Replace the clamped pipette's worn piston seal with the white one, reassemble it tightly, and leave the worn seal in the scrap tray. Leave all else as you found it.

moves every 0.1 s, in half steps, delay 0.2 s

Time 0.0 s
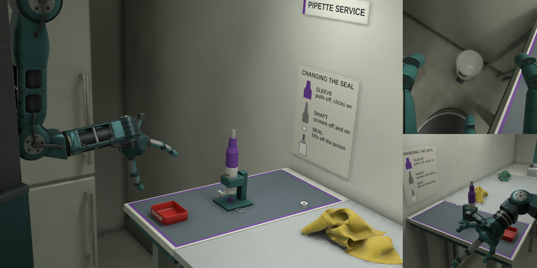C519 R466667658540577550562518424148t500416653i573542653m427542653e397622581

hold
R509490493502506501500t500506500i495497500m505497500
R525474482504514502500t500512500i490494500m510494500
R539458469507522505500t500511500i490494500m510494500
R550448460508530506500t500509500i491495500m509495500
R555442458510534507500t500506500i491495500m509495500
R557442457510534507500t500505500i491495500m509495500
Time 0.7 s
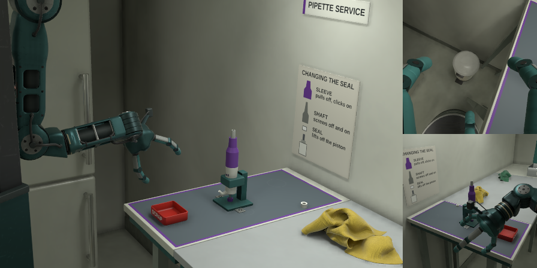C519 R474659651545576547548524416125t500429653i561535653m439535653e396622582

R559440458508534506500t500505500i491495500m509495500
R559440458508534506500t500507500i491495500m509495500
R559440458510534507500t500508500i490494500m510494500
R560440456510534507500t500508500i490494500m510494500
R557440457508534506500t500508500i490494500m510494500
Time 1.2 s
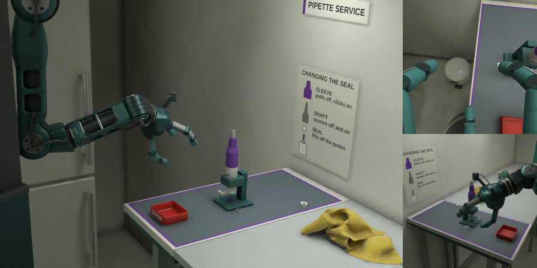C519 R488644640553575539521534408100t500438653i549528653m451528653e399623584

R557440457508534506500t500508500i490494500m510494500
R557440457509534504500t500508500i489494500m511494500
R559438458509534504500t500509500i495497500m505497500
R559440458508534506500t500512500i495497500m505497500
R557442457508534506500t500512500
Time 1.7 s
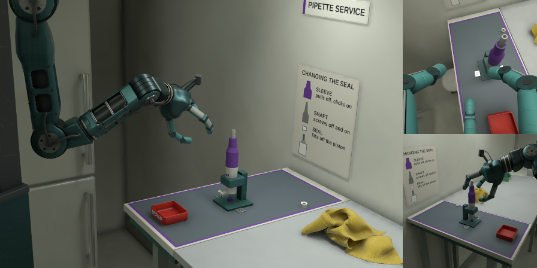C519 R504627628560575528489542410068t500450653i534519653m466520653e409623586

R548450464508528506500t500505498i491495497m509495497
R538458473507522505500t500517494i476486490m524486490
R525474482504516502500t500504499i497498499m503498499
R509490493t500499502i508505503m492505503
Rt500494503
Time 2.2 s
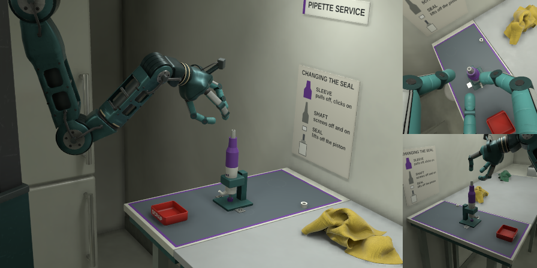C519 R518614618562577518465548420031t500469650i518510648m482510648e425621588

hold
hold
hold
R504502502499504508500i499499500m501499500
R509504504499508517500t500504499i494496498m506496498
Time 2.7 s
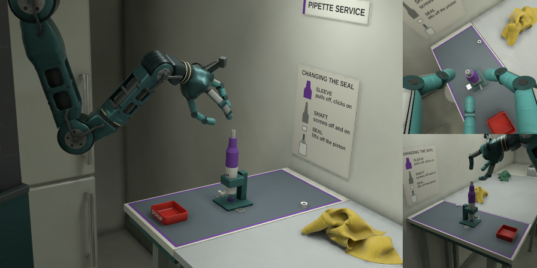C519 R518613617562576517463548420053t500465652i530517653m470517653e426620588

R515506506499512523500t500502500i499499500m501499500
R517510507496514529500t500505499i494496498m506496498
R516508509496514531500t500499501i502501501m498501501
R517508507497516532500
R517510507497516532500
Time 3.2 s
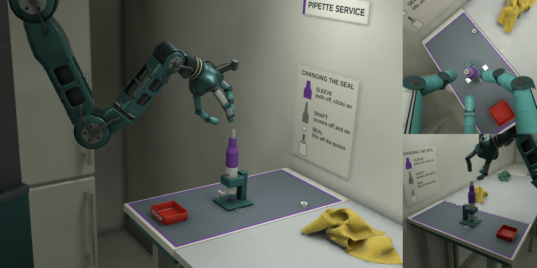C519 R521615619547587510447538424044t500469652i526515652m474515652e435617590

R515510506498516530500
R515512506496516529500
R517516507496516531500
R517524507497516532500
R517532507498514530500
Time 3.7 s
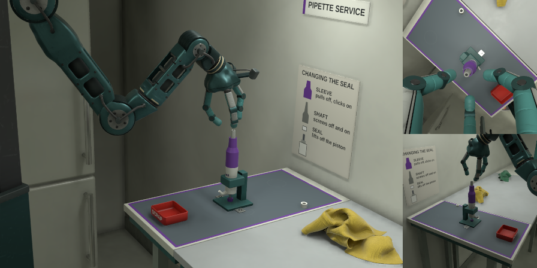C519 R524619620521598503428517433049t500466653i528516653m472516653e450610595

R513556506498510521500
R507576503499508513500
R502580501
R500570500t500504500i497498500m503498500
R498552499t500506500i495497500m505497500
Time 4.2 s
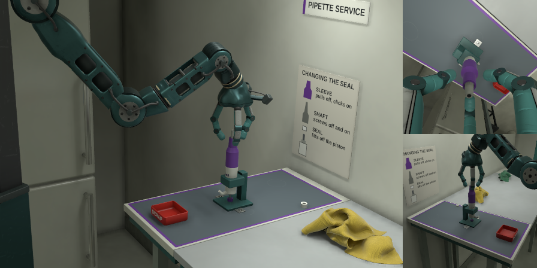C519 R527636622500600500419500441049t500466653i528516653m472516653e455606597

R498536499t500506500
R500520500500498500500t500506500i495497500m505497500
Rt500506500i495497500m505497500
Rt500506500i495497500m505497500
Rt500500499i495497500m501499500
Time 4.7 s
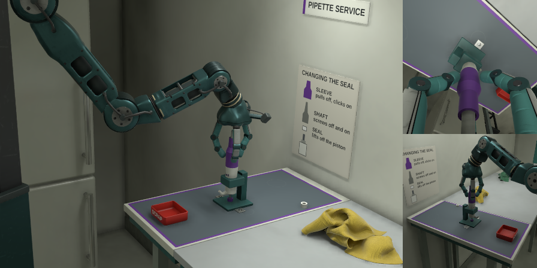C519 R527644622500600500420500440036t500474653i523513653m477513653e452608597

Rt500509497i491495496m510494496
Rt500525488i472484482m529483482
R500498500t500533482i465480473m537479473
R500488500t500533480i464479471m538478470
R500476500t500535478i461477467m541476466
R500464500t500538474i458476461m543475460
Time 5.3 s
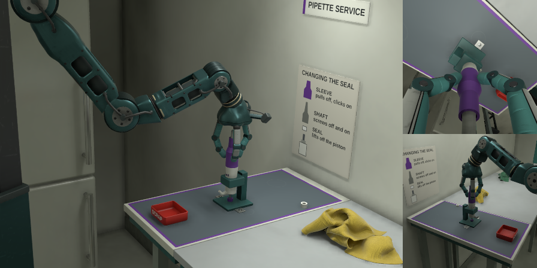C519 R527644622500600500420500440028t500477653i519511652m480512652e452608597

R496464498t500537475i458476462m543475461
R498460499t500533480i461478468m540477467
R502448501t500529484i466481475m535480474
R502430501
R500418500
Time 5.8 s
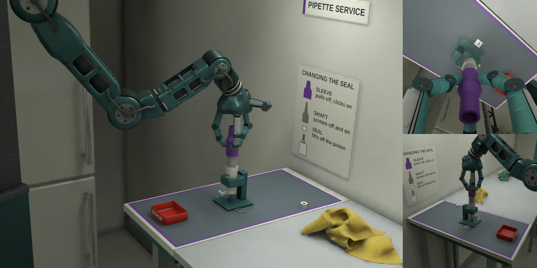C519 R527635622500600500420500440027t500478652i519511652m480511652e454606597

R498422499
R498438499
R500466500
hold
R500500500
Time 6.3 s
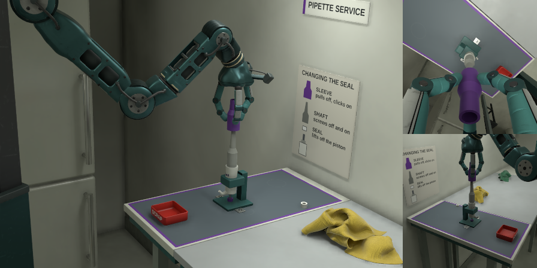C519 R527616621500600500420501440028t500478652i519511652m480512652e462600599

hold
R497498497
R490490483500504500500
R480486461500508500500
R469494435500514500500
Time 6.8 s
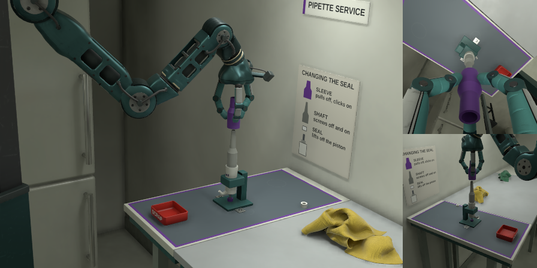C519 R526615620500600500419500441028t500478652i519511652m480512652e463600598

R459510417500518500500
R457536417500520500500t500530482i464480472m537478471
R463558428499516502500t500534479i461478467m541476466
R476582455499510502500m540477466
R489598480t500528485i466481475m535479474
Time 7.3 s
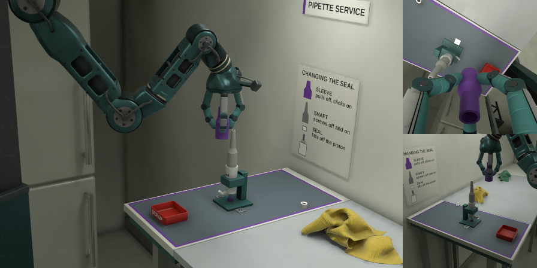C519 R517619602500600501412501453028t500478652i519511652m480511652e456606591

R498606495
R500606500t500530483i464480472m537478471
R500606500t500534479i461478467m541476465
R500606500t500537476i458476461m544475460
R499602502t500538474i456475459m545474457
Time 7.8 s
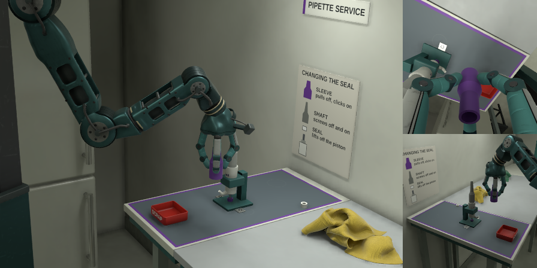C519 R515646598499600500410500455028t500478652i519511652m480511652e440615587

R497594501
R499572502
R500550500
R500532500
R500524500t500534479i460478466m541476465
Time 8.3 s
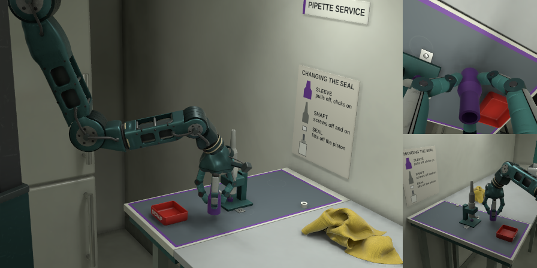C519 R515671598499600500410500455027t500478652i518511652m480511652e434618587

R500512500t500528484i465481474m536479473
R500504500t500528485i466481475m535479474
Rt500532481i462479469m539477468
Rt500535478i459477464m542475463
R502500501t500538474i456475458m545474457
hold
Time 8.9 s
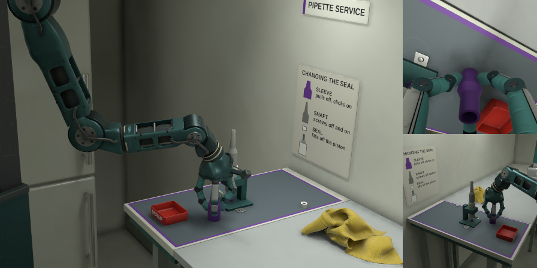C519 R515675598500600501410500455027t500478652i519511652m480511652e433618587

Ri456475459
R500500500i456476459
Rt500533480i461478467m540476466
Rt500515494i481489490m520488490
R498502499t500499500i500500501m500500501
R498502499500498500500t500499500i501500500m499500500
Rt500499499i501501499m499501499
R500502500500496500500t500499499i501501499m499501499
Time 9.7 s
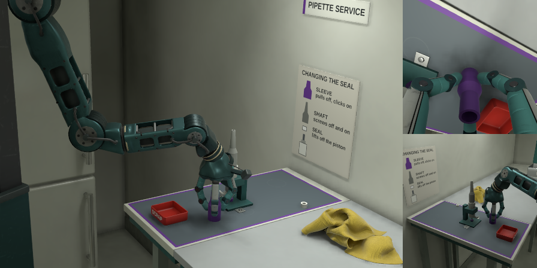C519 R515675598500600501410500455029t500477652i519511652m479512653e433618587

Rt500497500i504502500m497502500
R500500500500498500500t500491500i509505500m492504500
R500496500500498500500m494504500
R500476500t500495500i505503500
R500452500
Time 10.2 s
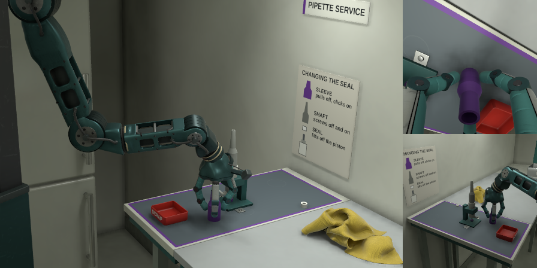C519 R515675598500600500412500453044t500469652i526515652m473515652e433618587

R500428500
R500410500
R500402500
R500402500
R502400501
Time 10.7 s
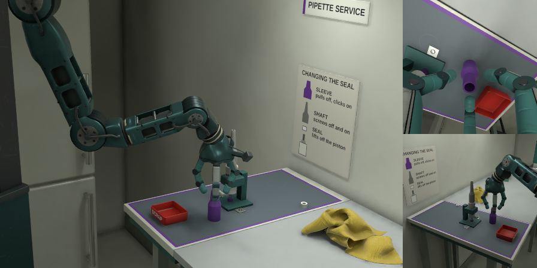C519 R515660598500600501412501452050t500467652i529517652m471517652e435618587

R500400500
R501400503
R504402506
R514414528499498502500
R526432552499496502500
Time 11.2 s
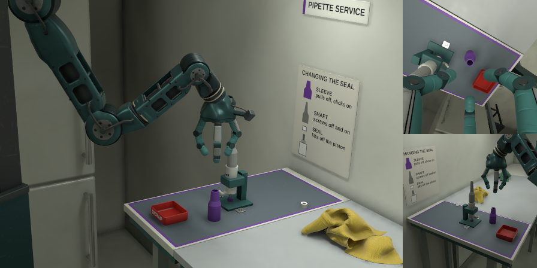C519 R515632598500600501412501453050t500467652i529517652m471517652e445613587

R536456574500494500500
R543480583500494500500i499500500m501499500
R541512578500498500500t500504500i497498500m504498500
R531542565500502500500
R518568538501506498500t500501500m503498499
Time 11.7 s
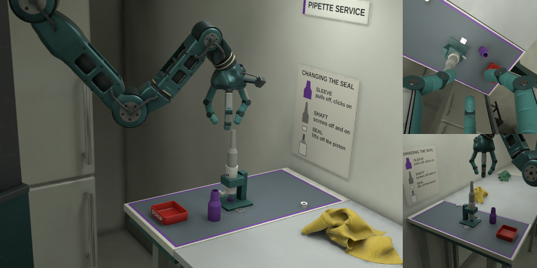C519 R523616612500600500414500449050t500467652i529517652m471517652e459603595

R505588513501510498500t500512496i484491494m516491493
R498588499501510498500t500500501i499500500m501500500
R499576497501506498500t500509497i490494496m511494496
R501558498t500496502i505503503m495503503
R500544500t500502501i500500502m500500502
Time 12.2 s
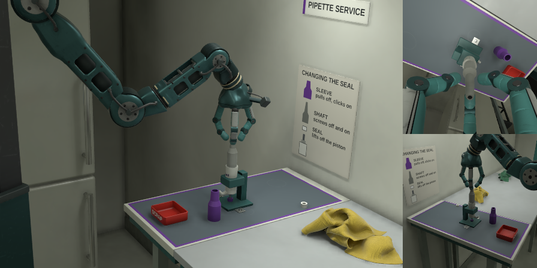C519 R527635622499600500411499454028t500476650i519511649m482510649e454606599

R500528500t500500502i501501503m495503503
R500512500500498500500t500503501i498499501
Rt500504500i497498500
Rt500505500i496498500
Rt500505500i496498500
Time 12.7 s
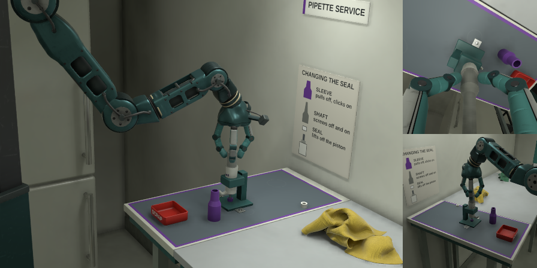C519 R527645622500600500411500455031t500477652i520511652m479512652e451609598

Rt500499500i496498500
R498500499500498500500t500514493i483490490m518490492
R498500499500464500500t500529482i466481473m534480476
R499500502500420500500t500536475i460477462m539477466
R499498502500396500500t500538473i459476459m540477463
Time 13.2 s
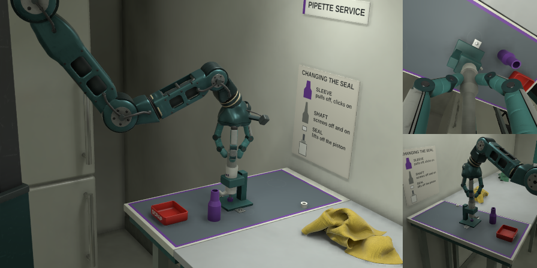C519 R527645621500600500416500445021t500480652i515509651m482510651e452608597

R497498501502390501500i460477460
R496498500502390501500i461477461
R496496500500392500500
R496498498500392500500
R496498498499394502500
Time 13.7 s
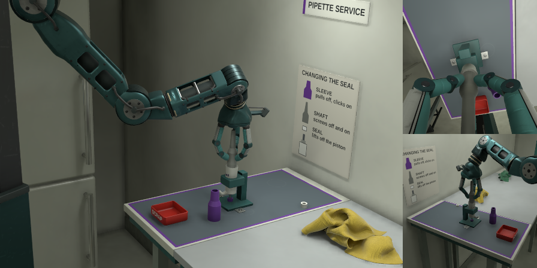C519 R528645622501600500490500400020t500482651i514508651m482510650e460602594

R494496498501428503500
R494496498501470503500
hold
hold
R496498498500500500500
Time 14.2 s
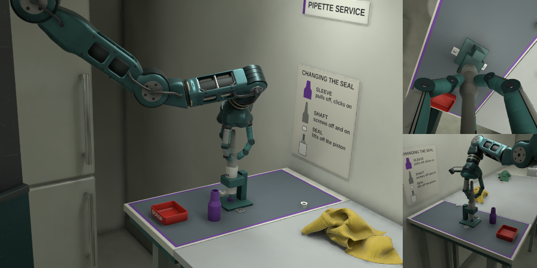C519 R528645622500600501551501414020t500482651i514508651m482510650e471591596

Rt500536474i461477461m540476463
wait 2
Rt500535476i462477464m539476465
R495498496498502499500t500518491i479487486m522487487
R495496496498504499500t500499500i499500500m501500500
R495498496497506501500i501500500m499500500
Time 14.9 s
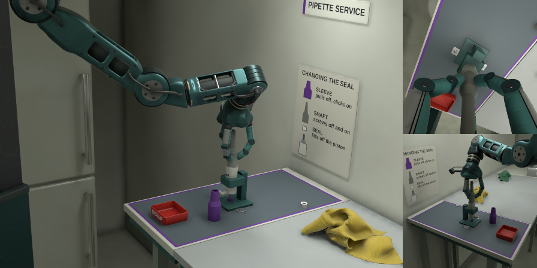C519 R528645622500600501551501414020t500482651i514508651m482510650e471591596

R495498496499512502500t500499500m499501500
R497500497499546502500t500499499i500500499m499501500
R497500497498586499500t500498499i501501499m498501500
R497500497498604499500t500495500i507504500m495503501
R498500499500606500500t500493501i509505501m496502501
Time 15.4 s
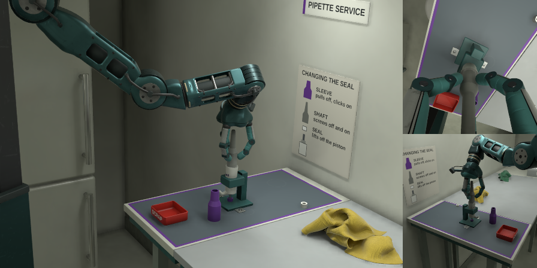C519 R528645622500600500537500407026t500478652i517510652m480511651e469594595

R499500502500606500500
R499500502500606500500t500501501i499499501m501499501
R499500502501606498500t500504500m503498500
R499500502501598498500t500505500m504498500
R499500502500562500500t500505500i495497500m504498500
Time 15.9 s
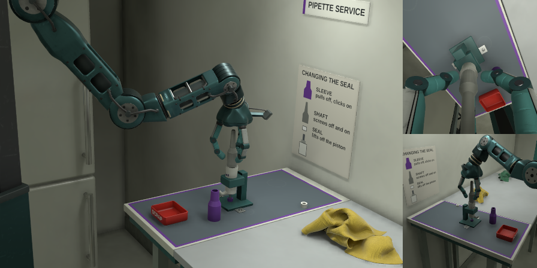C519 R527645621499600500434500424037t500473652i523514653m477513652e453607596

R500500500500524500500t500504500i495497500m504498500
Rt500505500i495497500m504498500
R500500500498494499500t500505500i495497500m501500500
R498500499497456501500t500501500i498499499m502499499
R498502499499414502500t500506497i491495495m510494495
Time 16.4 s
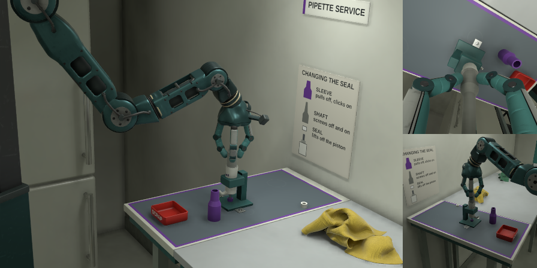C519 R527645622500600501411500455026t500479652i518510653m481511653e451609598

R498502499502396501500t500511494i485491491m516491492
R500500500502392501500t500514493i484491491m516490491
R500500500500390500500t500515493i483490490m517490491
R498500499500390500500t500516492i481489489m519489489
R498500499500392500500
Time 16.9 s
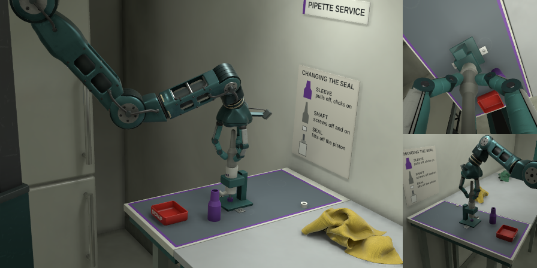C519 R527645621500600500474500403022t500480652i515509652m483510652e461602594

R498500499501400503500t500512494i486492492m514492492
R498498499501438503500t500504499i495497498m505497498
R498498499500480500500t500499500i501500500m499500500
R499500497498500499500t500499500m499501500
R498500499500510500500t500498500i501501500m498501500
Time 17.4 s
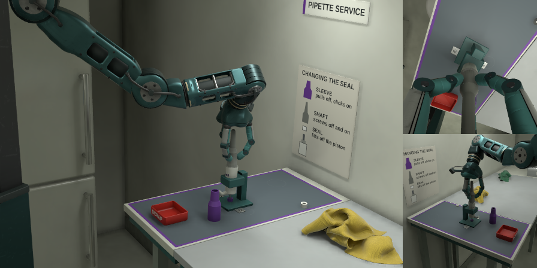C519 R527645622500600500549501413022t500480652i516509652m483510652e471591596

R498500499500548500500t500498500i501501500m498501500
R501502498498586499500t500495500i506503500m495503500
R501500498500602500500t500495500i507504499
R498498499501606498500i506503500
R497498501501606498500
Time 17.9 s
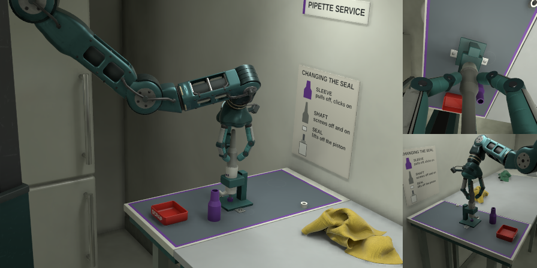C519 R527645621500600499518499402030t500475652i519511653m480512652e466597595

R498500504500604500500t500503500i498499501m501499501
R499500502500604500500t500505500i496498500m503498501
R499500502500598500500t500505500i495497500
R499500502500562500500t500505500i495497500m505497500
R499500502500524500500t500505500i495497500m505497500
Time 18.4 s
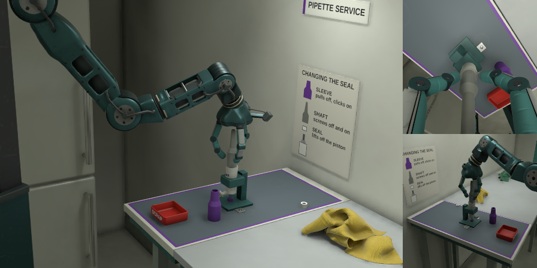C519 R527645621500600500427500431035t500475652i523513653m477513653e453607596

R500500500500506500500t500505500i495497500m505497500
R501500498500494500500t500499500i495497500m501499500
R499500497498456499500t500504498i495497498m506497497
R498502499498414499500t500511495i488493493m514492492
R500502500500396500500t500514494i487492492m516491491
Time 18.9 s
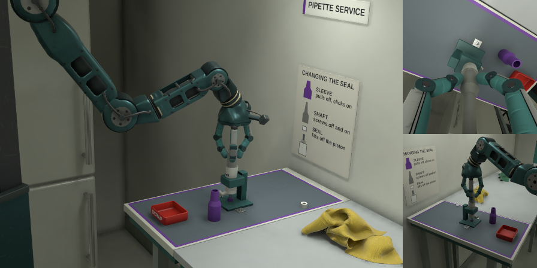C519 R527645622500600500412500453025t500479653i517510653m481511654e451608598

R500500500501392503500t500515493i485491491m516490491
R500500500501390503500t500516492i484490490m518489490
R500500500502390501500t500518492i482489489m520488489
R498498499500392500500t500517492
R498498499500400500500t500513494i486492492m515491492
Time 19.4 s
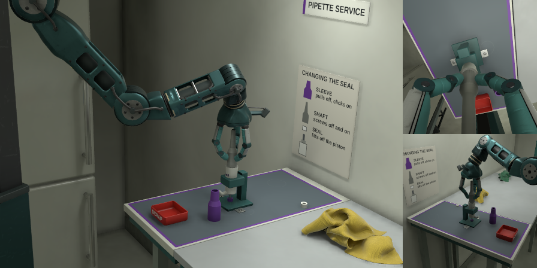C519 R527645622500600499484499401021t500480652i515509652m483510652e461602594

R498500499502438501500t500505498i495497498m505497498
Rt500499500i501500500m499500500
Rt500499500m499501500
R498500499498510499500t500498500i501501500m498501500
R500500500498548499500t500498500i501501500m498501500
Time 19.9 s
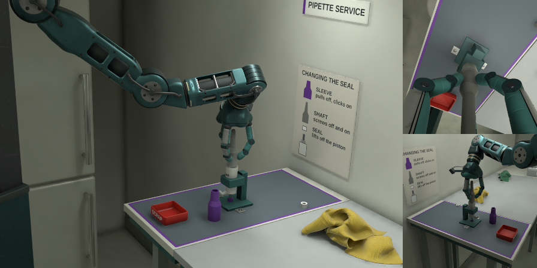C519 R527645622500600501550501414024t500478653i517510653m482510652e471591596

R500500500500586500500t500495500i505503500m495503500
R501500498500602500500t500494500i507504500m495503500
R498498499500606500500t500496500
R497498501500606500500i503502500
R499500502500606500500t500504500i497498500m503498500
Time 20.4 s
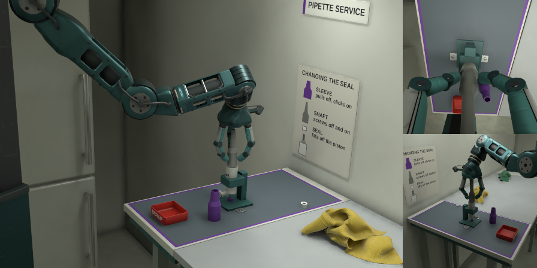C519 R527645621500600499499499400035t500473653i522512653m478513652e463600594

R499502502501606498500t500505500i495497500m504498500
R499500502501598498500t500505500m504498500
R499498502500562500500t500505500i495497500m504497500
R499500502500524500500t500505500i495497500m504497500
Rt500505500i495497500m504497500
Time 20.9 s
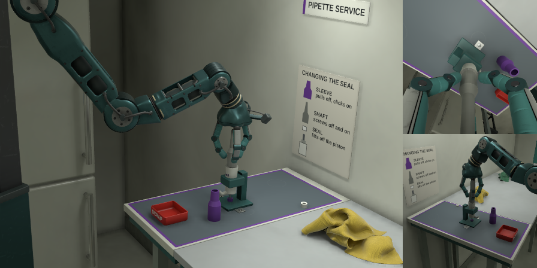C519 R527645621500600500416500446030t500476653i520512653m480512652e452608597

R500500500498494499500t500500499i495497500m500500499
R500502500497456501500t500506497i492496496m508495496
R500502500499414502500t500513494i485492491m516491491
R500500500502394501500
R501500498502392501500t500514494i485491491m516490492
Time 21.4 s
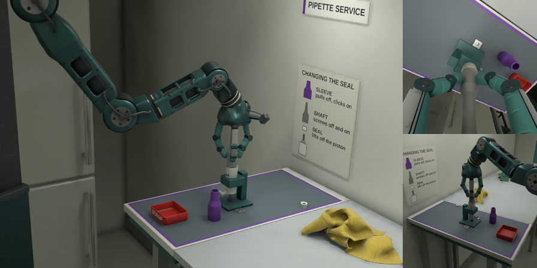C519 R527645621500600499418500443024t500479652i516509653m482510652e452608597

R501500498500392500500t500515493i483490490m518489491
R500500500500392500500t500517492i481489488m520488489
R500500500500392500500m519488489
R498500499502398501500
R498500499502436501500
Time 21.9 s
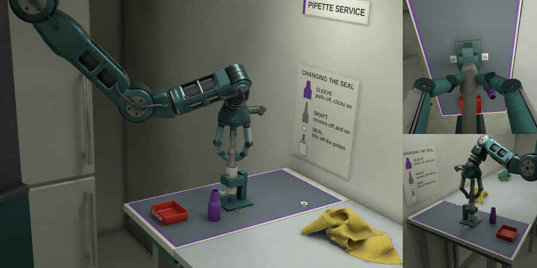C519 R527645622500600499514499401021t500480652i515509652m483510652e467596595

Rt500514494i484490491m516490491
Rt500516492i482489489m518489489
Rt500514494i484490491m516490491
Rt500512495i487492493m513492493
Rt500504499i495497498m504497498
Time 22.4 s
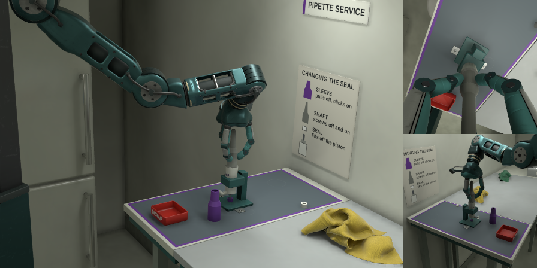C519 R527645622500600501551500414021t500480652i516509652m483510652e471591596

Rt500499500i501500500m499500500
R498500499498504499500t500499500m499501500
R498500499498512499500t500498500i501501500m499501500
R501502498500546500500t500498500i501501500m498501500
R501502498500584500500t500495499i505503499m495503500
R500500500500602500500t500494499i507504499m494503500
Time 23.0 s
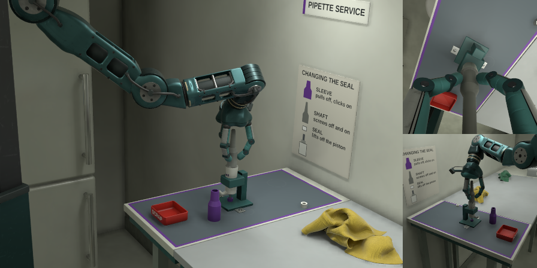C519 R527645622500600500547500412026t500478653i518510653m482511652e470592596

R499498502500606500500t500495500
R497498501501606498500t500498500i503502500
R497500501501606498500t500502500i498499500m502499500
R499500502500606500500t500505500m504498500
R499500502500598500500i497498500
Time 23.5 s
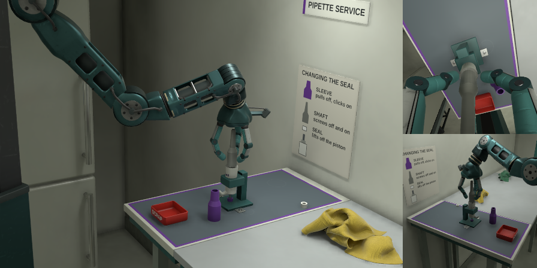C519 R527645621500600500450500413040t500471652i525514652m476514652e455606595

R501500503501562498500t500504500i497498500m504498500
R499500502500524500500t500504500i497498500m504498500
Rt500504500i497498500m504498500
R500500500500494500500t500504500i497498500m504498500
R501500498500456500500t500499500i497498500m501500500
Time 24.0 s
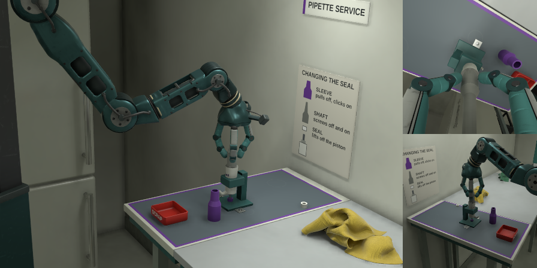C519 R527645622500600500411500455029t500478652i520512652m481511652e451609598

R499500497500414500500t500499500i497498501
R501500498500394500500t500504499i498499499m505497498
R501500498500392500500t500512496i491495495m513492494
R500500500500392500500t500517492i484491490m519489489
R500500500500390500500t500518491i482490489m520488487
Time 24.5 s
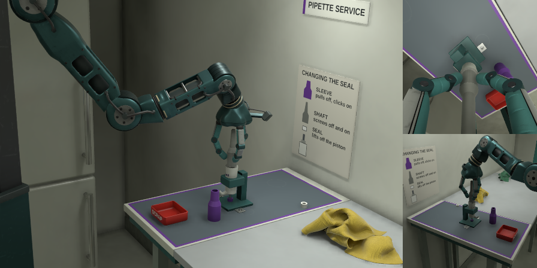C519 R527645621500600500446500416025t500478653i517510653m482510653e455606595

R501500498501390503500t500517492i483490490m520488488
R501498498501400503500t500512494i487492493m515491492
R500498500500440500500t500504498i496497498m505497498
R500498500500480500500t500499500i501500500m499500500
Rt500499500i501501500m499501500
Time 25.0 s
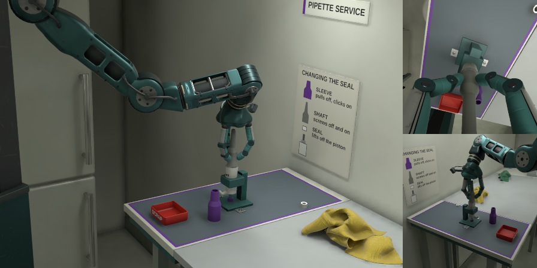C519 R527645622500600500542500409021t500480652i516509651m484509652e470593596

R498500499500510500500t500499500i502501500m499501500
R501500498500548500500t500498500i502501500m498501500
R501500498500586500500t500495500i505503500m495503500
R498500499500602500500t500493500m494503500
R497500501500604500500i504502501
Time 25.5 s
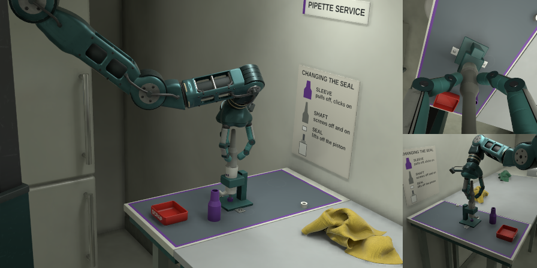C519 R527645621500600500536500407027t500477653i519511652m481511652e469594595

R497500501500606500500t500498500
R499500502500606500500t500504500i499499501m503498500
R499500502498604499500t500505500i496498500m504497500
R499500502498598499500t500505500i495497500
R499500502501562498500t500505500i495497500m505497500
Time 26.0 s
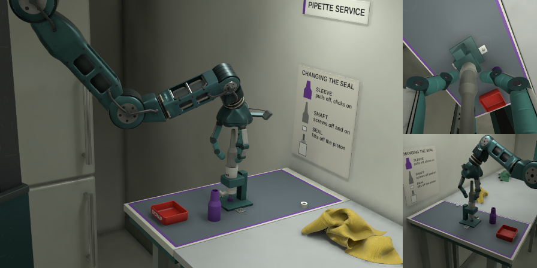C519 R527645621499600500442500419038t500472653i523513653m476514653e455606595

R499500502501524498500t500505500i495497500
R500500500500506500500t500505500i495497500m505497500
R500500500500494500500t500505500i499499500m500500499
R500502500499456502500t500506497i492495496m508495496
R498502499499414502500t500511494i484491491m516491491
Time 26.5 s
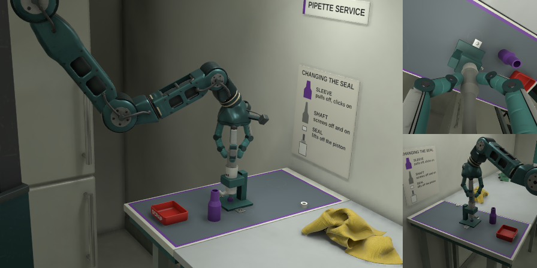C519 R527645622500600500411500455024t500479653i517510653m482511653e451609598

R498502499500394500500t500516491i479488486m522487487
R501500498500392500500i480488487m520488488
R501500498500392500500i480489488
R499500497502390501500
R499500497502390501500
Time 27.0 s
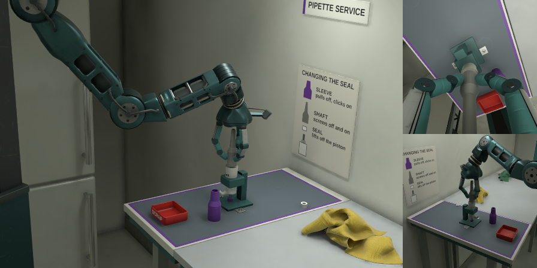C519 R527645622500600499464499407021t500481652i515509652m483510652e458604595

R501500498499400502500t500512495i485491492m515491493
R498498499499438502500t500504499i495497498m505497498
Rt500499500i501500500m499500500
R499500497500500500500t500499500
R499500497500512500500t500498499i501501499m499501499
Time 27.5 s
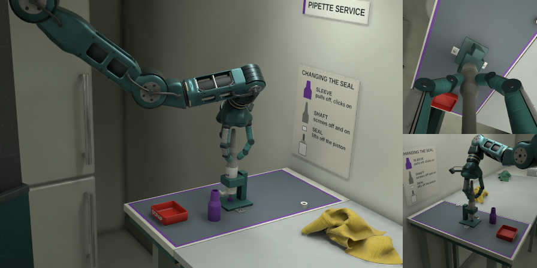C519 R527645622500600500549500413022t500480652i516509652m483510652e471591596

R501500498498548499500t500498499i501501499m498501499
R500500500498584499500t500495500i506503500m495503500
R498500499500602500500t500493500i507504500m495503501
R498500499500606500500t500495500
R499500502501606498500t500498500
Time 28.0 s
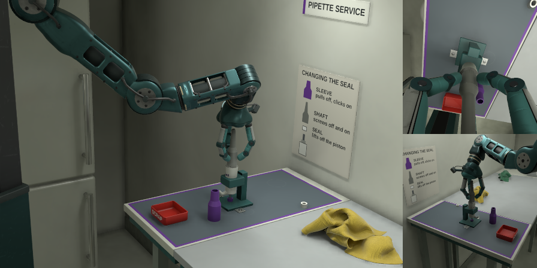C519 R527645621500600499518499402030t500476652i519511652m480512651e466597595

R499500502501604498500t500503500i498499500m502499500
R499500502500604500500t500504500m504498500
R499500502500598500500t500504500i497498500
R499500502501562498500t500504500i497498500m504498500
R499500502500524500500t500504500i497498500m504498500
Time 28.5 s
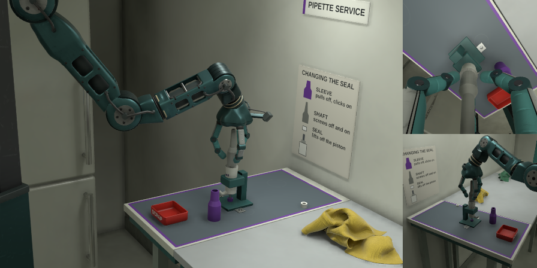C519 R527645621500600500421500438034t500474652i523513652m479512652e452608597

R500500500500506500500t500504500i497498500m504498500
R500500500500494500500t500504500i497498500m499500500
R500500500500456500500t500504500i497498500
R501500498499414502500t500499500i497498500
R499500497499394502500i496498501
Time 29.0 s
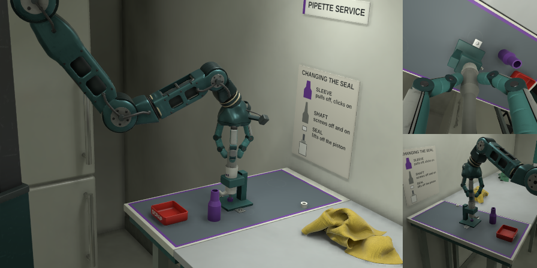C519 R527645622500600500412500453026t500479652i519511652m481511653e451609598

R498502499500392500500t500502499i499500500m502499499
R500500500501392498500t500509497i493496496m509495496
R499500502502392501500t500515494i486492491m516491492
R500500500500392500500t500519492i481489488m520489489
R500498500500400500500
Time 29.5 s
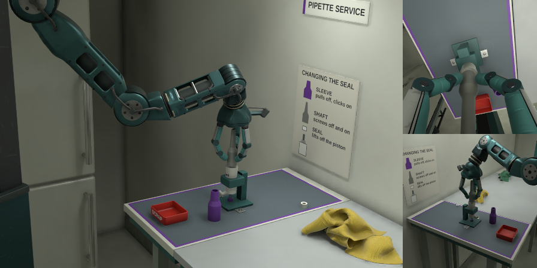C519 R527645621500600499484499401024t500479653i516509652m482510652e461602594

R498498499502438501500t500517492
R498498499502478501500t500514493i485491491m515491492
R498498499500496500500t500512495i487493493m512493494
hold
R498498499t500509496i490494495m509495496
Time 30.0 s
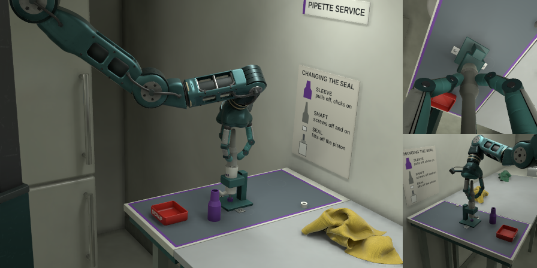C519 R527645622500600501551501414021t500480652i516509652m483510651e471591596

Rt500503499i496498499m503498499
R498498499498504499500t500499500i501500500m499500500
Rt500499500
R498500499500510500500t500499499i501501499m499501499
R499500497500546500500t500498499i501501499m498501499
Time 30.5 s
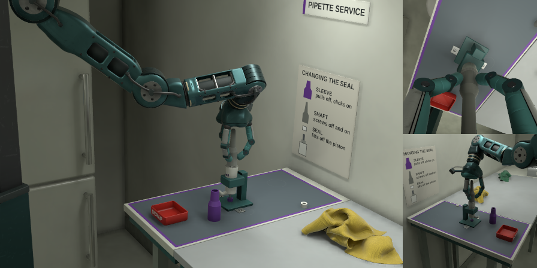C519 R527645622500600500550500413025t500478653i517510652m482510652e471591596

R501500498500584500500t500494500i505503500m495503500
R500500500500602500500t500494500i506503500m495503501
R497500501500606500500
R497500501500606500500m498501501
R499500502500606500500t500503500i498499501m501499501
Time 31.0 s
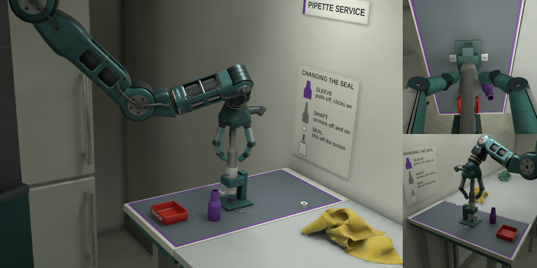C519 R527645621500600500488499401036t500472652i522513652m477513652e463600594

R499500502500604500500t500505500m504498500
R499500502501598498500i497498500
R499500502501562498500t500505500i495497500m505497500
R499500502498524499500t500505500m504498500
Rt500505500i496498500m504498500
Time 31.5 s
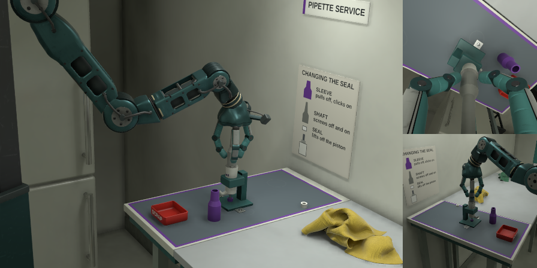C519 R527645621500600501413500451031t500476652i521512652m480512652e452608597

R500500500500494500500t500502500i495497500m500500499
R498500499500456500500t500499500i495497500
R499500497499414502500t500504498i495497497m506497497
R500500500499394502500t500510496i491495494m512493495
R500502500502392501500t500516493i486492491m517490492
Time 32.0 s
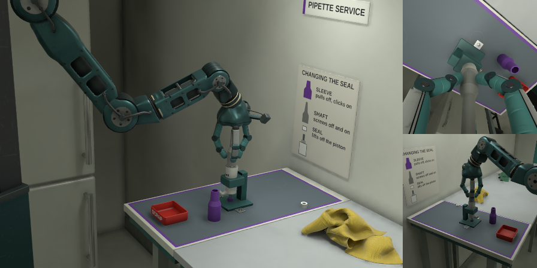C519 R527645621500600499423500436025t500478653i516509653m481511652e452608597

R500500500502392501500t500517492i484490490m518489490
R500500500500392500500t500518491i482489489m519488489
R500500500500392500500
R498500499502400501500t500514494i486492493m514491493
R498498499502438501500t500505498i495497498m505497498
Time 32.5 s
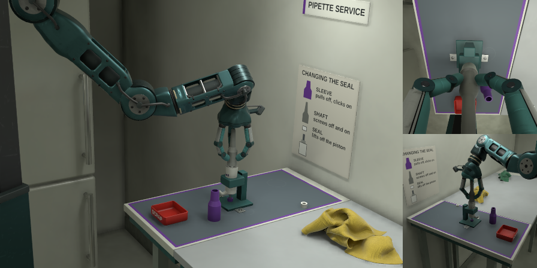C519 R527645621500600499515499401021t500480652i515509652m483510652e464599594

Rt500499500i501500500m499500500
R498500499t500499500m499501500
R498500499498510499500t500498500i501501500m499501500
R498500499498548499500t500498500i501501500m498501500
R500500500500586500500t500494500i506503500m495503500
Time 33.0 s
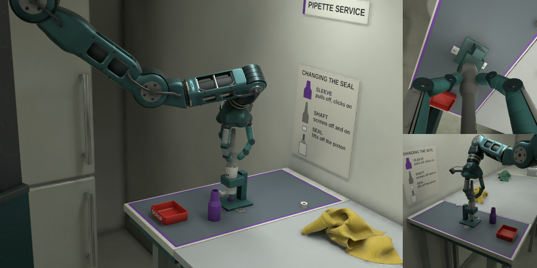C519 R527645621500600500549500413026t500478653i517510652m482511652e471591596

R500500500500602500500i507504500m495503500
R498500499500606500500
R497500501501606498500
R499500502501606498500t500504500i497498500m502499501
R499500502500604500500t500506500m503498501
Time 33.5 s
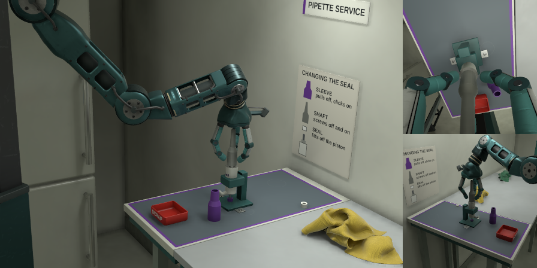C519 R527645621500600499469499405039t500472653i524514652m477513652e460602594

R499500502500598500500i496498500m504498500
R499500502501562498500t500506500i496497500m505497500
R499500502500524500500t500506500i496498500m505497500
R500500500500506500500t500506500i496497500m505497500
R501500498500494500500t500500499i496497500m501500499
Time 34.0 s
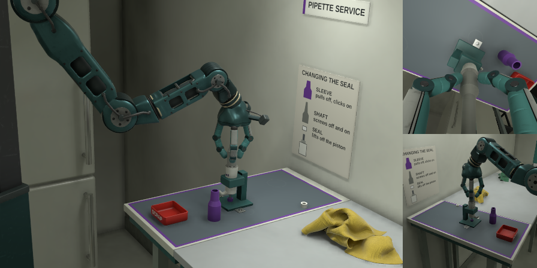C519 R527645622500600500411500454027t500479653i519511653m481511653e451609597

R499500497499456502500t500503499i499499500m503498499
R498500499499414502500t500509496i492495496m511494495
R500500500500394500500t500516493i485492491m518489490
R501500498500392500500t500520491i480489488m522487487
R499500497502390501500t500519491
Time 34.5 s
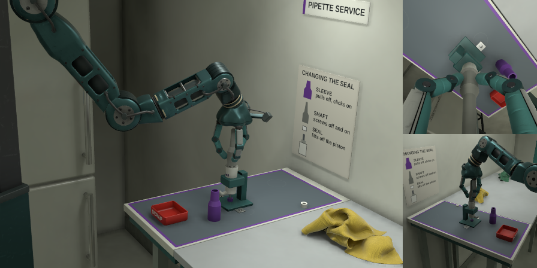C519 R527645622500600500437499422023t500480653i516509652m483510653e454607596

R499500497502390501500i482489489
R499500497500390500500
R499500497500398500500t500514494i486492493m516490492
R499500497501436503500t500505498i495497498m506497498
Rt500499500i501500500m499500500
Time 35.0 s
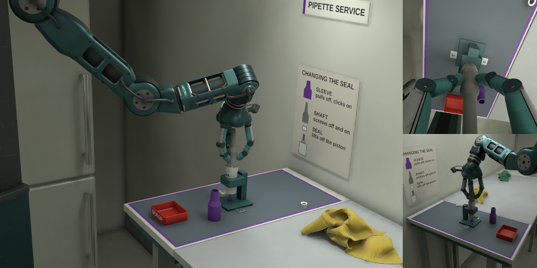C519 R527645622501600500533499406021t500481653i516509652m483510652e466596595

R499500497499500502500t500499500
R498500499500510500500t500499500i501501500m499501500
R498500499500546500500t500498500i502501500m498501500
R499500497498586499500t500495499i505503499m495503499
R500500500500602500500t500492499i506504500m494503500
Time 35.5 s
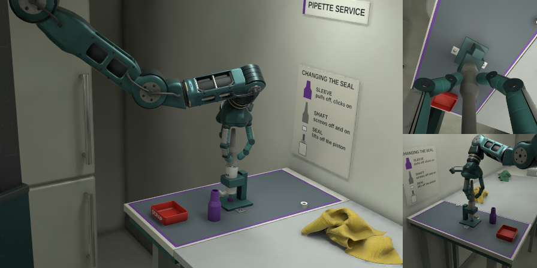C519 R527645622500600500543500410026t500478653i518510652m482511653e470592596

R499500502500604500500t500493499m495503500
R499500502500606500500t500498500
R499500502500606500500t500504500i498499500m503498500
R497500501500606500500i496498500m505497500
R497500501501598498500t500505500
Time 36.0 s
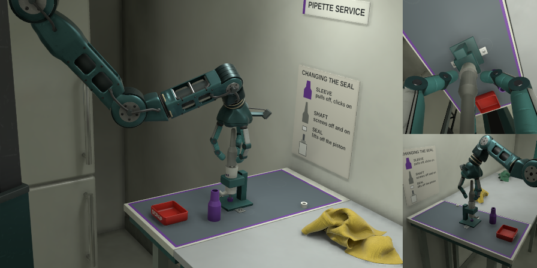C519 R527645621499600500450499413040t500470653i524514652m476514653e458604595

R499500502501562498500t500505500i496498500m505497500
R499500502500524500500t500505500i496498500m505497500
Rt500505500i496498500m505497500
R500500500498494499500t500505500i496498500m500500499
R501500498498456499500t500500499i496498500m500500499
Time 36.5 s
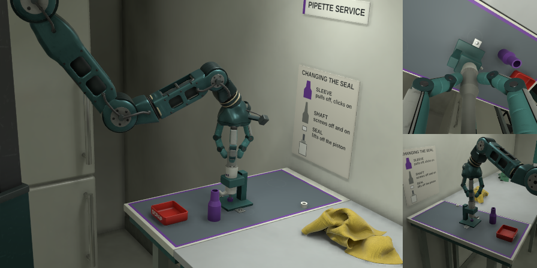C519 R527645622500600501411500455025t500479653i518510652m482510653e451609598

R501502498499414502500t500504498i496498498m507496497
R500502500499394502500t500510496i490494495m515491494
R500500500502392501500t500516493i484491490m521488489
R500500500502392501500t500518492i481489488m522487487
R500500500500392500500
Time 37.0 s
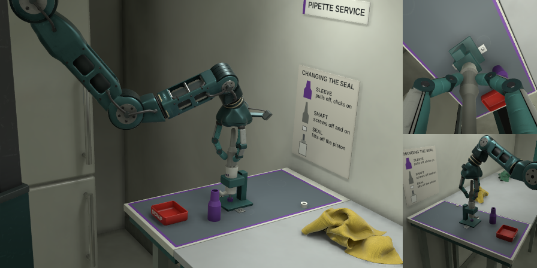C519 R527645622500600499455499411022t500480653i516509652m483510653e456606595

R501500498500392500500
R500500500502398501500
R498500499502436501500
Rt500515493i484491491m518489490
Rt500513494i486492492m516490491
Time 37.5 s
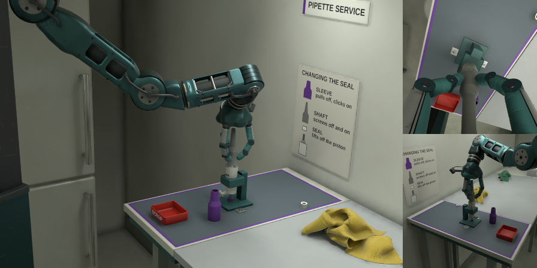C519 R527645622500600500547500412021t500480652i516509652m484509653e470593596

Rt500515493i484491491m518489490
R498500499t500512495i487492493m515491492
Rt500504499i495497498m505497498
Rt500499500i501500500m499500500
R498500499500504500500t500499500m499501500
R498500499500512500500t500498500i501501500m499501500
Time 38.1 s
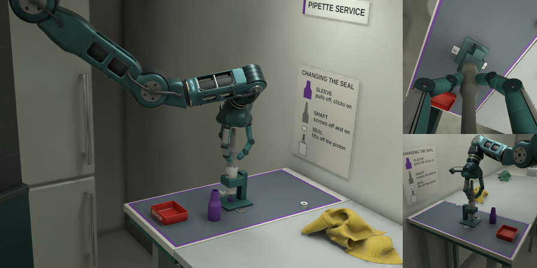C519 R527645622500600500550500414023t500479653i517510652m483510653e471591596

R500500500498546499500t500498500i501501500m498501500
R501500498498584499500t500495500i504503500m494503500
R498500499500602500500t500494500i506503500m494504500
R498500499500606500500t500496500
R499500502501606498500
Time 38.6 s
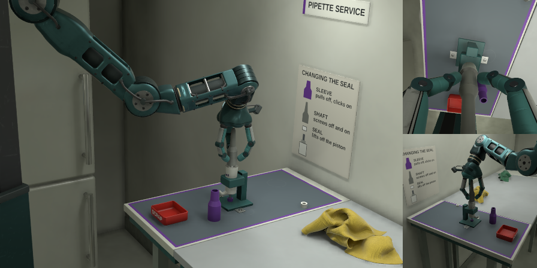C519 R527645621500600499509499400032t500475653i520512652m479512653e466597595

R499500502501606498500t500505499i497498500m504498499
R499500502500606500500t500506499m505497499
R499500502500598500500t500506500i496497500m505497500
R499498502501562498500t500505500i496497500m504498500
R499500502500522500500t500505500i496497500m504498500
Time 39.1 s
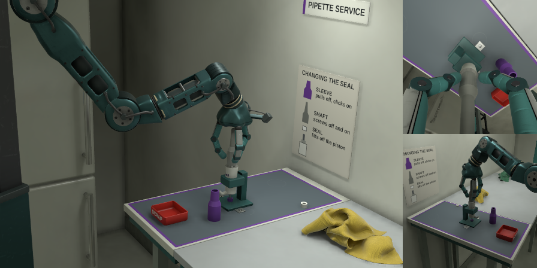C519 R527645621500600500421500439031t500477652i521512653m479512652e453607596

R500500500500506500500t500500499i496497500m505497500
R500500500500494500500t500499500i495497500m501500500
R498500499500456500500t500505498i495497497m505497497
R498502499499414502500t500512496i488493493m513492493
R500502500500394500500t500514494i486492491m515491491
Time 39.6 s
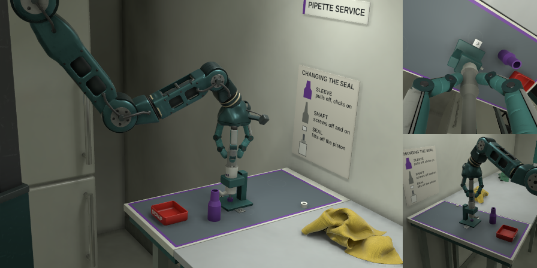C519 R527645622500600500414500449025t500478653i517510653m482510653e451609597

R500500500500390500500t500515493i484491491m516491491
R500500500500392500500t500516493i483490490m518490490
R500500500500392500500t500517492i481489489m519489489
R501500498500392500500
R498500499502400501500t500513494i485492492m515492492
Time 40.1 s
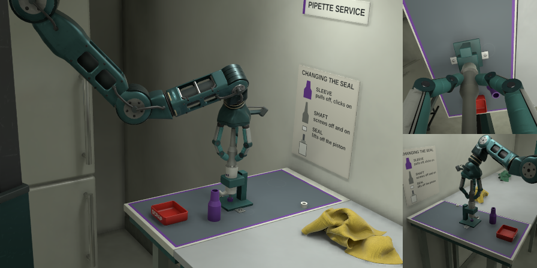C519 R527645622500600500494500400021t500480652i516509652m483510652e461602594

R498500499501438503500t500505498i495497498m505497498
R498500499499480502500t500499500i501500500m499500500
Rt500499500m499501500
R498500499500510500500t500498500i501501500m499501500
R500500500500548500500t500498500i501501500m498501500
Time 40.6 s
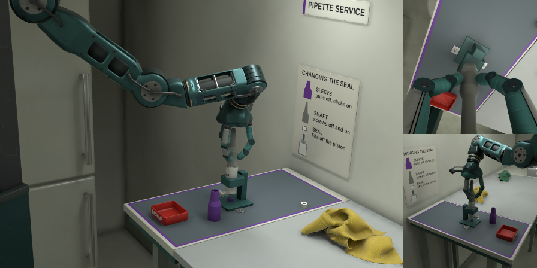C519 R527645622500600500550500413024t500479652i517510652m482510652e471591596

R501500498498586499500t500494500i505503500m495503500
R498500499498602499500i506504500m495503500
R498500499501606498500m496503500
R499500502501606498500
R499498502500604500500t500503500i497498500m502499500
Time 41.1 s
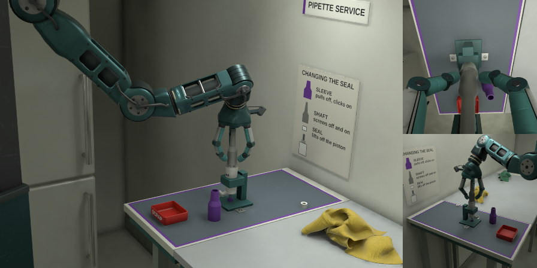C519 R527645621500600499488499401036t500473653i523513653m478513652e463600594

R499500502500604500500t500505500i495497500m504498500
R499500502500598500500t500505500
R499500502501562498500t500505500i495497500m504498500
R499500502500524500500t500505500i495497500m504498500
R500500500500506500500t500505500i495497500m504498500
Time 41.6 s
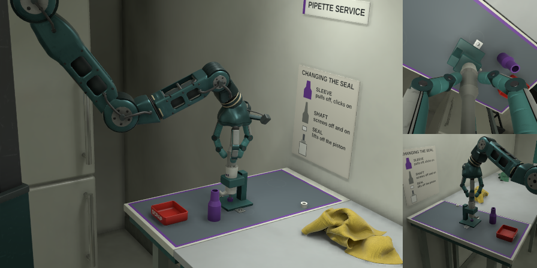C519 R527645621500600500413500450029t500477653i520511653m480512652e452608597

R500500500500496500500t500500499i498499500m504498500
R498500499500456500500t500506497i492496496m507496497
R498502499499414502500t500513494i485491491m514492492
R501500498500394500500t500518492i479488487m519489488
R501500498500390500500
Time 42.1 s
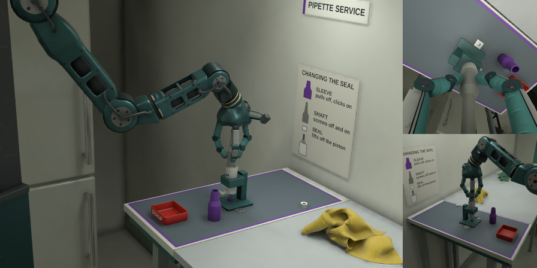C519 R527645622500600500423500436023t500479653i516509653m483510652e452608597

R500500500500392500500i481489488
R498500499502392501500
R499500497502390501500
R500500500499398502500t500513494i485491492m514492493
R498498499499438502500t500504498i495497498m505497498
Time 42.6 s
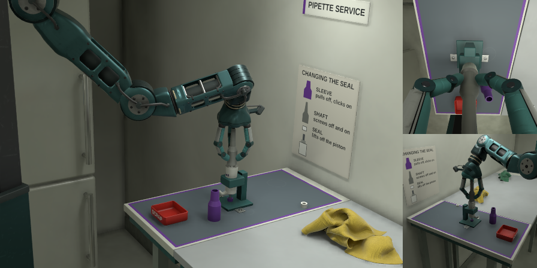C519 R527645622500600500515500401021t500480652i516509652m484509652e463599594

Rt500499500i501500500m499500500
R498500499500500500500t500499500
R498500499500512500500t500499500i501501500m499501500
R498500499500548500500t500498500i501501500m498501500
R501500498498584499500t500494500i505503500m495503500
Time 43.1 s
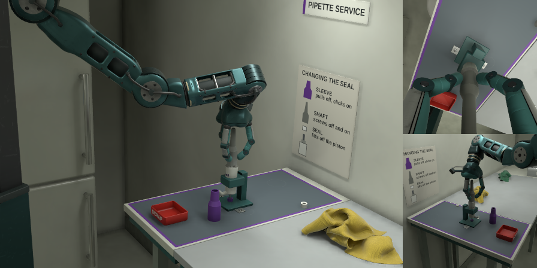C519 R527645622500600500549500413025t500478653i518510653m482510652e471591596

R500500500500602500500t500493499i507504499m495503500
R499500502500606500500t500496499m496503500
R497500501500606500500t500499500i503502500
R497500501500604500500t500502500i498499500m502499500
R499500502500604500500t500504500m504498500
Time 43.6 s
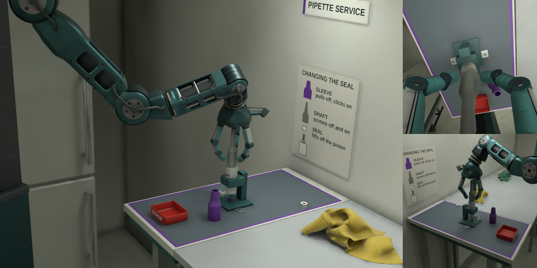C519 R527645621499600500469499405039t500471652i524514652m477513652e460602594

R499500502499598497500t500504500i496498500
R499500502499562497500t500504500i497498500m504498500
R499500502500524500500t500504500i497498500m504498500
R500500500500506500500t500504500i496498500m504498500
R501500498500494500500t500504500m504498500
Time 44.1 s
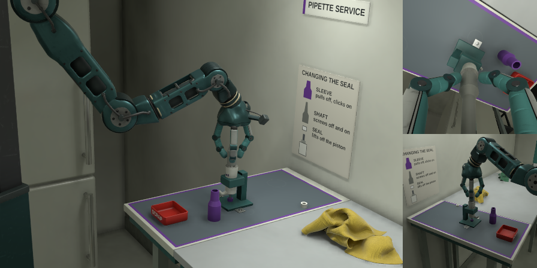C519 R527645622500600500411500454029t500477652i521512652m481511652e451609597

R501500498499456502500t500499500i496498500m499500500
R499500497499414502500i496498500
R499502497500394500500t500501500i499500500m502499499
R500500500502392501500t500509497i494496497m510494496
R502500501502392501500t500516494i487492492m517490492
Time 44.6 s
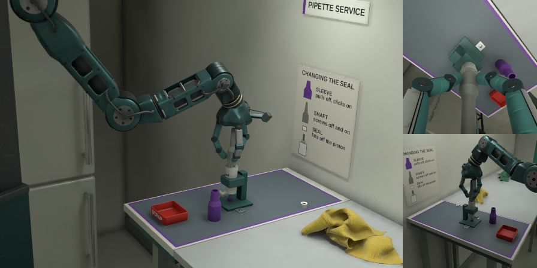C519 R527645621500600499438499422026t500477653i517510653m481511653e453607596

R502500501500390500500t500519491i482489488m520488488
R500498500500392500500i482489489m519489489
R500498500502400501500t500517492i483489490
R499498502502436501500
R497498501t500514493i486491492m516490491
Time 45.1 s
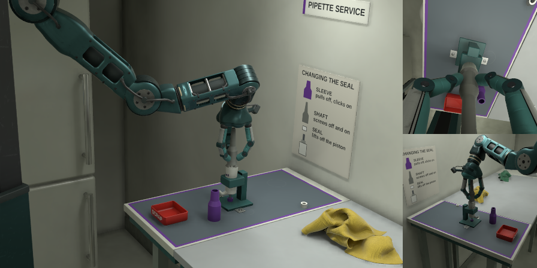C519 R527645621500600499533500406021t500479652i516509651m484509652e467596595

Rt500512495i489493494m513492493
R497498501500500500500i489492494m513492493
Rt500514494i486491492m515491492
Rt500515493i484490491m517489491
Rt500512495i487492493m513491493
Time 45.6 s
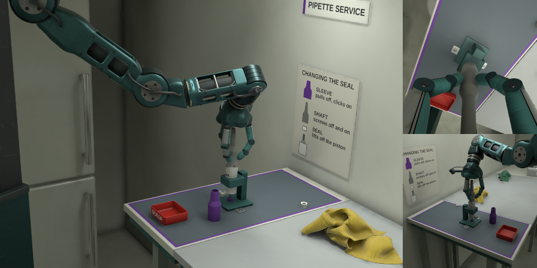C519 R527645621500600500551500414022t500479652i516509652m484509652e471591596

R498498499500502500500t500504498i496497498m505497498
R498498499498504499500t500499500i501500500m499500500
Rt500499500i501501500m499501500
R500498500500510500500t500499500i502501500m498501500
R500500500500546500500t500498500m498501500
R500500500501586498500t500494500i505503500m494503500
R498500499501604498500m494503500
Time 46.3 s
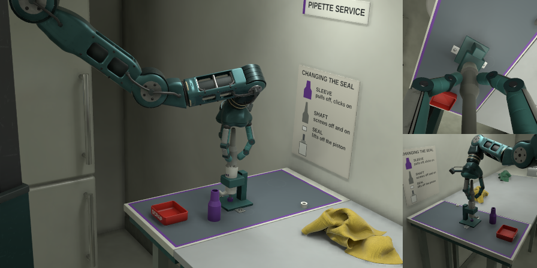C519 R527645622500600500548500412026t500478653i518511652m482510652e471591596

R498500499500606500500i505503500
R497500501500604500500
R499500502500604500500t500503500i498499500m503498500
R499500502500606500500t500505500i496498500
R499500502500598500500t500505500m504498500
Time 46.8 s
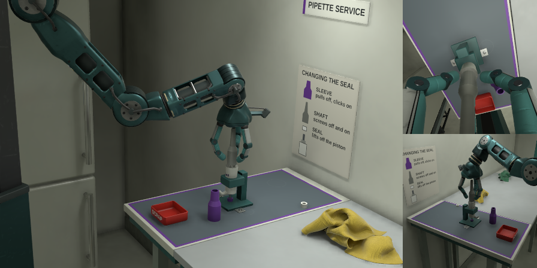C519 R527645621500600500460500409039t500472653i524514652m476514652e457604595

R499500502501562498500t500505500i496498500m504498500
R499500502498524499500t500505500i496498500m504498500
R500500500498506499500t500505500m504498500
R500500500500494500500t500501500i496498500m501500500
R498500499500456500500t500500499i496498500
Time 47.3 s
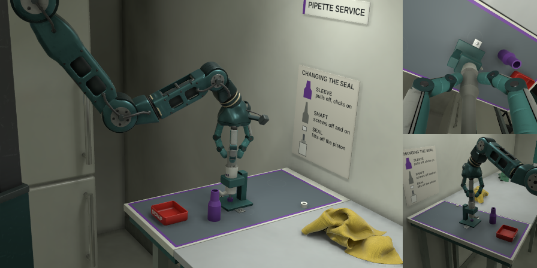C519 R527645622500600500411500455027t500479653i519511652m481511653e451609598

R499502497499414502500t500505498i497498499m505497498
R501500498499394502500t500512495i491494495m513493494
R500500500502392501500t500516493i487492492m517490491
R500500500502392501500t500517493i485491491m518489490
R500500500500392500500t500518492i483490490m519488489
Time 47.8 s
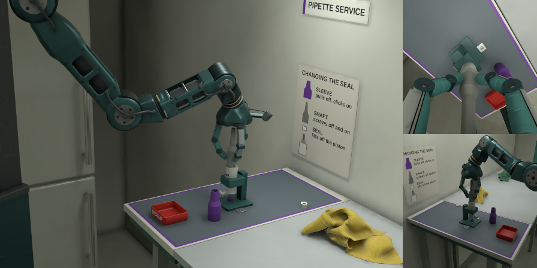C519 R527645621500600499446499416023t500479653i516509652m483510653e456606595

R501500498500392500500m520488488
R500500500502398501500t500514494i487492493m515491492
R500500500502438501500t500505498i495497498m505497498
Rt500499500i501500500m499500500
Rt500499500m499501500
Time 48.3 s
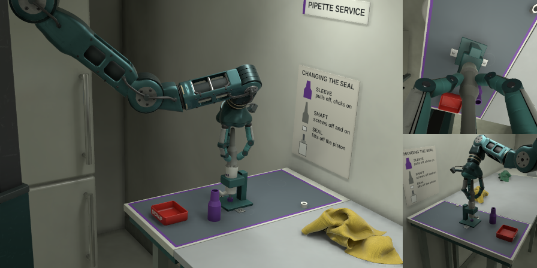C519 R527645622500600500542500409021t500480653i516509652m483510652e469593596

R498500499498510499500t500498500i501501500m499501500
R500500500498548499500t500498500i502501500m498501500
R500500500500586500500t500495500i505503500m495503500
R498500499500602500500t500494500i506504500m494503500
R498500499500604500500
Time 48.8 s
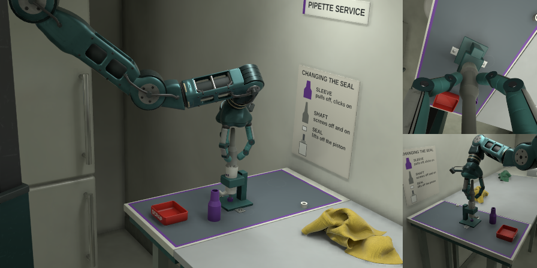C519 R527645621500600499536499407027t500477653i518510652m481511653e468594595

R497500501500606500500t500498499
R499500502501606498500t500505499i498499500m503498499
R499500502501606498500t500506500i496498501m505497500
R499500502500598500500t500505500i496498500
R499498502500562500500t500505500i496498500m504498500
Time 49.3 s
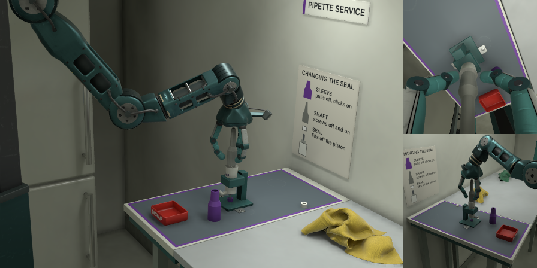C519 R527645621500600500442500418038t500473652i523514652m476514653e455606595

R499500502500524500500t500505500i495497500m505497500
R500500500t500505500m505497500
R501500498500494500500t500499500i495497500m501500500
R499502497500456500500t500506497i493496496m508495496
R498502499500414500500t500513494i486492492m516491491
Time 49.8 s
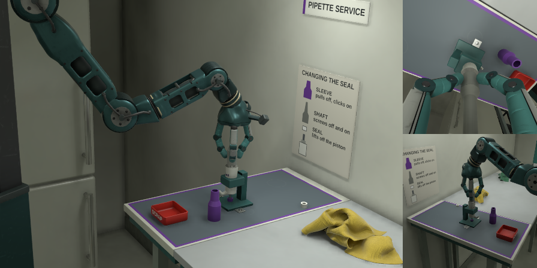C519 R527645622500600500411500454025t500480653i518510653m482511654e451608598

R500500500500394500500t500518491i481489488m521487487
R501500498500392500500
R501500498500392500500m520488488
R500500500499392502500
R500500500499390502500
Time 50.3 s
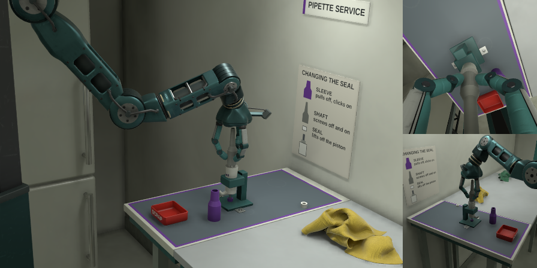C519 R527645621500600499464500407021t500481652i516509652m483510652e458604595

R501498498501398503500t500512495i486492492m515491492
R498498499502438501500t500504499i495497498m505497498
Rt500499500i501500500m499500500
R498500499500500500500
R501500498499510502500t500499500i501501500m499501500
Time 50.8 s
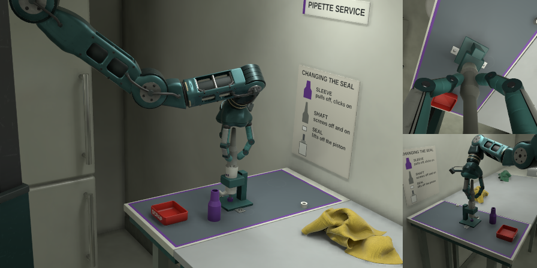C519 R527645622500600500550500413023t500480653i517510652m482510652e470592596

R501500498499546502500t500498500i502501500m498501500
R500500500500586500500t500494500i505503500m495503500
R500500500501604498500t500493500i506503500m495503500
R498500499501606498500
R497500501500604500500t500498500
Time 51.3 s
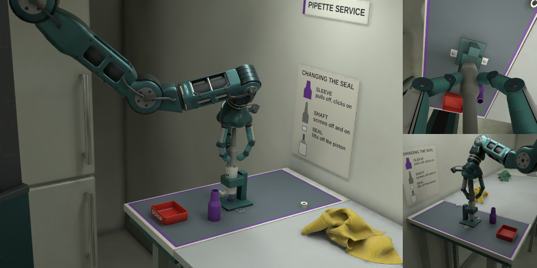C519 R527645621500600500508500400033t500475653i521512652m479512653e463600594

R497500503500606500500t500504500i497498500m503498500
R499500502500606500500t500506500m505497500
R499500502500598500500t500506500i496497500
R501500503500562500500t500506500i496497500m505497500
R499500502500524500500t500506500i496497500m505497500
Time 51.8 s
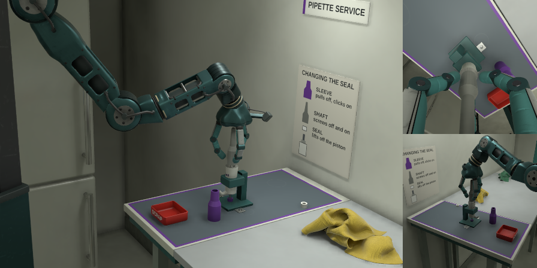C519 R527645621500600500427500432033t500475653i522512653m479512653e453608596

R500500500498506499500t500506500i496497500m502499500
R498500499498494499500t500500499i498499500m500500499
R498500499500456500500t500507496i492496496m510494495
R499500497499414502500t500513493i486492492m517490491
R501498498500394500500t500514494
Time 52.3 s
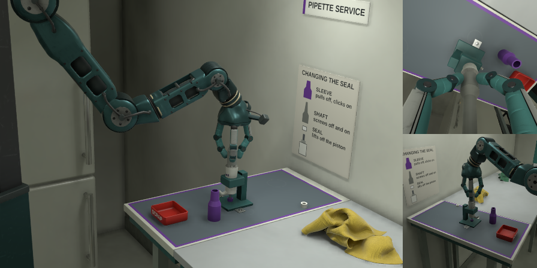C519 R527645622500600500411500453025t500480654i518510653m481511653e451609598

R501496498502390501500t500515494i485491492m517490491
R498496499502390501500t500517492i485491491m520488489
R498496499500390500500t500518492i483490490m521487488
R498496499499390502500m521487488
R498494499501396503500t500518491
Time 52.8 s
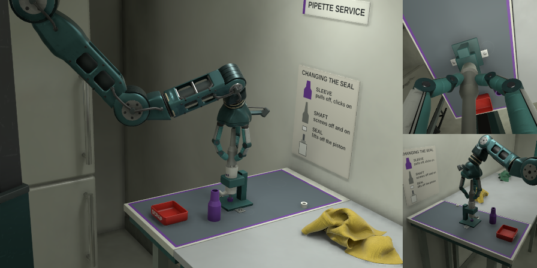C519 R527645621501600499483500401022t500480653i515509652m483510652e460602594

R498494499502434501500m520487488
hold
hold
R498496499499498502500m520487488
Ri482489490m520487488
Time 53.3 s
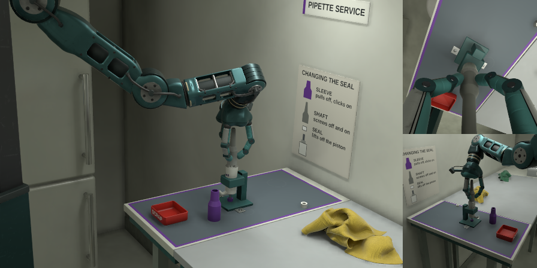C519 R527644622500600500550500413021t500480653i516509652m483510653e470592596

R499498497500498500500m520487488
Rt500513494i488492493m514490492
R500500500i487492493m514490492
R500494500500506500500i487492493m514490492
R500490500500510500500i487492493m514490492
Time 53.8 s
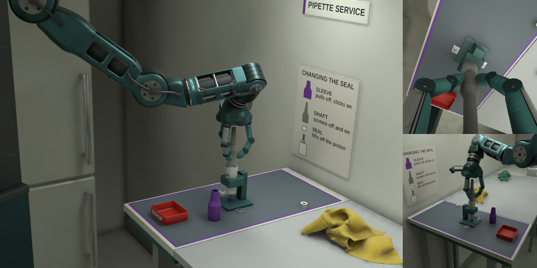C519 R527644621500600500551500414022t500480652i517510652m483510653e471591596

R498488499500512500500i487492493m514490492
R498486499500514500500i487492493m514490492
R500488500500514500500i487492493m514490492
R502488501500512500500i487492493m514490492
R500484500500514500500i487492493m514490492
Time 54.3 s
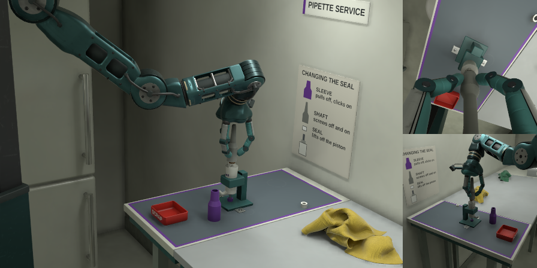C519 R527641621500600500543500410022t500480652i517510652m483510653e470592595

R499478502500518500500i487491493m514490492
R498470506500526500500i487491493m514490492
R495466517500532500500i487491493m514490492
R486478548500534500500i487491493m514490492
R474496580500534500500i487491493m514490492
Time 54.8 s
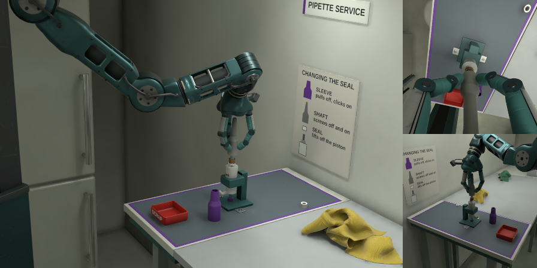C519 R527636622500600500527500404022t500480652i517510652m483510653e468594595

R469512598500532500500i487491493m514489492
R469524598500532500500i487491493m514489492
R476552577500528500500i487491493m514489492
R482580551500524500500i487491493m514489492
R492598523501520498500t500514494i486490492m516488491
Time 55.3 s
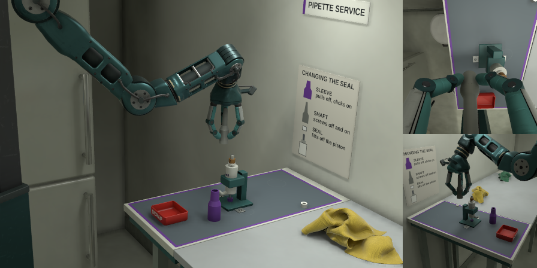C519 R521636642500600500495500400022t500480652i517510652m483510653e461599605

R498606506501516498500t500516492i484489490m518487489
R501604498501512498500t500518491i482488489m519486487
R501596498501512498500i482488489m519486487
R501576498501508498500i482488490m519486488
R498554499500504500500t500517492i482488490m519486488
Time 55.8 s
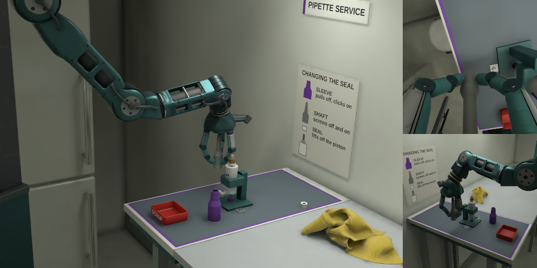C519 R519661649500600500477500403022t500481652i516509652m483510652e454604607

R501536498i482488490m519486488
R501524498501502498500t500515493i485489491m516488490
R500512500t500513494i488491493m513489492
Ri488491493m513489492
Ri488491493m513489492
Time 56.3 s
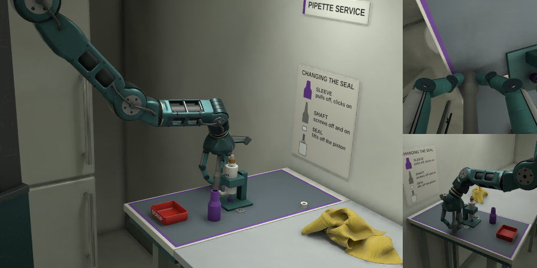C519 R519676649500600500472500404022t500481652i516509652m483510652e455604607

Ri488491493m513489492
Ri488491493m513489492
Ri488491494m513489492
R501502498i488491494m513489492
Ri488491494m513489492
R500504500i487490493m514488492
Rt500515493i485489492m516487490
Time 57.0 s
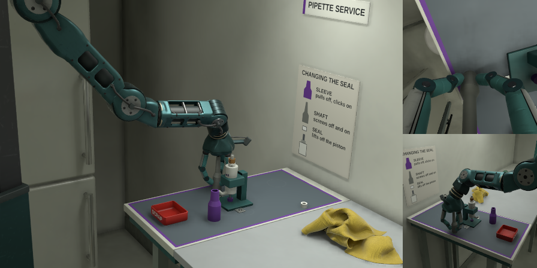C519 R519676649500600500473500404022t500481652i517510652m483510652e455604607

Rt500517492i483488490m518486489
Ri482487490m519485488
Ri483487490m519485488
R500500500i483487490m519485488
Ri483487490m519485488
Ri483487490m519485488
Rt500518491i483487490m519485488
Rt500515493i485489492m516487490
R500502500t500506497i494495497m507494496
R500502500500502500500t500499500i501500500m499500500
Rt500499500
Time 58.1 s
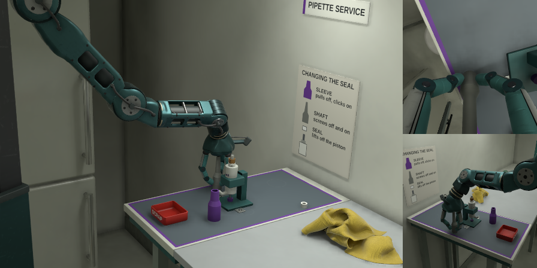C519 R519676649500600500473500404022t500480652i516510652m483510652e455604607

R500502500500502500500t500499500i501501500m499501500
R500502500500502500500t500498500i502501500m499501500
R500500500500504500500t500496500i504502500m496502500
Rt500492500i507504500m493504500
R500496500500502500500t500494500
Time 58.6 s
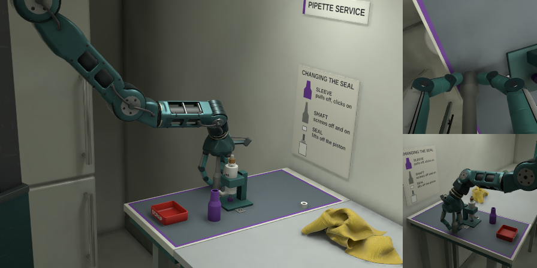C519 R519676649500600500470500405029t500477653i519511652m480511653e454604607

R500476500
R500450500m499501500
R500426500
R500408500
R498400499505506498500
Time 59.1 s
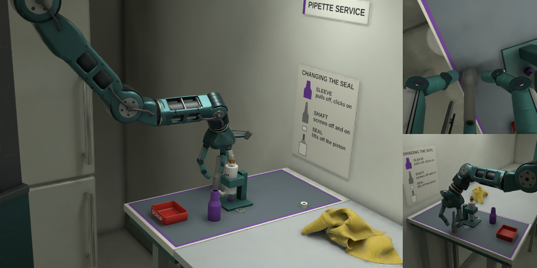C519 R519669649500600500469500405042t500471653i525515652m475515653e453605606

R498402499511514494500
R500416496515518489500
R501432494519522486500t500502500m502499500
R502448486520524484500m502499499
R507462475520524484500t500505499i495497499m506496498
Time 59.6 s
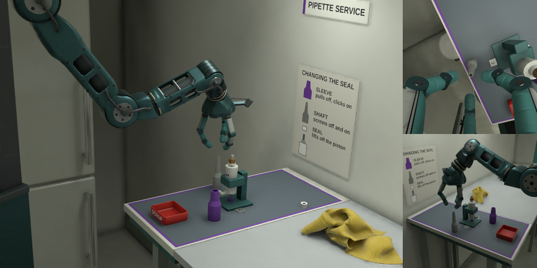C519 R519642649509599511458514410041t500471653i525515652m475515653e448609603

R511478463522524483500t500503500i498499501m502499500
R512488457522524483500t500502499i498499499m502499499
R514494452522524485500t500500501i500500501m499501501
R515498450522524485500t500499500i499499500
R516502448520524483500
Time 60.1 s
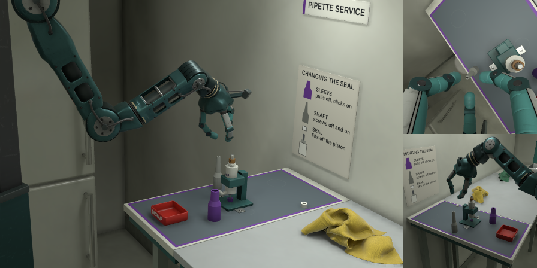C519 R522636640527593525444536425034t500475652i523513652m479512652e440615597

R515502450520524483500
R513502449522524485500
R515506450520524484500m501500500
R512526462514520487500
R506548476509512493500
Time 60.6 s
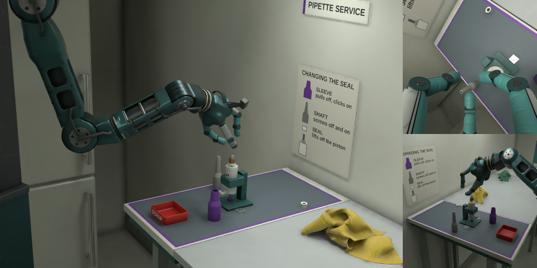C519 R526635627546582535436558449035t500474652i522513652m477513653e428620589

R502552490503506497500
R501540498501502498500t500501500m501499500
R499522502t500505500i496498500m504498500
R500508500500498500500
Rt500505500i496498500m504497500
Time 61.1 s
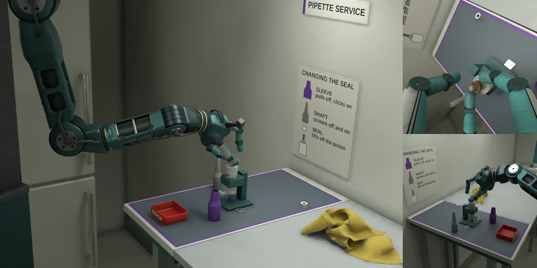C519 R528646622554577535436564458033t500475652i522513652m479512652e421621587

Rt500505500i496498500m504497500
Rt500501500i499499500m502499500
Rt500504498i494497497m506497497
hold
Rt500504499i495497498m506497498
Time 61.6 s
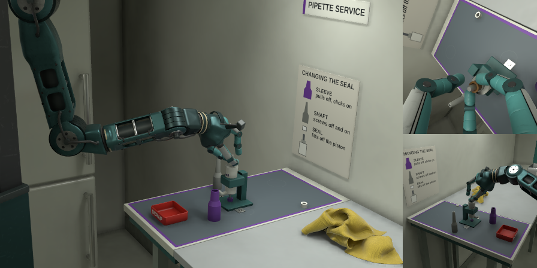C519 R528646622553577536436564457022t500481652i517510652m483510653e421621587

Rt500502500m505497498
hold
R500496500
R500478500
R496460498
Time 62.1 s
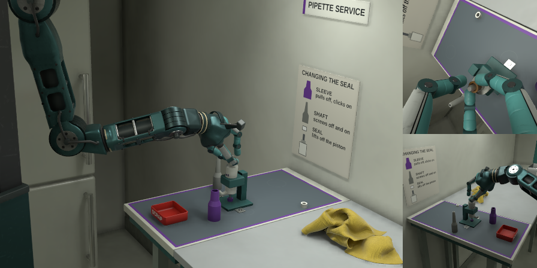C519 R528646622553577536436564457017t500486651i516509652m485509652e421621587

R488450493499502502500
R472460484497504507500
R447498471493508512500
R428534460492512514500
R419548456491514516500
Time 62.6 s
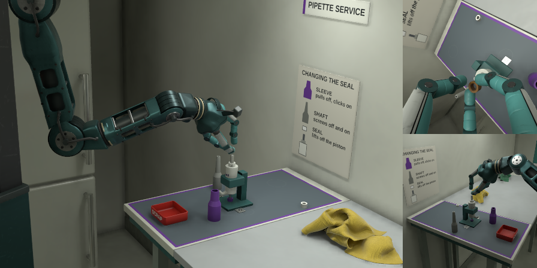C519 R521638618551580532432560458017t500486651i516509652m485509652e417622587

R420550457490514518500
R422554458491512516500
R426558460492510514500
R431564462493508510500
R441564466495506507500
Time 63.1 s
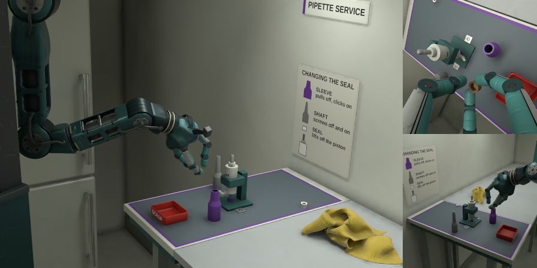C519 R501651608542588521420547462017t500486651i516509652m485509652e401623585

R453556473
R468540482499502502500
R484522491
hold
hold
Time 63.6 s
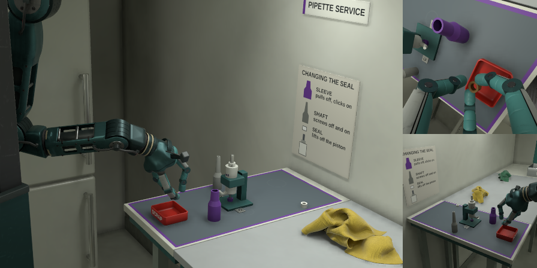C519 R488665600539590517417543465017t500486651i516509652m485509652e385621586

hold
hold
R501522503
R501544503
R501548503500498500500
R502536501
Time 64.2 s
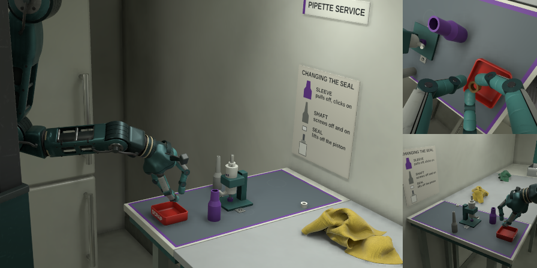C519 R488669601539591517417542464017t500486651i516509652m485509652e385621586

R500520500t500498500i497498499m503498499
R500506500t500495501i501500500m499501500
R500500500500498500500t500493502i503502501m497502501
Rm497502500
hold
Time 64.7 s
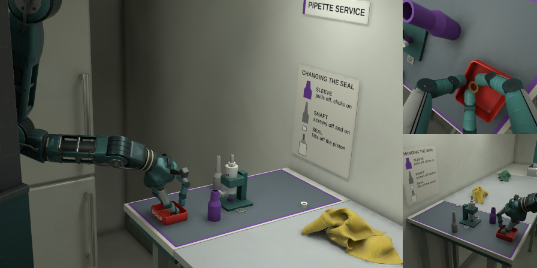C519 R488675601539591517417542464019t500483651i516509652m484509652e386621586

R500500500t500499500
hold
hold
R500472500
R504444500t500497500i502501500m498501500
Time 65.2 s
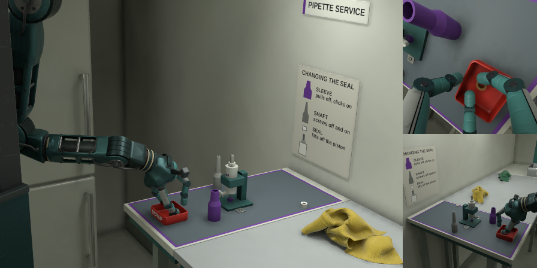C519 R489675601539591517417542463027t500478653i519511653m481511652e386621586

R526428505501498498500
R551424509502498496500t500498500i502501500m498501500
R569430512502500494500
R581440515504500495500
R589448516505498493500
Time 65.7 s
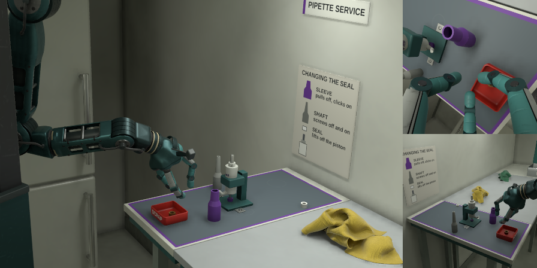C519 R494661602540590518418544462031t500476653i520512653m480512652e391622586

R593456516503498493500
R592460518503500493500
R592460518504500491500
R595462517504500491500
R595462517504500491500
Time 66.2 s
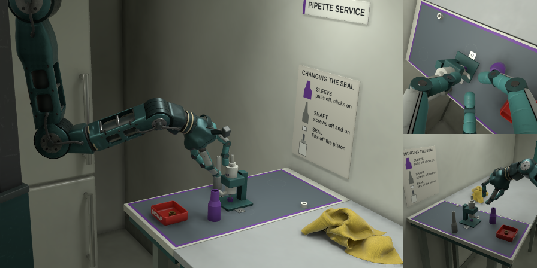C519 R518647606545587521421550464032t500476653i521512653m479512652e415622586

R593460516504500491500
R592460518503498493500
R594460519503498493500
R595462517504500491500
R593468516504500491500
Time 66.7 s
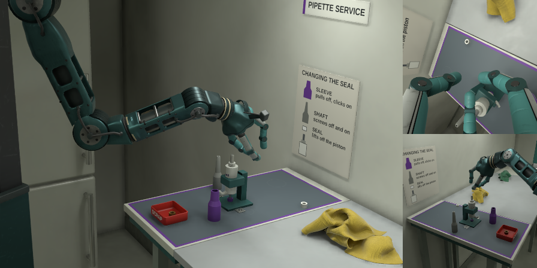C519 R545636610551582525426557465032t500476653i521512653m479512652e438616587

R589474516504500491500
R575482513503500493500
R557492509502500494500
R531498504
hold
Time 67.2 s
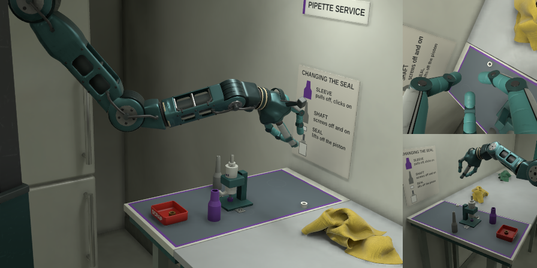C519 R569628615557578528430563466032t500476653i521512653m479512652e459604589

hold
hold
hold
R500508500e498508499
R500520500e500518500
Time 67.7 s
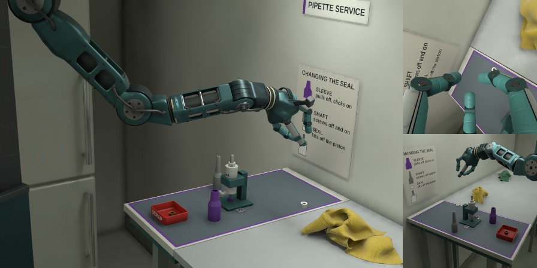C519 R573627615558577528431564467032t500476653i521512653m479512652e462601589

R500532500e500532500
R500540500e500542500
R500550500e500546500
R500554500e498544499
R500548500e498542499
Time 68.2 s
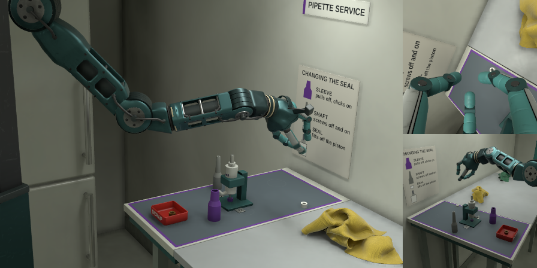C519 R573634615558577528431564467032t500476653i521512653m479512652e462607589

R500542500e500542500
R500540500e500542500
R500540500e500542500
R500542500e500542500
R500542500e500542500
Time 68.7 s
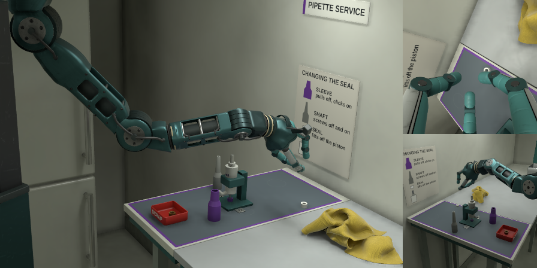C519 R573647615558577528431564467032t500476653i521512653m479512652e462619589

R500542500e500542500
R500540500e500542500
R500540500e500542500
R500540500e500542500
R500536500e500542500
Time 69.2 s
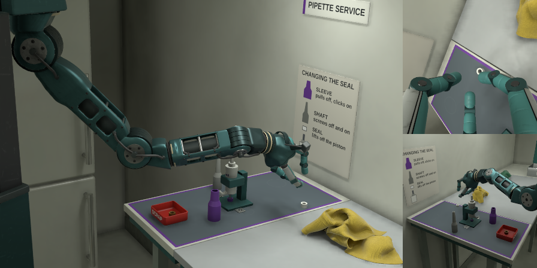C519 R573659615558577528431564467032t500476653i521512653m479512652e462631589

R500526500e500540500
R500514500
hold
hold
hold
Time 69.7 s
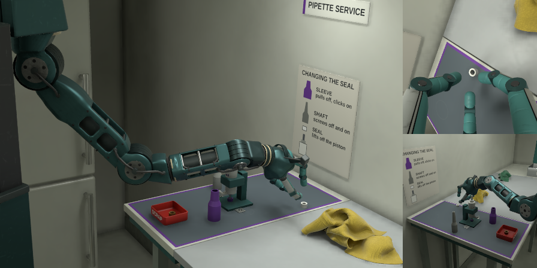C519 R573667615558577528431564467032t500476653i521512653m479512652e462641589

hold
R501504503
R514518508
R526534515
R532542518
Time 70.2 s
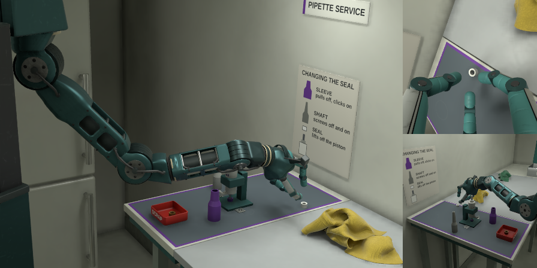C519 R574668616558577528431564467032t500476653i521512653m479512652e462640589

R530542517
R522532514
R513520506
R504510500
R500504500
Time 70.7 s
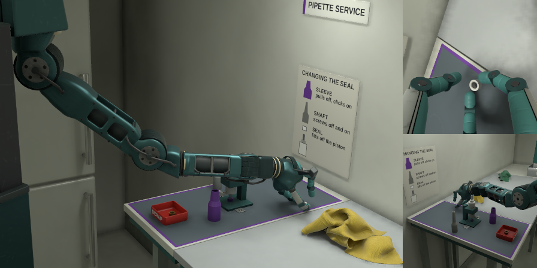C519 R581678620557577528431564467032t500476653i521512653m479512652e471632592

hold
hold
Rt500503500i498499500m501499500
R500504500500498500500t500505500i496498500m503498500
Rt500505500
Rt500504500i497498501m503498501
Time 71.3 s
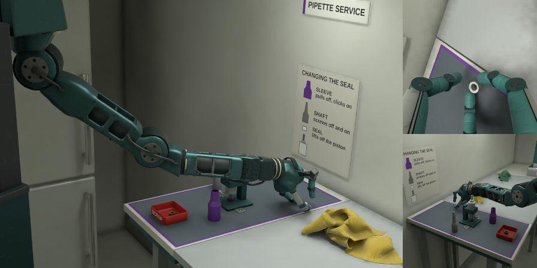C519 R581678620558577528431564467029t500477653i519511652m480511652e472630592

Rt500503500m503498501
Rt500503499i497498499m502499499
Rt500504498i495497497m504498497
Rt500499500i499499500m502499500
Rt500499501
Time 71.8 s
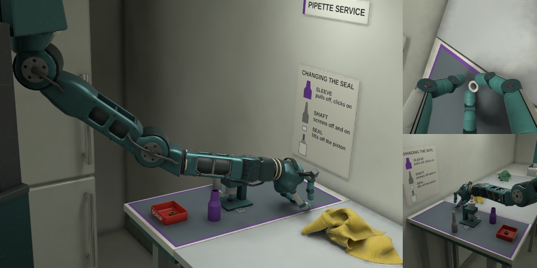C519 R581678620558577528431564466019t500483652i515509653m484509652e472629592

hold
R500496500e500494500
R500484500m502499500e500482500
R500468500i499499499e500468500
R500456500e500460500
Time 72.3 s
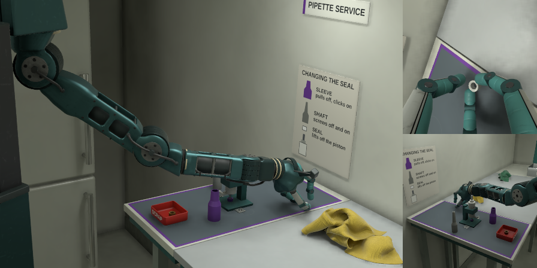C519 R582677620557577528431564466019t500483653i516509653m484509653e472628592

R497448501m503498499e496462498
R497448501i498499499e496462500
R500452500e498460499
R500456500i497498499e500460500
R500458500m503499498e500460500
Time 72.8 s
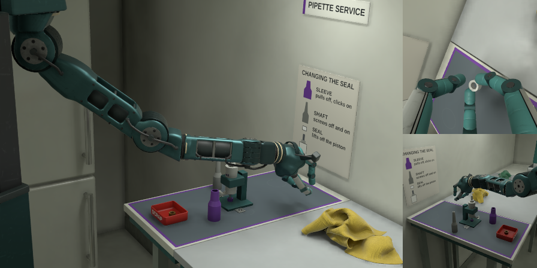C519 R581665620558577528431564466019t500483653i516509653m485509653e472619592

R500460500i497498498e500458500
R500460500e500458500
R500458500e500460500
R500460500i497498499e500460500
R500462500e500460500
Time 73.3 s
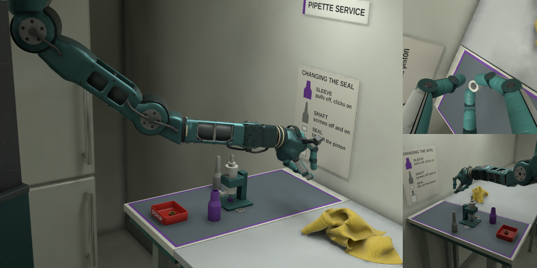C519 R582654620558577528431564466019t500483653i516509652m485509653e472608592

R500462500i496498499e500460500
R500460500e500462500
R498460499m503498498e498462499
R498468499e503456499
R500482500i496498498e504462500
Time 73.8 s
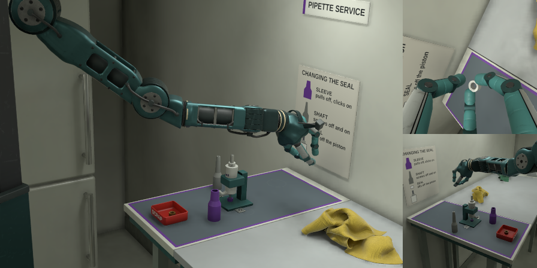C519 R582643620558577528431564466018t500483653i516509653m485509653e472597592

R500494500e503482499
hold
hold
Rm504498499
Ri496498498
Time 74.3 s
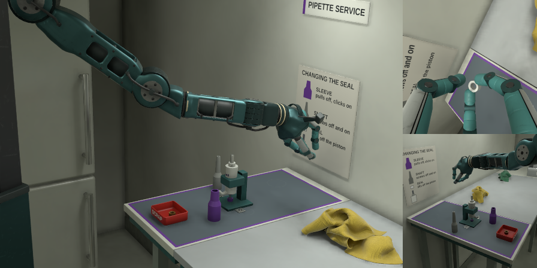C519 R581640620558577528431564466018t500483653i515509652m484509652e472590592

R493496501500498500500
R472488503
R451482503500496500500m505497498
R425480503
R408478502500496500500
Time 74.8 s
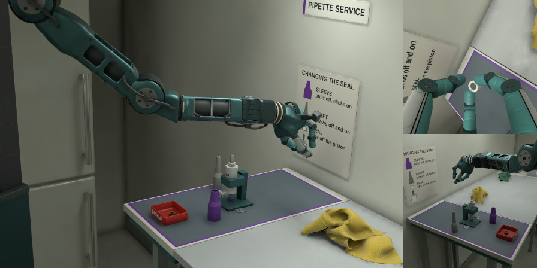C519 R578638620557577529432564465018t500483653i515509652m484509653e469594591

R396480504500496500500i496498499
R394486505500496500500
R394494505502496501500
R393498506502496501500
R395502507500496500500i495497498
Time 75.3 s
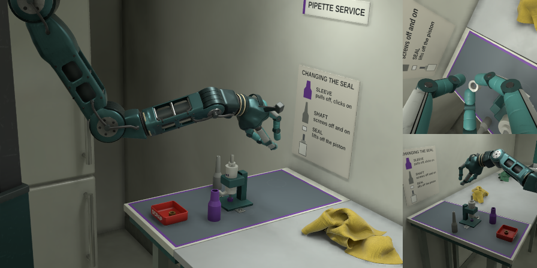C519 R551633621556577531433564463018t500483653i516509653m485509653e445613590

R404508507500496500500
R436520503
R471532501
R495526502
hold
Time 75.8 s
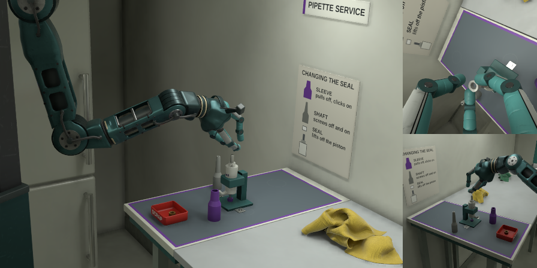C519 R528636622556576532434565462018t500483653i515509653m485509653e422621588

R502502501
hold
Ri495497497
hold
Rm505497497
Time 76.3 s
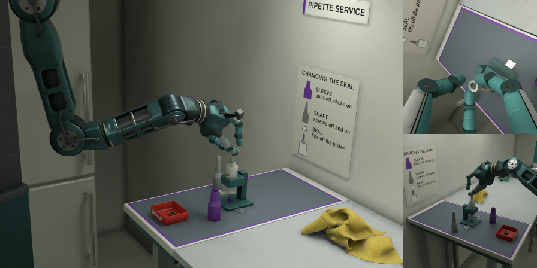C519 R528639622556577532434564461018t500483653i515509653m485509653e421621588

hold
hold
hold
R497504501m505497498
R496510500
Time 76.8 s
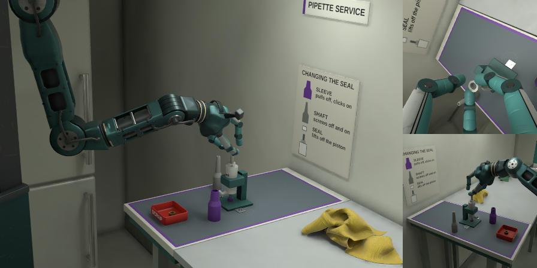C519 R528639622556577532434564461018t500483653i515509652m485509652e421621588

R496516498
R498518499
R500520500
R500520500i495497498
R500518500
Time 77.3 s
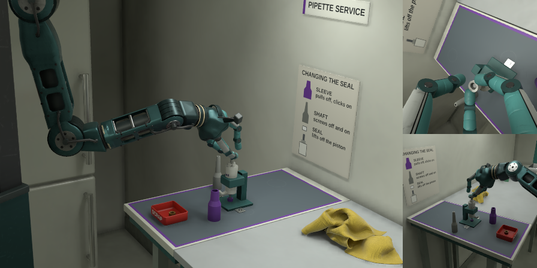C519 R528643622556576532434564461018t500483653i515509652m485509652e419622588

R500516500
R500510500m506497498
hold
hold
hold
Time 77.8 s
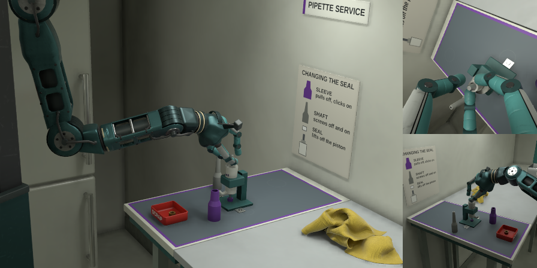C519 R528646622556576532434564461018t500483653i515509652m485509652e419622588

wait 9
Ri494497498
hold
hold
R500500500500498500500t500498500i495497498m504498498
Rt500493500i501500498m499501498
R500500500500496500500i502501498m498501498
Ri503501498m497501498
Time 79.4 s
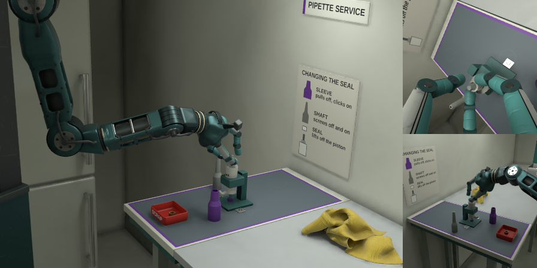C519 R527646622555576533434564461020t500480653i515509652m484509652e419622587

R500498500500498500500i503502499m497502499
R500494500500498500500i503502501m497502501
R500472500500498500500
R500450504497496503500t500497500i505503502m495503502
R497452518490488509500t500495500i506503501m494503501
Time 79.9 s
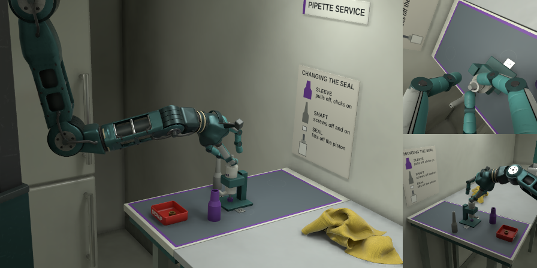C519 R527645622554577534435564459029t500476653i519511651m481511651e419622587

R494468530484478513500t500495500
R492484534480474516500
R491496535478474515500
R491500535478474515500
R491500537480474516500
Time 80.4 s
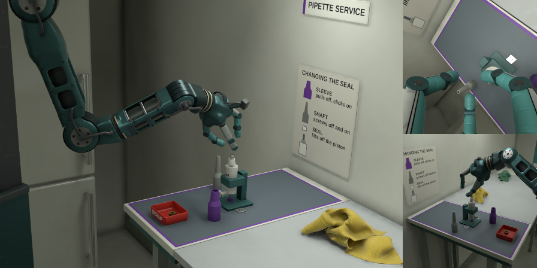C519 R526636628541586531438552441041t500471653i525514653m475515652e429620589

R491500535480474517500
R491500535478474515500
R491500535478476515500
R491502535480476516500
R491506537480474516500
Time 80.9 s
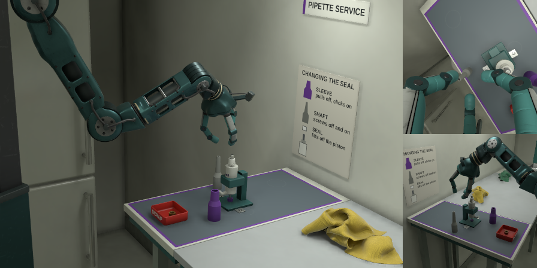C519 R523637638521595521449529419042t500471653i525515653m475515652e442614595

R491512537480474516500
R490524535480476516500
R490536533481478514500
R494546524487484510500
R497548512494492504500
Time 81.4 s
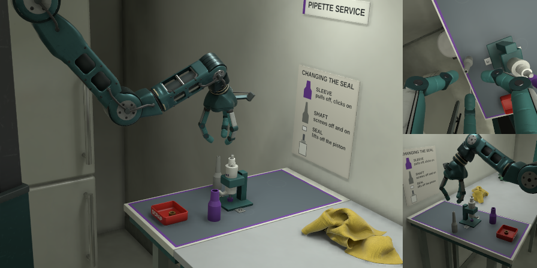C519 R520641647504600505467505406042t500471653i525515653m475515652e453606604

R497532501497496501500
hold
hold
hold
R502522501
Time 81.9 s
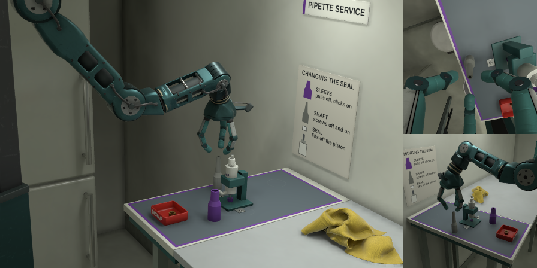C519 R519649649500600500473500404042t500471653i525515653m475515652e454604607

R502546501
R500566500
R500578500
R501578498
R501568498t500503500i497498500m502499500
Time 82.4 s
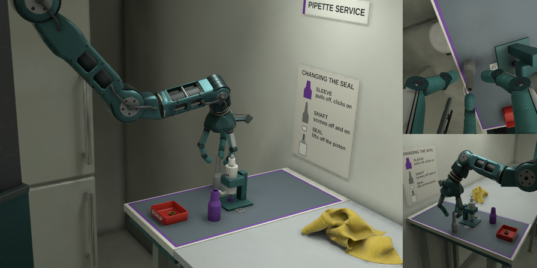C519 R519660649500600500473499404042t500471653i525515653m475515652e454605607

R500552500t500505500i495497500m504498500
R500538500t500505500m504498500
R502518501t500505500i495497500m504498500
R502504501500498500500t500505500i495497500m504497500
Rt500505500i495497500m504498500
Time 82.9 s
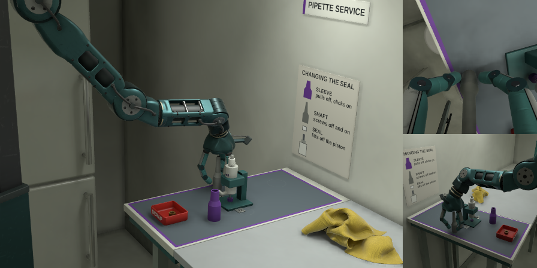C519 R519676649500600499473499404033t500476653i521512653m478513652e455604607

Rt500505500i495497500m504497500
Rt500501500i495497500m501500500
Rt500508496i490494495m510494495
R498496499t500515492i481489488m520489489
R498472499500496500500t500516492m520488489
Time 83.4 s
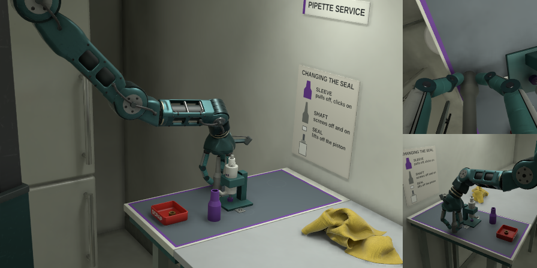C519 R519675649500600500474500403024t500480653i516509654m481511653e456603607

R500444500502490501500
R500418500500486500500
R500402500500484500500t500516492i480488487m521487487
R499396502500482500500t500519490i477487484m524486485
R501396498500482500500t500521489i475486482m526485483
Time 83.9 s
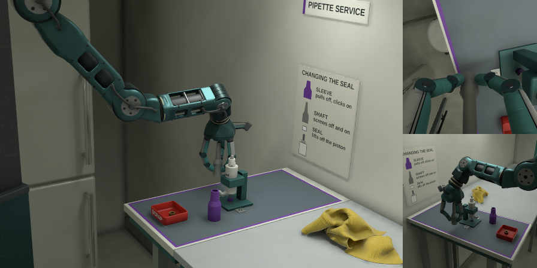C519 R519662649500600500482500402021t500481652i515509652m482510652e455604606

R507400483499480502500i475486483
R514410462499476502500t500520489
R522436433499474502500
R527462411499472502500
R530480404499472502500t500518491i478488486m523486486
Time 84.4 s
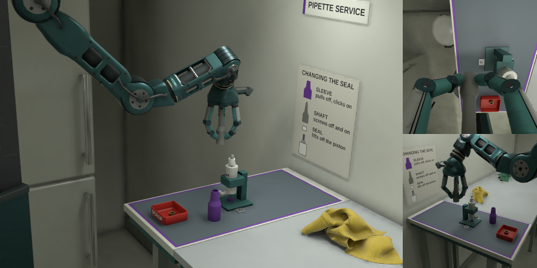C519 R521635644501600500502500400021t500482652i515508652m482510652e461599606

R529492412500474500500t500514494i483490490m518489490
R518512442500478500500m519489490
R507528473499480502500t500514493
R503534493497482501500
R500530500498486499500
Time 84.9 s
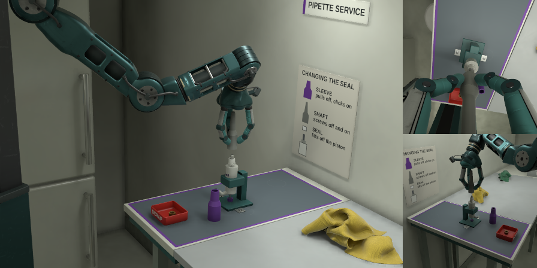C519 R527634622500600501525501403021t500481652i515509652m482510652e468594596

R499518502
hold
hold
hold
R500500500
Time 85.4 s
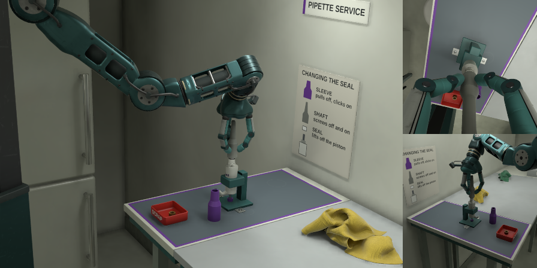C519 R527639622500600500533500406021t500481652i515509652m482510652e469593596

R500504500500498500500
R500510500500496500500
R501510498500496500500
R500510500500496500500
R500510500500496500500
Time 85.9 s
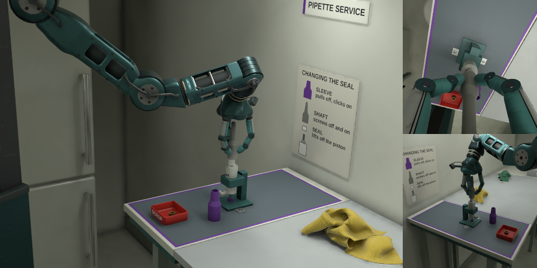C519 R527640622500600500535500406021t500481652i515509652m482510652e469593596

R500512500500496500500
R500512500500494500500
R500510500500494500500m518488489
R500510500500494500500m518488489
R500508500m518488489
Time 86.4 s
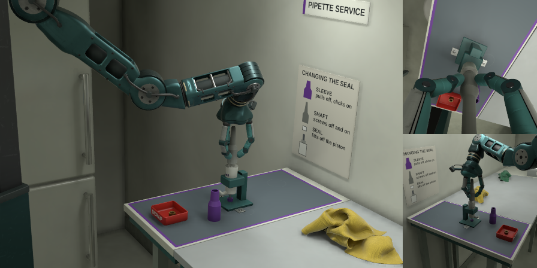C519 R528643622500600500539500408021t500481652i515509652m482510652e470593596

Rm518488490
Rt500517492i480489488m520487488
Rt500519490i477488485m523485485
Rt500521489i475486483m525484483
R501502498500526500500t500519490i477487485m523485485
R501502498500568500500t500518491i478488486m522486486
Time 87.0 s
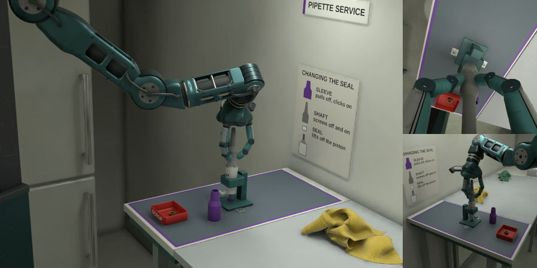C519 R528644622500600500541500409021t500481652i515508652m482510652e470592596

R499504497500594500500t500517491i479489487m521486487
R498504499500602500500t500517492m520486488
R500504500500604500500i480489488m520486488
R500504500501604498500t500516492i480489488m520487488
R499504502501602498500i481489488m519487488
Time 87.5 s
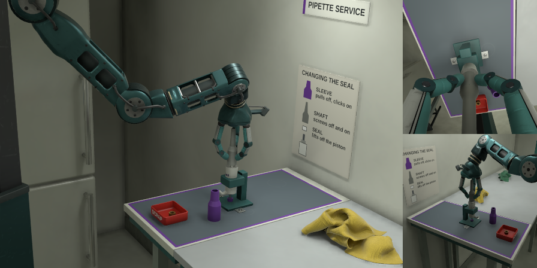C519 R528644622499600500472499404021t500481652i515509652m482510652e461601595

R499504502500602500500t500515493i482490489m518487489
R499504502500576500500t500507497i491495496m509494496
R499502502t500499500i499500500m500500501
Ri501500500m499500500
R499502502498498499500t500499500i501501500m499501500
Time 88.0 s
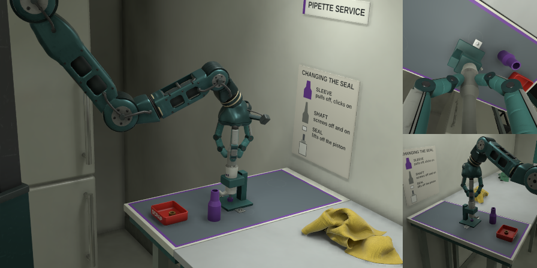C519 R527644621500600500411500454023t500480652i516509652m481511652e452608598

R499502502498472499500t500498499i501501499m499501499
R499502502500430500500t500497500i502501500m498501500
R500500500502404501500t500493500i508505500m495503500
R500500500502396501500i509505500
R503500499500394500500i506503500
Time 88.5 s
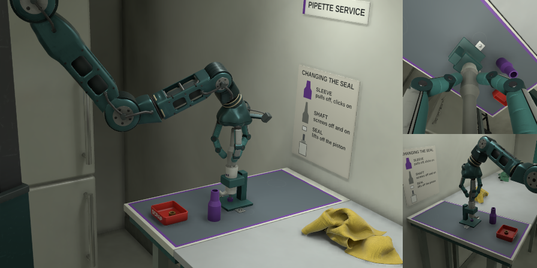C519 R527645622500600500439499420031t500476652i520511652m478512652e455606595

R503500499500396500500t500500501i501500500m500500501
R502498501500396500500t500504500i496498500m504498500
R502498501500396500500t500505500
R502498501502422501500t500505500i496498500m505497500
R499498502502464501500t500505500i496498500m504497500
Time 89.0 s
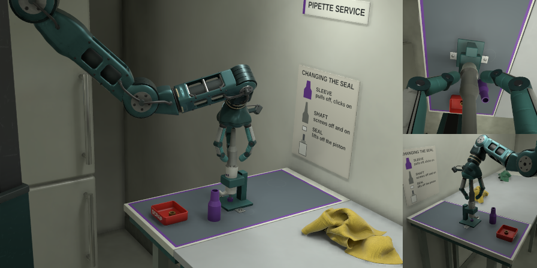C519 R527645622500600499524499403036t500474652i523513652m478513653e465598595

R500500500500490500500t500505500i496498500m504498500
Rt500505500i496498500m505497500
R500500500500528500500t500500499i496498500m501500500
R501502498500572500500t500499499i496498500
R501502498500598500500t500503499i499499499m503498498
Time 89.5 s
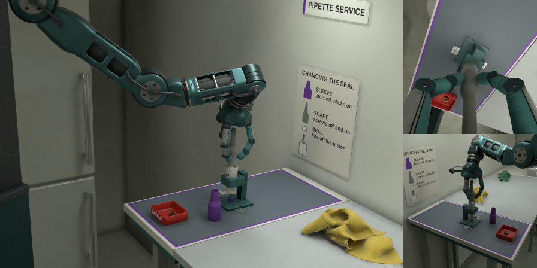C519 R527645622500600500547500412025t500480653i518510653m482510653e471591596

R500500500500606500500t500510497i492495496m511493495
R497500501500608500500t500517493i485491491m518489490
R500500500499608497500t500519491i481489488m522487487
R500500500499606497500
R500498500500606500500t500517493i483490490m520488489
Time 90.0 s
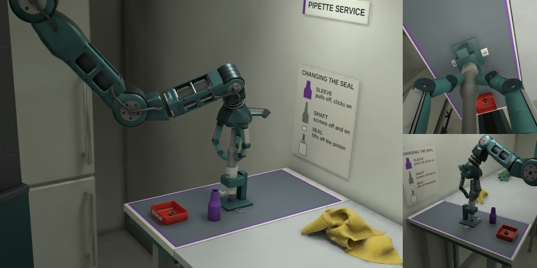C519 R527645622500600500448499415021t500481652i516509652m483510652e456606595

R500498500500578500500t500508497i491495496m510494496
R500498500501534498500t500499500i500500501m500500501
Ri501500500m499500500
R500500500500498500500t500498499i501501499m499501499
R500500500497470501500t500498499i501501499m499501499
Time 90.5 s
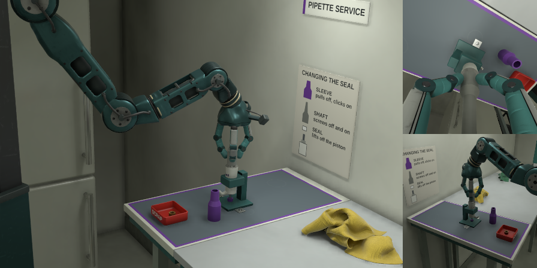C519 R527645622500600500411501455024t500479653i517510653m482510654e451609598

R500500500497428501500t500497499i503502499m498501499
R500500500500402500500t500494500i506503500m494503500
R500502500502396501500m495503500
R502500501502396501500i504502501
R503500499500396500500t500500501i501501501m501500500
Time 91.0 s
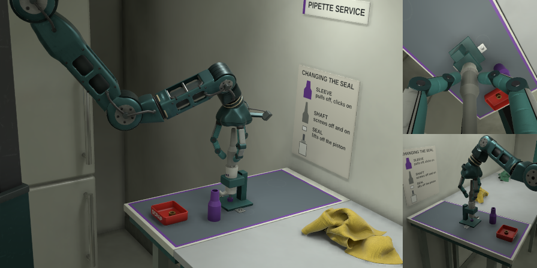C519 R527645622500600499448499415034t500474652i521512652m478513653e454607596

R502500501500396500500t500504501i497498501m505497500
R500500500500396500500t500505500
R500498500502422501500t500506500i495497500m505497500
R500498500502464501500t500506500i495497500m505497500
R500500500500490500500t500506500i495497500m505497500
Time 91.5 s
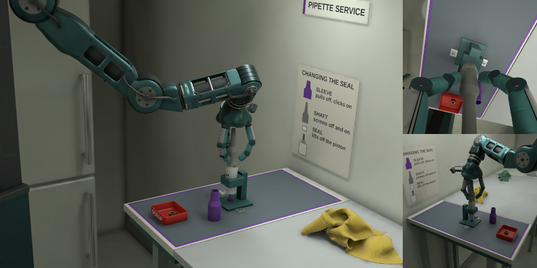C519 R527645622501600500540500409031t500476653i521512653m480512653e468595595

Rt500501500i495497500m501500500
R500500500498528499500t500503499i497499499m503498499
R501502498497572501500t500509495i490494494m511494494
R501500498500598500500t500514494i485491491m517490491
R500500500501606498500t500516493i483490490m518489490
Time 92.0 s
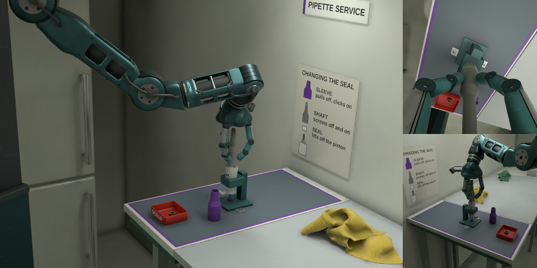C519 R527645622500600499526499403023t500480653i517510653m482510653e467596595

R500498500501608498500t500516493i482490490m520488489
R500498500500608500500t500518491i480489488m522487487
R500498500500608500500m521487487
R500498500501606498500
R500498500501578498500t500517492
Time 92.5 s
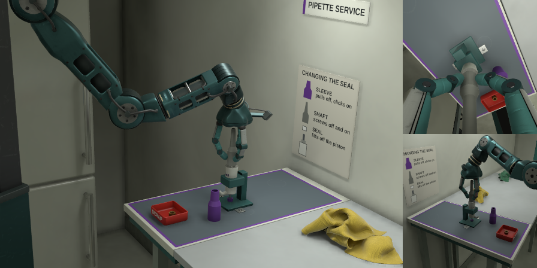C519 R527645622499600499440499420021t500481653i516509652m483510653e456605595

R500498500501536498500
Rt500515493i483490490m518489489
Rt500512495i486492493m515491492
Ri486492492m516490491
Rt500506498i493496497m508495497
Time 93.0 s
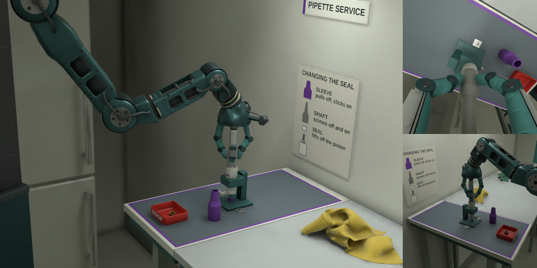C519 R527645622500600501410500456021t500481652i516509652m483510653e451609598

R500498500500498500500t500500499i499500500m501500500
R500498500499496502500t500499500i501500500m499500500
R500500500499496502500t500499499i501501499m499501499
R500500500500470500500t500499499i501501499m499501499
R500500500500430500500t500497500i502501500m498501500
R500500500500404500500t500493500i507504500m494503500
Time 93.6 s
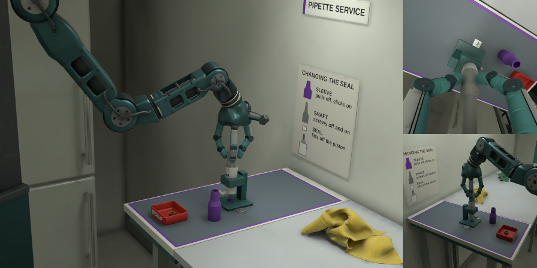C519 R527645622500600500415500447026t500478652i518511652m481511653e452608597

R500502500500396500500
R501500498500394500500i504503500
R501500498502396501500t500501500i499500500m501499500
R502500501502396501500t500505500i496498500m505497500
R502500501500396500500
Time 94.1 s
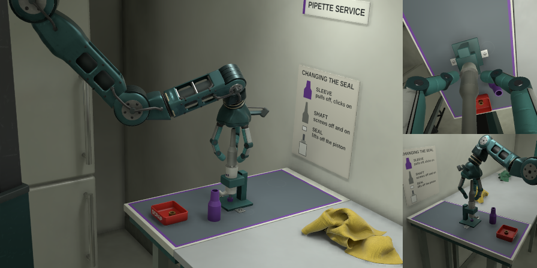C519 R527645621500600499485499401039t500472652i524514652m476514653e459603595

R500498500500422500500t500505500i496498500m505497500
R499498502500464500500t500505500i496498500m505497500
R500500500500490500500t500505500i496498500m505497500
Rt500502500i496497500m501499499
R501500498500528500500t500499500i495497500
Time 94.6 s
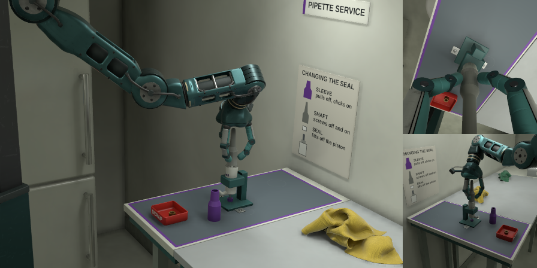C519 R527645622500600500549500413026t500479652i519511652m482510653e470592596

R501500498500572500500t500505497i494497497m508496496
R500500500500598500500t500512495i488493493m515491493
R498500499500606500500t500518492i483490489m521488489
R500498500500608500500t500518492i482489489m522487488
R500498500500608500500m521487488
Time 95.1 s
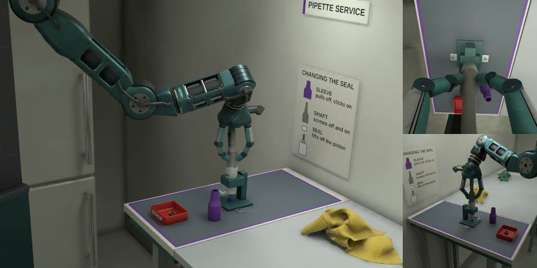C519 R527645622500600500486500401022t500480652i516509652m484510652e461601594

R500498500499608497500
R500498500499606497500t500516493i483490490m520488489
R500498500501578498500t500508497i492495496m510494495
R502498501500534500500t500499500i499500500m501500500
R502498501500506500500i501500500m499500500
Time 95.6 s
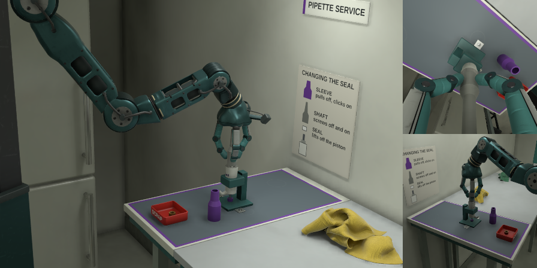C519 R527645622500600500415500448021t500480652i516509652m483510653e452608597

R500500500500496500500t500498500i501501500m499501500
R500500500500470500500t500498499i501501499m499501499
R500500500499430502500t500497499i502501499m498501499
R500500500499402502500t500494500i506503500m494504499
R500502500500396500500
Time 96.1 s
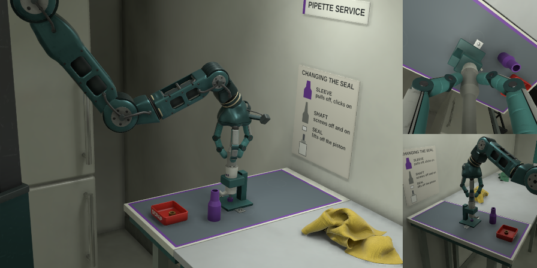C519 R527645622500600500419500441027t500477652i518511652m481511653e451608597

R501500498501396498500m496502500
R501500498502394501500t500500501i500500501m500500501
R502500501502394501500t500505500i496498500m504498500
R502500501500396500500
R499498502500424500500t500506500i495497500m505497500
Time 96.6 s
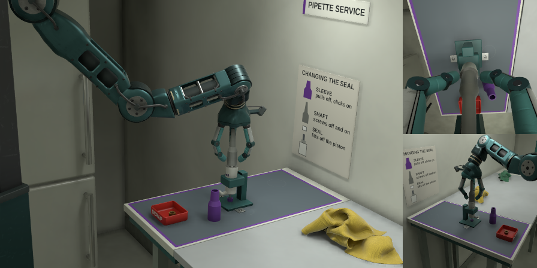C519 R527645621500600500505500400038t500473653i523513653m476514653e462600594

R499498502500464500500t500505500i495497500m504497500
R500500500500490500500t500505500i495497500m504498500
R501500498500498500500t500501500i495497500m505497500
R501500498500528500500t500504498i495497497m504497498
R501500498500572500500t500510495i487493493m512493494
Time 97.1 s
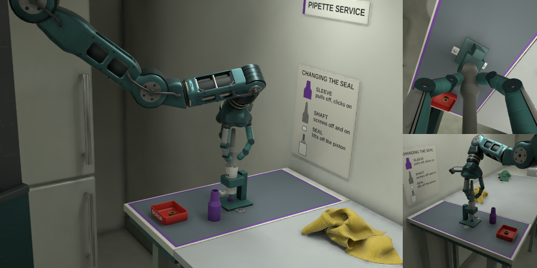C519 R527645622500600500549500413024t500480653i517510653m481511653e471592596

R500500500500600500500t500517492i481489488m518489489
R498500499500606500500t500518492i480488488m520488488
R498498499500606500500t500517492
R498498499500608500500
R498498499500608500500
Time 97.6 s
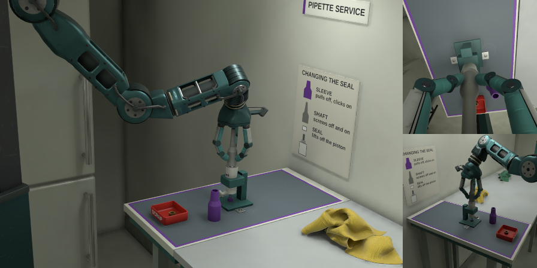C519 R527645622500600500476500403021t500481652i516509652m483510652e461601594

R498498499498606499500t500516492i482489489m518489489
R500498500499578497500t500508497i491495496m509495496
R500498500501534498500t500499500i500500501m500500501
Ri501500500m499500500
R500498500500498500500t500498499i501501499m499501499
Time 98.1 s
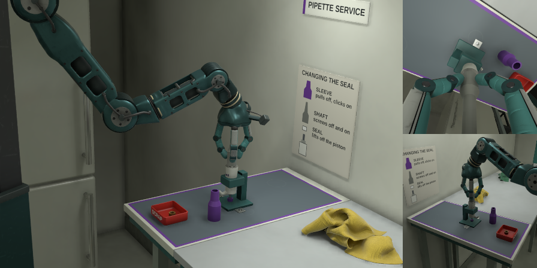C519 R527645622500600500411500454022t500480652i516509653m483510652e451609597

R500500500500470500500t500498500i501501499m499501499
R500502500499428502500t500497500i503501500m498501500
R500500500499402502500t500494500i507504500m495503500
R500500500500396500500
R500500500501396498500
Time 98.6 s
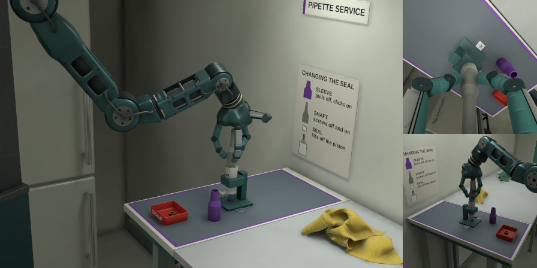C519 R527645622500600500432499426029t500476652i519511653m480512653e453608596

R503500499500396500500t500500501i499500500m501500500
R502500501500396500500t500504500i496497500m504498500
R502498501502396501500t500505500
R500498500502422501500t500506500i496497500m504498500
R500498500500464500500t500505500i496497500m504498500
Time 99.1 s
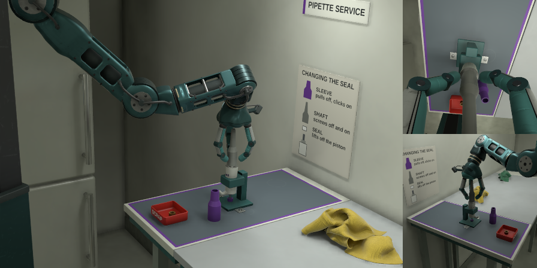C519 R527645622500600499524499403034t500474653i522513653m478512652e465598595

R500500500500490500500t500505500i496497500m504498500
Rt500501500i495497500m504497500
R500500500500528500500t500502499i499499499m501499499
R501502498498572499500t500508496i491495495m509495495
R500502500500598500500t500515494i484491491m516491491
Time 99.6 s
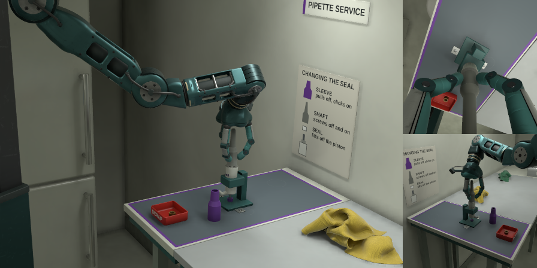C519 R527645622500600500547500412024t500479653i517510653m482510653e471591596

R498500499500606500500t500518491i480489488m520488488
R498498499500608500500t500517492i481489489
R500498500500608500500
R500498500500608500500
R498498499499606497500
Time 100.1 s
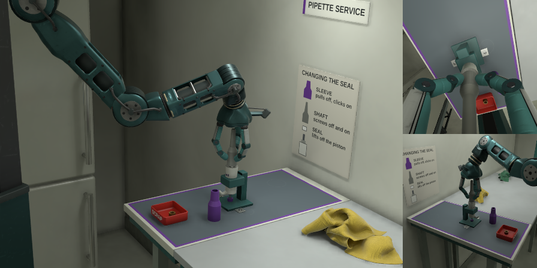C519 R527645622499600500448499415021t500481652i516509652m483510652e456606595

R500498500499578497500
R502498501501536498500
hold
hold
R500498500t500511495i487492493m514491493
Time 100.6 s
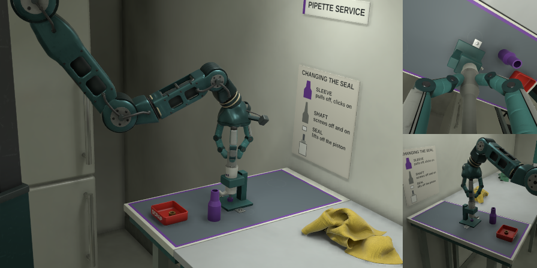C519 R527645622500600500410500456021t500481652i516509652m483510652e451609598

R500498500499496502500t500503498i496498498m504497498
Rt500499500i501500500m499500500
R500498500500490500500t500499500i501501500m499501500
R500498500500454500500t500499500i501501500m499501500
R500500500500416500500t500498500i502501500m499501500
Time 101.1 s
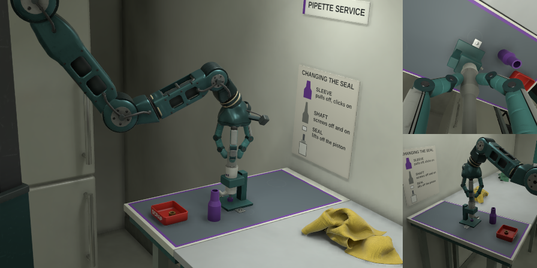C519 R527645622500600500411500454025t500479652i517510652m482511652e451609598

R500500500500398500500t500494500i506503500m495503500
R500502500500396500500t500493500i506503500m494503500
R501500498500396500500t500495500m496502500
R501500498500396500500t500504500i497498500m503498500
R502500501502394501500
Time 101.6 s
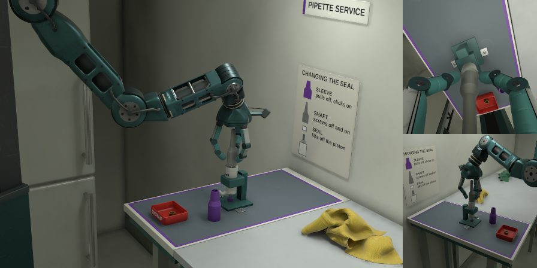C519 R527645621500600499483499402039t500472653i523514652m476514653e460602594

R501500503502402501500t500505500m505497500
R500498500500438500500t500505500i496498500m505497500
R500498500500478500500t500505500i496498500m505497500
R500500500500496500500t500503500i496498500m505497500
R500500500500506500500i499500499m502499499
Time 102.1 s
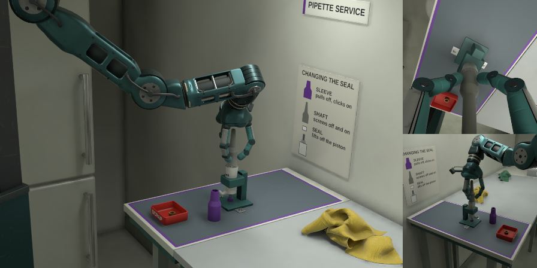C519 R527645622500600500548500412026t500479653i518511652m482510653e470592596

R501500498500544500500t500507497i492495496m509495495
R501500498500586500500t500514493i484491491m516491490
R500500500500604500500t500518491i480488488m521488487
R500500500500606500500i481489489
R500498500500606500500m520488488
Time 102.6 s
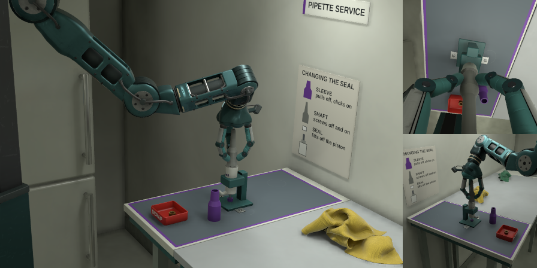C519 R527645622500600500508500400022t500480653i516509652m484509652e466597595

R500498500500608500500
R500498500500608500500
R500498500499600497500t500513494i486492492m516491491
R500498500499560497500t500504499i495497498m506497498
Rt500499500i501500500m499500500
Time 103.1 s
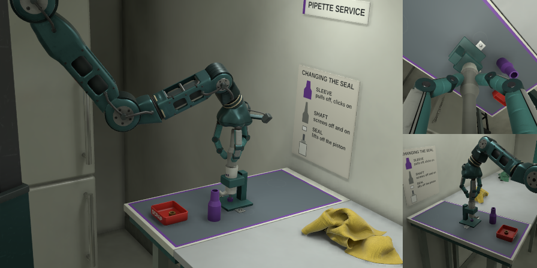C519 R527645622499600500420500440021t500481652i516509652m484509652e453608596

Rt500499500
R500500500499490502500t500498499i501501499m499501499
R500500500499454502500t500498499i502501499m499501499
R500500500500416500500t500495500i505503500m495503500
R500500500500398500500t500494500i506504501m494503500
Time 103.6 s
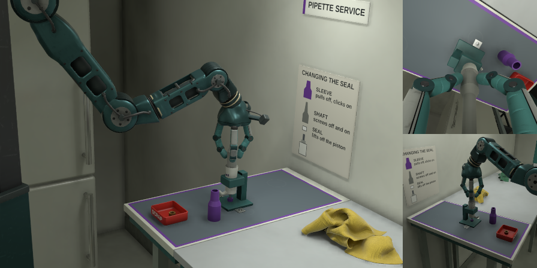C519 R527645622500600500415500448026t500478652i518510652m481511652e451609598

R501500498502396501500
R501500498502396501500
R500500500500396500500t500503500i498499500m503499500
R502500501500394500500t500505500i496498500m504498500
R502500501500402500500m504498500
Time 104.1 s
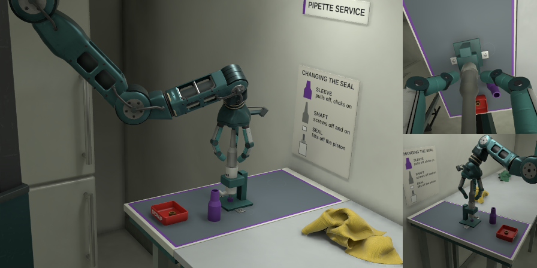C519 R527645621500600500492500400039t500472652i524514652m476514652e460602594

R500498500500438500500t500505500i496498500m504498500
R499498502500476500500t500504500i496498500m504498500
Rt500504500i496498500m504498500
R500500500500506500500t500499500i496498500m504498500
R501500498500544500500t500501500i499499500m501499500
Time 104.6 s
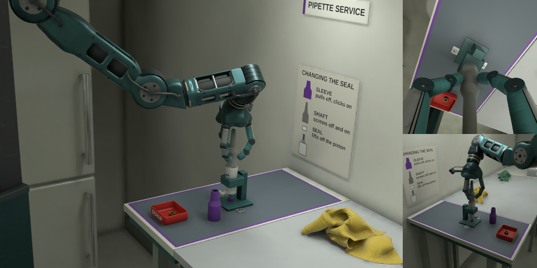C519 R527645622500600500549500413026t500479652i518511652m481511652e470592596

R501500498500586500500t500507497i492495496m508495496
R498500499500604500500t500514494i485491492m515491492
R498500499500606500500t500518491i481489488m520488488
R500500500500608500500i482489489
R500500500501608498500t500517492m518489489
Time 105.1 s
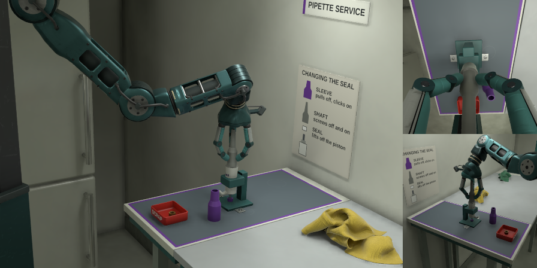C519 R527645622500600500488499401022t500480652i516509652m483510652e463600594

R500498500501606498500m519489489
R500498500500600500500t500512495i487492493m514491492
R502498501500562500500t500504498i495497498m505497498
Rt500499500i501500500m499500500
Rt500499500
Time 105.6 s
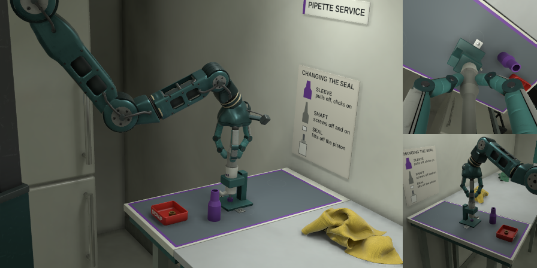C519 R527645622500600500411500454022t500480652i516509652m483510652e451608598

R500500500500490500500t500498500i501501500m499501500
R500500500500452500500t500498500i502501500m499501500
R500500500500414500500t500494500i506503500m495503500
R500500500500398500500i506503500
R500500500500396500500
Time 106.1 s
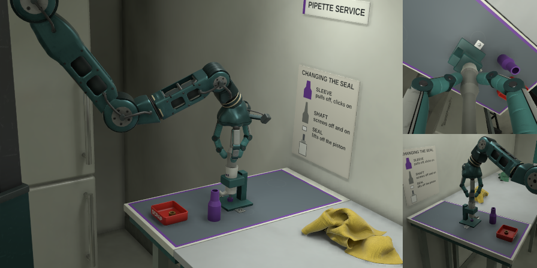C519 R527645622500600500424500435028t500477652i519511652m480511653e452608597

R500500500500396500500
R500500500500396500500t500503500i498499500m503498500
R500500500500396500500t500505500i496498500m505497500
R502500501500402500500
R502498501502438501500t500505500i496498500m505497499
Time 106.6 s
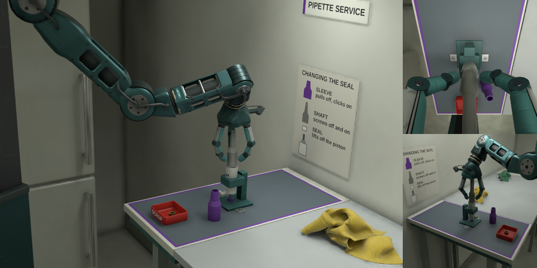C519 R527645622501600500512500401035t500474652i523513652m478513653e463600594

R500498500502476501500t500505500i496498500m505497499
Rt500505500i496498500m505497500
R500500500498506499500t500499500i496498500m500500499
R501500498497544501500t500504498i495497498m505497497
R501502498500586500500t500511495i488493493m513493493
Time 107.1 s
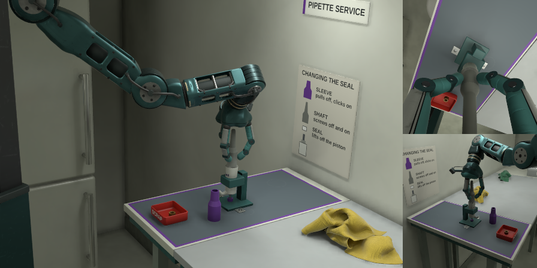C519 R527645622500600501548500412024t500479653i518510653m483510653e470592596

R500500500500604500500t500513494i486492492m515491492
R498500499500608500500t500514494i486492492m517490491
R500500500501608498500t500515493i484491491m518489490
R500498500501608498500t500517492i482489489m520488488
R500498500500606500500
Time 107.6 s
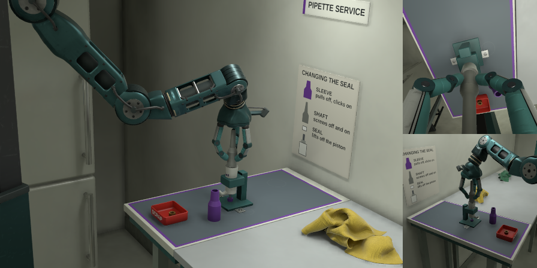C519 R527645622500600500468500405022t500480652i516509652m483510652e460602594

R500498500500598500500t500516492
R500498500501562498500
hold
R502498501498504499500t500511496i488493494m514491493
Rt500511495m514491493
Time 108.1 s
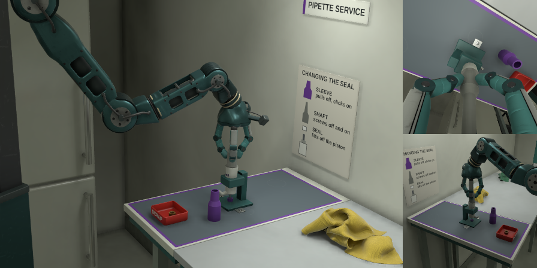C519 R527645622500600501411501455021t500481652i516509652m483510652e451609597

Rt500512495i487492493m515490492
Rt500510496i489494495m512492494
R500498500500498500500t500503499i496498498m504497498
Rt500499500i501500500m499500500
R501500498499496502500t500499500m499501500
R500500500499488502500t500498500i501501500m499501500
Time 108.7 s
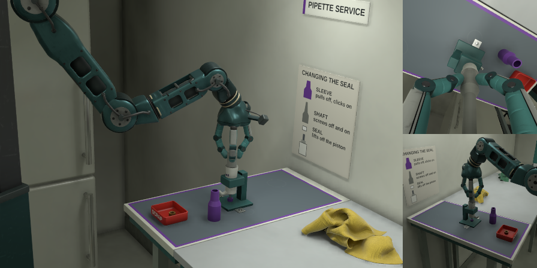C519 R527645622501600500410500455023t500480652i517510652m483510652e451609598

R500500500500454500500t500498500i502501500m499501500
R500500500502418501500t500495500i505503500m495503500
R501500498501400503500t500494500i506503500
R501500498500396500500
R500500500500394500500m498501500
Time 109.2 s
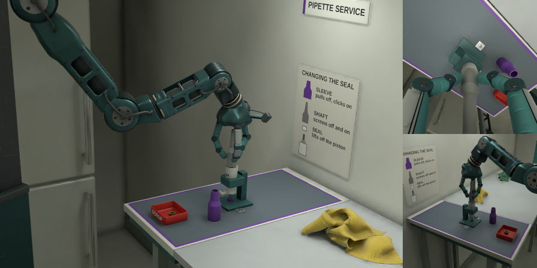C519 R527645622500600500431500428030t500476653i520511652m480512653e453607596

R500500500500394500500t500504500i497498500m503498500
R502500501502396501500t500506500i496497500m505497500
R502500501502404501500t500506500
R500498500502438501500t500506500i496497500m505497500
R500498500500476500500t500506500i496497500m505497500
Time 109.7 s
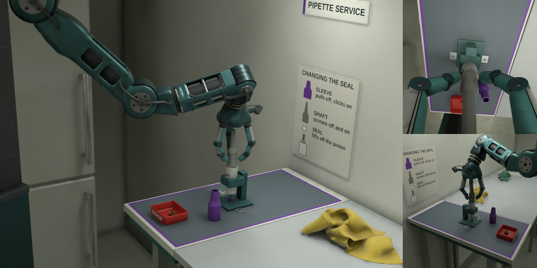C519 R527645622500600500522500403033t500475653i522512653m479512653e466596595

R500500500t500501500i495497500m505497500
R500500500500506500500t500500499i495497500m501499499
R501500498500544500500t500509496i492495496m510494495
R501502498500586500500t500522490i478487486m524486485
R498500499500604500500t500530483i468482475m534480474
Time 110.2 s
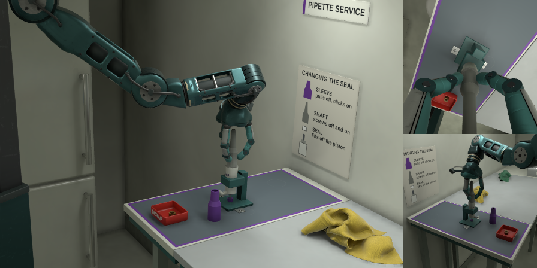C519 R527645622500600500547500412024t500479653i517510653m482510654e471592596

R498500499500608500500t500533480i465480471m538478469
R500500500498608499500m537478469
R500498500498608499500
R498498499501606498500
R500498500501600498500t500525486i472484480m529483479
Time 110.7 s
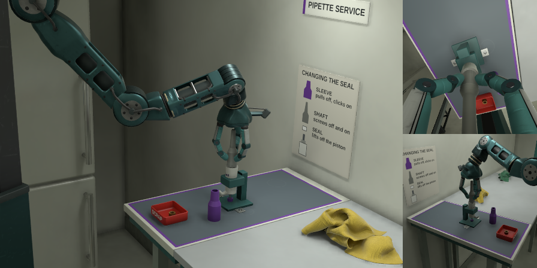C519 R527645622499600500459499409020t500481652i515509652m484509652e458604595

R500498500501562498500t500509497i490494495m511493495
Rt500499500i501500500m500500501
R500498500498500499500t500499500m499500500
R500500500497490501500t500499499i501501499m499501499
R500500500499462502500t500498499i501501499m499501499
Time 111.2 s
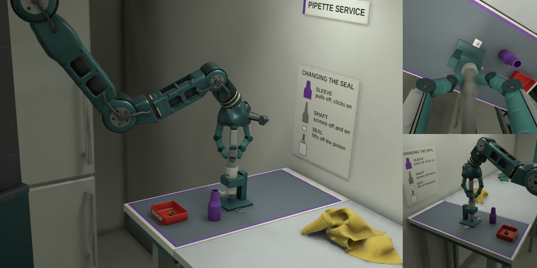C519 R527645622500600501411501455024t500479653i517510653m482510654e451609598

R500500500500430500500t500506498i494497498m508496497
R500500500500416500500t500517493i481489490m521488489
R500500500500420500500t500527486i469482479m533481477
R501500498502448501500t500531481i464479470m538478469
R501500498502480501500t500528483i466481474m535480473
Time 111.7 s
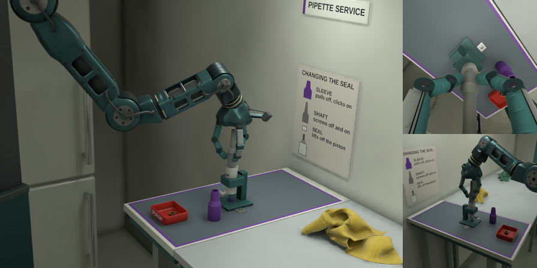C519 R527645622500600499439500421022t500480652i517510652m483510652e454607596

R500498500500494500500t500523488i472484481m529483480
Rt500526485i469482477m532481476
R500500500500506500500t500522488i474485482m528484481
R500498500500518500500
R500498500500538500500
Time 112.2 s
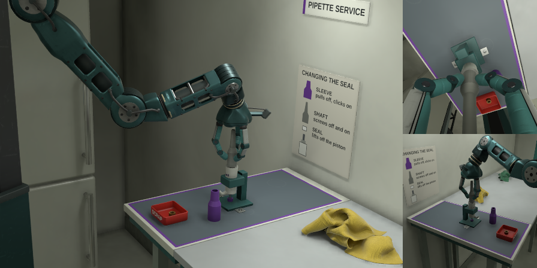C519 R527645622500600500460500409021t500481652i516509651m484509652e457605595

R500500500500556500500
R500498500500560500500
R500498500500556500500
R500500500498552499500
R500498500498544499500
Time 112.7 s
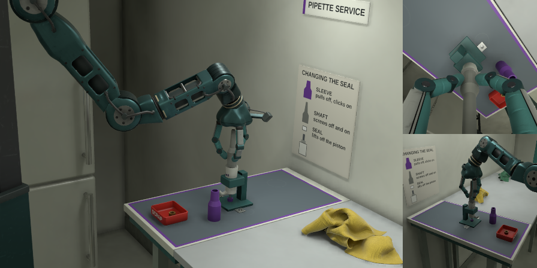C519 R527645622500600500429500430021t500481652i516509652m484509652e453607596

R500498500501526498500
hold
R501498498500502500500
hold
Rt500517492i479488488m522488487
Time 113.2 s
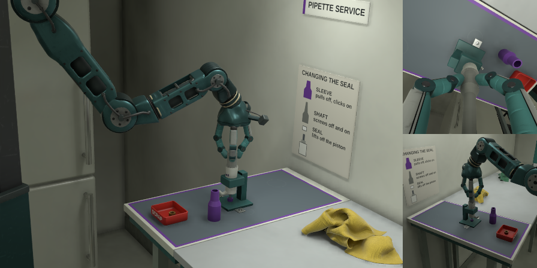C519 R527645622500600501411501455021t500481652i516509651m484509652e451609598

R500498500500498500500t500506498i493496497m508496497
Rt500499500i501500500m499500500
R500500500500498500500t500499500
R500500500500490500500t500499499i501501499m499501499
R500500500500462500500t500498499i501501499m499501499
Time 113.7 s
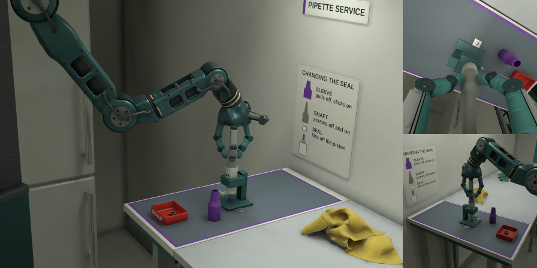C519 R527645622500600500411500455023t500480652i517510652m482510653e451609598

R500500500500430500500t500504499i496498499m505497498
R500500500500416500500t500511497i488493495m514492494
R500500500500420500500t500516493i481489490m521488489
R500500500500448500500t500520490i475486485m525485484
R500500500500480500500t500521489i474485483m526485483
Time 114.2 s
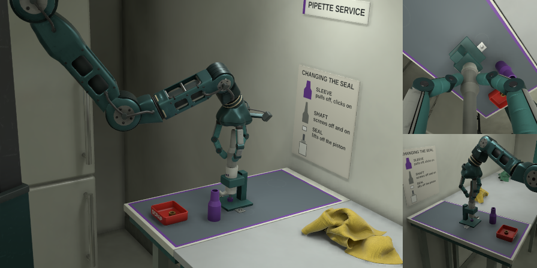C519 R527645622500600500439500421023t500480652i517510652m483510652e454607595

R500500500500494500500
hold
R500500500500508500500
R500500500500518500500
R500500500500538500500
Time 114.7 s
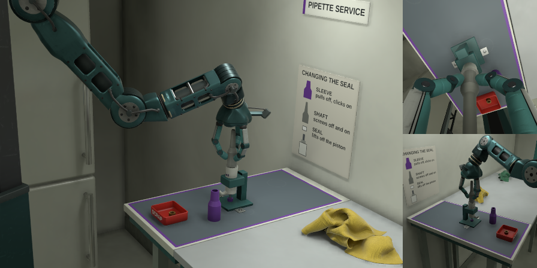C519 R527645622500600500460500408021t500481652i516509651m484509652e457605595

R500500500500554500500
R500500500500560500500
R500500500500556500500
R500500500500552500500
R500500500500544500500
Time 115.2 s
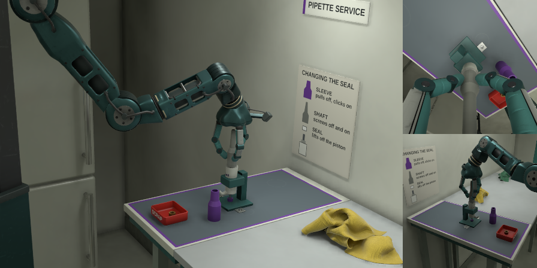C519 R527645622500600500429500430021t500481652i516509651m484509652e453607596

R500498500498526499500
hold
R500500500500502500500
hold
hold
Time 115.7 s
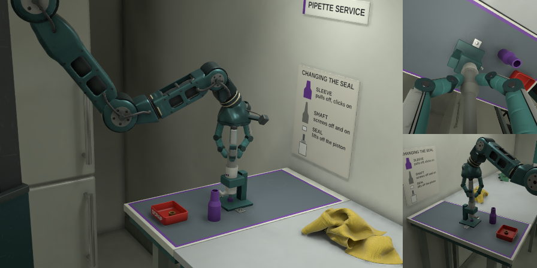C519 R527645622500600500411500455021t500481652i516509651m484509652e451609598

R500500500500498500500t500516492i481489488m520488488
Rt500505498i493496497m507496497
R500500500500498500500t500499500i501500500m499500500
R500500500500490500500t500499500
R500500500500454500500t500498500i501501500m499501500
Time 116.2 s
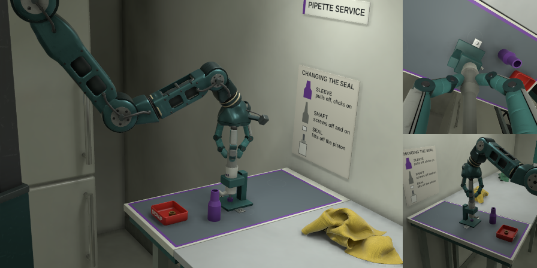C519 R527645622500600500411500455021t500481652i516510651m483510652e451609598

R500502500500416500500t500498500i501501500m498501500
R501500498500398500500t500495500i505503500m495503500
R501500498500396500500t500494500i506503500m494503500
R502500501500396500500
R502500501502396501500t500503500i498499500m502499500
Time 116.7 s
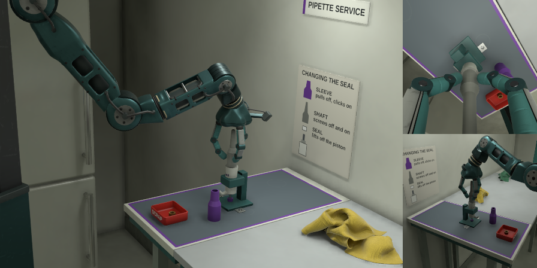C519 R527645622500600500446500416029t500477652i520511652m480511652e455606595

R502498501502396501500
R502498501500402500500
R500498500500438500500t500504500i497498500m504498500
R500500500500476500500t500504500i497498500m504498500
Rt500504500
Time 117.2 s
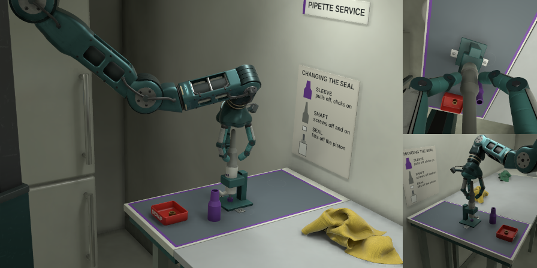C519 R527645622500600500539500408030t500477652i521512652m479512652e469594596

R500500500500506500500t500499500i497498500m504498500
R500500500500544500500i497498501m499500500
R501500498500586500500t500507497i493496497m508495496
R500500500500604500500t500520491i480488488m522487487
R497500501500606500500t500530483i469482475m534480474
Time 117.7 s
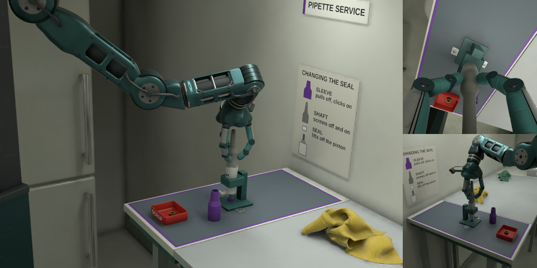C519 R527645622500600500536500407025t500478653i518510653m482510653e469594595

R497498501500608500500t500531481i467481473m536479471
R500498500500608500500m535479471
R500498500501606498500m534480472
R500496500499600497500t500523488i474485482m528484481
R499496502499562497500t500508497i490494495m510494495
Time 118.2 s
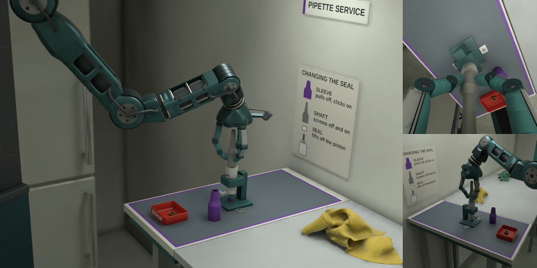C519 R527645622499600500441499419020t500481651i515509651m484509652e455606595

R500496500500520500500t500499500i501500500m500500501
R500498500500500500500t500499500m499500500
R502498501500490500500t500499499i501501499m499501499
R500500500500462500500t500498499i501501499m499501499
R500500500499430502500t500504499i496498499m506496498
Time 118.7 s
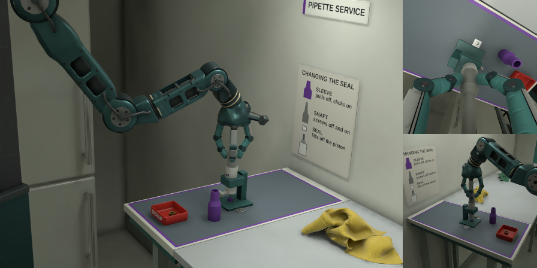C519 R527645622500600500411500455025t500479652i517510652m482511653e451609598

R500500500500416500500t500514494i483490491m519489490
R500500500500418500500t500525487i471483480m531482479
R500500500500448500500t500529483i465480472m536479471
R500500500502480501500t500526485i468482476m533481475
R500500500500494500500t500521489i474485482m528484481
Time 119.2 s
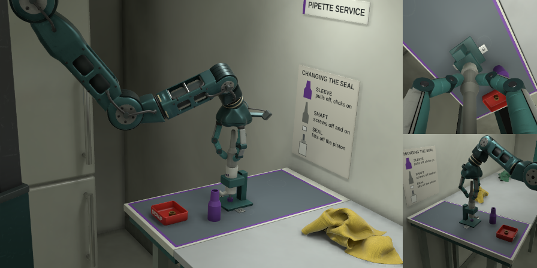C519 R527645622500600500451500413021t500481651i516509651m484510651e456606595

Rt500519490i475486484m526485483
R500500500500506500500
R500500500502518501500
R500500500500538500500
R500500500500556500500
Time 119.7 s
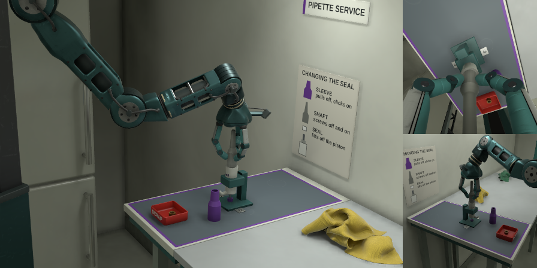C519 R527645622500600500457500410021t500481651i516509651m484509651e457605595

R500500500500560500500
R500500500500556500500
R500500500498552499500
R500500500498544499500
R500500500500526500500
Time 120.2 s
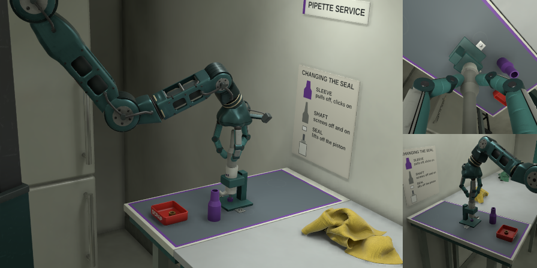C519 R527645622500600500419500441021t500481651i516509651m484509651e452608597

hold
hold
Rt500515493i481489489m520489488
R500498500500498500500t500505498i493496497m507496497
Rt500499500i501500500m499500500
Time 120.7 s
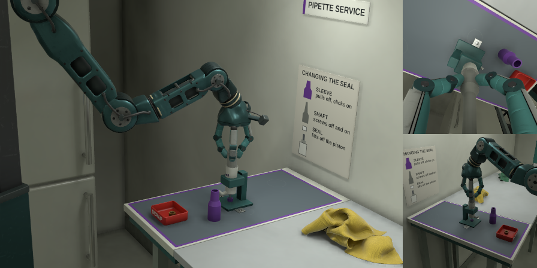C519 R527645622500600500411500455021t500481651i516509651m484509651e451609598

R500500500500492500500t500499500
R500500500500462500500t500499500i501501500m499501500
R500500500500430500500t500501500i497498500m504498499
R500500500500416500500t500510496i486492494m515492493
R500500500500418500500t500519491i476486486m524486485
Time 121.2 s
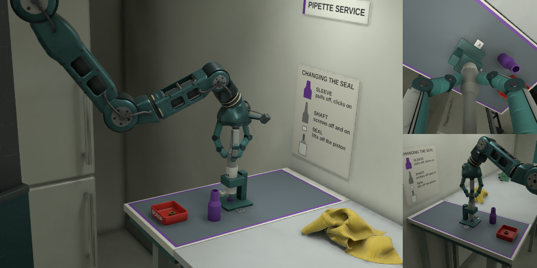C519 R527645622500600500421500438026t500478652i518511652m481511652e452608597

R502500501500448500500t500521489i474485483m525485483
R502500501500480500500
R500498500500494500500t500521489i474485482m526485482
Rt500520489i475485482m525485483
R502500501500508500500t500519490i476486483m524486484
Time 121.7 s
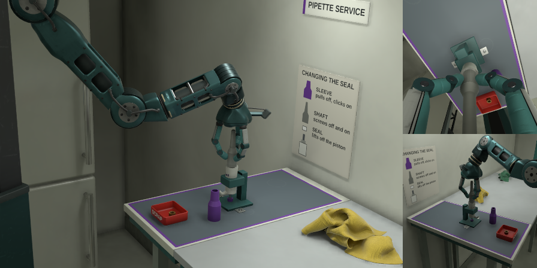C519 R527645622500600500460500409021t500481651i516509651m484509651e457605595

R500498500500518500500
R500498500500538500500t500520489i474485482m526485482
R500500500500556500500i475485483m525485483
R500498500501560498500t500519490i476486484m524486484
R500498500501556498500
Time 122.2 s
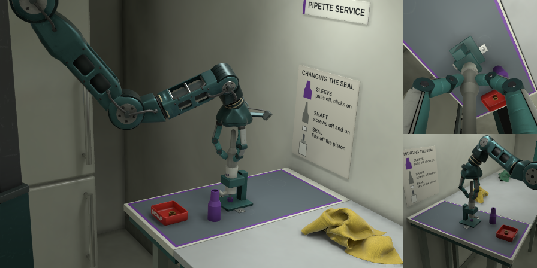C519 R527645622499600500437500422021t500481651i516509651m484509651e454607596

R502498501500550500500
R502498501500544500500
R502498501498528499500
Rt500522488i473483480m528484481
Rt500525486i470482477m531482477
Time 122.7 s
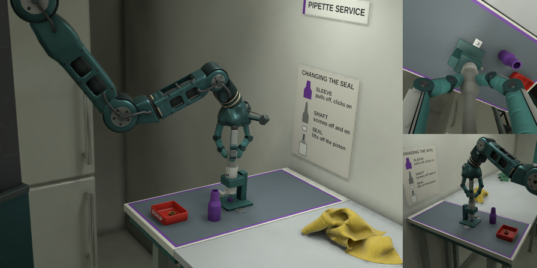C519 R527645622500600500411500454021t500481651i516509651m484509651e451608597

Rt500527483i467480472m534480473
Rt500521488i474484481m527484481
Rt500507497i490494495m510494495
R500498500500496500500t500499500i501500500m499500500
Rt500499500
R500500500500490500500t500498500i501501500m499501500
R500500500500462500500t500498500i501501500m499501500
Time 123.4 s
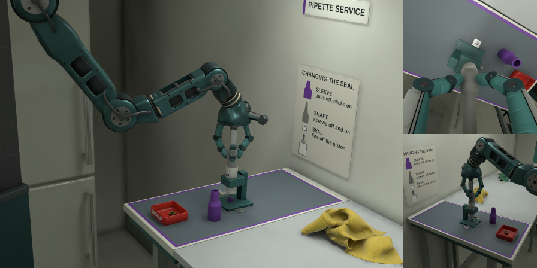C519 R527645622500600500411500455024t500479651i517510652m483510652e451608598

R500500500500430500500t500502500i496498499m504498499
R501500498502416501500t500511496i484491492m515491492
R501502498502420501500t500520490i474485483m526485483
R502500501500448500500t500527484i467481474m533481474
R500500500500480500500t500527484i466481473m534480473
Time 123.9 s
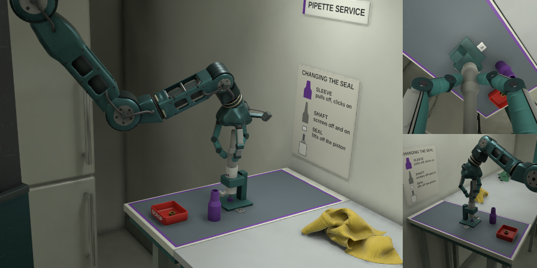C519 R527645622500600500445500416023t500480651i517510651m483510651e456606595

R500498500500494500500i467481474
hold
R500498500500508500500t500521489i472484481m528484481
R500498500500518500500t500517491i476486485m524486485
R500498500500538500500
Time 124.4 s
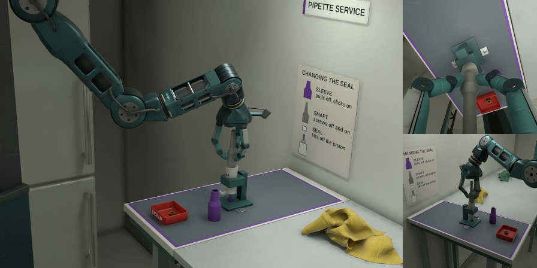C519 R527645622500600500460500408020t500481650i516509651m484509651e457605595

R500500500500554500500m524486484
R500500500500560500500
R500498500500558500500
R500500500500552500500
R500500500501544498500
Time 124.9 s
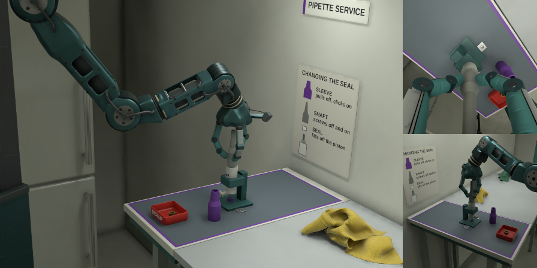C519 R527645622500600500429500430021t500481650i516509651m484509651e453607596

R500498500499526497500
hold
Rt500519490i474485483m526485482
Rt500522488i471483479m529483479
Rt500518490i476486484m524486484
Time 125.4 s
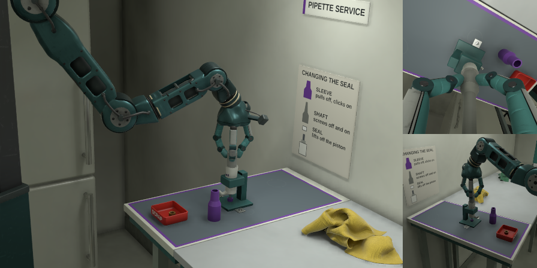C519 R527645622501600500410500456021t500481650i516509651m484509651e451609598

Rt500506497i491495496m509495496
R500498500500498500500t500499500i501500500m499500500
Rt500499500i501501500
R501500498500492500500t500498500i501501500m499501500
R500500500499462502500t500498500i501501500m499501500
R500500500499430502500t500501500i496498498m504497498
R501500498502416501500t500512495i483490491m517490491
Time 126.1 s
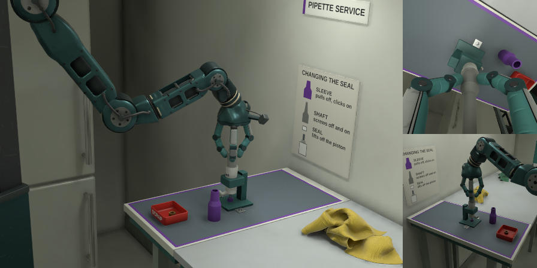C519 R527645622501600500412500452026t500478651i518511651m482511652e451609598

R501502498502420501500t500522489i472484481m528484481
R502500501501448498500t500527484i467481474m533481474
R502498501500480500500t500526485i468481475
R502498501500494500500
Rt500523487i470483478m530483478
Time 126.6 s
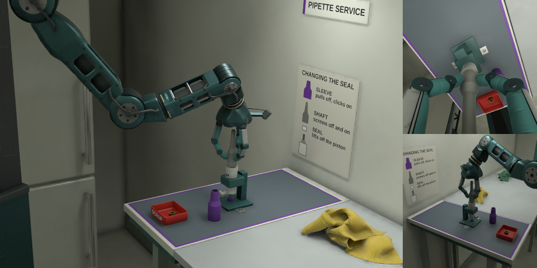C519 R527645622500600500459500409020t500481650i516509650m484509650e457605595

R502498501500506500500t500518491i476486484m525486484
R502498501500518500500t500521489i472484481m528484481
R502498501500538500500t500524486i469482477m531482476
R500500500500556500500t500525485i468482475m533481474
R502498501501560498500t500523488i471483479m530483478
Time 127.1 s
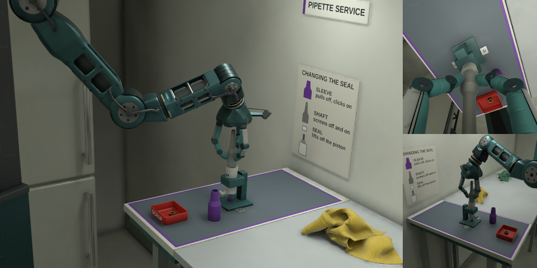C519 R527645622500600500455500411021t500481650i516509650m484509650e457605595

R502498501499558497500t500525485i468482475m532481474
R502498501498552499500t500520489i473485481m527484481
R502498501500546500500t500520490i474485482m526485482
R502498501500528500500t500523487i471483478m530483478
Rt500525485i468482475m532481474
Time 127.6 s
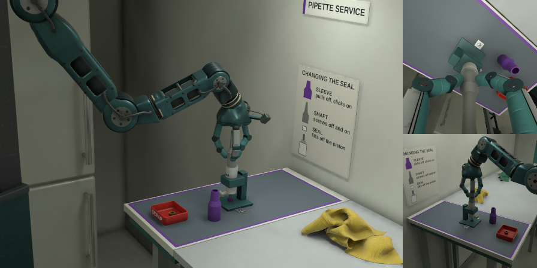C519 R527645622500600500414500448020t500481650i516509650m484509650e451608598

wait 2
Rt500513494i482490490m518490490
R502498501500498500500t500500501i499500500m501500500
Rt500499500i501500500m499500500
R502500501500490500500t500499500i501500500m499501500
R500502500500454500500t500498499i501500499m499500499
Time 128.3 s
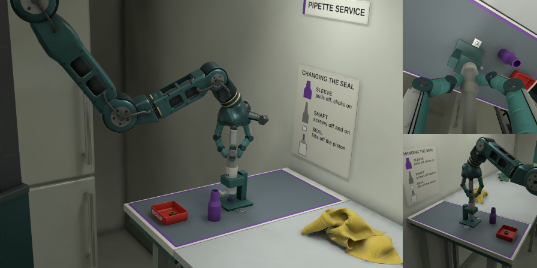C519 R527645622500600500411500454022t500480651i517510651m484509651e451608598

R501500498500418500500t500501500i497498499m503498499
R501500498500400500500t500510496i486492493m514492493
R500500500500402500500t500520491i475486485m525486485
R500500500502438501500t500526486i468482477m532481476
R502500501502476501500t500526485i468481475m533481475
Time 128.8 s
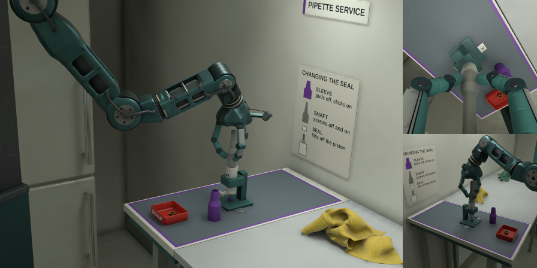C519 R527645622500600499446500416023t500479650i517510651m483510651e455606595

R500500500500494500500
R500500500500500500500
R502500501500520500500
R500500500500542500500
R500498500500556500500
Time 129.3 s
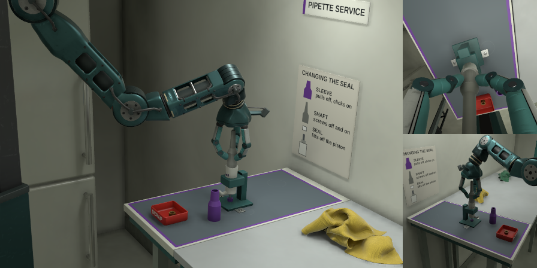C519 R527645622500600500471500404020t500481650i516509650m484509650e459603594

R500500500500562500500
R502500501500562500500
R500498500500558500500
R500500500500554500500
R502500501500548500500
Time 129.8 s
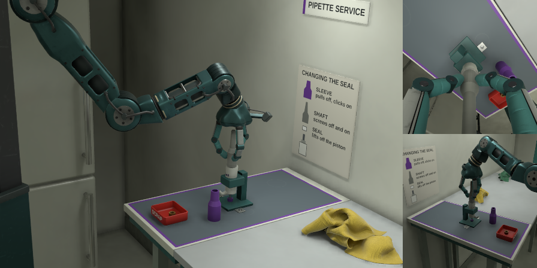C519 R527645622500600500426500433021t500481650i516509650m484509650e452608596

R502498505498530499500t500527484i471484478m533481474
hold
hold
hold
R500500500500500500500
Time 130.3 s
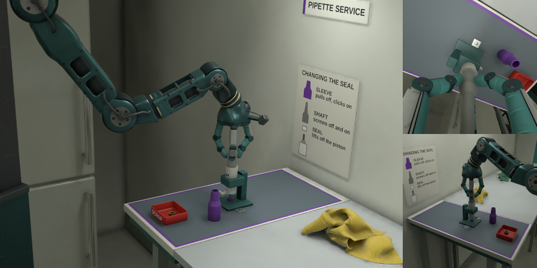C519 R527645621500600500411500455020t500480651i514508650m484509651e451609598

hold
hold
hold
R501500503t500523487i474485482m529482479
Rt500510496i488493494m513492493
R503500503501500498500t500499500i499500500m500500501
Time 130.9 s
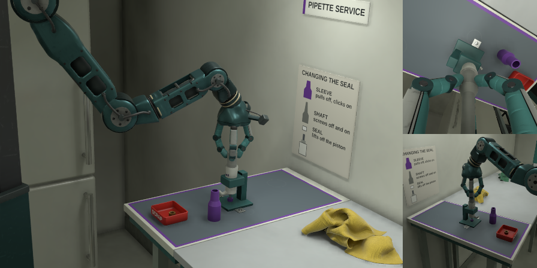C519 R527645621500600500411500454020t500480650i514508650m484509651e451609598

R503500503500492500500t500499500i501500500m499500500
R501502503500458500500t500498500i501500500m499500500
R501502503500424500500t500502499i495497498m506496497
R500502500502408501500t500515493i479488488m521488488
R500500500502412501500t500527486i466481475m534480475
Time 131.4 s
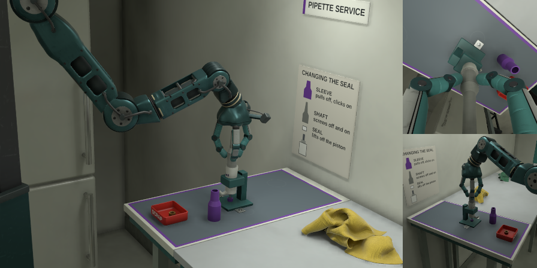C519 R527645622500600499423500436026t500478651i518510651m482511652e452608597

R502498501500442500500t500531481i462478466m538478467
R502498501500476500500i462478467
hold
hold
R502498501500514500500m537479468
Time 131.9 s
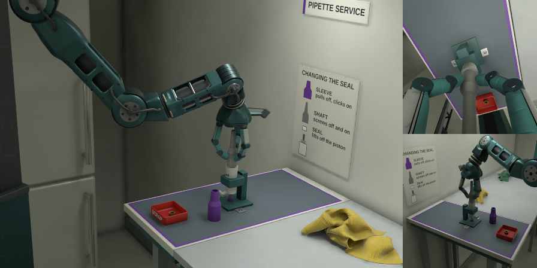C519 R527645622500600500466500406020t500481650i516509651m485509650e458604595

R502498501500530500500
R502498501500546500500
R502498501500560500500
R502498501500562500500
R502498501501558498500
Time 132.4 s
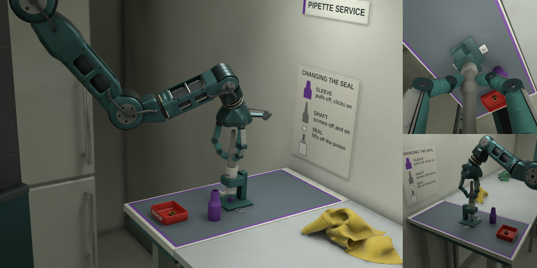C519 R527645622500600500443500418020t500481650i516509651m485509650e456606595

R502498501501554498500
R502498501500550500500
R502498505500532500500t500532480i465480470
hold
hold
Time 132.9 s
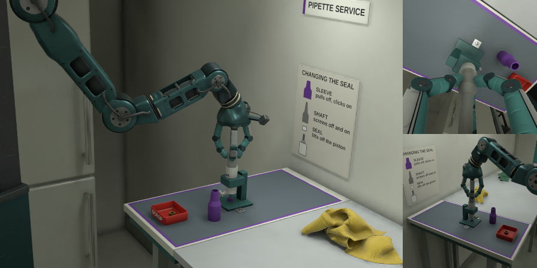C519 R527645621500600500412500452020t500479651i513507650m484509651e451609597

R501502503500500500500
hold
hold
Ri467480471m537478468
R501500503500500500500m537477468
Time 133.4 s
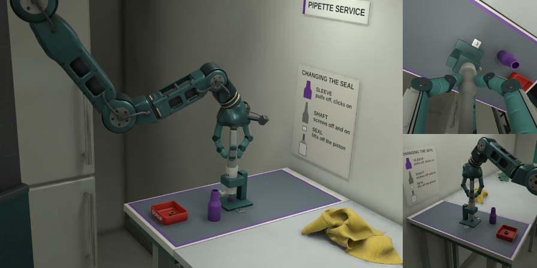C519 R527645621500600500412500452020t500479651i513507650m484509650e451609597

Ri467480471m536477468
Ri467480471m536477468
Ri467480471m536477468
Rt500531481i469481473m535478470
R503500503500506500500t500516492i483490489m519488488
R504500506500508500500t500499500i499500500m501500500
Ri501500500m499500500
R504500506t500499500i501500500m499500500
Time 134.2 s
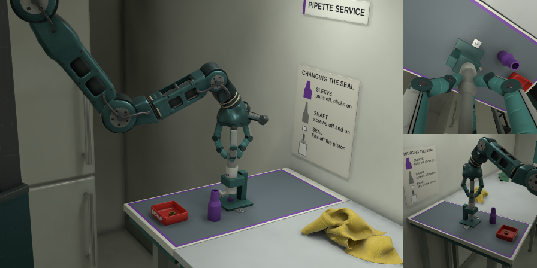C519 R527645621500600500413500451020t500478651i513508650m484509651e451609597

Rt500498500i500500499m500500499
R501502503500498500500t500496500i501500499m499501499
R500484500t500495501i507504500m494503500
R500456500i508505501m493504501
R500426500i508504501m495503501
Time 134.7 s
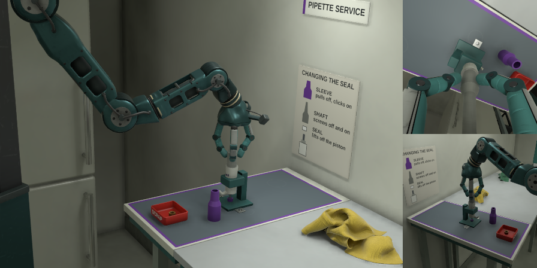C519 R527644622500600500412500453029t500474651i518510651m481511651e451608598

R500406500t500498501i504502501
R494404489t500495501i504503501m496502501
R483416469499502502500
R470446444
R460480420499502502500m498501500
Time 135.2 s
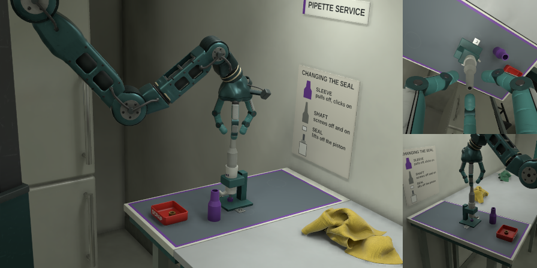C519 R526623620501600500412501453045t500469653i527515652m474515652e458603598

R455518411499504502500
R458546419
R472572444
R487594475
R496606494
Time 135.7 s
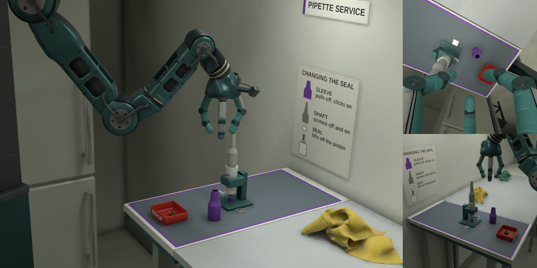C519 R517623601500600500411500455049t500467653i528516653m471517652e452609589

R500606500
R500592500
R498572499
R498544499
R500518500
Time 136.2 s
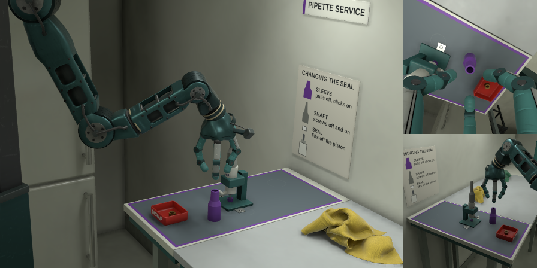C519 R515649598499600500411499455049t500467653i528516653m471517652e438616587

hold
hold
hold
hold
R500524500
R500550500
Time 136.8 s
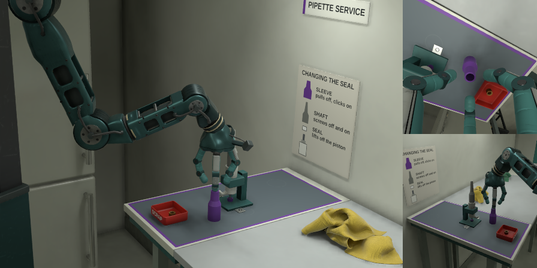C519 R515655598500600500411500455049t500467653i528516653m471517652e436617587

R500566500
R501572498t500504500i497498500m502499500
R499560497t500506500i495497500m504497500
R500542500t500506500
R500522500t500506500i495497500m504497500
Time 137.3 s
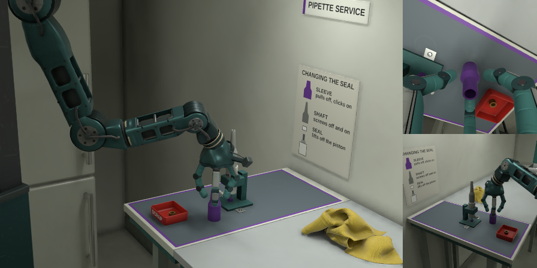C519 R515670598499600500411499455046t500469653i527516653m472516652e434618587

Rt500506500i495497500m504497500
Rt500506500i495497500m504497500
Rt500506500i495497500m504497500
Rt500508496i490494495m510494495
Rt500523487i471483481m529483482
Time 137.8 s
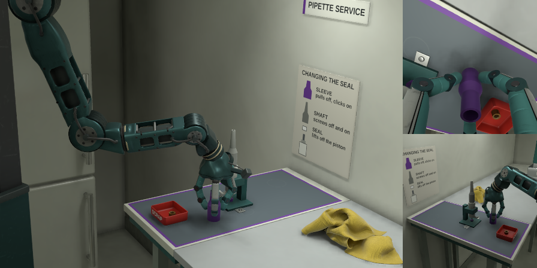C519 R515674598500600500411500455032t500477653i521512653m477513653e433618587

R500496500500498500500t500535475i458476462m542476464
R500472500t500538473i456475458m545474459
R500444500500498500500
R500418500500498500500m544475460
R500402500500496500500
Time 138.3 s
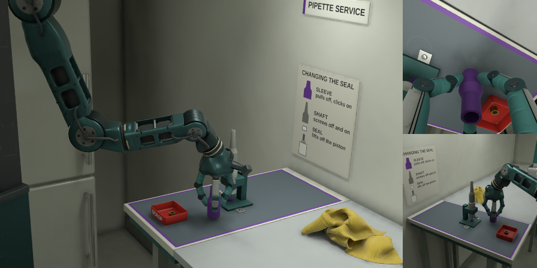C519 R515670598500600500411500454027t500480651i519511652m479512651e433618587

R500396500500496500500
R500396500499496502500
R502394501499496502500
R502394501499496502500
R502396505501496503500
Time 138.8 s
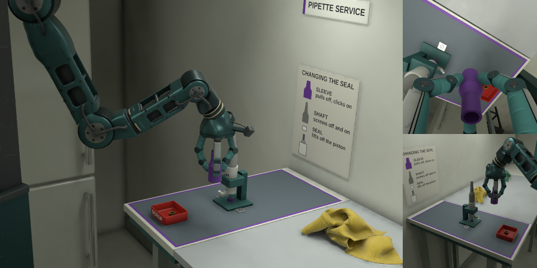C519 R515640598501600500413500450027t500480651i519511652m479512651e442615587

R507400514502494501500
R519414536500492500500
R531432561499492502500
R542458581499492502500
R545482589500492500500
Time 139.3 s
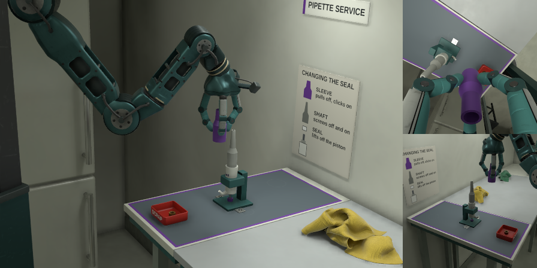C519 R518617603500600500416500446027t500480651i519511652m479512651e455607589

R538512575500492500500
R527540553500494500500
R513566525
R504582506
R498582499
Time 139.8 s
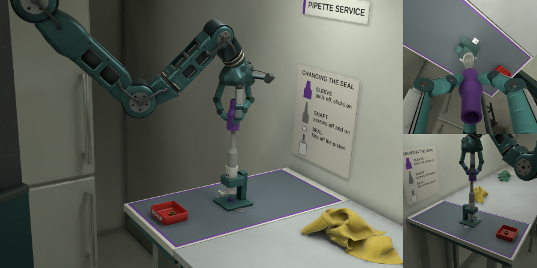C519 R528619622499600499419499441027t500480651i519511652m479512651e463599599

R498574499
R500560500
R500548500501500498500
R500538500
R498534499
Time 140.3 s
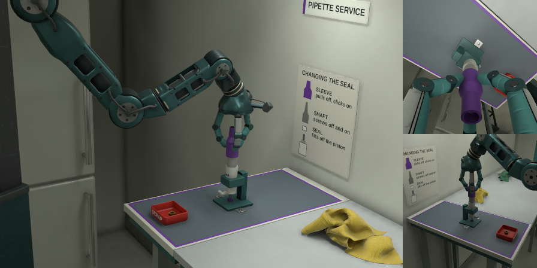C519 R528638622499600500419499441027t500480651i519511652m479512651e455606598

R500528500
R500522500
R498522499
R498530499t500536475i456476459m544475461
R500530500
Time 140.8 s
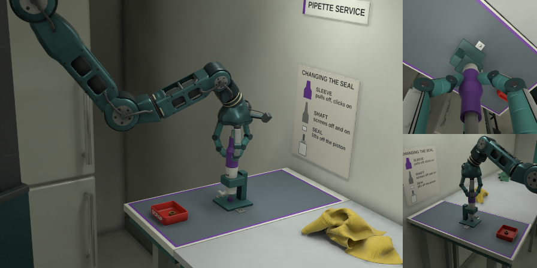C519 R528644622501600500419501441027t500480651i519511651m479512651e453608597

hold
R500528500
hold
R500526500
R500520500
R500510500
R500504500
R500498500
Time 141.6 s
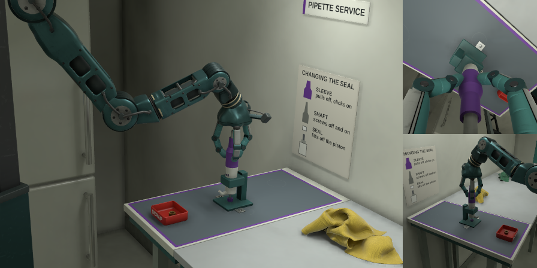C519 R528645622501600500419501441027t500480651i519511651m479512651e452608597

R500496500
hold
hold
R500498500500498500500t500520489i474485484m526485485
Rt500501500i499500500m501500500
R500498500500498500500t500499500i501500500m499500500
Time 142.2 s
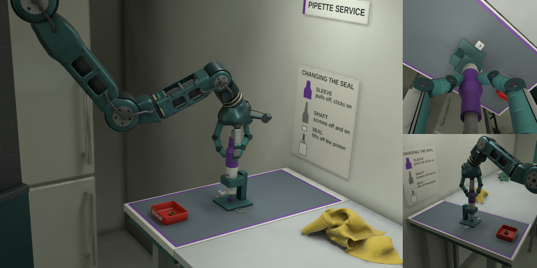C519 R528645622500600500419500441027t500480651i519511651m479512651e452608597

R500500500500496500500t500499500i501500500m499500500
Rt500499499i500500499m500500499
R500498500500498500500t500498499i501501499m499501499
R500476500t500490500i508504500m493504500
R500448500t500484500i515508500m486508500
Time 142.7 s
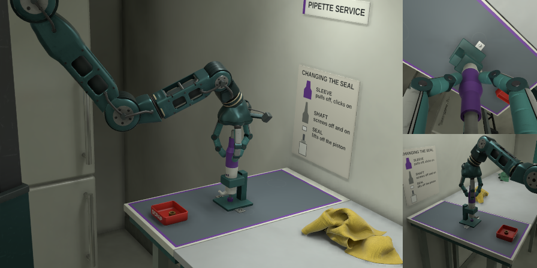C519 R528644622500600500421500439033t500477652i521512652m477514652e453608597

R498426499t500481501i516509501m484509501
R496410500500498500500t500482501i516509501m484509501
R492408499501496494500m490506501
R486416496501494487500m496503500
R479440493502490479500
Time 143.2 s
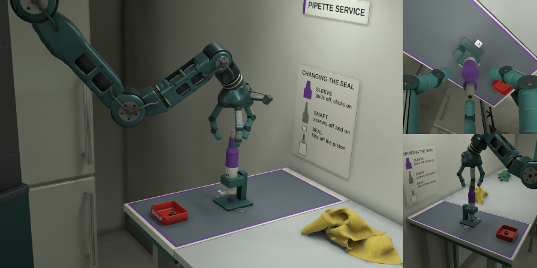C519 R527629622501600500422501438072t500456652i538522653m460523652e457604598

R471464492503486473500t500499500
R469480491504484471500
R471486492504484471500
R472492490504486471500
R472494490504486469500
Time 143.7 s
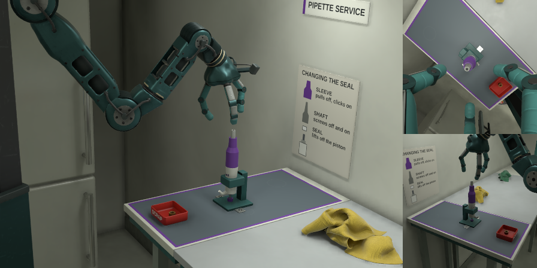C519 R522614620522598503431518430084t500450653i543525653m456525653e452608596

R473492493504486469500
R471492492504486471500
R472494490504484471500
R475494492503486473500
R481494494503490477500
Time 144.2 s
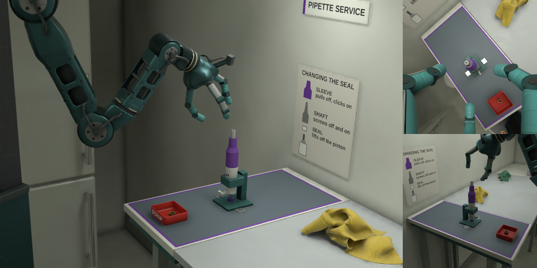C519 R515611618548587511449538423084t500450653i544525653m456525652e435617591

R486496496503492484500
R493500497501496492500
hold
hold
hold
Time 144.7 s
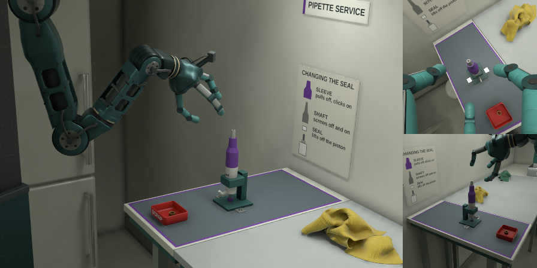C519 R510610617562577518464548420084t500450653i544525653m456525652e422621587

hold
hold
hold
hold
hold
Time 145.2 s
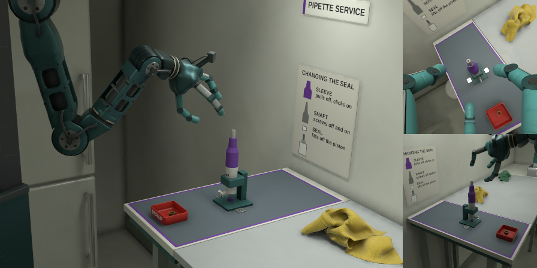C519 R510610617562577518464548420084t500450653i544525653m456525652e422621587

hold
hold
hold
hold
hold
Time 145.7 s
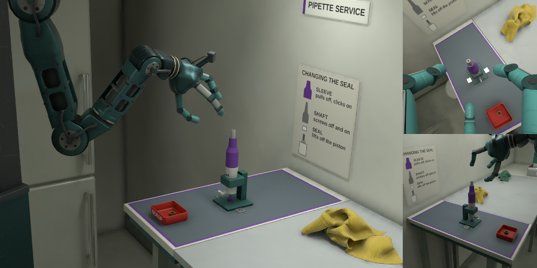C519 R510610617562577518464548420084t500450653i544525653m456525652e422621587

done
